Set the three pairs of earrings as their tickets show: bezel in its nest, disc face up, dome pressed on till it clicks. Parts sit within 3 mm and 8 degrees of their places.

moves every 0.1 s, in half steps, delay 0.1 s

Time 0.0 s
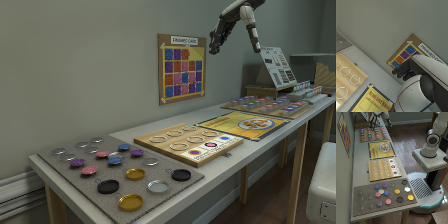C513 R558492462500600500421499561136t521485675i530648677m506649678r482650673l460647646e620426348

hold
Ri499500500m500497500
Ri497500500m500473498r500485502l500497502
Ri494500500m501438479r501441491l502469509
Ri493500499m502424446r502417458l509424494
Rm503446440r503431425l510414454
Rm502478458r502469435l506446436
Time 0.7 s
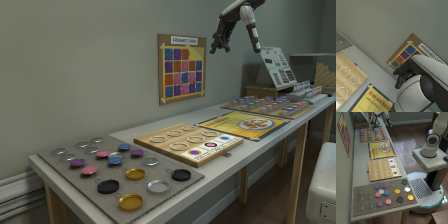C513 R558492462500600500421500561103t521484675i523645677m507573639r484572646l466587649e620426348

Rl501487452
R500500500m500498491r501500492l499502479
Ri500501500m500500493r501500497l501502491
R493500493500508500500t500506501i500496500m500500495
R479500482500522500500t500511501i500490500l501500498
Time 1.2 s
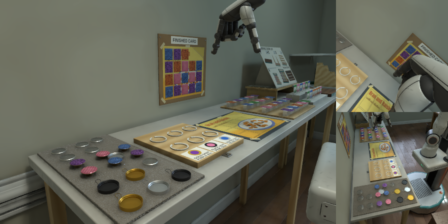C513 R558492462500600500421500562097t521484675i522643678m509562606r486557595l469555586e620426347

R461498468500532500500t500513501i500488500
R445500456501534498500t500513500i500489499
R436502448503530499500t500512500i500488500
R435506442502528501500t500512500i500488500
R439510440500528500500t500513500i500487499
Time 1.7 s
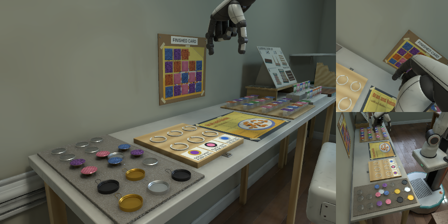C513 R545493451500600501442500581067t522505677i522624678m509562606r486557594l470555585e629427343

R439518435500530500500t500512500i500488493
R439526433499530502500t500510499i500488486
R442538430499530502500t500509494i501489481
R446550428500532500500t500510486i500496491
R450558430500534500500t501509483i501498493
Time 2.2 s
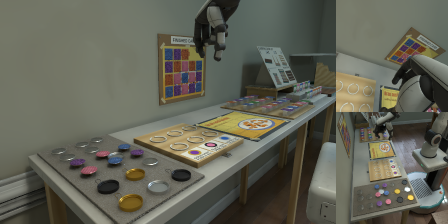C513 R528500432500600501467499594038t522523673i523602660m509562606r486557594l470555585e632426352

R455566433497534501500t500503491
R464568441497534501500t500503493i500499499
R473564450497532501500t500505500i501495499m500500498r500501499l501500499
R481550462497530501500t500500498i500500499m501500500r499500500l501500500
R489536476497528501500t500502501i500498499m501500500
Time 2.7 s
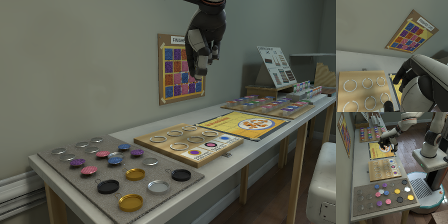C513 R518518416500600501498499600027t522532659i524599657m509562605r486557593l470555584e618425360

R495518490497518501500t501499496i500502500m500500501r500500501
R499506497i500501500
hold
R502498501500500500500t500500499
hold
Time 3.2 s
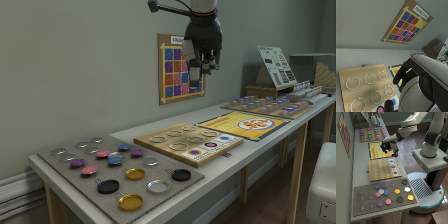C513 R516521414500600500510500600028t523532655i523601656m509562605r486557594l470555585e614424361

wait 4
R503498502
hold
hold
hold
B501504500
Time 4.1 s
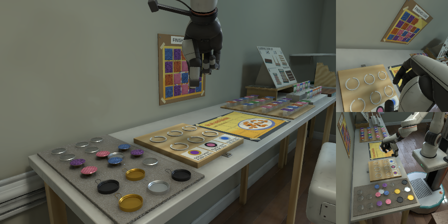C513 R517521414500600500510500600028t523532655i523601656m509562605r486557594l470555585e614424361

B502515500
B505530500
B507542500
B507545501
B506539501
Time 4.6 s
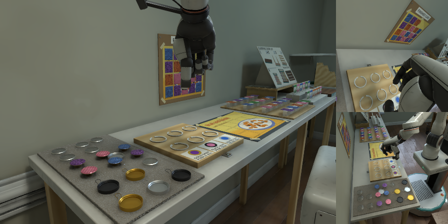C513 R506521404500600500510500600028t523532655i523601656m509562605r486557594l470555585e602424349

R503498499 B504524500
hold
hold
hold
hold
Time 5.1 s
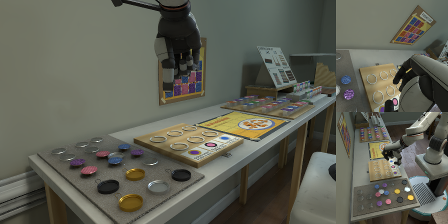C513 R500521398500600500510500600028t523532655i523601656m509562605r486557594l470555585e598424345

hold
hold
hold
hold
R502506501e500506500
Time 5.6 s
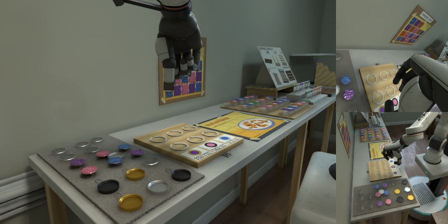C513 R500521398500600500510500600028t523532655i523601656m509562605r486557594l470555585e598424345

R502520501e500520500
R502536501e500534500
R502546501e497542501
R502548501e497542501
R503544499e500540500
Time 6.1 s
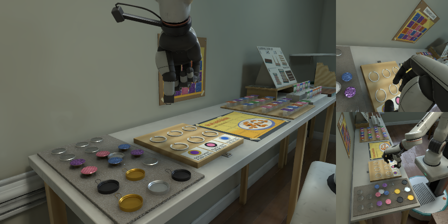C513 R500531398500600500510500600028t523532655i523601656m509562605r486557594l470555585e597433345

R503540499e500540500
R500538500e500540500
R500538500e500540500
R502534501e503540499
R502524501e506540499
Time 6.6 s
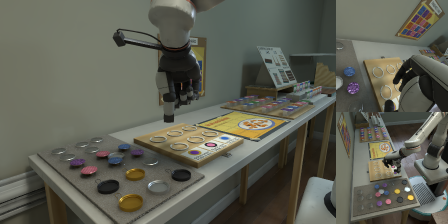C513 R500542398500600500510500600028t523532655i523601656m509562605r486557594l470555585e597444345

hold
hold
hold
R503502499
hold
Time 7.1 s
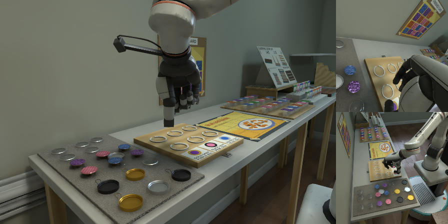C513 R500544398500600500510500600028t523532655i523601656m509562605r486557594l470555585e598447345

R501500498
R494502494500498500500
R486502484
R475504468500496500500
R462510452500492500500
R445516434500492500500
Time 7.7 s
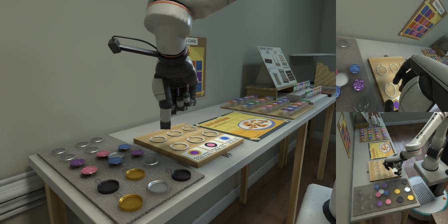C513 R496544393500600501507499600028t523532655i523601656m509562605r486557594l470555585e594447346

R433518419499492502500
R430522416497494501500
R430528416497494501500
R432536417497492501500
R438542423497492501500
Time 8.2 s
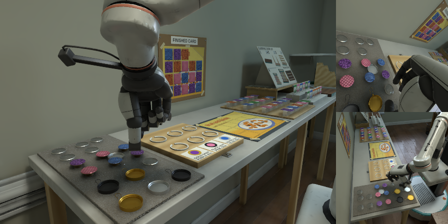C513 R477551371501600501501499600028t523532655i523601656m509562605r486557594l470555585e576450343

R452546441496492502500
R469546464498492503500
R485532483498494503500
R496518495
R503508499
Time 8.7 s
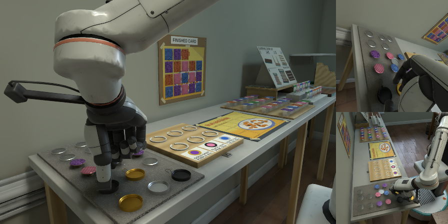C513 R467562359501600501495499600028t523532655i523601656m509562605r486557594l470555585e566454340

hold
R502498501
hold
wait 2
R502502501
R502506501
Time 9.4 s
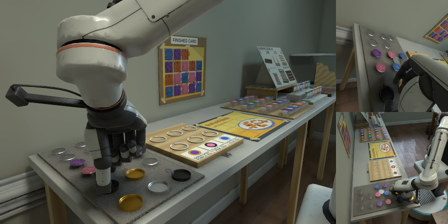C513 R467563359500600500494500600028t523532655i523601656m509562605r486557594l470555585e566453340

R502510501
R502510501
R503510502500498500500
R503508502
R502508501
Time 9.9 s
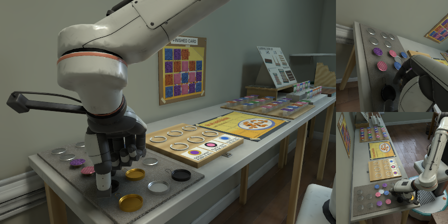C513 R467566359500600500494500600028t523532655i523601656m509562605r486557594l470555585e565454340

R502510501
R503510499
R503506499
R502504501
R502498501
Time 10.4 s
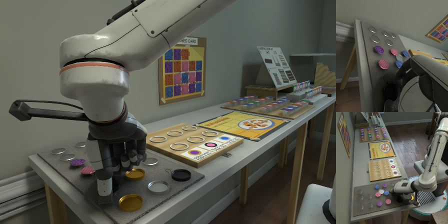C513 R467568359500600500494500600028t523532655i523601656m509562605r486557594l470555585e564454340

hold
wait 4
R500494500t501507500i500496501
R499492497499502502500t501508500
R501492498i501495500
Rt500501500i500499500
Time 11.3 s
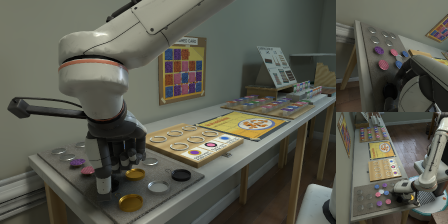C513 R467567359499600500494500600021t524538655i524598657m509562605r486557594l470555585e564454340

R502498501t500500499i501496498m500500499r500500499l500500499
Rt500501498m500500496r500500496l500501497
Rt500502499i500496499m500499495l501500496
Rt500504499i500496499m500500495r500500496l501501496
Rt500505499m500500495r500500496l501501496
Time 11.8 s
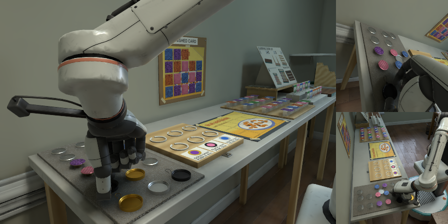C513 R467567359499600500494500600020t524537654i524596656m509561600r486557590l470556581e564454340

Rt501506499i501495499m500500496r500500496
Rt501507498i501494498m500500496r500501496l500501497
R502496501m500500496r499501496l500501497
R503492502t501508498i501493498m500501496l500501497
R505480508t501508497i501492497m500501497r499501497l500501497
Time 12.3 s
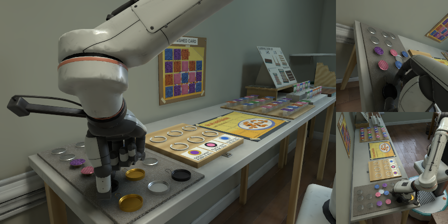C513 R467566359499600500494500600020t524537655i524596656m509562593r486558584l470558576e565454340

R509470515m500501497r500501497l500501497
R519466538
R531470560m500501498r500502498
R538478581
R545492593
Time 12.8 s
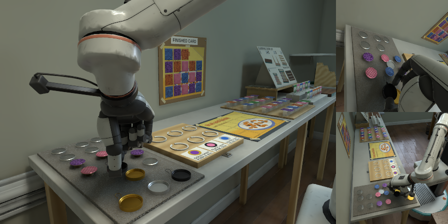C513 R473559371499600499494501600021t524538655i524596657m509564590r486560580l469559573e574451344

R549498598m500500499r499502499
R548500597
R548498599
R550498600
R549498598
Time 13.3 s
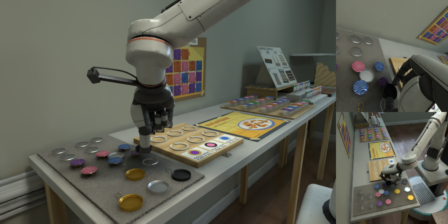C513 R485559398499600499494501600021t524538655i524596657m509564589r485561580l469559573e584448348

R548500597
R547500598
R547500598
R548498599
R548500597
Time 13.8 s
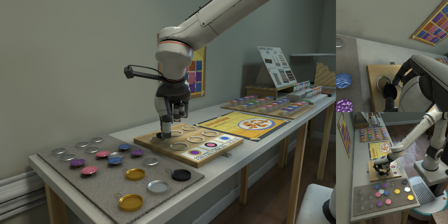C513 R498559425499600499494501600021t524538655i524596657m509564589r485561580l469559573e588448351

R539504580503500499500
R531508563
R519510538
R509508520
R503504507
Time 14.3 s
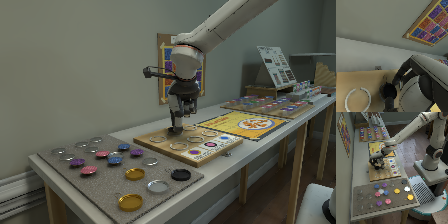C513 R505561440500600499494501600021t524538655i524596657m509564589r485561580l469559573e587448354

hold
hold
hold
hold
R501504498
R501508498
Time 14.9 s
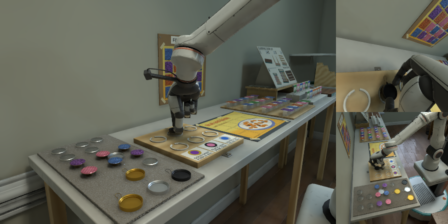C513 R505562440500600500494500600021t524538655i524596657m509564589r485561580l469559573e586448354

R500510500
R500508500
R503506499
Rt501507498i501494499
Rt500502500i500498500
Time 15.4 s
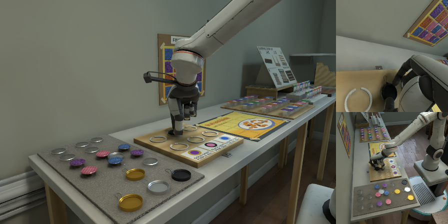C513 R505564440500600500494500600021t524537655i524596656m509564589r485561580l469559573e585449355

Rt500499500i500501500
Ri500502500
Rt500498500i500503500
R500500500t499495500i499505500m500499504r500499502l500499502
Rm500498509r500500505l501498505
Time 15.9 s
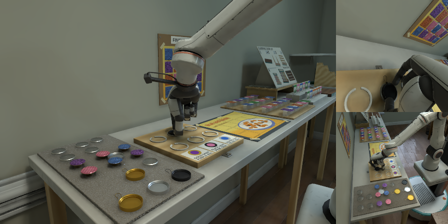C513 R505564440500600500494500600024t524536655i524598657m509564589r485561580l469559573e585449355

Rm500498510r500499506l500498504
Rm500500509r500499506l502497505
Rm500500507r500500505l502497504
R501496498r501497505l502498504
R500492496m500500503r500498505l500500503
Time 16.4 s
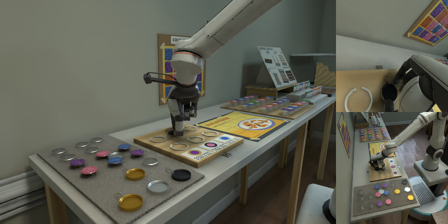C513 R505564440500600500494500600028t523532655i523601657m509562603r486560589l470554580e585449355

R498486489r500498504l500500502
R492480471l500501502
R484480450
R473486426r500500501l500501502
R467494410
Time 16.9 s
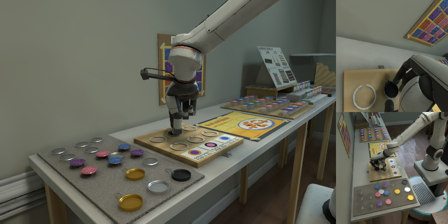C513 R502560432499600500494500600028t523532655i523601657m509562605r486557593l470555584e588448351

R463498401
R463498401
R463500401l501500500
R463500401
R465502402
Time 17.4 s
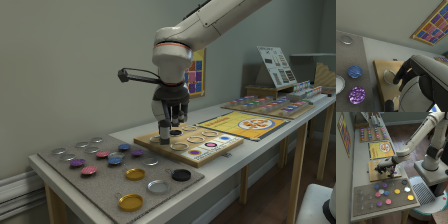C513 R492560405500600501494499600028t523532655i523601657m509562605r486557594l470555585e587448348

R465500402
R463500401
R465502406
R469508421
R478514438
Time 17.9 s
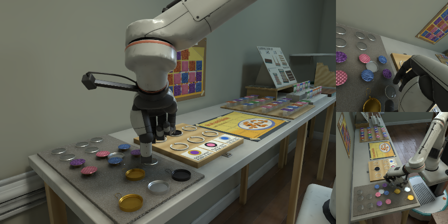C513 R482560379500600501494499600028t523532655i523601657m509562605r486557594l470555585e580449345

R486514465497500501500
R494512484
R499506497
hold
hold
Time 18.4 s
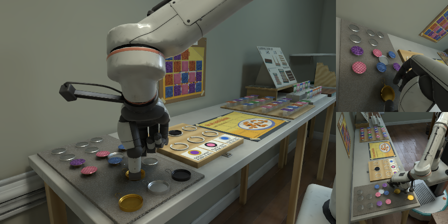C513 R479563372500600500495500600028t523532655i523601657m509562605r486557594l470555585e577450344

hold
R503508499
R503514499
R502514501
R503510502t501506500i500497500
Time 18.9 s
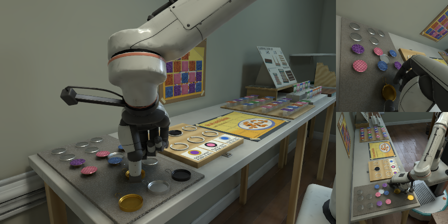C513 R479566371500600500494500600028t523532655i523601657m509562605r486557594l470555585e576450344

R503506502t501508500i500495500
R502502501i501496500
Ri501495500
Rt500498499i500498499
Rt500501498i500496498m500500498r500500498l500500498
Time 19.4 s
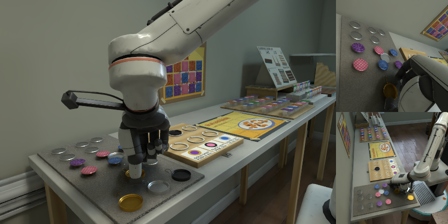C513 R480567372500600500494500600020t524538655i524597657m509562605r486557594l470555585e576450344

Rm500500496r500500496l500500496
Rt500503499i500496499m500500495r500500496
Rt501504499i501496499m500500495r500500496l501501496
Rt501505499i501495499m500500496r500500496l501501497
Rt501506499m500500496r500500496l501501497
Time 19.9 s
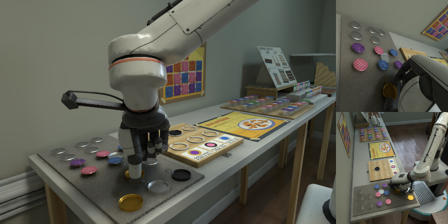C513 R480567372500600500494500600020t524537654i524595656m509562598r486557588l470556579e576450344

Ri501494498m500500496r500501496l500501497
R502496501t501507498i501493498m500500496r500501496l500501497
R503492502t501508498i501492498m500501496l500501497
R506482506m500501497r500501497l500501497
R510474511i501492497m500501497r499501497
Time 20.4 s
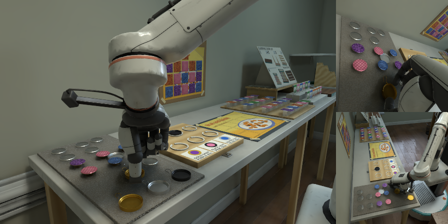C513 R480565372500600500494500600020t524537655i524595657m509563592r486558583l469558574e577450344

R521466527
R535466546m500501498r499502498l500501499
R547476561
R557490571
R558498577
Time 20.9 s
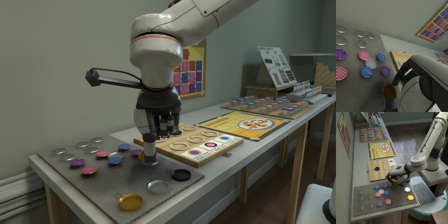C513 R490559385499600499494501600021t524537655i524595657m509564589r485560580l469559573e589447346

R558498577501500498500
R559500578
R556502576
R547506563
R537510547
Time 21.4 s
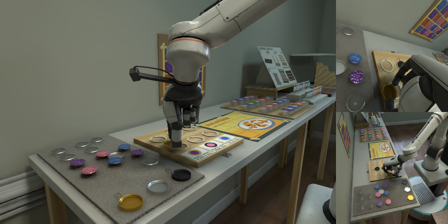C513 R504559405500600499494501600021t524537655i524595657m509564589r485560580l469559573e599447345

R522510528
R512510515
R504506505
hold
hold
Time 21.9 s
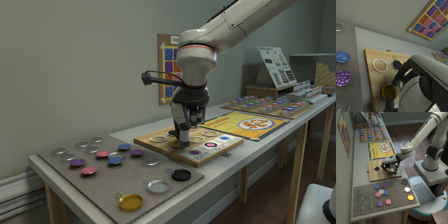C513 R507562409500600500494500600021t524537655i524595657m509564589r485560580l469559573e599447345

hold
R502504501
R501508503
R502510504
R503508502
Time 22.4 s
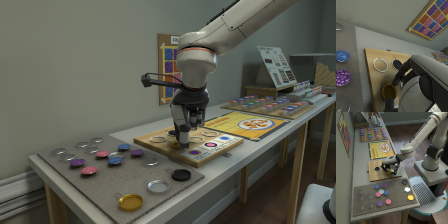C513 R508563409500600500494500600021t524537655i524595657m509564589r485560580l469559573e598447345

hold
R500502500t500506498i501494498r500501499
Rt500502499i500498499
Rt500499500i500501500r500499500
Rt500498500i500502500r500499500
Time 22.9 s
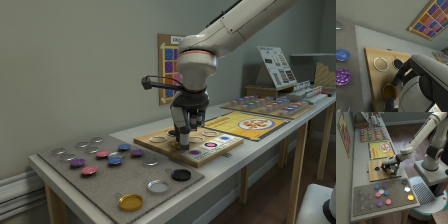C513 R508564409500600500494500600022t524537655i524596657m509564589r486560580l469559573e597447346

Rt500497500i500503500
Rt499496500i499504500m500499502r500500502l500499502
Rt499496500i499504500m500499508r500499503l500500504
Rm500497511r500498508l501499505
Rm500498510r500499506l502496506
Rm500500507r500499504l501497507
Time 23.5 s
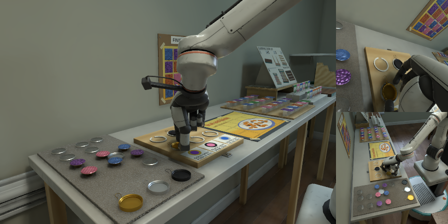C513 R508564409500600500494500600028t523532655i523601657m509561600r486558587l469557578e597447346

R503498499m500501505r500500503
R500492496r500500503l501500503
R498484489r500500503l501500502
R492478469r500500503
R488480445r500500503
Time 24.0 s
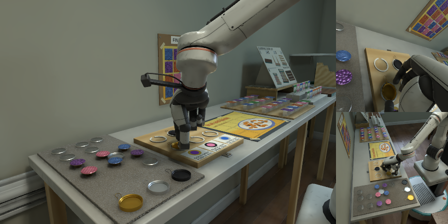C513 R507561406500600500494500600029t523531655i523601657m509562605r486557592l470555584e599447345

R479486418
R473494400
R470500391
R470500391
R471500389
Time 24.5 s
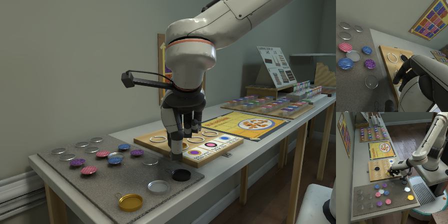C513 R500559380500600501495499600029t523531655i523601657m509562605r486557593l470555584e597447345

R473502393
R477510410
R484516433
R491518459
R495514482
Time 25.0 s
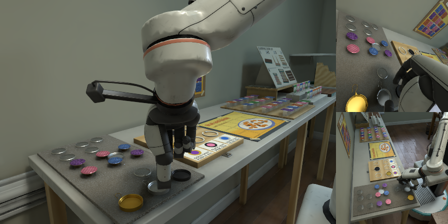C513 R494562358500600501495499600029t523531655i523601657m509562605r486557593l470555584e589448343

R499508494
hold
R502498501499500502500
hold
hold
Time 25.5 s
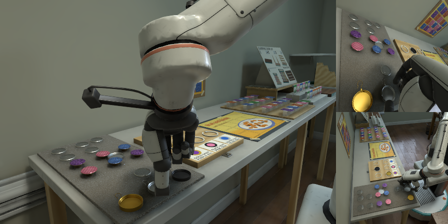C513 R494563357500600500494500600029t523531655i523601657m509562605r486557593l470555584e588448343

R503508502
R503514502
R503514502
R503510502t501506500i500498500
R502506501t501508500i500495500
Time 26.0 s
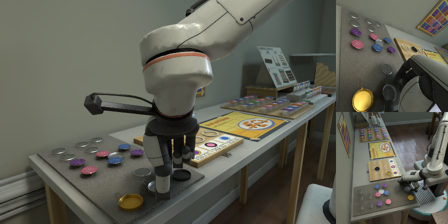C513 R494566357500600500494500600027t523533655i523601657m509562605r486557593l470555584e587448342

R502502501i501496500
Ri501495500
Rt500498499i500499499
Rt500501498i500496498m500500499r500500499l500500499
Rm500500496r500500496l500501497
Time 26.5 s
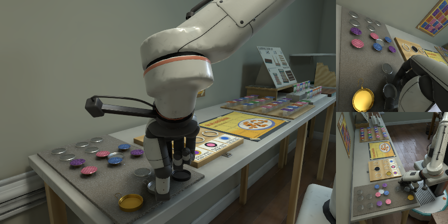C513 R494567357500600500494500600020t524537654i524596656m509562605r486557593l470555584e587448342

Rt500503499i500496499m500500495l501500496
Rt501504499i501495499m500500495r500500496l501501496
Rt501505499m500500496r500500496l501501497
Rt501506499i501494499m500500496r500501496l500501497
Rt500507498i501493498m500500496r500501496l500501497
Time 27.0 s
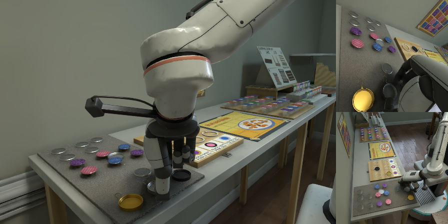C513 R494567358500600500494500600020t524537654i524595656m509562597r486558587l470557578e587448342

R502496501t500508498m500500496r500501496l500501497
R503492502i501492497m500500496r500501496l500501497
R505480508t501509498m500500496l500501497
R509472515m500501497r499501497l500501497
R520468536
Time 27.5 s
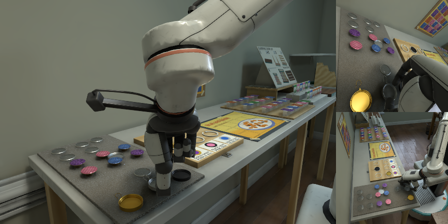C513 R495563359500600500494500600020t524537655i524595657m509562591r486559581l469559574e590447343

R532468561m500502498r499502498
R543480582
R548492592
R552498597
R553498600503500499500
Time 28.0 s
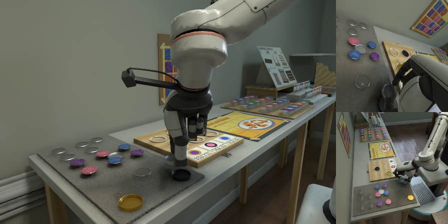C513 R506559380500600499494501600021t524538655i524595657m509564589r485560580l469559572e605447345

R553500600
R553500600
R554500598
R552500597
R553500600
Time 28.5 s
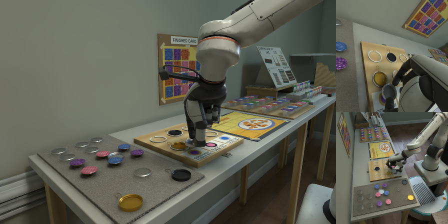C513 R520559407500600498494501600021t524538655i524595657m509564589r485560580l469559572e612448339

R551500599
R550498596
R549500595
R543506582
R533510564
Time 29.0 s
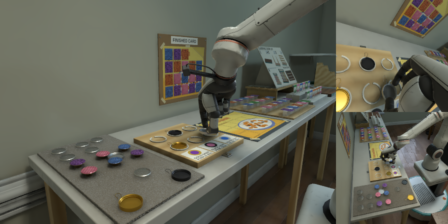C513 R533559433500600499494501600021t524538655i524595657m509564589r485560580l469559572e607448337

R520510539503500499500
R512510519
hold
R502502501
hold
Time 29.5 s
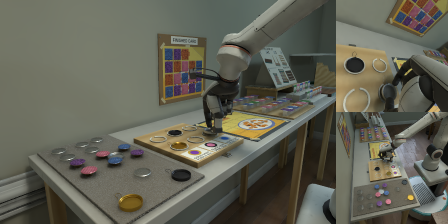C513 R536562438500600499494501600021t524538655i524595657m509564589r485560580l469559572e604447339

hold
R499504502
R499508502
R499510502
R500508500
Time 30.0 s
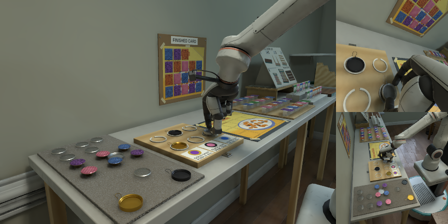C513 R536563438500600500494500600021t524538655i524595657m509564589r485560580l469559572e604447340

R500506500
Rt500507497i501494498
Rt500502499i500498500
Rt500499500i500501501
R500502500500502500500t500499500i500502500
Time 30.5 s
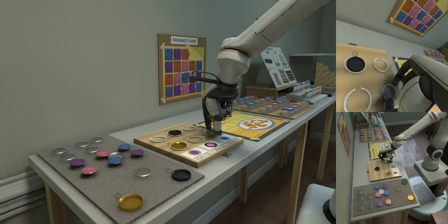C513 R536564438500600500494500600022t524536655i524595656m509564589r485560580l469559572e603447340

Rt500498500i500503500
Rt500497500i500503500
Rt499496500i499505500m500498506r500497504l500500503
Rm500499508r500497509l500499505
Rt500498499m500500508r500497509l502496506
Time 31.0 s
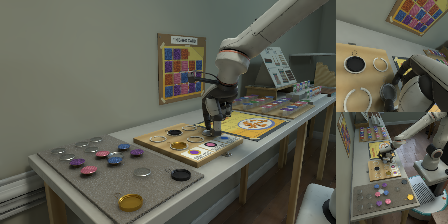C513 R536564438500600500495500600028t523532655i523601656m509563594r486558584l468559575e603447341

Rm500500508r500500504l501497507
R501498498m500499507r500500503l500500504
R500492496m500499506r500500503l500501504
R498486489
R488482471r500500503l501499503
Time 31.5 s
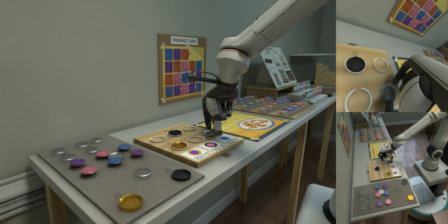C513 R535562437500600500495500600029t524532654i523602656m509562605r486557592l469557583e604447340

R477482450l501499501
R470488429r500500502l501499501
R462496410
R458500402
R458500402
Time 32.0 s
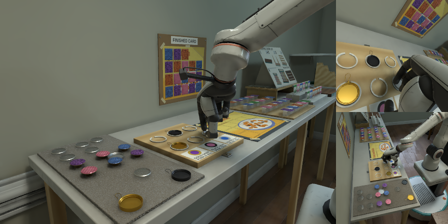C513 R527560417500600502495498600029t524532654i523602656m509562605r486557594l470555585e612448337

R458500402
R457502399
R458502402
R457500404496498500500
R457500404
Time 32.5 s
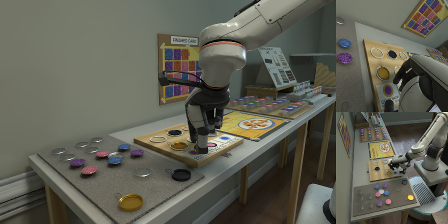C513 R515560390500600502495498600029t524532654i523602656m509562605r486557594l470555585e612448343

R460504406
R464510418
R473516438
R485516464
R494512484
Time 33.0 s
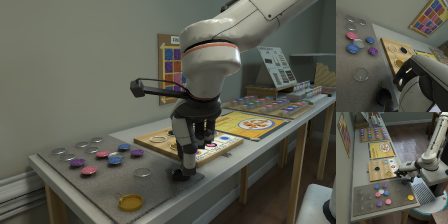C513 R507563371500600501494499600029t524532654i523602656m509562605r486557594l470555585e602447345

R498506496
R500502500
hold
hold
R502508501
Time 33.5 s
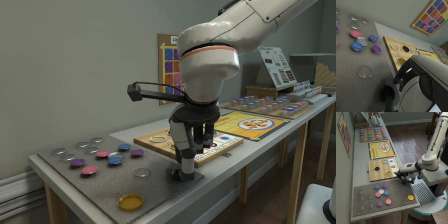C513 R506563370500600500494500600029t524532654i523602656m509562605r486557594l470555585e602447345

R503514499
R503514499
R502510501t500506500i500497500
R502508501t501508500i501495500
hold
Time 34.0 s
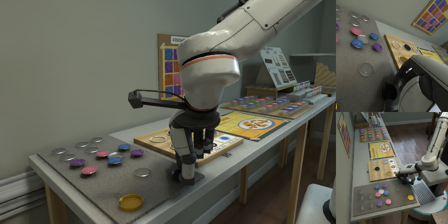C513 R506567370500600500494500600023t524536655i524599656m509562605r486557594l470555585e600447345

Ri500495500
Rt500499500i500499500
Rt499501499i500497499m500500498r500501498l500500498
Rm500500496r500500496l501500496
Rt500504499i501496499m500500495r500500496
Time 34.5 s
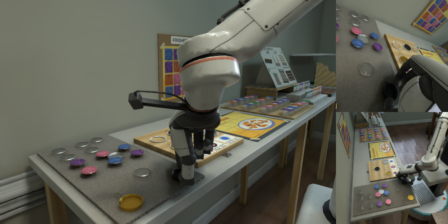C513 R506567370500600500494500600021t524537654i524596656m509562603r486557592l470555583e600447345

Rm500500495r500500496l501501497
Rm500500496r500501497l500501497
Rt501505498i501496499m500500496r500501497l500501497
Rt501506498i501495499m500500497r500501497l500501497
R500498500m500500497r500501497l500501497
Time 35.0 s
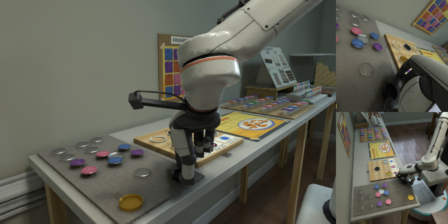C513 R507567370500600500494500600020t524537655i524596656m509562596r486558586l470557578e600447345

R501492503t501507498i501494498m500501497r500501497l500501497
R502482508t501508498i501493498m500501497r500501497l500501497
R505472518i501492497m500501497r500501497
R512466541t500506498i500494498m500501497r499501497l500501498
R519468567r499501497
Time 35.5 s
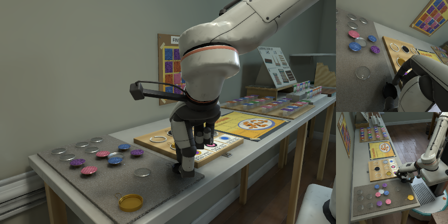C513 R508561377500600500494500600021t524538655i524596657m509564591r486559581l469559573e605447345

R526480590m500500498r499502498
R529494599t500507498i501493498l501500499
R532500606t501508497i502492497
R531500608r500501499
R531500608
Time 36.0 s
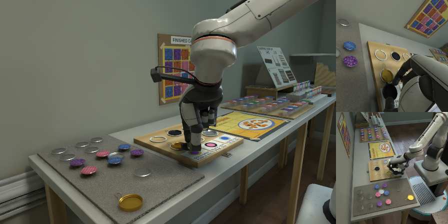C513 R515559402500600498494502600021t524538655i524596657m509564589r485561580l469559572e610448341

R529500604
R525504587
R520508569
R514510542
R508510521
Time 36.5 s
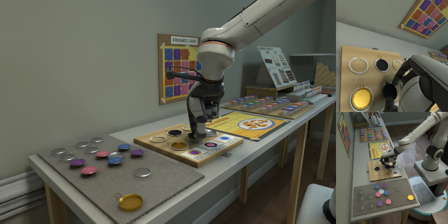C513 R521561423500600499494501600021t524538655i525596657m509564589r486561579l469559572e605447341

hold
R501502503
R500500500
hold
hold
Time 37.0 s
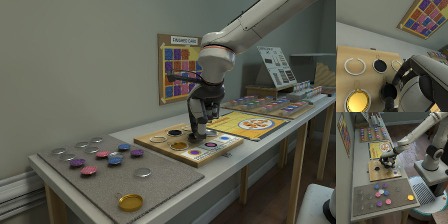C513 R521561424500600500494500600021t524538655i525596657m509564589r486561579l469559572e604447342

hold
R503504499
R503508499
R503510499
R501510498
hold
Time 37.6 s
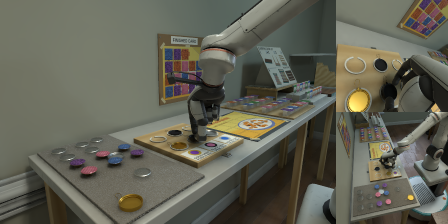C513 R522563424500600500494500600021t524538655i525596657m509564589r486561579l469559572e603447342

R500502500t500506498i500494497
Rt500502499i500498499
Rt500499500i500501500
hold
Rt500498500i500503500
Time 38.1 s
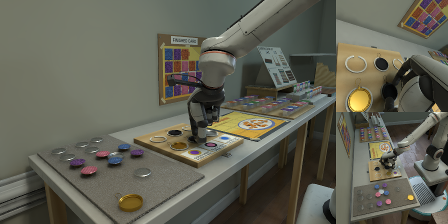C513 R522564423500600500494500600021t524538655i524597656m509564589r486561579l469559572e603447342

Rt500497500i500503500m500500501r500500501l500500501
Rt499495500i499504500m500499507r500500504l500499502
Rm500497510r500499506l501497508
Rm500498511r500497510l501498505
Rm500500508l502497505
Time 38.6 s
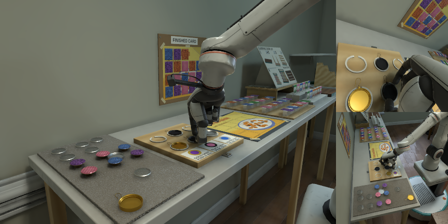C513 R522564423500600500494500600027t524533655i523601657m509561598r486560585l469557577e603447342

R500498500m500501505r500499503l501498504
R499492497m500501503r500500503
R495486490r500500503
R486480470l501501502
R476482449m500500501r500499502
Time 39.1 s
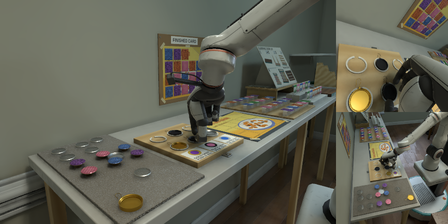C513 R521562422500600500494500600029t523532655i523601657m509562605r486558593l470554582e605447342

R463488427l500501502
R455496410
R452500403
R451500402
R451500402
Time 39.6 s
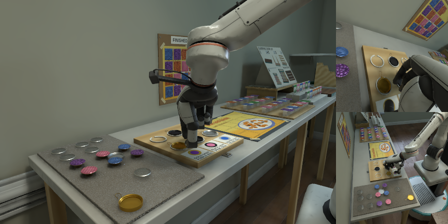C513 R508560397500600502495498600028t523532655i523601657m509562606r486557594l469555585e604447344

R451500402
R451500402
R449502401
R451502402
R451500402
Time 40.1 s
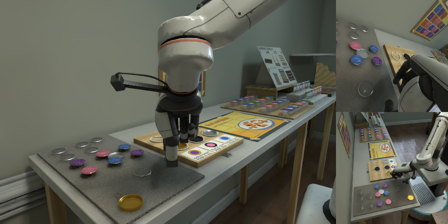C513 R496560373500600502495498600028t523532655i523601657m509562606r486557594l469555585e592447344

R451500402
R451502405
R459508419
R469514437
R482514465
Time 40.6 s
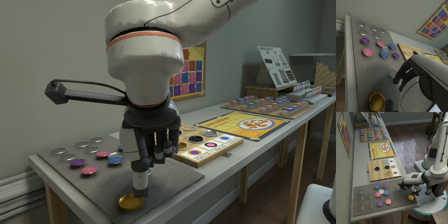C513 R483561348500600501494499600028t523532655i523601657m509562606r486557594l469555585e577450339

R494512484
R499506494
hold
hold
hold
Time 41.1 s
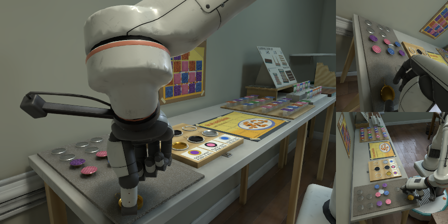C513 R481563344500600500494500600028t523532655i523601657m509562606r486557594l469555585e576450338

R501508503
R501516503
R502516501
R502508501t500505500i500497500
R502504501t501508500i501495500
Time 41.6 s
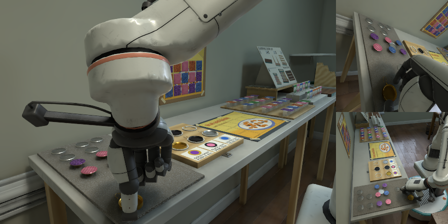C513 R481566345500600500494500600027t523533655i523601657m509562606r486557594l469555585e574451337

R502502501
Ri501495500
Rt500498499i500499499
R502500501t500501498i500496498m500500498r500500498l501500498
Rm500499495r500500496l501501496
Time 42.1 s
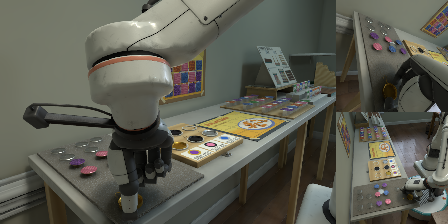C513 R481567345500600500494500600021t524537654i524596656m509562605r486557594l470555584e574451337

Rt500503499i500496499r500500496
Rt500504499m500500495r500500496l500501496
Rt501505499i501495499m500500496r500500496l500501497
Rt501506499m500500496r500500496l500501497
Ri501494498m500500496r500501496l500501497
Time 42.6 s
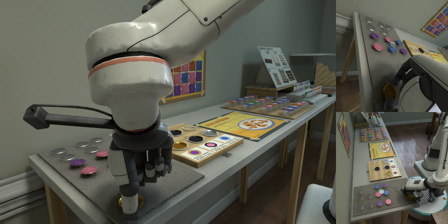C513 R481567345500600500494500600020t524537654i524596656m509562597r486557587l470557578e574451337

R502496501t500507498i501493498m500500496r500501496l500501497
R501490503t500508498m500500496r500501496l500501497
R502480508i501492498m500501496l500501497
R504470519r499501497
R507468545
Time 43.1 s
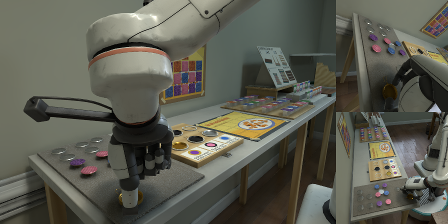C513 R481563347500600500494500600020t524537655i524596657m509563591r486558582l469559573e576450339

R510470570m500501498r499502498l501501499
R513482591
R515492607
R514498613r500502499
R515500614
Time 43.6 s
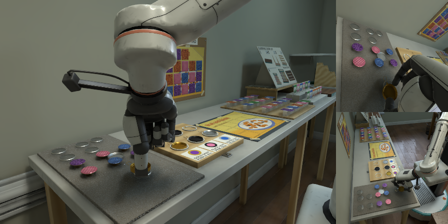C513 R484559371500600499494501600021t524537655i524595657m509564589r485560580l469560572e584448344

R515500614
R516498612
R515498611
R515500614
R515500614
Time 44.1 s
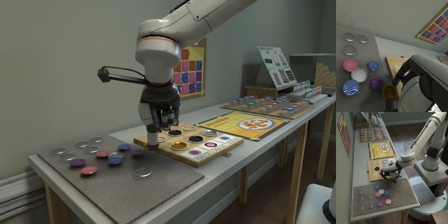C513 R488559402500600498494502600021t524537655i524595657m509563589r486561580l469560572e585448348

R515500611
R511504595
R510510573
R507510545
R503508521
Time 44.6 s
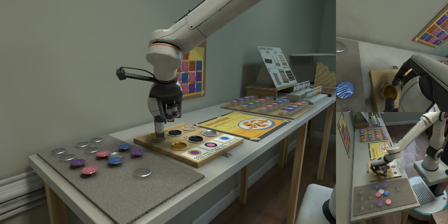C513 R491561425500600499494501600021t524537655i524595657m509564589r486561580l469560572e581449354

R500506507
hold
hold
hold
R503502499
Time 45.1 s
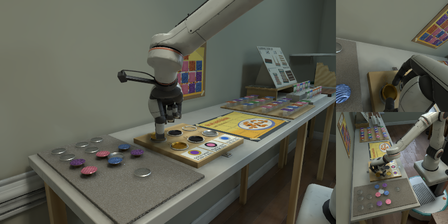C513 R491562426500600500494500600021t524537655i524595657m509564589r486561580l469560572e580449354

R503508499
R501510498
R501508498
hold
R503502499t501507498i501494498
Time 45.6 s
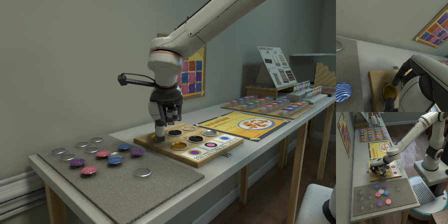C513 R491563426500600500494500600021t524537655i524595657m509564589r486561580l469560572e580450354

Rt500502499i500498499
Rt500499500i500501500
Ri500502500
Rt500498500i500503500
Rt499495500i499505500m500499505r500499502l500499502
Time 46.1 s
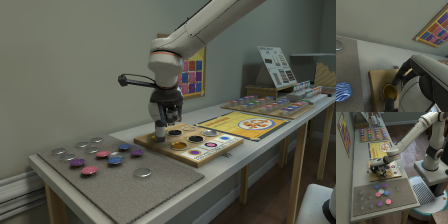C513 R491564426500600500494500600024t524535655i524598657m509563589r486561580l469560572e580450354

Rm500499508r500499505l501497507
Rm500499508r500498505l500498505
Rm500500509r500497509l501498507
Rm500500508r500498507l500500504
R500498500r500501505
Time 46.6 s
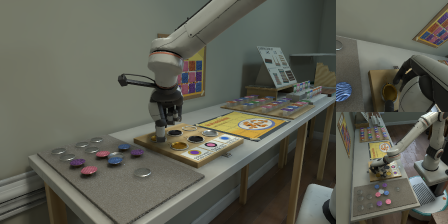C513 R491564426500600500494500600029t523531655i523601657m509562603r486557591l469557581e580450354

R498494499m500500503r500500503l500500502
R493486493500502500500t501504500i500498500r500499503l501498503
R479480482500504500500t500502501i500499500r500499502
R463480469500506500500t501504499i501496499m500500498r500500498l501500499
R444488457500508500500i500499499m499500500r500500501l501500500
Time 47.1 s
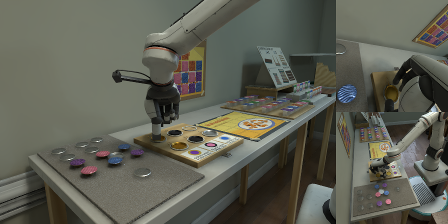C513 R486561422500600500497500600025t523534655i523599656m509562605r486557593l470555584e577450354

R428494445500508500500t501505498i501496499m500500498r500500499l500500499
R423498439500506500500t500499500i500500501m500500501r500500501l500500502
R425500443500506500500t500499501i500500501m500500501l500500501
R425500443499506502500t500498501r500500501
R427500444499506502500m500500501
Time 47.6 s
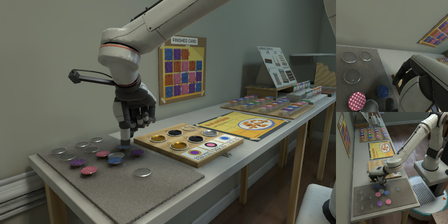C513 R465560407500600501504499600023t524536655i524598657m509562605r486557593l470555585e562455353

R437502450499506502500
R453508463499506502500
R472508477499504502500
R488506490499502502500
R499502497
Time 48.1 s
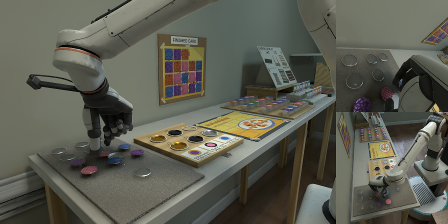C513 R453562397500600501509499600023t524535655i524598657m509562605r486557594l470555585e551461351

R503500499
hold
R502498501
R502500501
R503506502
R503512502
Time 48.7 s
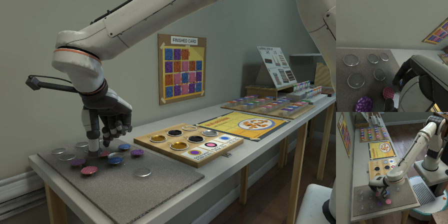C513 R453563397500600501509499600023t524535655i524598657m509562605r486557594l470555585e551461351

R502512501498502499500
R502508501t500504500i500497500
R502504501t500506500i500495500
R504502500i500495500
Ri501495500
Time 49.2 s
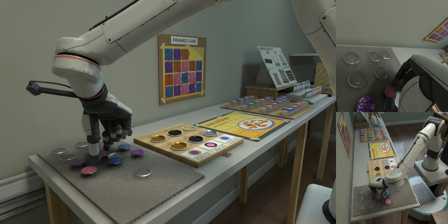C513 R453565398500600500510500599017t524540655i524594657m509562605r486557594l470555585e550462352

Rt500497500i500499500
Rt500500499i500497499m500500498r500500498l501500498
Rt500501498i500497498m500499495r500500496l501501496
Rt501504499i501495498r500500496
Rm500500495r500500496l501501496
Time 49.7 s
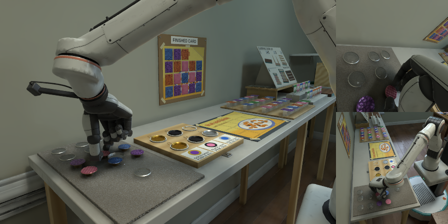C513 R453566398500600500510500599016t524539654i524592656m509561602r486557591l470556582e550462352

Rm500500495r500500496l501501497
Rr500500496l500501497
Rt500503499m500500496r500501496l500501497
R502496501m500500496r500501496l500501497
R503492502
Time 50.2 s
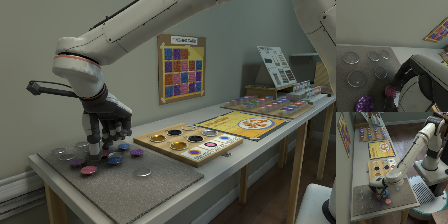C513 R453565398500600500510500599015t524540654i525590656m509561595r486558585l470558577e550462352

R510482506i500498500m500501497r499502498l500501498
R517472513500502500500
R537470528500504500500
R555474544500506500500
R572484558500506500500
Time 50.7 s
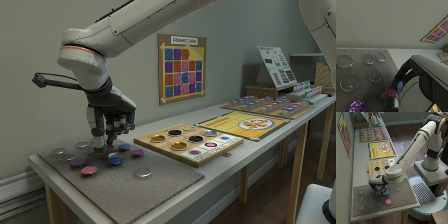C513 R460560403500600500513500599015t524540654i525591656m509562591r486559582l469559574e556458353

R583492567500504500500
R586498569500504500500
R585498571502506501500
R585498571
R585498568501504498500
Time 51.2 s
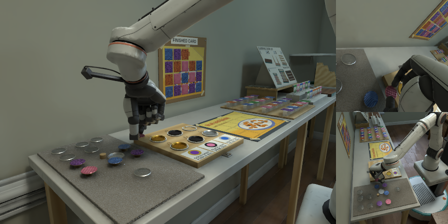C513 R480559420499600499516501599015t524540654i525591656m509562591r486559582l469559574e571452356

R586498569501506498500
R581498566501506498500
R569502556503506499500
R553508543503504499500
R533510526501504498500
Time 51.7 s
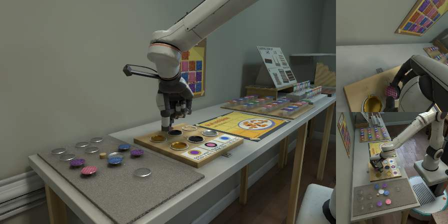C513 R501560437499600499521501598015t524540654i525591656m509562591r486559582l469559574e580450357

R517508513
hold
hold
hold
hold
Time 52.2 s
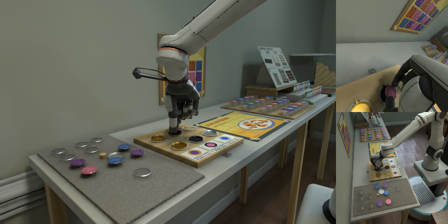C513 R505561440500600499522501598015t524540654i525591656m509562591r486559582l469559574e580450357

R501504498
R502506497
R504506498502500501500
R503504499
R502504501
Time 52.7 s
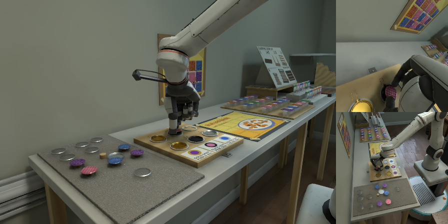C513 R505563440500600500522500598015t524540654i525591656m509562591r486559582l469559574e580450357

Rm500501500r500501499
R501500498t500501500i500499500m500501500r500500499
Rt500499500i500501500m500499500r500499500
Rt500498500i500502500m500499500r500500501
Rt500497500i500503500
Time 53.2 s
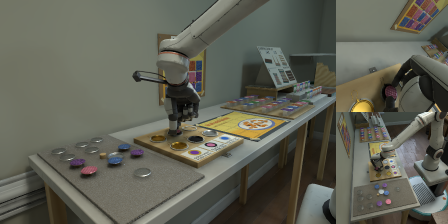C513 R505563440500600500522500598016t524540654i525591656m509562591r486559582l469559574e579450358

Rt500497500i500503500
Rt499496500i499506500m500500502r500499502l500499502
Rt500498500i499507500m500499508r500498506l501498505
Ri499506500m500500509r500498506l500499505
Ri499501500m500500509r500499506l500500504
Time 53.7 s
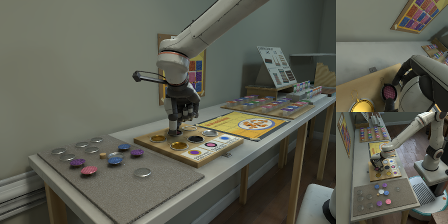C513 R505563440500600500522500598023t523535654i524599656m509561597r486558587l469557578e579450358

Ri500499500m500500506r500499504l500500502
R498492496i500498500m500500504r500500503l500500502
R493486489500498500500r500500503l500500502
R480482471500496500500m500500501l500500502
R466484452500496500500
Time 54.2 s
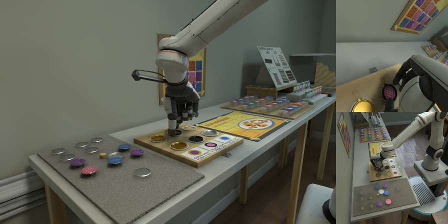C513 R504562438500600500521500598023t524535654i524598656m509562605r486557593l469557582e580450356

R449490432500496500500l501499501
R438496418500494500500l501499501
R434500410498494499500
R434500410498496499500l501499501
R434500410497496501500
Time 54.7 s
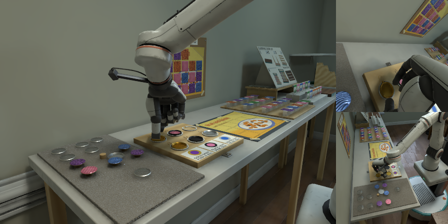C513 R488560418500600501517499599023t524536654i524598656m509561605r486557594l470556583e574451353

R432500409497494501500
R432500409497494501500
R434500413499494502500
R446504425499494502500
R458508443497496501500
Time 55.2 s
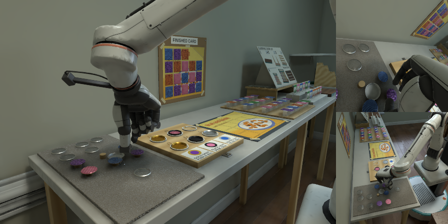C513 R470560394500600502512498599023t524536654i524598656m509561605r486557594l470556584e563455348

R475510465496496502500
R487508483
hold
hold
hold
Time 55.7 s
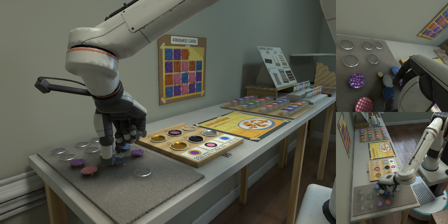C513 R464562386500600501510499599023t524536654i524598656m509561605r486557594l470556584e560456347

hold
R502506501
R503514499
R503514499
R502510501t500503500i500497500
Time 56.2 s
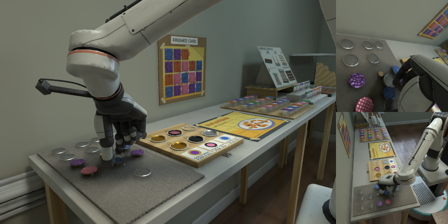C513 R464564386500600500510500599023t524536654i524598656m509561605r486557594l470556584e559456347

R503506502t500505500i500495500
hold
Ri500495500
Rt500497500i500499500
Rt500499499i500498499m500500499r500500499
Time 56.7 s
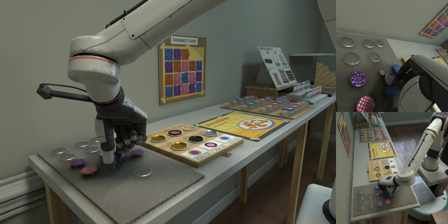C513 R464566387500600500510500599016t524540654i524593657m509561605r486557594l470556584e559456347

R503500499t500501499i500497498m500500496r500500496l500500497
Rt501504500i501496499m500500495l501500496
Rm500500495r500500496
Rt500503500m500500495r500500496l501501496
Rt500504499i500497499m500500496r500500496
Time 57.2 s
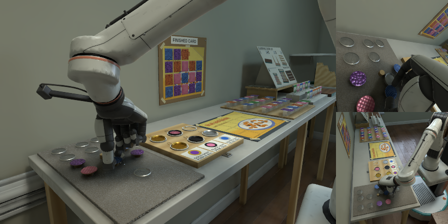C513 R464566386499600500510500599016t524539654i525591656m509561599r486557589l470556580e559456347

Rm500500496r500501496l500501497
R502496501m500500496r500501496l500501497
R503492502
R510482506m500501497r499501498l500501498
R519474512500502500500
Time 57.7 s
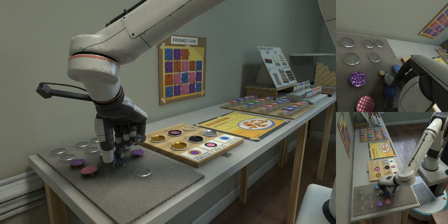C513 R464565387500600500510500599015t524540654i525591656m509562593r487557583l470558575e560456347

R538470526m500501499r499502499l500501499
R555474540500502500500
R571484552500502500500
R583494560501504498500
R588498563
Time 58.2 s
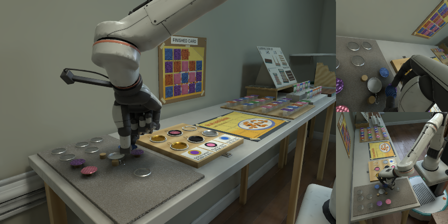C513 R478559397500600500512500599015t524540654i525591656m509563592r486559582l469559574e574451349

R586498562500502500500r500501499
R589498561500502500500
R587498560501504498500
R588498563
R587498565501504498500
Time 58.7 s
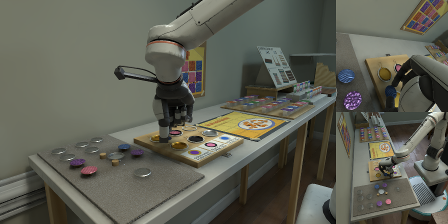C513 R501559413499600499514501599015t524540654i525591656m509563592r486560582l469559574e590447349

R588498563
R586498562503504499500
R586498562
R583500560
R571504552504504498500
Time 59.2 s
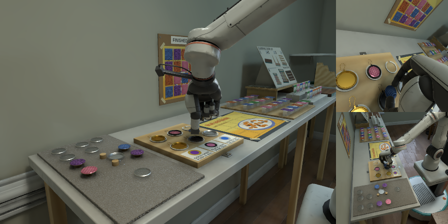C513 R525559430499600499516501599015t524540654i525591656m509563592r486560582l469559574e600447344

R555508540
R534508524501504498500
R517508513501502498500
R506506506
hold
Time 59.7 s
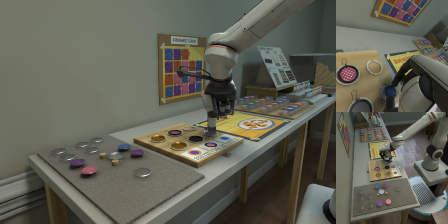C513 R536561438500600499518501598015t524540654i525591656m509563592r486560582l469559574e601447344

hold
hold
hold
R500502500
R500506500500502500500
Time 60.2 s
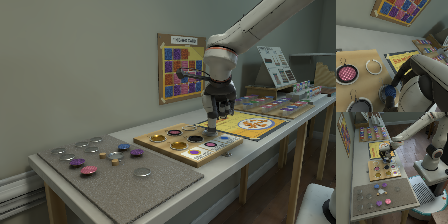C513 R535562438500600500518500598015t524540654i525591656m509563592r486560582l469559574e600447344

R503508499
R503506499
hold
R500502500i500498500
Rt500501500i500499500
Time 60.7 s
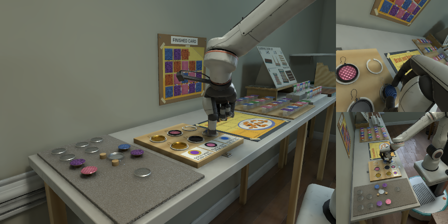C513 R536563438500600500519500598015t524541654i525591656m509563592r486560582l469559574e600447344

Rt500499500i500501500
Rt500498500
Rt500497500i500502500
Rt499495500i499505500m500499503r500499503l500499502
Ri499505500m500499507r500500504l500498505
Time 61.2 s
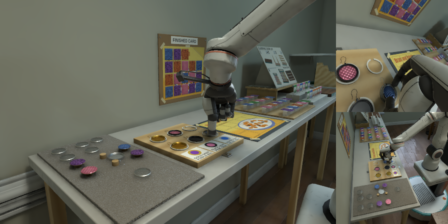C513 R535563438500600500519500598019t524537654i524593656m509562592r486560582l469559574e600447345

Rt500498500i499505500r500499503l501498503
Rm500500506r500499503l501498504
Ri500501500m500500505r500500503l501498504
R500498500m500500505r500500503
R497492498m500500504r500500503
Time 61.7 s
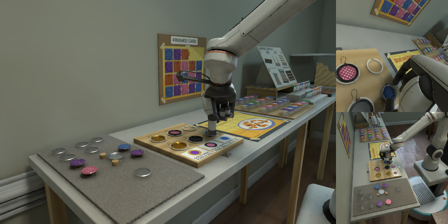C513 R535563438500600500519500598023t523535654i524598656m509562602r486559588l470555581e600447345

R490488494r500500503l501500502
R476484482500498500500m500500502r500500503l501500502
R459484472500496500500r500500503
R439490459r500499502l500501501
R423496449500496500500
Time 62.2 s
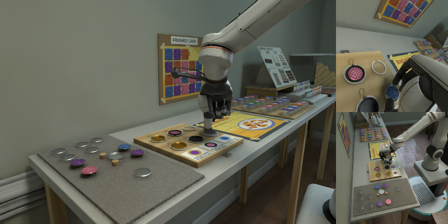C513 R528560433500600500518500598023t524535654i524598656m509562605r486558592l470555584e599447345

R417498445r500499501
R415500444499496502500
R418502446497496501500
R418500446497496501500
R418500446497496501500
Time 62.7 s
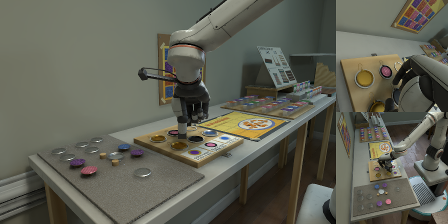C513 R506560418501600501515499599023t524535654i524598656m509562606r486557594l470556584e588448349

R418500446499496502500
R418500446499496502500
R422502448496496502500
R432506454496496502500
R446508466499496502500
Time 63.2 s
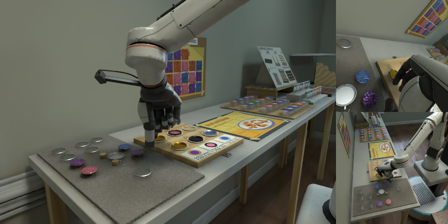C513 R483560404501600501512499599023t524535654i524598656m509562606r486557594l470556584e573451350

R468508480
R485508490
R498504499499498502500
hold
hold
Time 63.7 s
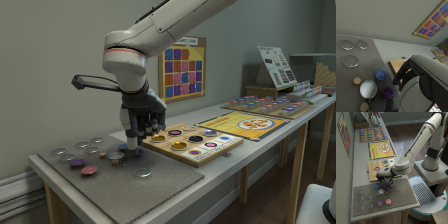C513 R477562399501600501510499600023t524535654i524598656m509562606r486557594l470556584e569452350

R502498501499500502500
hold
hold
R503506499
R503512499
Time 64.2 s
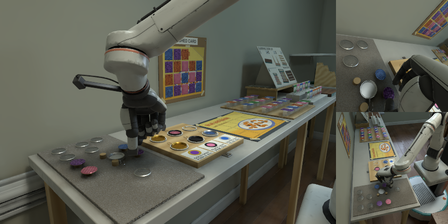C513 R477562399500600500510500600023t524535654i524598656m509562606r486557594l470556584e569452350

R503514499
R502510501t500503500i500498500
R502506501t501505500i501495500
hold
Rt500503500i500495500
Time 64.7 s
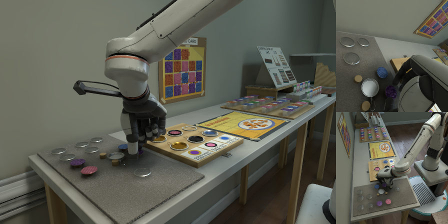C513 R477566399500600500510500600018t524539654i524595656m509562606r486557594l470556584e568453350

Rt500499500i500496500
Ri500499500m500500499
Rt500501499i500498499m500500496r500500496l500500497
Rm500499495l501500496
Rt500505499i500496499m500500495r500500496l501501496
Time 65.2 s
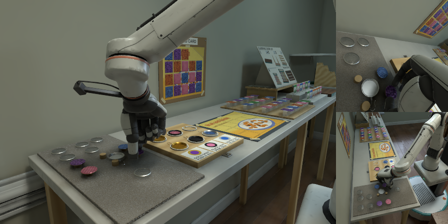C513 R477566399500600500510500600017t524539654i524592656m509562603r486557591l470556582e568453350

Rm500500495r500500496l501501496
Rm500500495r500500496
Rm500500496r500501496l500501497
R502498501m500500496r500501496l500501497
R503492502m500501497l500501497
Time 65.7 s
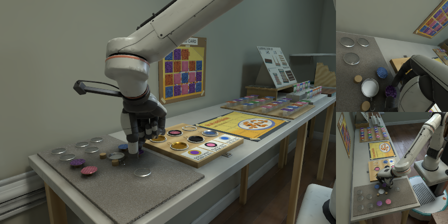C513 R477565399500600500510500600014t524540654i524591656m509561595r486558585l470557577e568453350

R506482509500504500500m500501497r499501497l500501498
R511474516500506500500
R521472537498506499500i501497499m500501499r499502499
R532474558500506500500
R542484576500506500500
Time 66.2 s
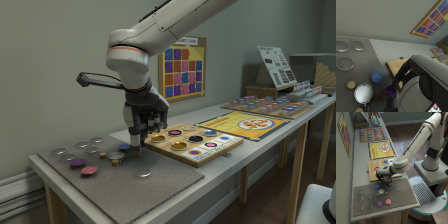C513 R480560406500600500514500599015t524541654i525591656m509563592r486559582l469559574e572451352

R545496583500506500500
R543504575500506500500t501503499i500496498r500501499
R533506559502506501500
R520508536502506501500
R511510516503504499500
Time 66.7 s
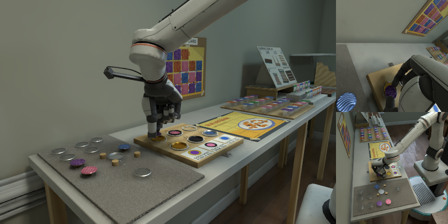C513 R490560424500600499519501598015t524540654i525591656m509563592r486560581l469559574e574451356

R506506506
hold
hold
hold
hold
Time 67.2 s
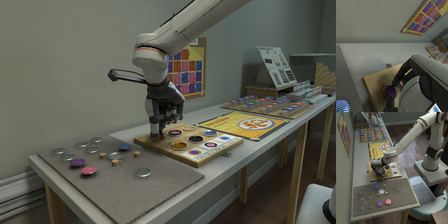C513 R491561426500600500520500598015t524540654i525591656m509563592r486560581l469559574e574451356

R501502498
R501506498500502500500
R503506499
R502506501
hold
Rt500503499i500497499
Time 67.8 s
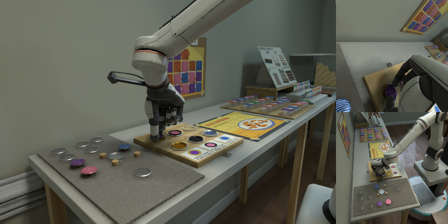C513 R491563426500600500521500598015t524540654i525591656m509563592r486560581l469559574e573452356

R503498499t500501500i500499500
Rt500499500i500501500
Rt500498500
Rt500497500i500502500
Rt499496500i499505500m500499503r500499502l500499502
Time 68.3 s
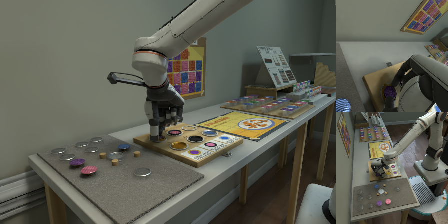C513 R491563426500600500521500598018t524539654i525592656m509563592r486560581l469559574e573452356

Ri499506500m500499508r500497505l501497504
Rm500500509r500497505l500499504
Rt500499500m500500508r500497505l500499502
Rm500500506r500498504l500500502
Rr500500503l501500502
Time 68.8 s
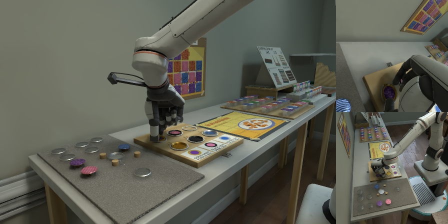C513 R491563426500600500521500598023t524535654i524598656m509562603r486556589l469556579e573452356

R501498498500494500500r500500503l501500502
R501494498500486500500t500498500i500502500r500500503l501500502
R499490497499474502500t500497500i500503500r500500503l500500502
R494490494499466502500r500501502l500500502
R490490489500462500500l500500502
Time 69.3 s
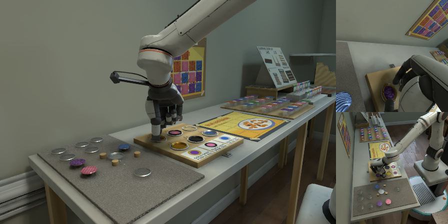C513 R490562425500600500503500600027t523533654i524601656m509562605r486556593l469556582e577450355

R488490485500462500500r500501501
R485490483501464503500l501499502
R485492483499462502500m500500501
R485494483499462502500
R485496483499464502500
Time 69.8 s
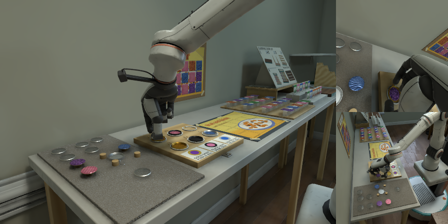C513 R485560420501600500468500595028t524532654i524601656m509562606r486557594l470555585e584449352

R485496483499464502500
R485498483499464502500
R483498482499462502500
R485498483499462502500
R485498483499462502500
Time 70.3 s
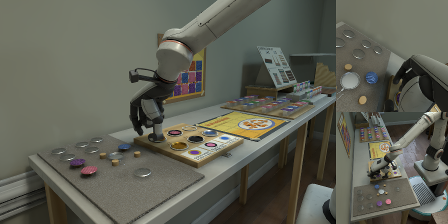C513 R480560416501600500437500577028t524532654i524601656m509562606r486557594l470555585e586448351

R485498483499462502500
R485498483499464502500
R485500483498464503500
R485500483496466502500
R484498485497466501500
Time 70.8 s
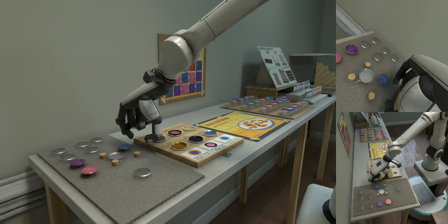C513 R476560411500600500414500551028t524532654i524601656m509562606r486557594l470555585e586448353

R483498482499464502500
R483498482499462502500
R483498482497462501500
R483498482496462502500
R484500480496462502500
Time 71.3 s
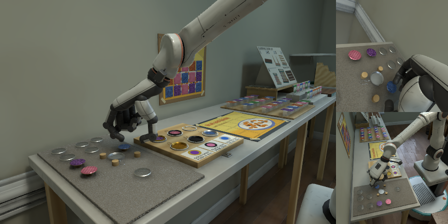C513 R471560407500600501402500518028t524532654i524601656m509562606r486557594l470555585e582449356

R482500479497462501500
R481498481497462501500
R483500482497464501500
R485502483497462501500
R485502483497464501500
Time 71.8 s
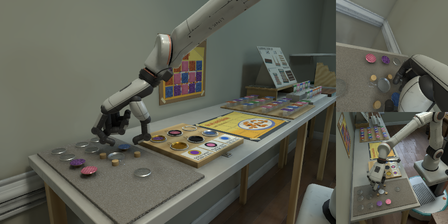C513 R466560402500600501402501482028t524532654i524601656m509562606r486557594l470555585e575452361

R485504483497464501500
R486506481497462501500
R488508485497462501500
R490508489497464501500
R496506495497472501500
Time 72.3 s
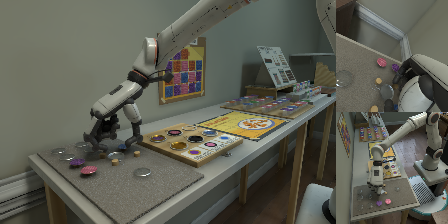C513 R461563398500600501416500446028t524532654i524601656m509562606r486557594l470555585e566456367

R499502497497480501500
R503500499
R503500499498498499500
hold
hold
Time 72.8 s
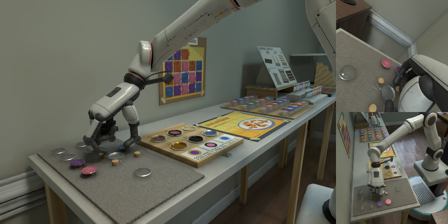C513 R461563397500600500419500441028t524532654i524601656m509562606r486557594l470555585e564458369

R502506501
R501514503
R501516503
R502510501t500505500i500497500
R503504499t500507500i500495500
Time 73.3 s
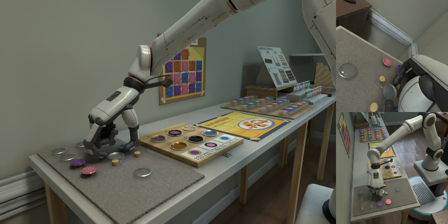C513 R461566398500600500419500441027t524533654i524600656m509562606r486557594l470555585e562459370

R501502498
Rt501504500i501495500
Rt500498500i500499500
Rt500501499i500497499m500500498r500500498l500500499
Rt500502499m500500495r500500496l500501497
Rt500504499i500496499r500500496l501500496
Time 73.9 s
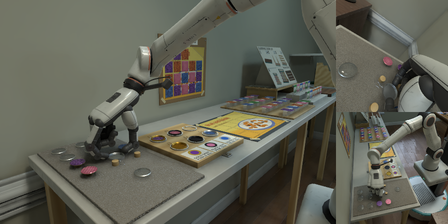C513 R461567398500600500419500441021t524537655i524596656m509562603r486557592l470556583e562459370

Rm500500495r500500496l501501496
Rm500500496r500501497l500501497
Ri501496499r500501497
Rt501505499m500500497r500501497l500501498
R502496501t501506498i501495498m500501497r499501497l500501497
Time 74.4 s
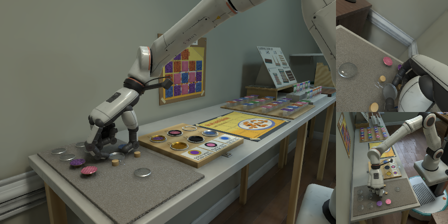C513 R461567398500600500419500441020t524537655i524595656m509562597r486558587l470557579e562459370

R503490499t501507498i501494498m500501496r499501497l500501497
R503482499i501493498m500501497r500501497l500501497
R504474500t500508498m500500497r500501497
R507476504500514500500
R509480508500530500500t500509497i501492497m500500497r500501497l500501498
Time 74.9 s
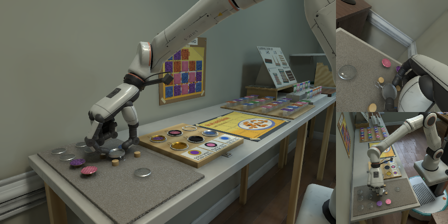C513 R461562398500600500417500444020t524537655i524595657m509563592r486559582l469559575e565457368

R516482515500538500500
R524482522502538501500
R529488525502538501500t501508497m500501499r499502499l501500499
R531492527502538501500
R531494527501536498500
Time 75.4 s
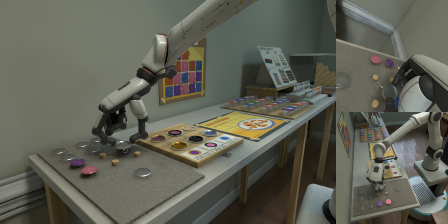C513 R467559404500600499403499478021t524537655i524595656m509564589r485561580l469559572e575452362

R531496527501536498500
R531498527503538499500
R531498527503538499500
R529498525502536501500
R531498527502538501500
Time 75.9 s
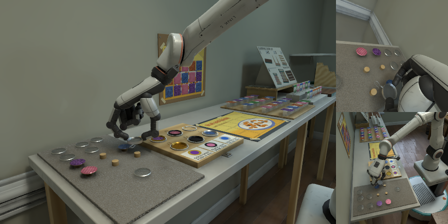C513 R475559411499600499401500513021t524537655i524595656m509564589r485561580l469559572e583449357

R531498527503538499500
R528498527501536498500
R528498527501536498500
R531498527504536498500
R531498527504538498500
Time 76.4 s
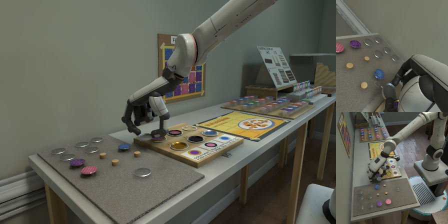C513 R483559419499600499412500547021t524537655i524595656m509564589r485561580l469559572e589448353

R528498527501538498500
R529500528501538498500
R529500528502536497500
R529498528502536497500
R529498528502538497500
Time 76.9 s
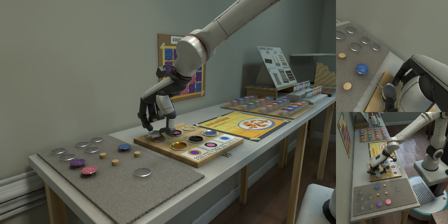C513 R491559427499600499437500578021t524537655i524595656m509564589r485561580l469559572e591447351

R531498527502538497500
R531500527504538498500
R529500528504538498500
R529498528502538497500
R529498528502536497500
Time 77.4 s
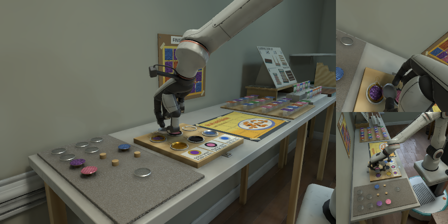C513 R498559433498600499465500594021t524537655i524595656m509564589r485561580l469559572e590448351

R529500528502538497500
R529500528502538497500
R529498528500538496500
R529498528499538497500
R529500528501538498500
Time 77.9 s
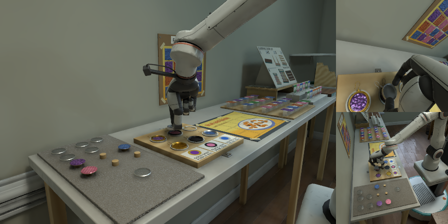C513 R506559441499600499500501600021t524537655i524595656m509564589r485561580l469559572e586448354

R531500527501538498500
R529500528502538497500
R528500527500538496500
R529500528499538497500
R531502527501538498500
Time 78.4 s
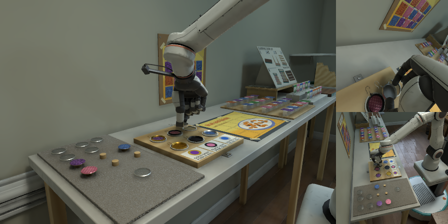C513 R514559449499600500539501592021t524537655i524595656m509564589r485561580l469559572e581450359

R529506525501538498500
R522508521501536498500
R518508516499536497500
R511506509499528497500
R505504503501518498500
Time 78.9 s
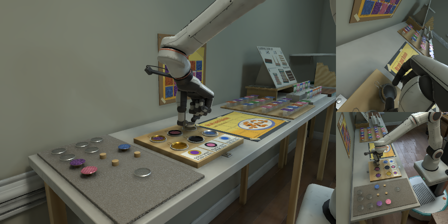C513 R519561454500600500564500577021t524537655i524595656m509564589r485561580l469559572e574453366

R503502499500508500500
hold
hold
hold
R501504498
R502508497
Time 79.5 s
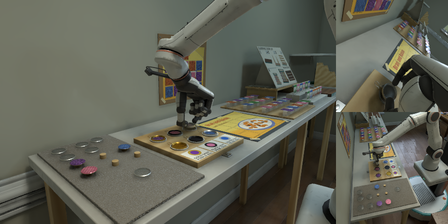C513 R519562454500600500567500574021t524537655i524595656m509564589r485561580l469559572e573454366

R502510497
R502506497
R503504499
R503502499t500506498i501494498
Rt500502499i500498499
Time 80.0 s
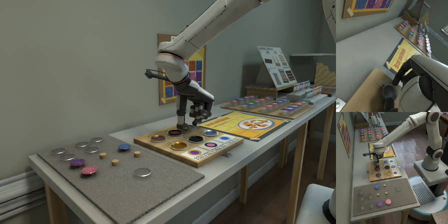C513 R519564453500600500567500574021t524537655i524595656m509564589r485561580l469559572e573454367

Rt500499500i500501500
Rt500498500i500502500
Rt500497500i500503500
Rt499495500i499505500m500499504r500499502l500499502
Rm500498509r500497508l501496504
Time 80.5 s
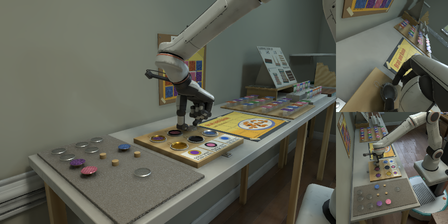C513 R519564453500600500567500575026t524534655i524599656m509564590r485561580l469559573e573454367

Rm500497511r500498505l500498506
Rm500499510r501496506l501499504
Rm500500507r501497505l501499507
R501496498
R498490496500498500500r500500503l501499505
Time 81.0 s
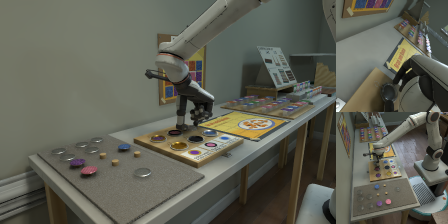C513 R519564453500600500567500575028t523531655i523601656m509562604r487556590l470555582e573454367

R492484490500494500500t501504500i501497500m500500501r499501504
R481480474500488500500t501505499i500499499r499501502
R465482454500484500500t501507499i501496499m500500497r500501499l500501498
R447488433500484500500t500501500i500499500m499500500r500501501l500501500
R434494420500484500500t500503499i500496499m500500499r500501499l500500499
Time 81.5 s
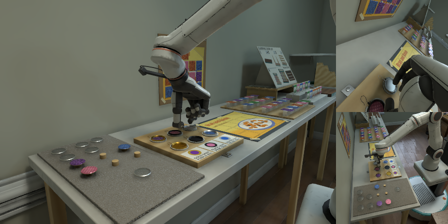C513 R511560444500600500558500581021t524538654i524598656m509562603r486557592l470556583e574452362

R427498413500482500500t500498501i500500501m500500502r500500502l501500501
R430500416500484500500t500498500
R430500416499484502500
R427500413497482501500t500499500
R429498414497482501500
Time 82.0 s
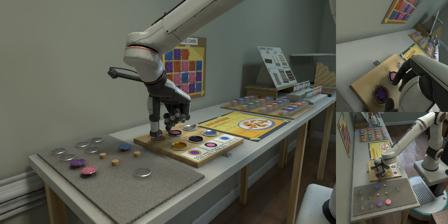C513 R491560420501600501544499590023t524535654i524598657m509562605r486557594l470556584e569453356

R427498413497482501500
R429500414496484502500
R427500413498482503500
R429500414499482502500
R427498413497482501500
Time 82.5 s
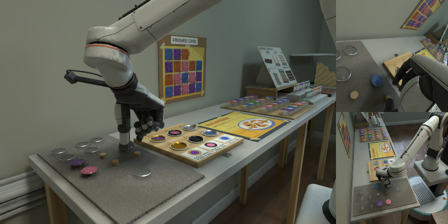C513 R471560396501600501529498596023t524535655i524598657m509562605r486557594l470556584e560456350

R429500414497484501500
R431500418498484503500
R441504429498482503500
R456506446497482501500
R473508468497486501500
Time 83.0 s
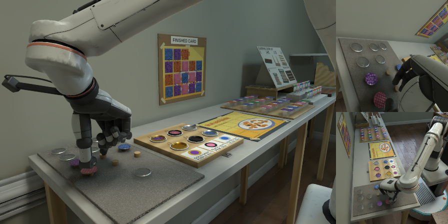C513 R454561376501600501513499599023t524535655i524598657m509562605r486557594l470556584e551461344

R486508484498492503500
hold
hold
hold
hold
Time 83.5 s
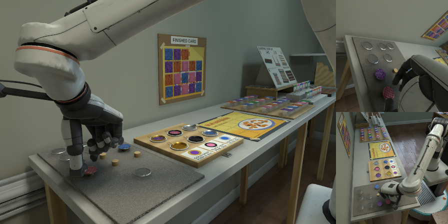C513 R452562374500600500510500600023t524535655i524598657m509562605r486557594l470556584e550462343

hold
R502496501
hold
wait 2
R502506501
R502514501
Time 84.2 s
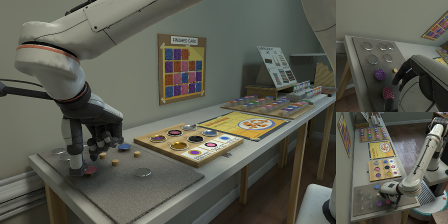C513 R451563374500600500510500599023t524535655i524598657m509562605r486557594l470556584e550462343

R503514502
R503508499t500504500i500497500
R503504499t500506500i500495500
R503504499i500495500
Ri501495500
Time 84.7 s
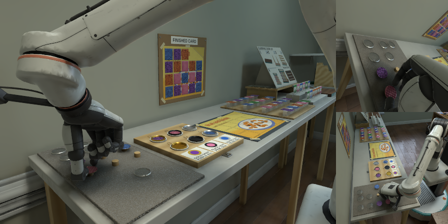C513 R451565374500600500510500600016t524540655i524594657m509562605r486557594l470556584e549462343

Rt500497500i500499500
Rt500499500i500498499m500500499r500500499l500500499
Rt500501499i500497498m500499495r500500496l500500496
hold
R502498501t501504499i501496499m500500495r500500496l501501496
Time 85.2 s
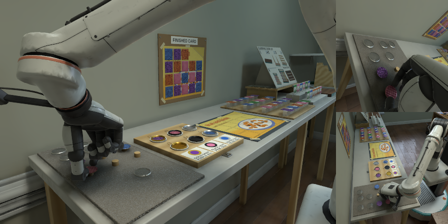C513 R452565374500600500510500599015t524540654i525591656m509561601r486557591l470556581e549462343

Rm500500495r500500496l501501497
Rr500500496l501501497
Rm500500496r500501496l500501497
R502496501m500501496r500501496l500501497
R503492502l500501497
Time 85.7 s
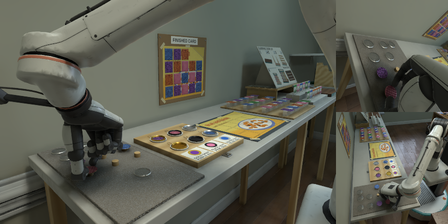C513 R451565374500600500510500600015t524540654i525591656m509561594r487557585l470558576e549462343

R508482505i500496499m500501497r499501497
R519474512
R537470524500502500500m500501499r499502499
R556472538
R571482552500502500500
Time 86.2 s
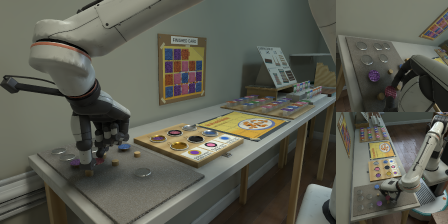C513 R459559379500600500511500599015t524540655i525590656m509563591r486559582l470558574e557458345

R581492559
R587498560500502500500
R587498560
R586498559501504498500
R583498560
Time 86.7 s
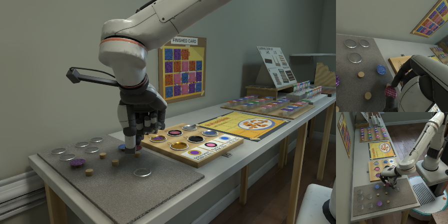C513 R481559395499600499512501599016t524540655i525590656m509563592r486559582l470558574e575450348

R585498561
R586498559501502498500
R587498560501504498500
R583498560
R585498561
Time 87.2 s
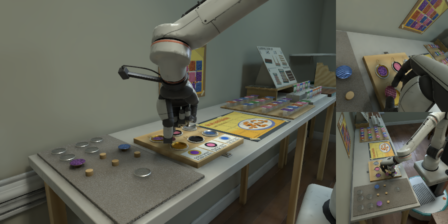C513 R506559413499600499514501599016t524540655i525590656m509563592r486559582l470558574e591447348

R583500560503504499500
R569504551
R552506538
R533508523502502497500
R519510512
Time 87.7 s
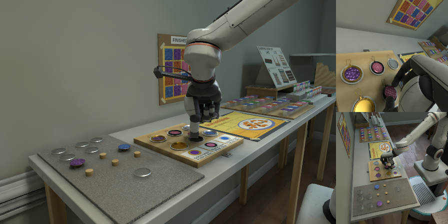C513 R521560423499600499516501599016t524540655i525590656m509563592r486559582l470558574e599447345

R506506506
hold
hold
hold
hold
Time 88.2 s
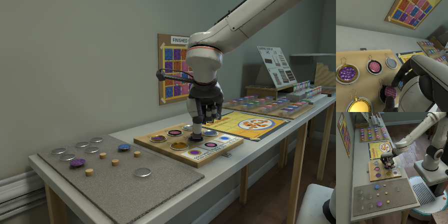C513 R521561424500600500516500599016t524540655i525590656m509563592r486559582l470558574e599447345

hold
R498500499
hold
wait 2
R503504499499502502500
R503508499
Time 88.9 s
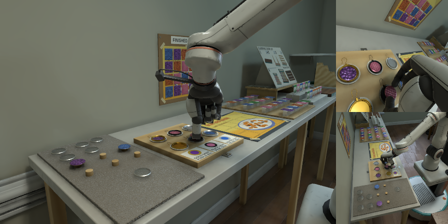C513 R521561424500600500516500599016t524540655i525590656m509563592r486559582l470558574e598447345

R502508501500502500500
R500506500500502500500
R501504498
Rt500503499i501497499r500501499
Rt500501500i500499500r500500499
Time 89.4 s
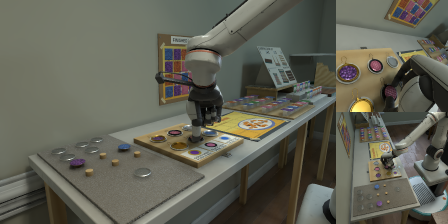C513 R521563424500600500518500598016t524540655i525590656m509563592r486559582l470558574e597447346

Rt500499500i500501500r500499500
Rt500498500i500502500r500499500
Rt500497500i500503500
Rt500497500i500503500r500501500
Rt500496500i499506500m500500502r500500502l500499502
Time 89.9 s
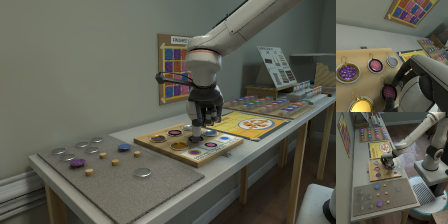C513 R521563424500600500518500598019t524538655i525592656m509563592r486559582l470558574e598447346

Rt500498500i499507500m500499507r500499506
Ri499506500m500499510r500499506l501496505
Ri500501500m500500508r500500505l501497505
R500498500i500499500m500500506r500501504
R497494498m500500504r500500503l501500503
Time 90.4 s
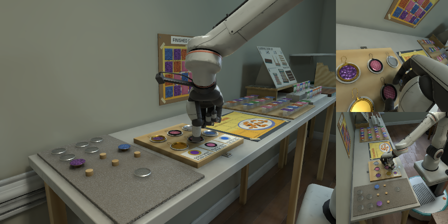C513 R521563424500600500518500598024t524535655i524599656m509562602r486558590l470554580e597447346

R489488495i500499500r500500503
R471482486l500500502
R450482475500498500500r500499502l500500502
R426490463500496500500l500501502
R409496457500496500500
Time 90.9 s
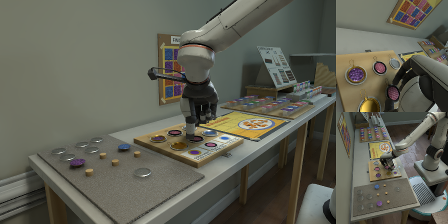C513 R513560420500600500517500598024t524535655i524598656m509562605r486558593l470554583e593447348

R401500451
R401500451499498502500
R404500453499496502500
R402498452
R402500452499496502500
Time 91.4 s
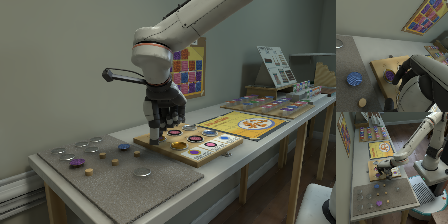C513 R486560406500600501515499599023t524535655i524598656m509562605r486557593l470555584e573451351

R402500452
R404498453499496502500
R402498452
R401498454498496503500
R406500454498496503500
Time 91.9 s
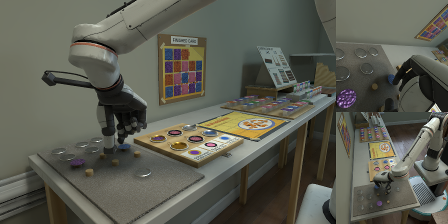C513 R458560393501600501513499599023t524535655i524598656m509562605r486557593l470555584e553460349

R420502461
R438506470499496502500
R461508483
R482506491
R497502498
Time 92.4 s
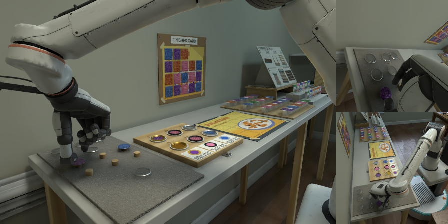C513 R440562384501600500510500600023t524535655i524598656m509562605r486557593l470555584e541469347

hold
hold
hold
hold
R503496502
hold
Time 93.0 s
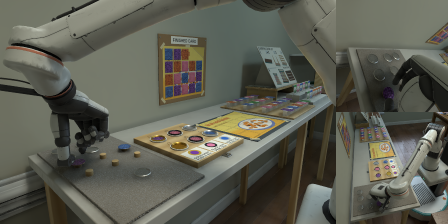C513 R440562384500600500510500600023t524535655i524598656m509562605r486557593l470555584e542468347

hold
hold
R503506499
R503514499
R502514501
R502510501t500503500i500497500
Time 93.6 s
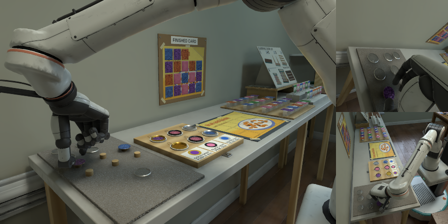C513 R441564384500600500510500600023t524535655i524598656m509562605r486557593l470555584e541469347

Rt500505500i500495500
R504502500t500505500
Ri501495500
Rt500502500i501495500
R502498501t499497500i500499500
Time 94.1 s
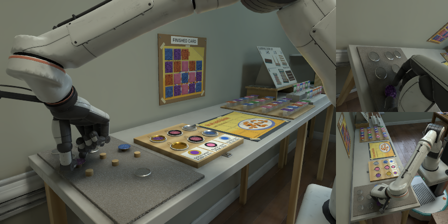C513 R441565385500600500510500600016t524540655i524592657m509562605r486557593l470555584e541469347

Rt500499499i500499499m500500499l500500499
Rt500502498i500498498m500500495r500500496l501500496
Rt501505499i501496499
Rm500500495r500500496l501501496
Rt500503500m500500496r500500496l501501496
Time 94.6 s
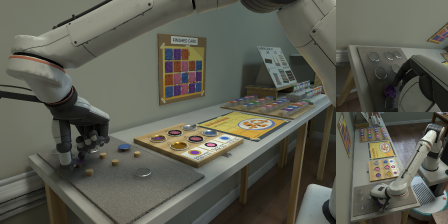C513 R441565385500600500510500600015t524540654i525591656m509562600r486557590l470555581e541469347

Rm500500496r500500496
R503496499m500500496r499501496l500501497
R504492500m500500496r499501496l500501497
R510482504
R519474507500502500500m500501497r500502498l500501498
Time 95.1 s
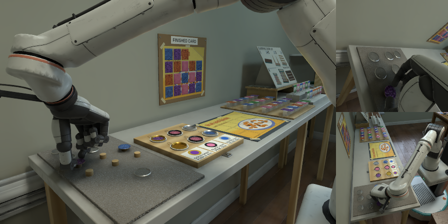C513 R441564385500600500510500600015t524540655i525591656m509562594r486558584l470557575e542468347

R538470515500504500500
R560474521500504500500
R579482529r499501499
R590492534500502500500
R593498536500504500500
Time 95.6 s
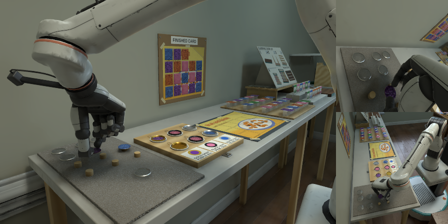C513 R458559391499600500512500599016t524540655i525591656m509563592r485560582l469558574e556458349

R593498536
R593496536501504498500
R596498535
R593498536499504497500
R593498536499504497500
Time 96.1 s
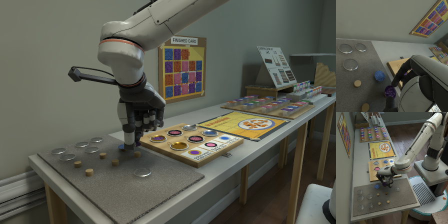C513 R481559400499600500515500599016t524540655i525591656m509563592r485560582l469558574e575450350

R592498535501504498500
R590500534501504498500
R577504528501504498500
R562508522501504498500
R536510514
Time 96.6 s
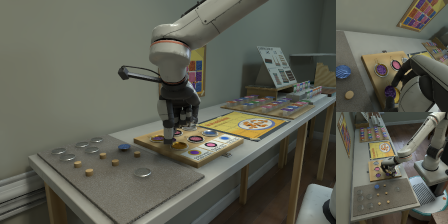C513 R504560408499600499518501598016t524540655i525591656m509563592r485560582l469558574e591447347

R516508508501502498500
R505504503
hold
hold
hold
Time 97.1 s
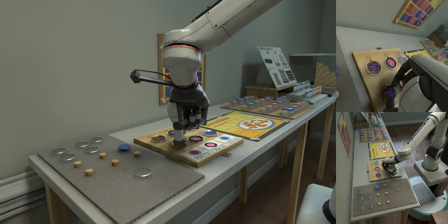C513 R507561410500600500519500598016t524540655i525591656m509563592r485560582l469558574e592447347

hold
R500500500
hold
R500500500
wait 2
R503504499500498500500
R503506499500496500500
R503508499500494500500
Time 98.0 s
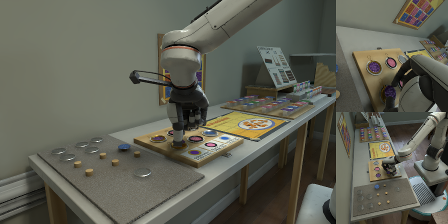C513 R507562410500600500518500598016t524540655i525591656m509563592r485560582l469558574e592447348

R503506499
R503504499500498500500
R503500499500498500500t501502499
R502500501t500501500i500499500
Rt500499500i500501500
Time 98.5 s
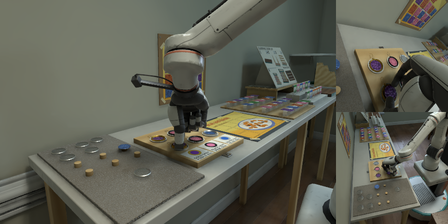C513 R507563410500600500515500599016t524540655i525590656m509563592r485560582l469558574e592447347

Ri500502500
Rt500498500i500503500
Rt499497500i499503500
Rt499495500i499507500m500499502r500499502l500499502
Rt500497500i499507501m500499507r500500504
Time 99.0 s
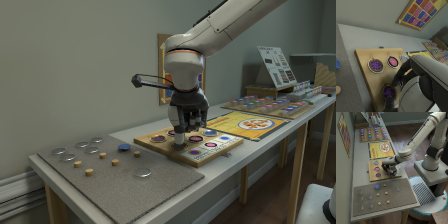C513 R507563410500600500515500599020t524537655i525593656m509563592r485560582l469558574e592447347

Rt500499500m500499510r500499505l501496505
Ri499501500m500500509r500500505l502497505
R500498500m500500506r500501505
R496492500i500499500m500500504r500500503l501500503
R488486500i500499500r500500503l500500502
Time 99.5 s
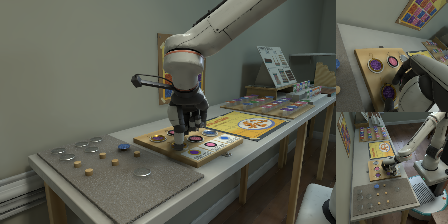C513 R507563410500600500515500599024t524535655i524599656m509562604r486559590l470554581e592447347

R467482500500498500500l500500502
R443484500500496500500r500499502l500500502
R416490501l500501502
R399496502500498500500r500499502
R390500501500496500500
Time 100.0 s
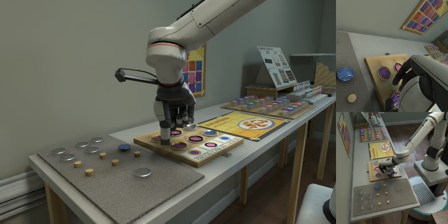C513 R489560410501600500513500599023t524535655i524598656m509562605r486558593l469555584e578450351

R393500501r500499501
R409504501501496503500
R431508501
R457508501
R482506503500498504500
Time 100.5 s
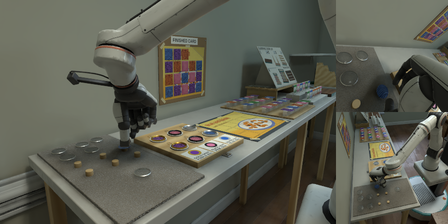C513 R467561410501600500511500599023t524535655i524598656m509562605r486557594l469555584e560457354

R496502502
hold
hold
R503498499500500500500
hold
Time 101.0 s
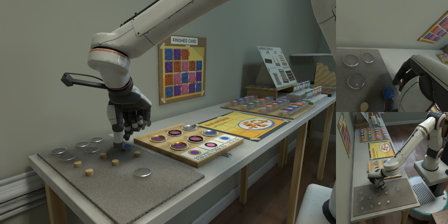C513 R466562410500600500510500600023t524535655i524598656m509562605r486557594l469555584e560457355

hold
hold
hold
R504498500
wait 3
R503504502
R503512502
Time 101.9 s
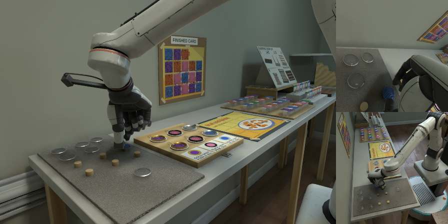C513 R466563410500600500510500600023t524535655i524598656m509562605r486557594l469555584e560457355

R503514499
R503510499t500503500i500497500
Rt501505500i501495500
R502502501t501505500i501495500
Ri501495500
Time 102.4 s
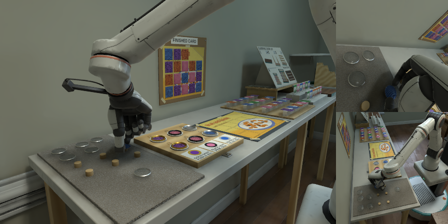C513 R466565410500600500510500600017t524539655i524594657m509562605r486557594l469555584e559457355

Rt500499500i501495500
Rt500499499i500498499m500500499r500500499
Rt500501498i500498498m500500496r500500496l501501497
Rt500503499m500499495l501501496
Rt500505499i500497499m500500495r500500496
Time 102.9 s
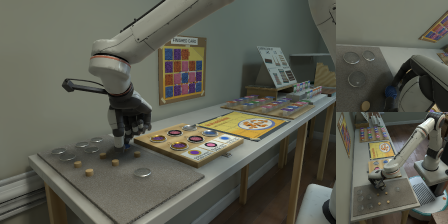C513 R466566410500600500510500600016t524539654i525591655m509562602r486557591l470556582e559457355

Ri500497500m500500495r500500496l501501496
Rm500500496r500500496
R504498500t501503500m500500496r500501496l501501497
R504496500m500500496r500501496l500501497
R504492500m500501496l500501497
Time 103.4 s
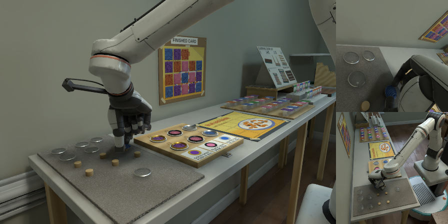C513 R466565410500600500510500600015t524540654i525591656m509562595r486558585l470558577e559457355

R508480505500502500500r500501497
R517472513
R537470531500504500500m500501499r499502498
R558474546
R573484561500504500500
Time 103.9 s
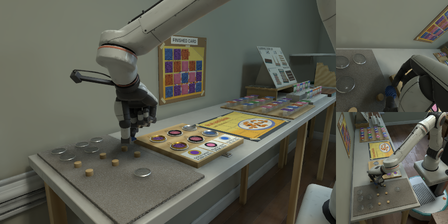C513 R475559418500600500512500599015t524540655i525590656m509563591r486559582l469558574e565454355

R585494568500504500500
R590498571500504500500
R586496569502504501500
R587498572503506499500
R587498572501506498500
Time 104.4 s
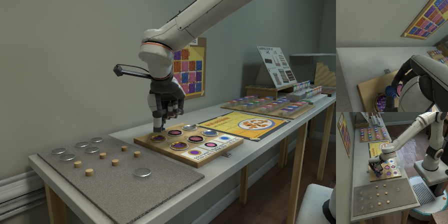C513 R496559436499600499516501599015t524540655i525590656m509563591r486559582l469558574e578450357

R587500572501504498500
R585500568503504499500
R572504558503504499500
R556506545503504499500
R536510530501504498500
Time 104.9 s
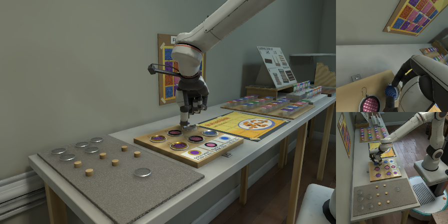C513 R517560452499600499519501598015t524540655i525590656m509563591r486559582l469558574e585449358

R517510513
R505506503
hold
R500498500
hold
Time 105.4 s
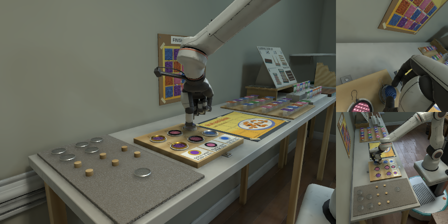C513 R519561454500600500520500598015t524540655i525590656m509563591r486559582l469558574e584449359

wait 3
R498500499
hold
R501498498
hold
hold
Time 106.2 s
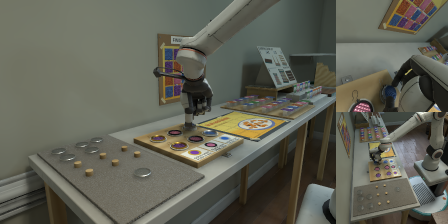C513 R519561454500600500520500598015t524540655i525590656m509563591r486559582l469558574e584449359

R503502499
R503506499
R503508499
R503506499
hold
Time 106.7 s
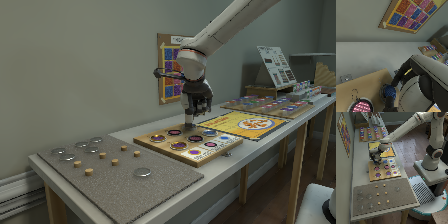C513 R519563454500600500520500598015t524540655i525590656m509563591r486559582l469558574e584449359

R501502498t500502499
Rt500501500i500499500
Rt500499500i500501500l500500501
Rt500498500i500502500l500500501
R502498501t500497500i500503500l501500500
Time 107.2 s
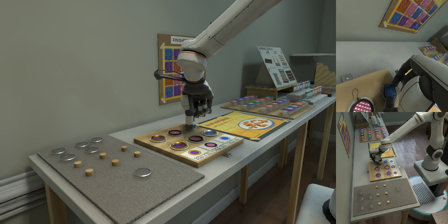C513 R519563454500600500520500598016t524540655i525591656m509563591r485559582l469558575e584449359

Rt500497500i500503500l501500500
Rt499496500i499506500m500499502r500499502l501499501
Rm500499507l500500503
Rt499499500m500500509r500498509l500500504
Rm500500509l501498506
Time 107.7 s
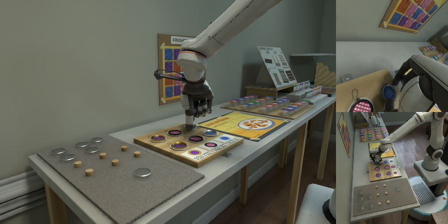C513 R519563454500600500520500598024t524535655i524598656m509562596r486559584l469558577e584449359

R501498498m500500507r500499506l501498505
R499492497502498501500r500500503l501498504
R493482496t500499500i500501500r500500503l501500502
R475474491502496501500l501500502
R453472484501496498500
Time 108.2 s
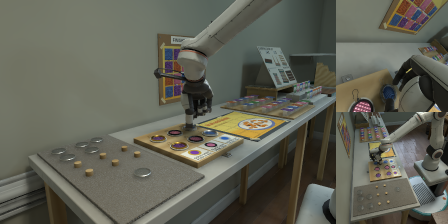C513 R518561454500600501519500598024t523535655i524599656m509562605r486557593l470556583e584449358

R428480478501496498500
R408492473500494500500
R397498468502494501500
R397498468502494501500
R397498468502494501500
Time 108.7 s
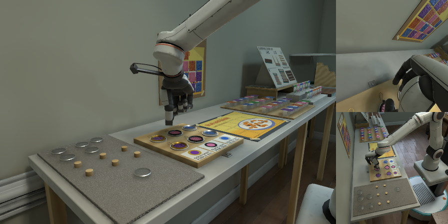C513 R492557446501600502514498599025t523534655i524599656m509562605r486557594l470556584e573452361

R399500469502494501500
R400500467502494501500
R402498468501494503500
R399498469501494503500
R402498471501494503500
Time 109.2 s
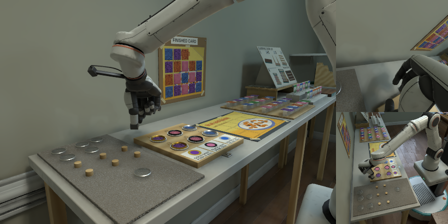C513 R467557438501600504510496599025t523534655i524599656m509562605r486557594l470556584e555461364

R401500470502494501500
R403504469502492501500
R422516474
R447522483501494503500
R470522491
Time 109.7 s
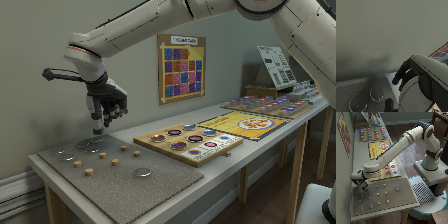C513 R442560431502600505505495600025t523534655i524599656m509562605r486557594l470556584e540473364

R489516498501496503500
hold
R503500502
hold
hold
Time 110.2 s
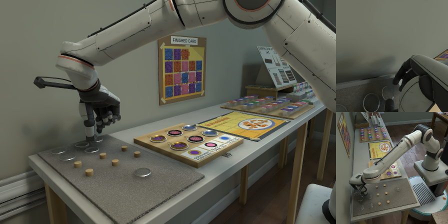C513 R439563430500600505502495600025t523534655i524599656m509562605r486557594l470556584e539474364

hold
hold
R504498500
hold
hold
R503498502
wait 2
R503506499
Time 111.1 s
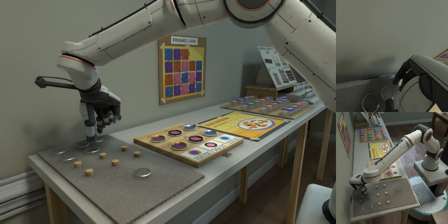C513 R439563430500600505502495600025t523534655i524599656m509562605r486557594l470556584e539473364

R503512499
R503514499
R502508501
R502504501
R502502501
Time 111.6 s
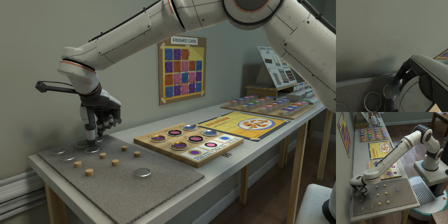C513 R439566430500600505502495600025t523534655i524599656m509562605r486557594l470556584e538474364

hold
R503498499
Rt501504500i500497500
Rt501506500i500495500
Ri501495500
Ri501495500
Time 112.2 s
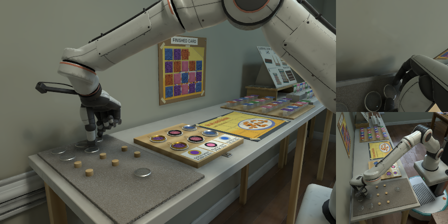C513 R439567430500600505502495600019t524539655i524595656m509562605r486557594l470556584e538474364

hold
Rt500500499i500496499
Rt501511495i502487494m500500497r500501497l500500497
Rt502521491i504480489m500500495r500500496l501500496
Rt502523491i504479489r500500496l501501496
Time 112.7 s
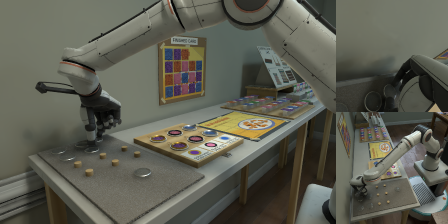C513 R439567430500600505502495600017t524539655i524592656m509562602r486557591l470556582e538474364

Ri504479490m500500495r500500496l501501496
Rt502520492i503480491m500500496r500500496
Rt502519493i503482492m500500496r500501496l501501497
Rt502517493i503483492m500500496r500501496l500501497
Rt502515494i503485493m500500496r500501496l500501497
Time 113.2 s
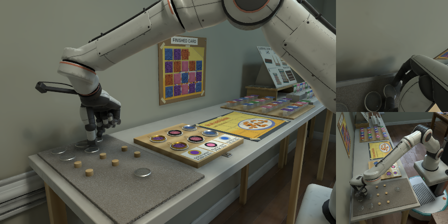C513 R439566430500600505502495600017t524539655i524592657m509562595r486558585l470558576e538474364

Rt502514494i503486494m500500496r500501496l500501497
Rt502513495i502487495m500501496r500501496l500501497
Ri502488495r499501497
Rt502512496m500501498r499502498l500501499
Rt501511496
Ri501489495r500502499
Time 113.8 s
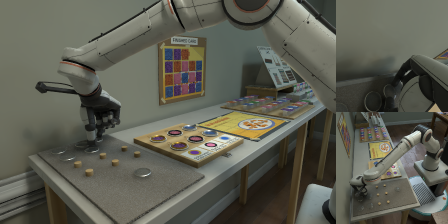C513 R439567430500600505502495600018t524539655i524592657m509564589r486560580l469560572e538474364

R502494501
R504490500
R506478502
R514468504500502500500
R532458509
R554456515500502500500
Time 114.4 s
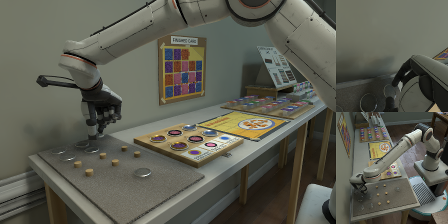C513 R443560431500600505503495600018t524539655i524592657m509564589r486561579l469560572e542471364

R578468523
R596486528500504500500
R602496529
R601498531
R601498531500502500500
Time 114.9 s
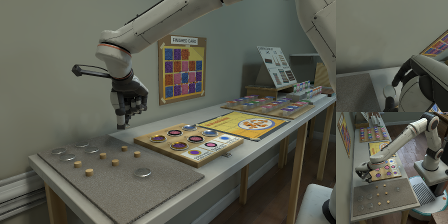C513 R467556439500600506505494600018t524539655i524592657m509564589r486561579l469560572e559458363

R602498529500504500500
R602498529
R602498529499502497500
R602498529499504497500
R602498529
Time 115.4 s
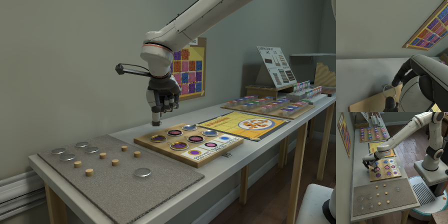C513 R495556447499600505507495600018t524539655i524592657m509564589r486561579l469560572e577451359

R599498527
R600502528501502498500
R582508524501504498500
R562516518
R536516511
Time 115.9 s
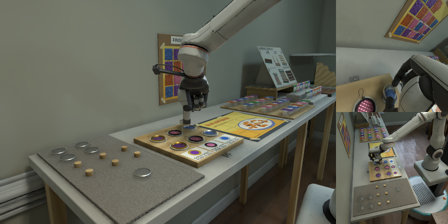C513 R518559454499600505509495599018t524539655i524592657m509564589r486561579l469560572e588448355

R517514504501502498500
hold
hold
hold
hold
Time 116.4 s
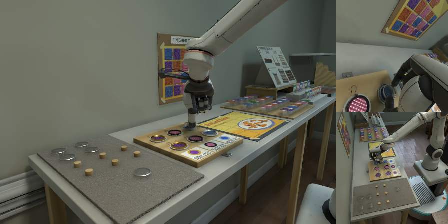C513 R520560454500600505510495599018t524539655i524592657m509564589r486561579l469560572e588448356

hold
R500500500
hold
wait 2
R499502497
R498506499
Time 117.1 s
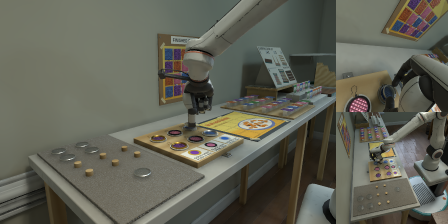C513 R519561454500600505510495599018t524539655i524592657m509564589r486561579l469560572e587448356

R500508500
R502506501
R503504499
R501502498t501508497i501492497
Rt500503499i500497499
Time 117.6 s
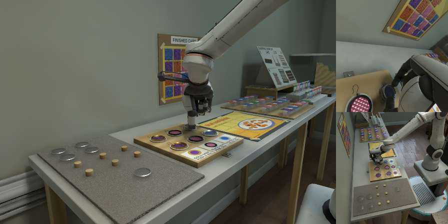C513 R519563454500600505510495599018t524539655i524592657m509564589r486561579l469560572e587449357

Rt500499500i500501500
Rt500498500
Rt500497500i500503500
Rt499495500i499506500m500499505r500498503l501498503
Ri499506500m500499508r500499505l500498504
Rt500498500m500499508r500496507l501497508
Rm499500509r500498508l500499505
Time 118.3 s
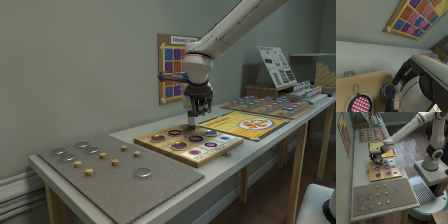C513 R519563454500600505510495599026t523534655i523599657m509562597r486559585l469557577e587449357

Rm499499508r500499506l500500504
Rr500501505l501500502
R498492499m500500503r500500503l501500502
R493484496r500500503l501500502
R474476488l500500502
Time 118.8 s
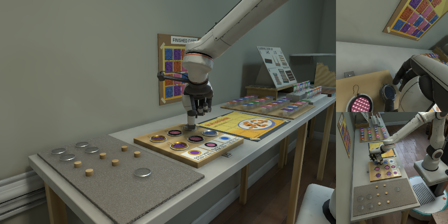C513 R518561454500600505510495599026t524534655i523600657m509562605r486557593l469557582e587448356

R452474482l500499502
R427482473
R411492465l501499501
R401498461
R401498461
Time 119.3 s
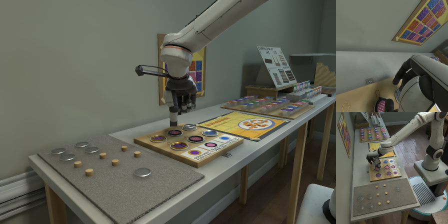C513 R498557446501600506510494599026t524534655i523600657m509562605r486557594l470555585e578451359

R404500461
R406500462
R401498461
R403498462
R405498463
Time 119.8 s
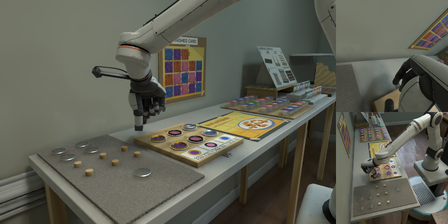C513 R471557435501600506510494599026t524534655i523600657m509562605r486557594l470555585e561457361

R403498462
R403498462
R404498461
R403500462
R407504464
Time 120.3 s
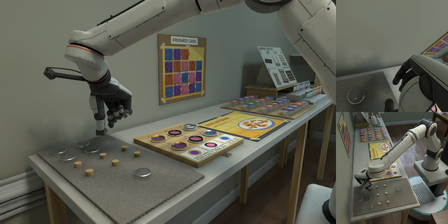C513 R441558424501600505510495599026t524534655i523600657m509562605r486557594l470555585e542470361

R424516471
R446524477
R471524489
R492514497
R500504500
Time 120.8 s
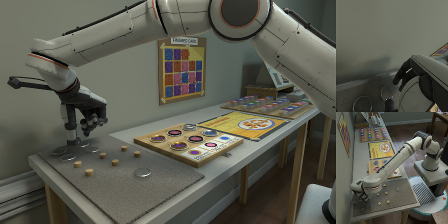C513 R431563420501600505510495599026t524534655i523600657m509562605r486557594l470555585e531481360

R502500501
hold
hold
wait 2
R504496500
hold
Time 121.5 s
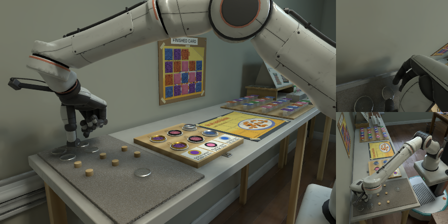C513 R431563420500600505510495599026t524534655i523600657m509562605r486557594l470555585e531480360

hold
hold
R503506502
R504512500
R504512500
R503508499
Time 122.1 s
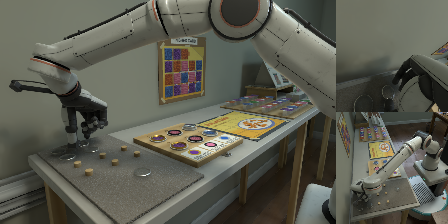C513 R431565420500600505510495599026t524534655i523600657m509562605r486557594l470555585e531480361

R502506501
hold
R503500499
Rt500504500i500496500
R503498499t501506500i501494500
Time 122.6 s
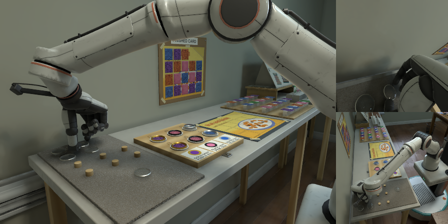C513 R431567420500600505510495599024t524535655i523599657m509562605r486557594l470555585e531481361

hold
Ri501495500
Rt500502500
hold
Rt500502498i501494497m500500499r500500499l500500499
Rt501511495i502485493m500500496r500500496l500501497
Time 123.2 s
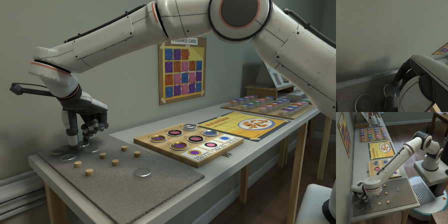C513 R431566420500600505510495599017t524540655i525593658m509562605r486557594l470555585e531481361

Rt502519491i504479489m500500495l501501496
Rt501519492i503482491m500500495r500500496l501501496
Rt501518493i503482492m500500496r500500496l501501496
Rt501516494i503483493m500500496r500500496
Rt501515494i503484493m500500496r500501496l500501497
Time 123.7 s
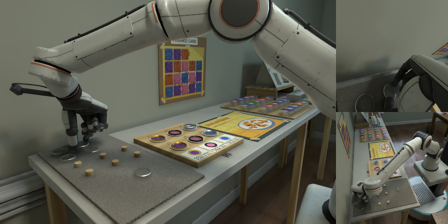C513 R431566420500600505510495599017t525539655i524592657m509562598r486557588l470557579e531481361

Rt501514495i503486494m500500496r500501496l500501497
Rt501512496i502487495m500500496r499501496l500501497
Rt500511496i501489495m501500496r499501496l500501497
Rt500510496m501501496l500501497
Rt500509497i501491496m500501497r500502498
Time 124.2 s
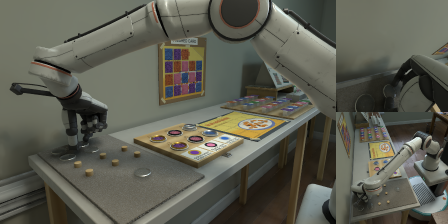C513 R431566420500600505510495599017t524539655i524592657m509562592r486559582l469559574e531481361

Rt500508497m500502498r500502498
Rt500507498i501492497
R502494501i501493497r499501499
R504488500t500506498
R508478503
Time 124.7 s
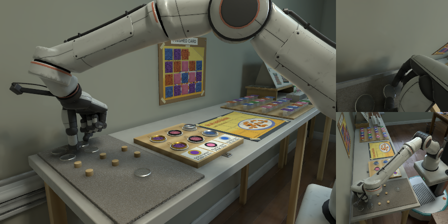C513 R431566420500600505510495599018t524538655i524592657m509564589r485560580l469559572e531480361

R514468504t500505498
R537458509i501494498
R561454515
R585468523i501495498
R600488528t500505498
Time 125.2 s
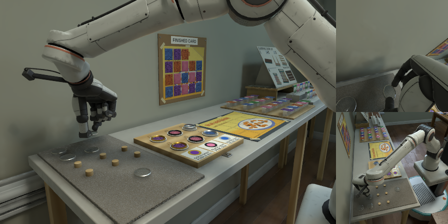C513 R443556423500600505510495599018t524538655i524592657m509564589r485560580l469559572e542469360

R607498530t500504498m500499501r500501500
R609496529i501496498r500500501l500500501
R609496529m500499502
R609498529t500505498
R608498528t500506498i500495498l501500500
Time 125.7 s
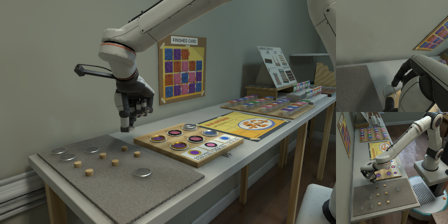C513 R475556432499600505509495599018t524538655i525592657m509563591r485560581l468559573e564455359

R605498529i501494497m500501499r500501499
R609498529t500507498i501493497
R608500528
R588508522m500500499
R568516517l500500499
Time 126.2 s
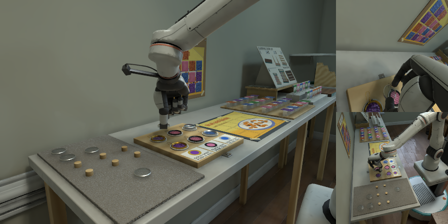C513 R500557438499600505510495599018t524538655i524592657m509564590r486561580l469559573e582449355

R539516510
R518512505
R504506500
hold
hold
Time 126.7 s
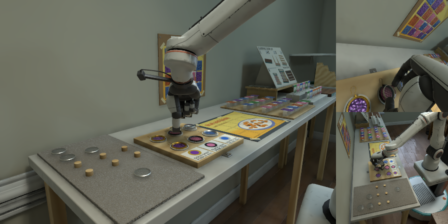C513 R506560440500600505510495599018t524538655i524592657m509564589r486561580l468559572e584449355

hold
hold
hold
R500500500
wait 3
R500502500
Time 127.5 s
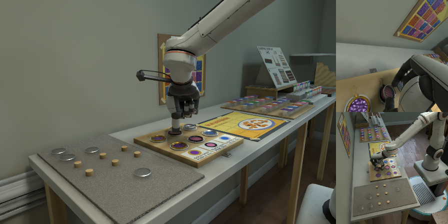C513 R505561440500600505510495599018t524538655i524592657m509564589r486561580l468559572e584449355

R500506500
R500506500
R502506501
hold
R503502499t501504498i501495498
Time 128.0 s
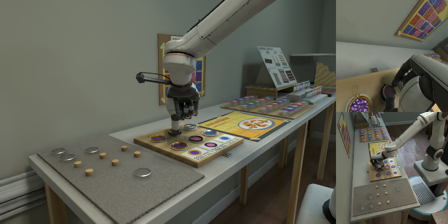C513 R505562440500600505510495599018t524538655i524592657m509564589r486561580l468559572e583449355

Rt500501500i500498500
Rt500499500i500501500
Rt500498500i500502500
Rt500497500i500503500
Rt499494500i499507500m500499506r500497504l501498504
Rt500497500i499506499m500499508r500496505
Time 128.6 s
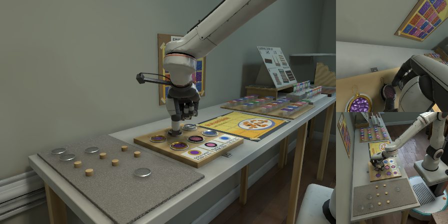C513 R505562440500600505510495599023t524535655i524595657m509564590r486560581l468559573e583449355

Rm499499508r500496506l501497508
Rm499500508r500499508l501499505
Rm500499508
R500498500r500501505l501500502
R498492499r500500503l500500502
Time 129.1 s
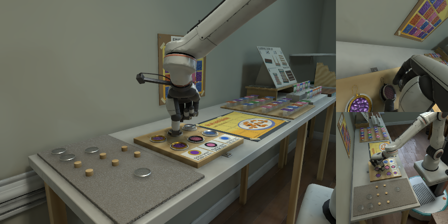C513 R505562440500600505510495599026t524533655i523599656m509562603r486557591l469556580e583449355

R493484496m500500501r500500503l500500502
R476476489l500500503
R454476483l501500502
R431484475
R413492466l501499501
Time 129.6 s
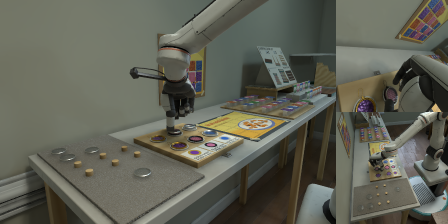C513 R498558437500600506510495599026t524533655i523599656m509562605r486557594l469556584e579450356

R403496462
R405498463
R407498464
R405498463
R405498463
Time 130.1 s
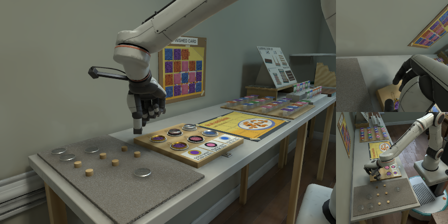C513 R471557427501600506510494599026t524533655i523599656m509562605r486557594l470555585e560457358

R407500464
R405498463
R405498463
R407498464
R407500464
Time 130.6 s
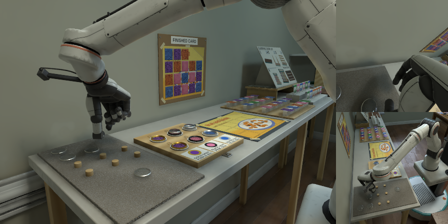C513 R445557417501600505510495599026t524533655i523599656m509562605r486557594l470555585e541470358

R408500465
R413502469
R427512473
R443522478
R468522487
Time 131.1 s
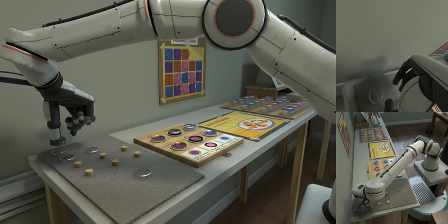C513 R421560408501600505510495599026t524533655i523599656m509562605r486557594l470555585e523491356

R486516496
hold
R502500501
hold
hold
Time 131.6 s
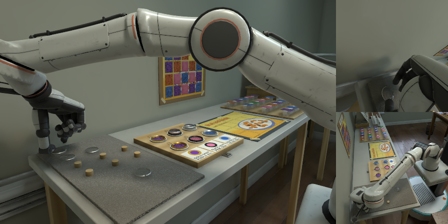C513 R418563407500600505510495599026t524533655i523599656m509562605r486557594l470555585e522493356

hold
hold
R503498502
hold
R504498500
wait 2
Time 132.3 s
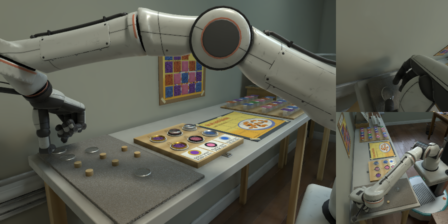C513 R418563407500600505510495599026t524533655i523599656m509562605r486557594l470555585e522493356

hold
R502506501
R503512499
R503514499
R503508499
R502504501
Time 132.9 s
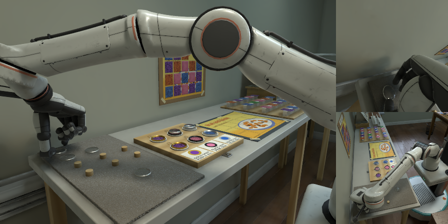C513 R418566407500600505510495599026t524533655i523599656m509562605r486557594l470555585e522493356

R502502501
hold
Rt500504500i500497500
Rt500507500i500495500
hold
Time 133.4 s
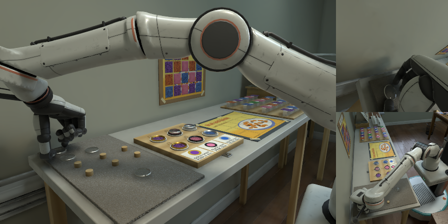C513 R418567407500600505510495599023t524535655i524598656m509562605r486557594l470555585e522493356

Ri500495500
Ri500496500
Rt500501500
Rt501506497i502492496m500500498r500500498l500501498
Rt502515493i503483492m500500495r500500496l501500496
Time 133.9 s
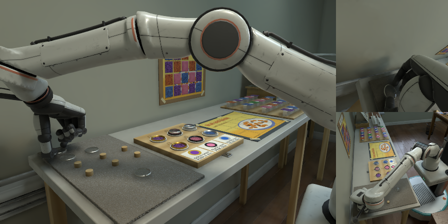C513 R418566407500600505510495599017t524540655i524593657m509562605r486557594l470555585e522493356

Rt502521491i504478489r500500496l501501496
Rt502520491i504480490m500500495r500500496l501501496
Rt502521491i504479490m500500496r500500496l501501496
Rt502519492i504480491m500500496r500500496
Rt501519493i503481492m500500496r500501496l500501497
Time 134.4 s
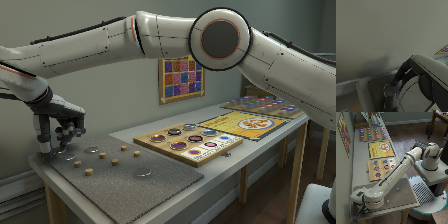C513 R418566407500600505510495599017t525539655i525593657m509562597r486557588l470557578e522493356

Rt501518493m500500496r500501496l500501497
Rt501516493i503483492m500500496r500501496l500501497
Rt501515494i503484493m500501496r500501496l500501497
Rt501513495i502486494m500501497
Rt500512495i501487494m500502498r499502498l500501498
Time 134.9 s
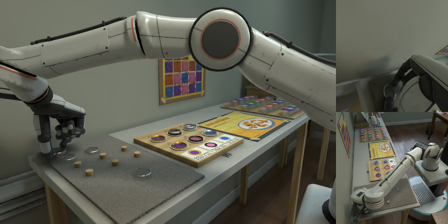C513 R418566407500600505510495599017t525539655i525593657m509563591r486558581l469558573e522493356

Rt500511496i501488495m500501498
Rt500510496i502489495m500501499r499502499
R504494500r500502499
R504490500
R506478502
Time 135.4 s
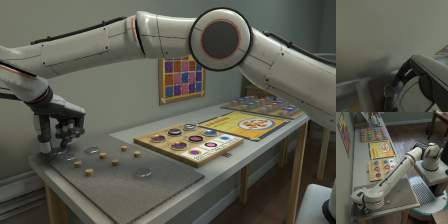C513 R418566407500600505510495599018t524539655i524593657m509564589r486561580l469559572e522493356

R515468502
R537456509
R559454516
R581466521
R597486523
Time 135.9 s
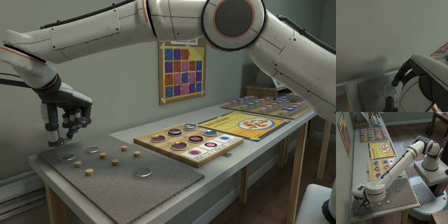C513 R427557409500600505510495599018t524539655i524593657m509564589r486561580l469559572e533477356

R603496525
R606496527
R606498527
R608498528
R609498526
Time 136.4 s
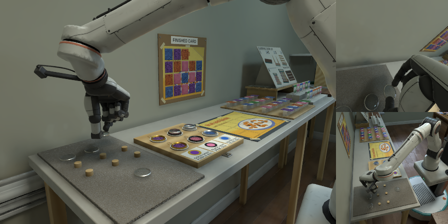C513 R455556416499600505509495599018t524539655i524593657m509564589r486561580l469559572e555459356

R609498526
R608500528
R603500528
R588506522
R568514517
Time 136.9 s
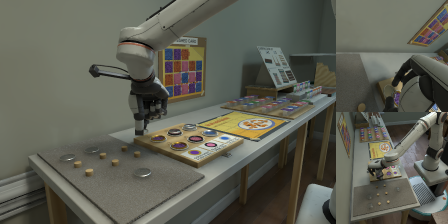C513 R484557424499600505510495599018t524539655i524593657m509564589r486561580l469559572e575451354

R541516510
R519514503
R506506502
R502502501
hold
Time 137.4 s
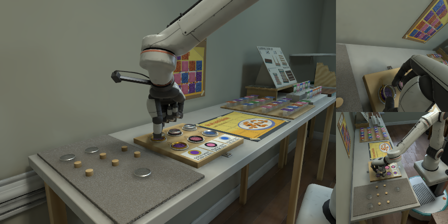C513 R491560426500600505510495599018t524539655i524593657m509564589r486561580l469559572e578450354

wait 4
R500498500
hold
hold
hold
R503502499
R503506499
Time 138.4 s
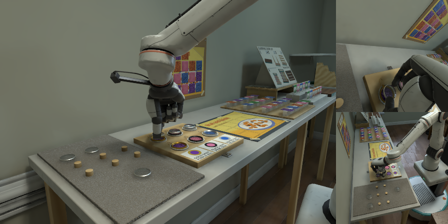C513 R491560426500600505510495599018t524539655i524593657m509564589r486561580l469559572e577450354

R503508499
R501506498
R501504498
Rt500507497i502492496
R502500501t500502499i501497499
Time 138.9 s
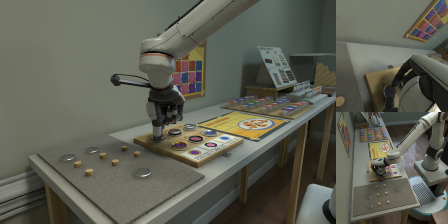C513 R491562425500600505510495599018t524539655i524593657m509564589r486561580l469559572e576450354

Rt500499500i500501500
Rt500499500i499502500
Rt500498500i499503500
Rt499495500i499506500m500499505r500498503l501498503
Rm500498510r500496505l500498504
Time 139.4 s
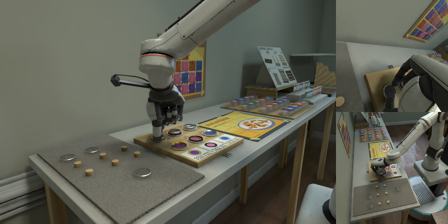C513 R491562425500600505510495599021t524537655i524595657m509564589r486561580l469559572e576450354

Rm500497511r500497509l501497508
Rm500499509r500499506
Rm500500506r500500503
Rm500501504r500500503l500500502
Rl500500503
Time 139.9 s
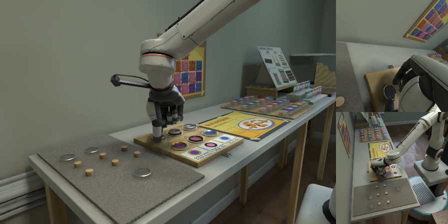C513 R491562425500600505510495599026t523533655i523599657m509562604r486557589l470556580e576450354

Rr500500503
R498490499r500500503l501500503
R492482497
R471476489m500500501
R451476481
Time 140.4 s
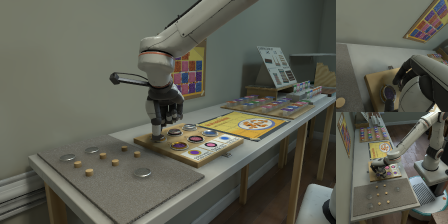C513 R489560425500600505510495599026t523533655i523599657m509562605r486557593l470555584e576451354

R423486472
R403492467
R396498462
R396500462
R394502461
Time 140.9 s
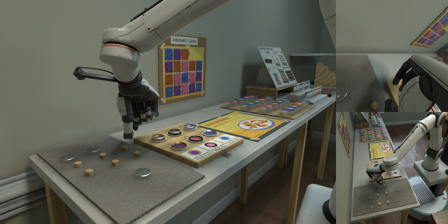C513 R465557416501600505510495599026t523533655i523599657m509562606r486557593l470555585e557458355

R401504466
R418514472
R440524479
R469522490
R489516498
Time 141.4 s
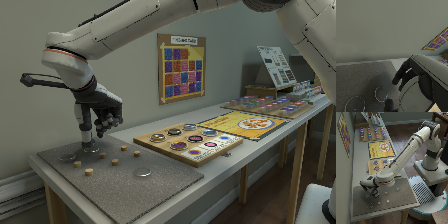C513 R443562408501600505510495599026t523533655i523599657m509562606r486557593l470555585e541469355

R502508501
hold
R502496501
hold
R502500501
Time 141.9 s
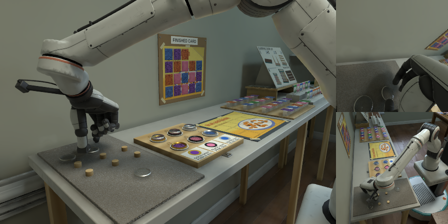C513 R442563408500600505510495599026t523533655i523599657m509562606r486557593l470555585e541469355

R504506500
R504512500
R502512501
R502508501
R502504501
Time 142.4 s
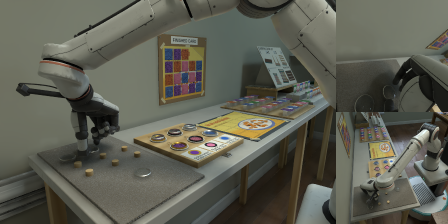C513 R442566408500600505510495599026t523533655i523599657m509562606r486557593l470555585e540470355

R503502499
hold
hold
Rt501504500i501496500
Rt501507500i501494500
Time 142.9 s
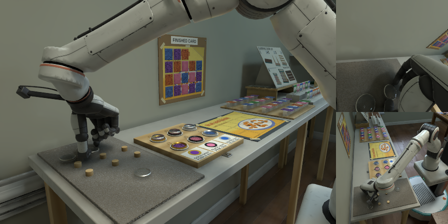C513 R442567408500600505510495599023t524535655i524597657m509562606r486557593l470555585e540470355

hold
Ri500496500
hold
Rt500501499i501495498m500500499
Rt501511495i503486493m500500496r500500497l500501497
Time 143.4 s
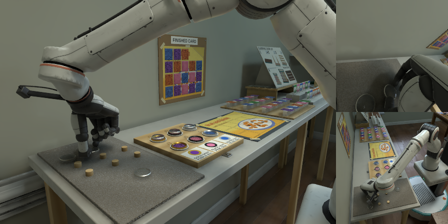C513 R442567408500600505510495599017t524539655i524593657m509562605r486557593l470555585e540470355

Rt501520491i504478489m500499495r500500496l501500496
Rt502522490m500500495r500500496l501501496
Rt502521491m500500495r500500496l501501496
Rt501519492i504480491m500500496r500500496
Rt501518493i504481492m500500496r499501496l500501497
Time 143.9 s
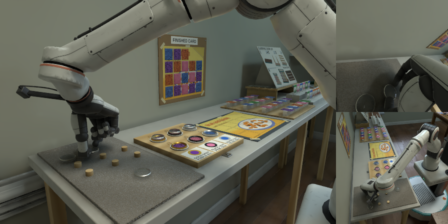C513 R442567408500600505510495599017t525539655i524592657m509562597r486557587l470557579e540470355

Rt500516494i503483493m500500496r499501496l500501497
Rt500515494i502484493m500500496r500501496l500501497
Rt500513495i501486494m500500496r500501496l500501497
Rt500511496i502488495m500501496r500501497l500501497
Rt500510496i502489495r499502498
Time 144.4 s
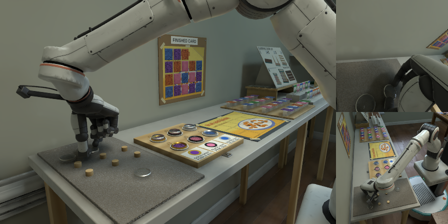C513 R442567408500600505510495599017t525539655i524592657m509562591r486559581l469559574e540470355

Rt500509496i502490495m500502498r499502498
Rt500508497i502490496
Ri502491496r500502499
R502494501r500501499
R504490500
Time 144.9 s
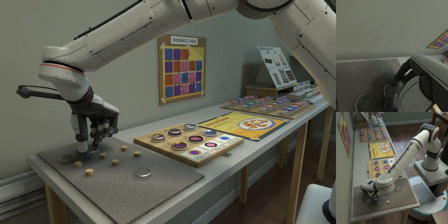C513 R442567408500600505510495599018t525538655i525592657m509564589r486561580l469559573e540470355

R506480502
R512468503
R532458506
R553456510
R577466516
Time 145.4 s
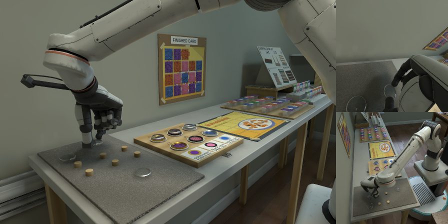C513 R449558410500600505510495599018t525538655i525592657m509564589r486561579l469559573e547464355

R593484518
R601496519
R602498518
R600498518
R603498520
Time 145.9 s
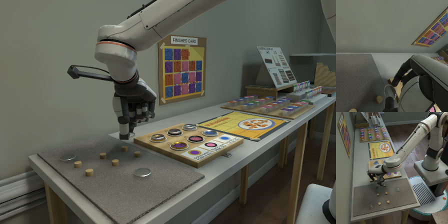C513 R475557415499600505510495599018t525538655i525592657m509564589r486561579l469559573e568453353

R601498519
R600498518
R600496518
R600498518
R601500519
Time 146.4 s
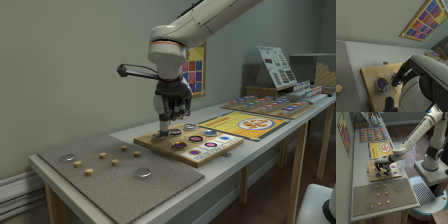C513 R502556420499600505510495599018t525538655i525592657m509564589r486561579l469559573e590447349

R595502518
R582508516
R561516513
R536518506
R515514502
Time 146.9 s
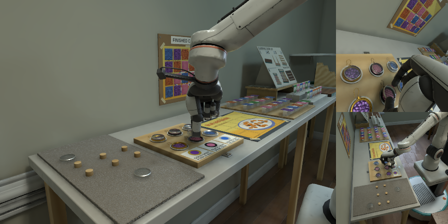C513 R521560423499600505510495599018t525538655i525592657m509564589r486561579l469559573e602447343

R504508500
hold
hold
hold
R499502502
R499506502
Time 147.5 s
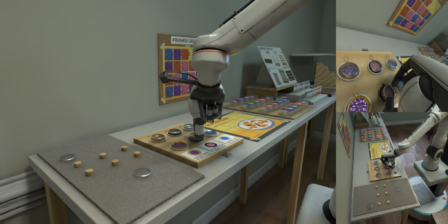C513 R522561424500600505510495599018t525538655i525592657m509564589r486561579l469559573e602447344

R500508500
R502506501
R502504501
Rt500506498i500494498
Rt500502499i500498499
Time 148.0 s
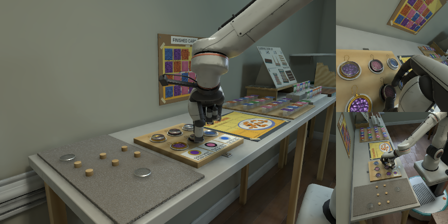C513 R522563424500600505510495599018t525538655i525592657m509564589r486561579l469559573e600447344

Rt500499500i500501500
Rt500498500
Rt500497500i500503500
Rt499494500i499507500m500499505r500499502l501498503
Rt499497500m500499508r500497509l500498505
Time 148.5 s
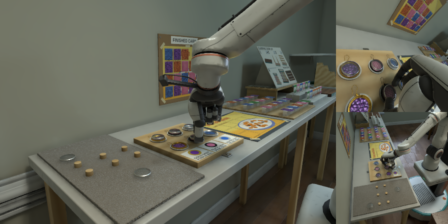C513 R522563424500600505510495599022t524536655i524594657m509564589r486561579l469559573e601447344

Rm500499508r500499507l501496506
Ri500501499m500500508r500499504l501498507
Rm500499507r500500503l501499505
R500498500m500499506l500501504
R498492499r500500503l501500503
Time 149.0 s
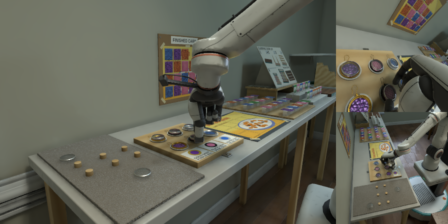C513 R522563424500600505510495599026t524534655i524599656m509562603r486558589l469555582e601447344

R492484497m500500502r500500503
R474478493r500500503
R450476485r500499502l500500501
R427484477r500499502
R407492472
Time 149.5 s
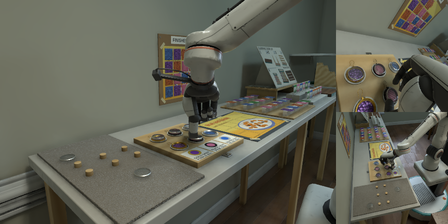C513 R513558421500600506510494599026t523534655i524600656m509562605r486558593l470555585e596447346

R399498469
R399500469
R399500469
R399500469
R399500469
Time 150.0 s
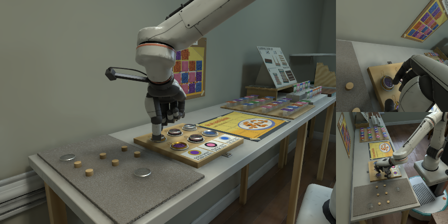C513 R485557413501600506510494599026t524534655i524600656m509562605r486557594l470555585e574451351

R401500470
R401500470
R401500470
R399498469
R401498470
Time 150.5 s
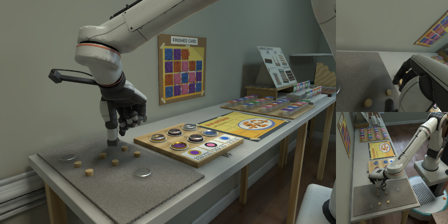C513 R457558404501600505510495599026t524534655i524600656m509562605r486557594l470555585e552461352

R401500470
R404504472
R422514477
R446524485
R472522492
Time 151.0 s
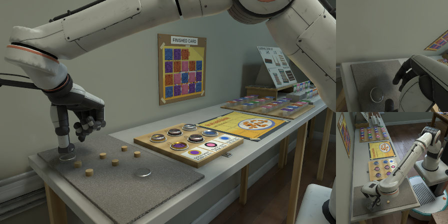C513 R432560396502600505510495599026t524534655i524600656m509562605r486557594l470555585e533477351

R489516498
R499504502
hold
R503498502500500500500
hold
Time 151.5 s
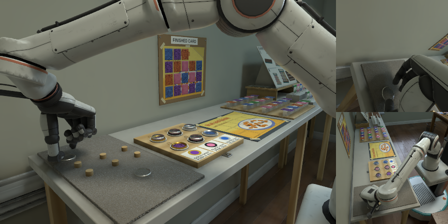C513 R429563396501600505510495599026t523534655i524600656m509562605r486557594l470555585e531478351

hold
R503504499
R504512498
R504514498
R503510499
R502504501
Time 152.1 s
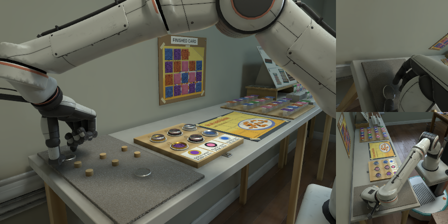C513 R430566396501600505510495599026t523534655i524600656m509562605r486557594l470555585e531479351

hold
hold
R503498499t501506499i501495500
hold
Ri500495500
Rt500502500i500496500
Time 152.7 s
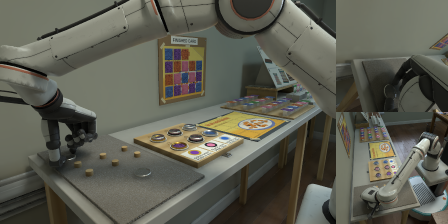C513 R429567395501600505510495599018t524539654i525595656m509562605r486557594l470555585e531479351

hold
Rt499497500i500499500
Rt500507497i501491496m500500498r500500498l501501498
Rt502518493i504481491m500499495r500500496l501501496
Rt503525490i505476488r500500496
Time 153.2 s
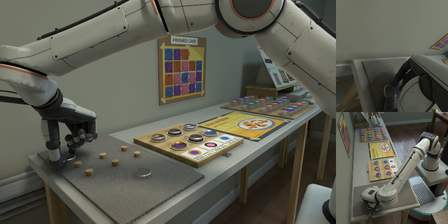C513 R429567395501600505510495599017t524539654i524593656m509562603r486557592l470556583e531479351

Rt502523491i504477489m500500495r500500496l501501496
Ri503478490m500500495r500500496l501501496
Rt502520492i503480490r500500496
Rt502518493i504482491m500500496r500501496l500501497
Rt501516494i502484493m500500496r500501496l500501497
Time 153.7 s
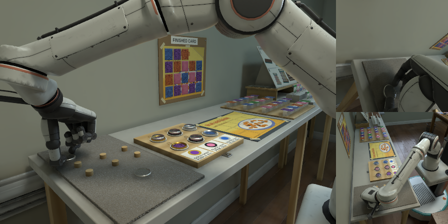C513 R429566395501600505510495599017t524539655i525592657m509561596r486558585l470557577e531479351

Rt501514495i502486494m500500496r499501496l500501497
Rt501513495i502487494m500501496r499501496l500501497
Rt501512496l500501497
Rt501511496i502488495m500502498r500502498l500501498
Ri502489495
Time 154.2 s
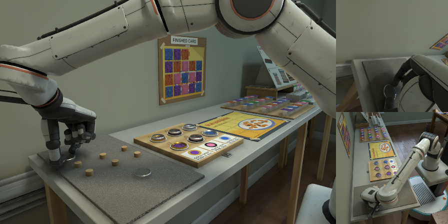C513 R429566395501600505510495599018t524539655i525592657m509563590r486560580l469559572e531479351

Rm500501499r500502499
Rt501510496
R502498501
R502494501
R506484502
R511470502
R526460504
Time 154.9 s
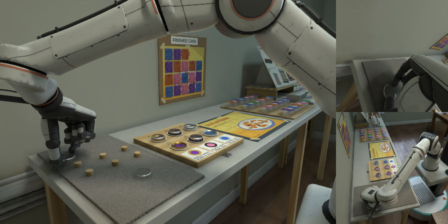C513 R430565396501600505510495599018t524539655i525592657m509564589r486561579l469559572e532478351

R550454508
R577460513
R600476518
R612492521
R615498521
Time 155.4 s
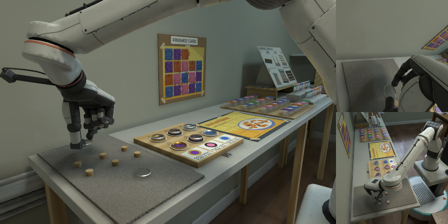C513 R448557399500600505510495599018t524539655i525592657m509564589r486561579l469559572e551461351

R615498521
R615498521
R613498520
R613496520
R612496521
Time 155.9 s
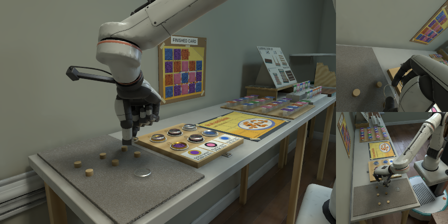C513 R479557404500600505509495599018t524539655i525592657m509564589r486561579l469559572e576450350

R612498521
R604504519
R585512516
R556518509
R527516505
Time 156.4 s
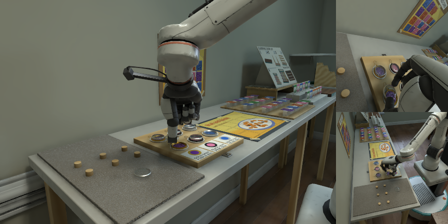C513 R505558409500600505510495599018t524539655i525592657m509564589r486561579l469559572e595447346

R511512502
hold
R500500500500500500500
hold
R502498501
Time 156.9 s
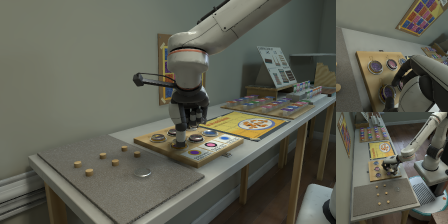C513 R508561409500600505510495599018t524539655i525592657m509564589r486561579l469559572e595447346

R502500501
R502504501
R502506501
R500506500
R500506500
hold
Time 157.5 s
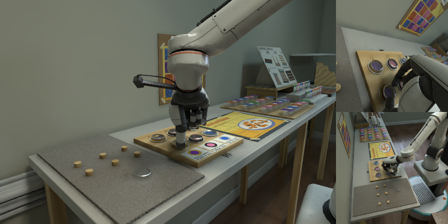C513 R507562409500600505510495599018t524539655i525592657m509564589r486561579l469559572e594447347

R502500501t500505499i500494498
Rt499500500i500499500
Rt500499500i500501500
Rt500498500i500502500
Rt500497500i500503500
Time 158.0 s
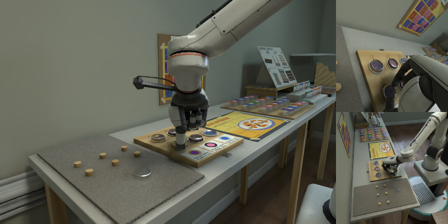C513 R507562410500600505510495599019t524538655i525593657m509564589r486561579l469559572e594447347

Rt499495500i499507500m500499507r500497504l500499502
Rt499497500m500497510r500497509l501497507
Ri499504499m500498511r500497509l501498505
Rm500500508r500499504l501498508
Rm499501506r500500503l501499506
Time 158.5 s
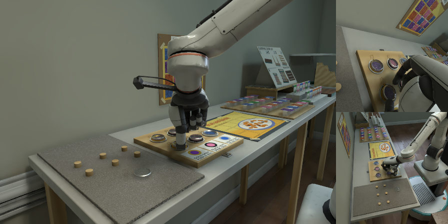C513 R507562410500600505510495599025t523534655i523600657m509561600r486557588l469557578e594447347

R500496500r500500503
R499490497m500500502
R492482486i500499500r500500503l500500501
R482476472r500500503
R469478452
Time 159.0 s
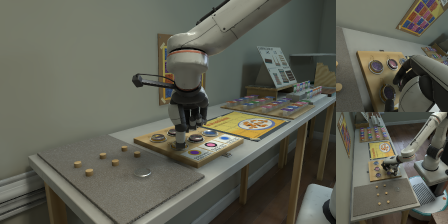C513 R506560407500600505510495599025t523534655i523600656m509562605r486557592l470556584e594447346

R459488434
R449494423
R448498422
R448502422
R449506420
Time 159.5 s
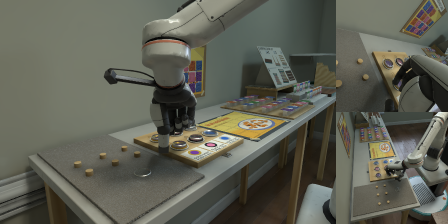C513 R493557388501600506510494599025t523534655i524599656m509562605r486557594l470556584e585448345

R455514429
R466524445
R480528468
R491520487
R499512497
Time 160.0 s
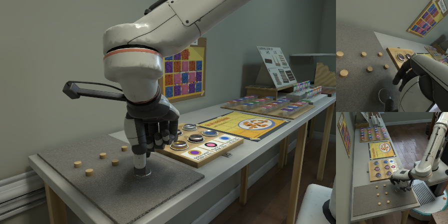C513 R484562374501600506510494599025t523534655i524599656m509562605r486557594l470556584e575450343

hold
R502500501
hold
hold
R502506501
R503514499
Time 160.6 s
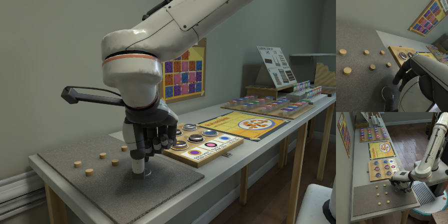C513 R483564373500600505510495599025t523534655i524599656m509562605r486557594l470556584e575450343

R503516499
R502510501
R502504501
R502502501
hold
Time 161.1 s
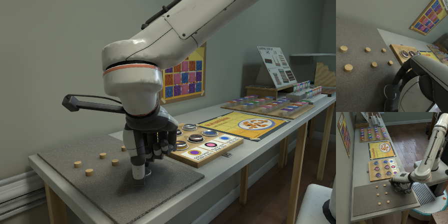C513 R484567373501600505510495599025t523534655i524599656m509562605r486557594l470556584e573451343

hold
Rt501504500i500497500
Rt501506500i500495500
Ri501495500
Ri501495500
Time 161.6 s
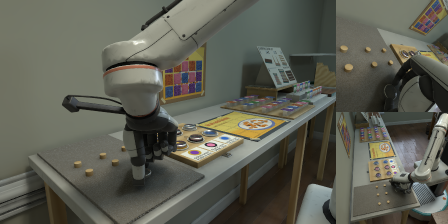C513 R484567373501600505510495599018t524539655i524595656m509562605r486557594l470556584e573451343

Rt500502500
Rt500497500i500499500
Rt500507496i501491496m500500498r500500498l501500499
Rt502517493i503483492m500499495r500500496l501500496
Rt502524490i504477489r500500496
Rt502522491i504478490m500500495r500500496l501501496
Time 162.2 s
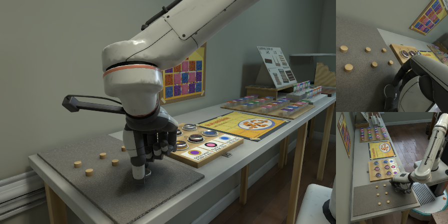C513 R484567373500600505510495599017t524539655i524592656m509561602r486557591l470556582e573451343

Rt502521492i504479491m500500495r500500496l501501496
Rt502519493i504481492r500500496
Rt502517493i503483492m500500496r499501496l500501497
Rt501515494i502486493m500500496r499501496l500501497
Rt501513495i501488494m500500496r499501496l500501497
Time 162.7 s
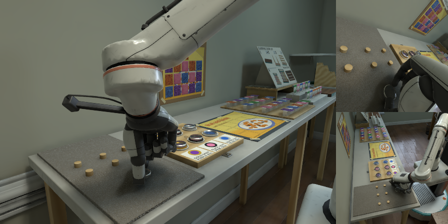C513 R484567373500600505510495599017t524538655i525592657m509561595r486557585l470557576e573451343

Rt501511496i502489495m500501496r500501497l500501497
Rt501510497i502490496r500502498
Ri502491496m500502498r500502498l500501498
Rt501509497
Ri501492496r499502499
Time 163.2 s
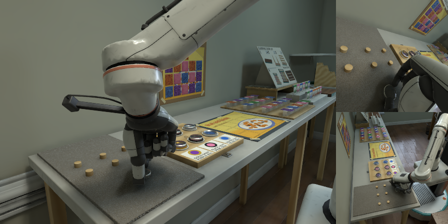C513 R484567373500600505510495599018t524538655i525592657m509563590r486559580l469559572e573451343

R502496501m500501499r499502499
R503490502
R504480505
R508470510
R520460525t501510496i502491496
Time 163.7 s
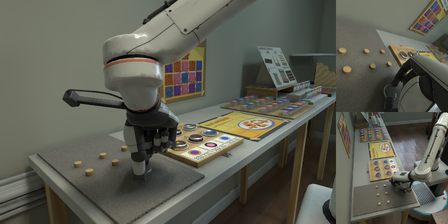C513 R484563374500600505510495599018t524538655i524592657m509564589r485561579l469559572e576450343

R535454541
R551466561
R562486575
R566496582
R566498582i501490496
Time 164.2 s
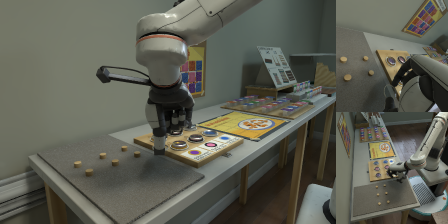C513 R498556391500600504509496599018t524538655i525592657m509564589r485561579l469559572e591447346

R567500581
R569500582
R566498580
R566498582
R566500582
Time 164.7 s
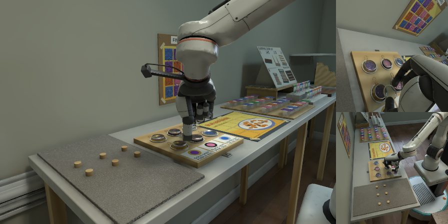C513 R515556413500600504509496599018t524538655i524592657m509564589r485561579l469559572e603447343

R568500583
R566500580
R564502578
R554512568
R542518550
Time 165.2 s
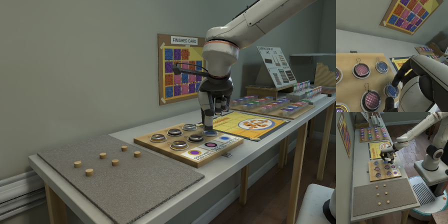C513 R532557434500600504509496599018t524538655i524592657m509564589r485561579l469559572e605447340

R524518529
R510514514
R502510504
hold
hold
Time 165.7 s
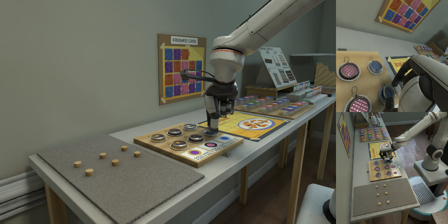C513 R536561438500600505510495599018t524538655i524592657m509564589r485561579l469559572e603447341

Rt500509497i502491496
hold
R501502498
R501506498
R500508500
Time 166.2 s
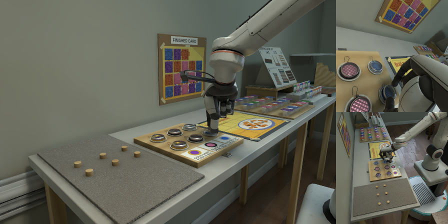C513 R536562438500600505510495599018t524538655i525592657m509564589r485561579l469559572e603447341

R502508501
hold
Rt501507498i501493497
R500500500t500502499i500498499
Rt500499500i500501500
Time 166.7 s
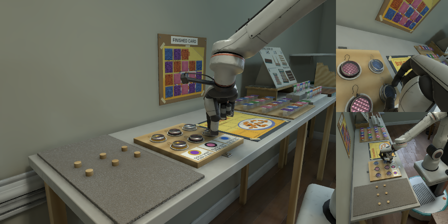C513 R536563438500600505510495599018t524538655i525592657m509564589r485561579l469559572e603447342

Rt500498500i500502500
Rt500497500i500503500
Rt499495500i499506500m500499504r500499502l500499502
Rt500497500i499506500m500499508r501495505l501496504
Rm500499508r500497508l500499506
Rm500500509r500499505l501499504
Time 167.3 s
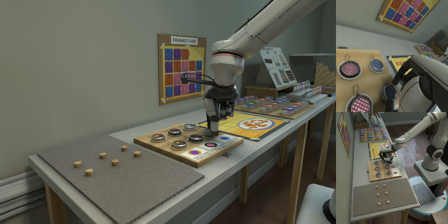C513 R536563438500600505510495599026t523534655i524600657m509563597r486557586l469557577e602447342

Rm500499508r500500504l500501505
R500496500m500499507r500500503l501498506
R500488500r500500503
R500478500r500500503l501499504
R503464499r500500503
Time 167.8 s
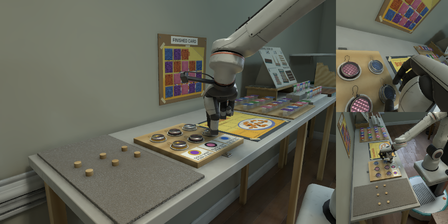C513 R536560438500600506510494599026t524533655i524600657m509562605r486557591l469555584e604447341

R503454499r500500503
R500458500
R500472500
R500486500
hold
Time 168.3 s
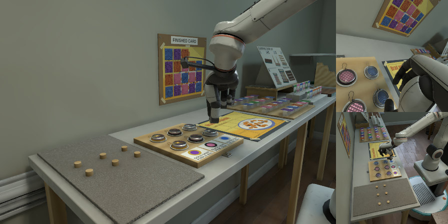C513 R536552438500600506510494599026t524533655i524600657m509562605r486557593l470556585e607448338

hold
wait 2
Rt505503501i499504502m500500502
Rt536522503i499529509m499499521r500499507l500500501
Rt562549492i502567504m496540564r498513549l499500520
Rt563573472i506586484m496615562r490572576l489531557
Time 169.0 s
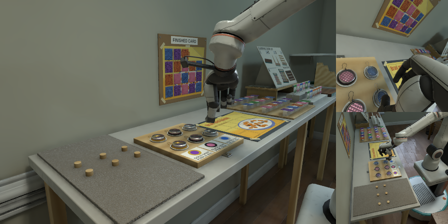C513 R536552438500600505510495599023t561554658i522634667m508565636r485555610l469554590e607448338

Rt530581454i511564477m498643518r490634544l476592551
Rt497566455i513534478m501605479r492624499l475609515
Rt483539474i509513489m502543475r498568474l483582479
Rt489513492i503500500m501508493l495531481
Rt496491509i492468526m499469519r501491506l498506495
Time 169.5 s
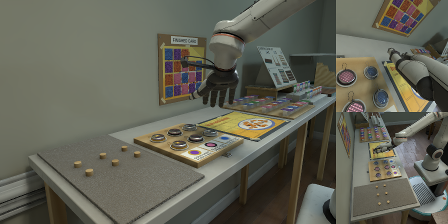C513 R536552438500600505510495599038t584645607i537699643m506709653r476697647l442670625e607448338

Rt491468518i487423542m499402522r503434524l503470519
Rt476449517i489387531m502364474r507376494l514418518
Rt458439502i497399508m504394435r509382440l524392474
Rt460450493i501443495m504455437r508434430l519422440
Rt474472490i502479495l514472446
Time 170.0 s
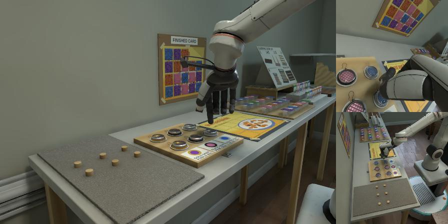C513 R536552438501600505510495599000t544577621i524571678m509562614r486557609l465557609e607448338

Rt488487494i500497499m500499492r500498490
Rt497497497m500500497r500501493l501501494
R503506499496500500500t498498499i499501500l500500498
R506518494490500501500t498498498i500498500r500501496
R506524494490500501500
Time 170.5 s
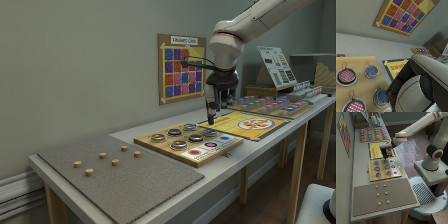C513 R536554437500600501510499600000t531563614i524568677m509562606r486557594l468555585e606447338

R505522496t499499499i500498500
R503518499i500501500
R501520498
R501524498
R502530497i499503501
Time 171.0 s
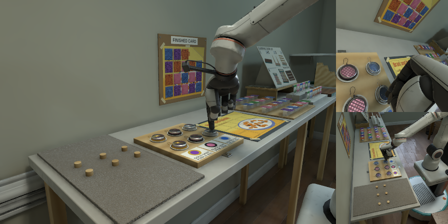C513 R536556437500600501510499600000t530562614i525563675m509562606r486557594l468555585e605447339

R502532497i499507503
Ri499508503
Ri499507502
R500532493i498509503
hold
R500526493i498510503
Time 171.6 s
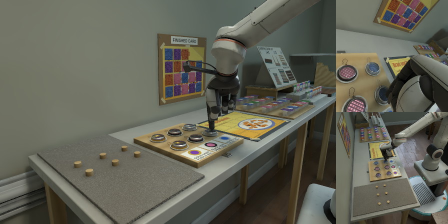C513 R537556438499600501510499600000t530563614i525563675m509562606r486557594l468555585e605447339

R500518493i498510503
R502510494i498510503
R502498497i498511504
R497490493i498511504
R487480487i498509503
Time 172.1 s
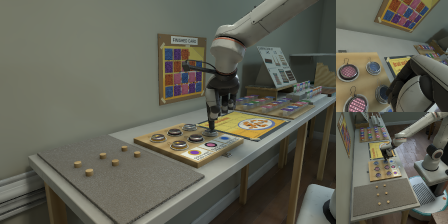C513 R536556437500600500510500600000t530563614i523573678m509562606r486557594l468555585e606448338

R472480473i501494498
R457486456i502491497
R451498450i501495499
R455504455i500497499
R466510464
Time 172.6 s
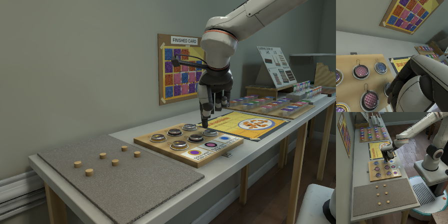C513 R527553427500600501510499600000t530563614i524571678m509562606r486557594l468555585e606447340

R479514477
R489516488i500498500
R498518496i500499500
R500518500
R501520498i500501500
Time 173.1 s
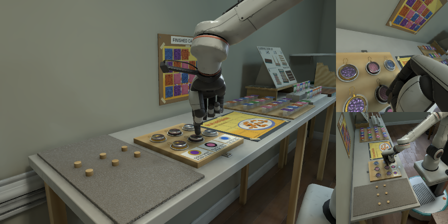C513 R522556423500600500510500600000t530563614i525566676m509562606r486557594l468555585e604447342

R501526498
R502532497i500501500
R500534496i500501501
hold
hold
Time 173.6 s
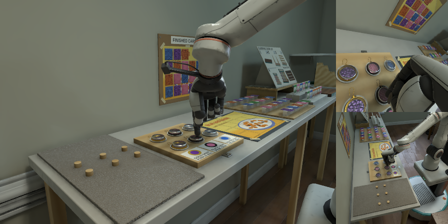C513 R522557423499600501510499599000t530563614i525563675m509562606r486557594l468555585e604447342

R502522494i499505502
R502512494i499507502
R500504496i499508503
R500494496i499508502
R492482490
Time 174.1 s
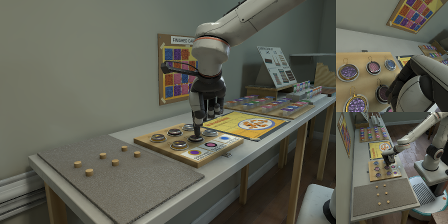C513 R522556422500600500510500600000t530562614i525566676m509562606r486557594l468555585e605447342

R481476481i499504501
R465482466i499503501
R452492453i499502501
R453502451i500501500
R460506458
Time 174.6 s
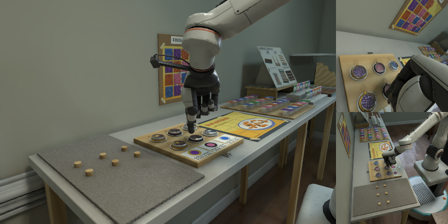C513 R514552414500600500510500600000t530563614i524569677m509562606r486557594l468555585e602447344

R473510471
R484514485i500499500
R494518494i500500501
R499518497
R502516501
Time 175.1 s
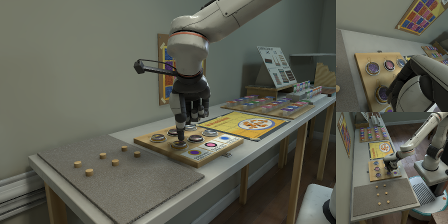C513 R508556408500600500510500600000t530563614i525567677m509562606r486557594l468555585e598447345

R503524499
R501528498
R502532497
R502534497i499504501
hold
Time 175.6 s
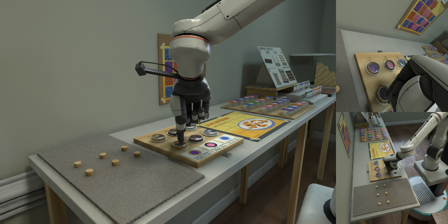C513 R508556409499600501510499600000t530562614i525565676m509562606r486557594l468555585e598447345

hold
Ri499505502
R500530496
R500522496i499506502
R500514496i499507502
R502504497i499507502
R500494500
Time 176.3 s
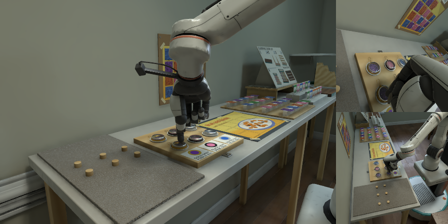C513 R508556408499600500510500600000t530562614i525567676m509562606r486557594l468555585e598447345

R491484511i499507502
R478476524i499503501
R460482541i500501500
R447492554i500499500
R445500557
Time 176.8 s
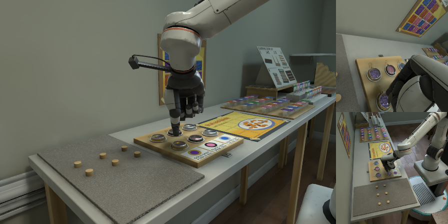C513 R500552416501600499510501600000t530563614i524569677m509562606r486557594l468555585e590447349

R453506548i500499500
R470510533
R484514518
R493516507
R499518502
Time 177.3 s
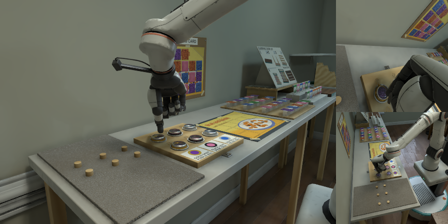C513 R492555424501600499510501600000t530563614i524568677m509562606r486557594l468555585e580449353

R503516499
R504522498
R502528497
R502534497i499503501
Ri499504501
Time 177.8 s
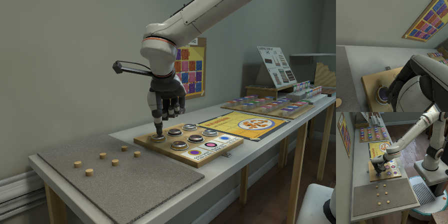C513 R492556425499600501510499600000t530563614i525565676m509562606r486557594l468555585e580449354

Ri499506502
Ri499506502
hold
Ri499508502
R500522496
R500514496
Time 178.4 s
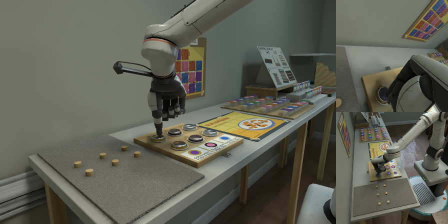C513 R492556425499600501510499600000t530562614i525564675m509562606r486557594l468555585e580449353

R502502497i499508503
R503492499i499509503
R511482509i498509503
R520476520i499504501
R537482535i500497499
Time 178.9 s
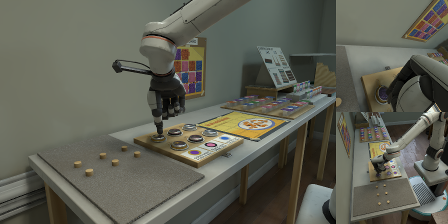C513 R493554426500600500510500600000t530563614i524573678m509562606r486557594l468555585e582449353

R551494547i501496499
R552500549
R544504542
R528510527
R518514516
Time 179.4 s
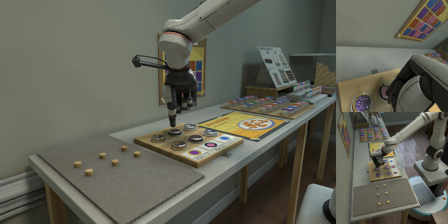C513 R505553437500600499510501600000t530563614i525568677m509562606r486557594l468555585e586448353

R510516506
R504516500
R501518498
R499524497
R500530496
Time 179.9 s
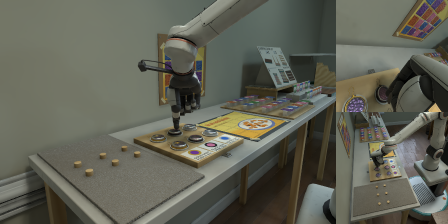C513 R506556439500600500510500600000t530563614i525566676m509562606r486557594l468555585e586448354

R500534496
Ri499503501
Ri499504501
Ri499505502
hold
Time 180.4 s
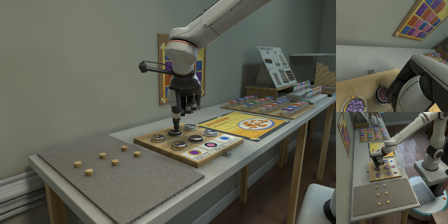C513 R506557440499600501510499600000t530562614i525564676m509562606r486557594l468555585e586448354

Ri499506502
R500524493i499507502
R500514493i499506502
R499504494
R501496498i499502501
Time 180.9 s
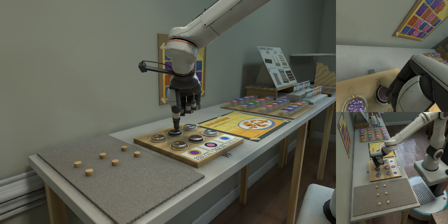C513 R506556439499600501510499600000t530563614i524568677m509562606r486557594l468555585e586448354

R509486508i499503501
R520478520i499502501
R537480535i500499500
R548490547
R550500548
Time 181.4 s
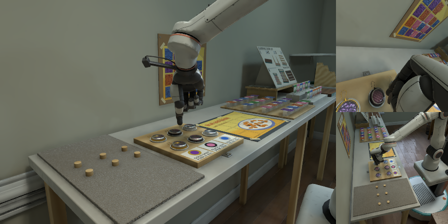C513 R512553445500600500510500600000t530563614i524569677m509562606r486557594l468555585e589448353

R543506541i500499500
R529510528
R516514515
R508516505
R504518500
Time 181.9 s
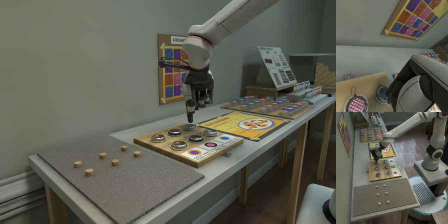C513 R520555453500600499510501600000t530563614i525566676m509562606r486557594l468555585e589448355

R501518498
R501522498
R502528497i499504501
R500532496
R500532496i499504502
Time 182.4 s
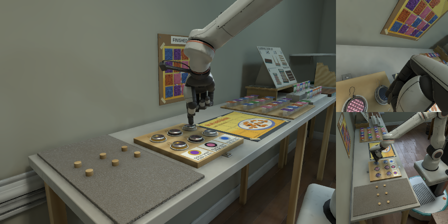C513 R520556454499600501510499600000t530562614i525563675m509562606r486557594l468555585e589448355

hold
Ri499506502
Ri499505502
Ri499506502
R500524493i499507503
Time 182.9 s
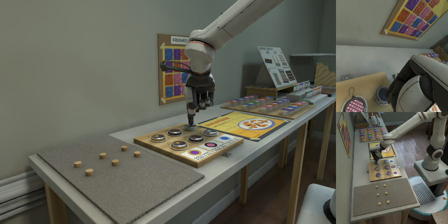C513 R520556454499600501510499600000t530563614i525563675m509562606r486557594l468555585e589448355

R500514493i499508503
R500496493
R500476493i499506502
R505450489i498507502
R511432479i499500500
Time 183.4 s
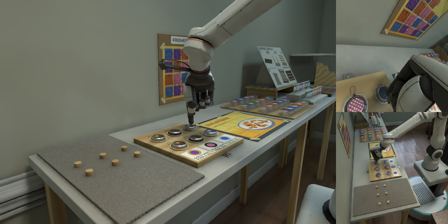C513 R520553453500600500510500600000t530563614i524570678m509562606r486557594l468555585e591448352

R522430457i500497499
R531438437
R538450422
R540462421i500499500
R535474430
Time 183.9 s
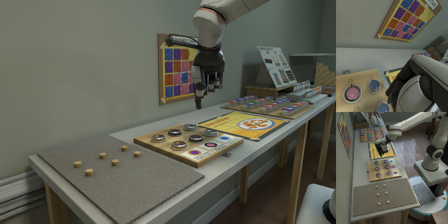C513 R528537438500600501510499600000t530563614i524568677m509562606r486557594l468555585e608448337

R528482444
R518490464
R510494480
hold
R501500498
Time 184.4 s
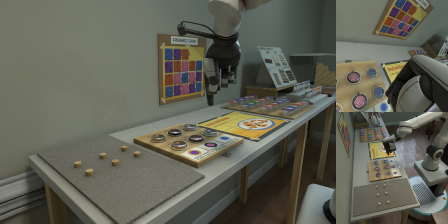C513 R533533426500600501510499600000t530563614i525567676m509562606r486557594l468555585e616450332

hold
hold
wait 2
R500502500
hold
hold
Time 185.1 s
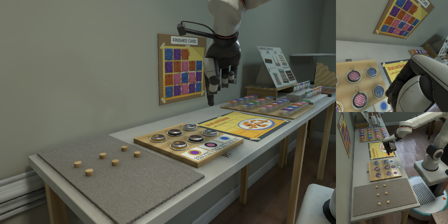C513 R533533426500600500510500600000t530563614i525567676m509562606r486557594l468555585e616449332

hold
Rt500500503i499506502m500500501
Rt499498524i498525506m499501516r500499507l500499501
Rt495475553i499545506m498520548r499501534l501496520
Rt492436557i502566500m497551565r497538570l499514554
Rt494431535i504551497m498581550r496576569l492561565
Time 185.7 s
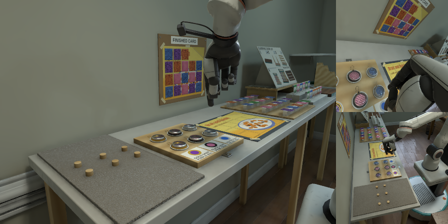C513 R533533426500600500510500600037t525537668i524610683m507581656r485560635l469551611e616449332

Rt497449508i504530496m499567522r498587538l491592537
Rt499478497i505516496r500547509l494572505
Rt499492498m500511499r500522497l499531492
Rr500509498l500510495
Rl499508496
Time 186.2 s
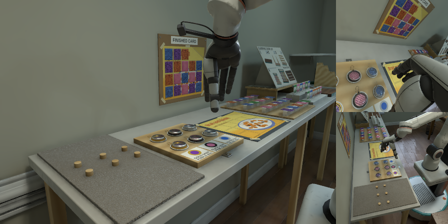C513 R533533426500600500510500600136t521485675i530648677m505649678r482647673l461640650e616449332

hold
hold
hold
hold
hold
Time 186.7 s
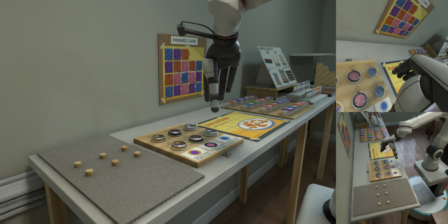C513 R533533426500600500510500600136t521484675i530649677m505649678r482649673l460647646e616449332

hold
hold
hold
hold
hold
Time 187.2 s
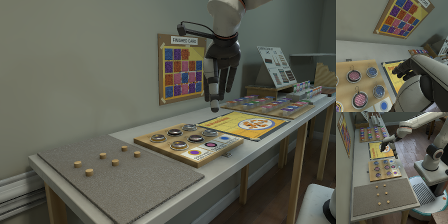C513 R533533426500600500510500600136t521484675i530649677m505649678r482649673l460647646e616449332

done
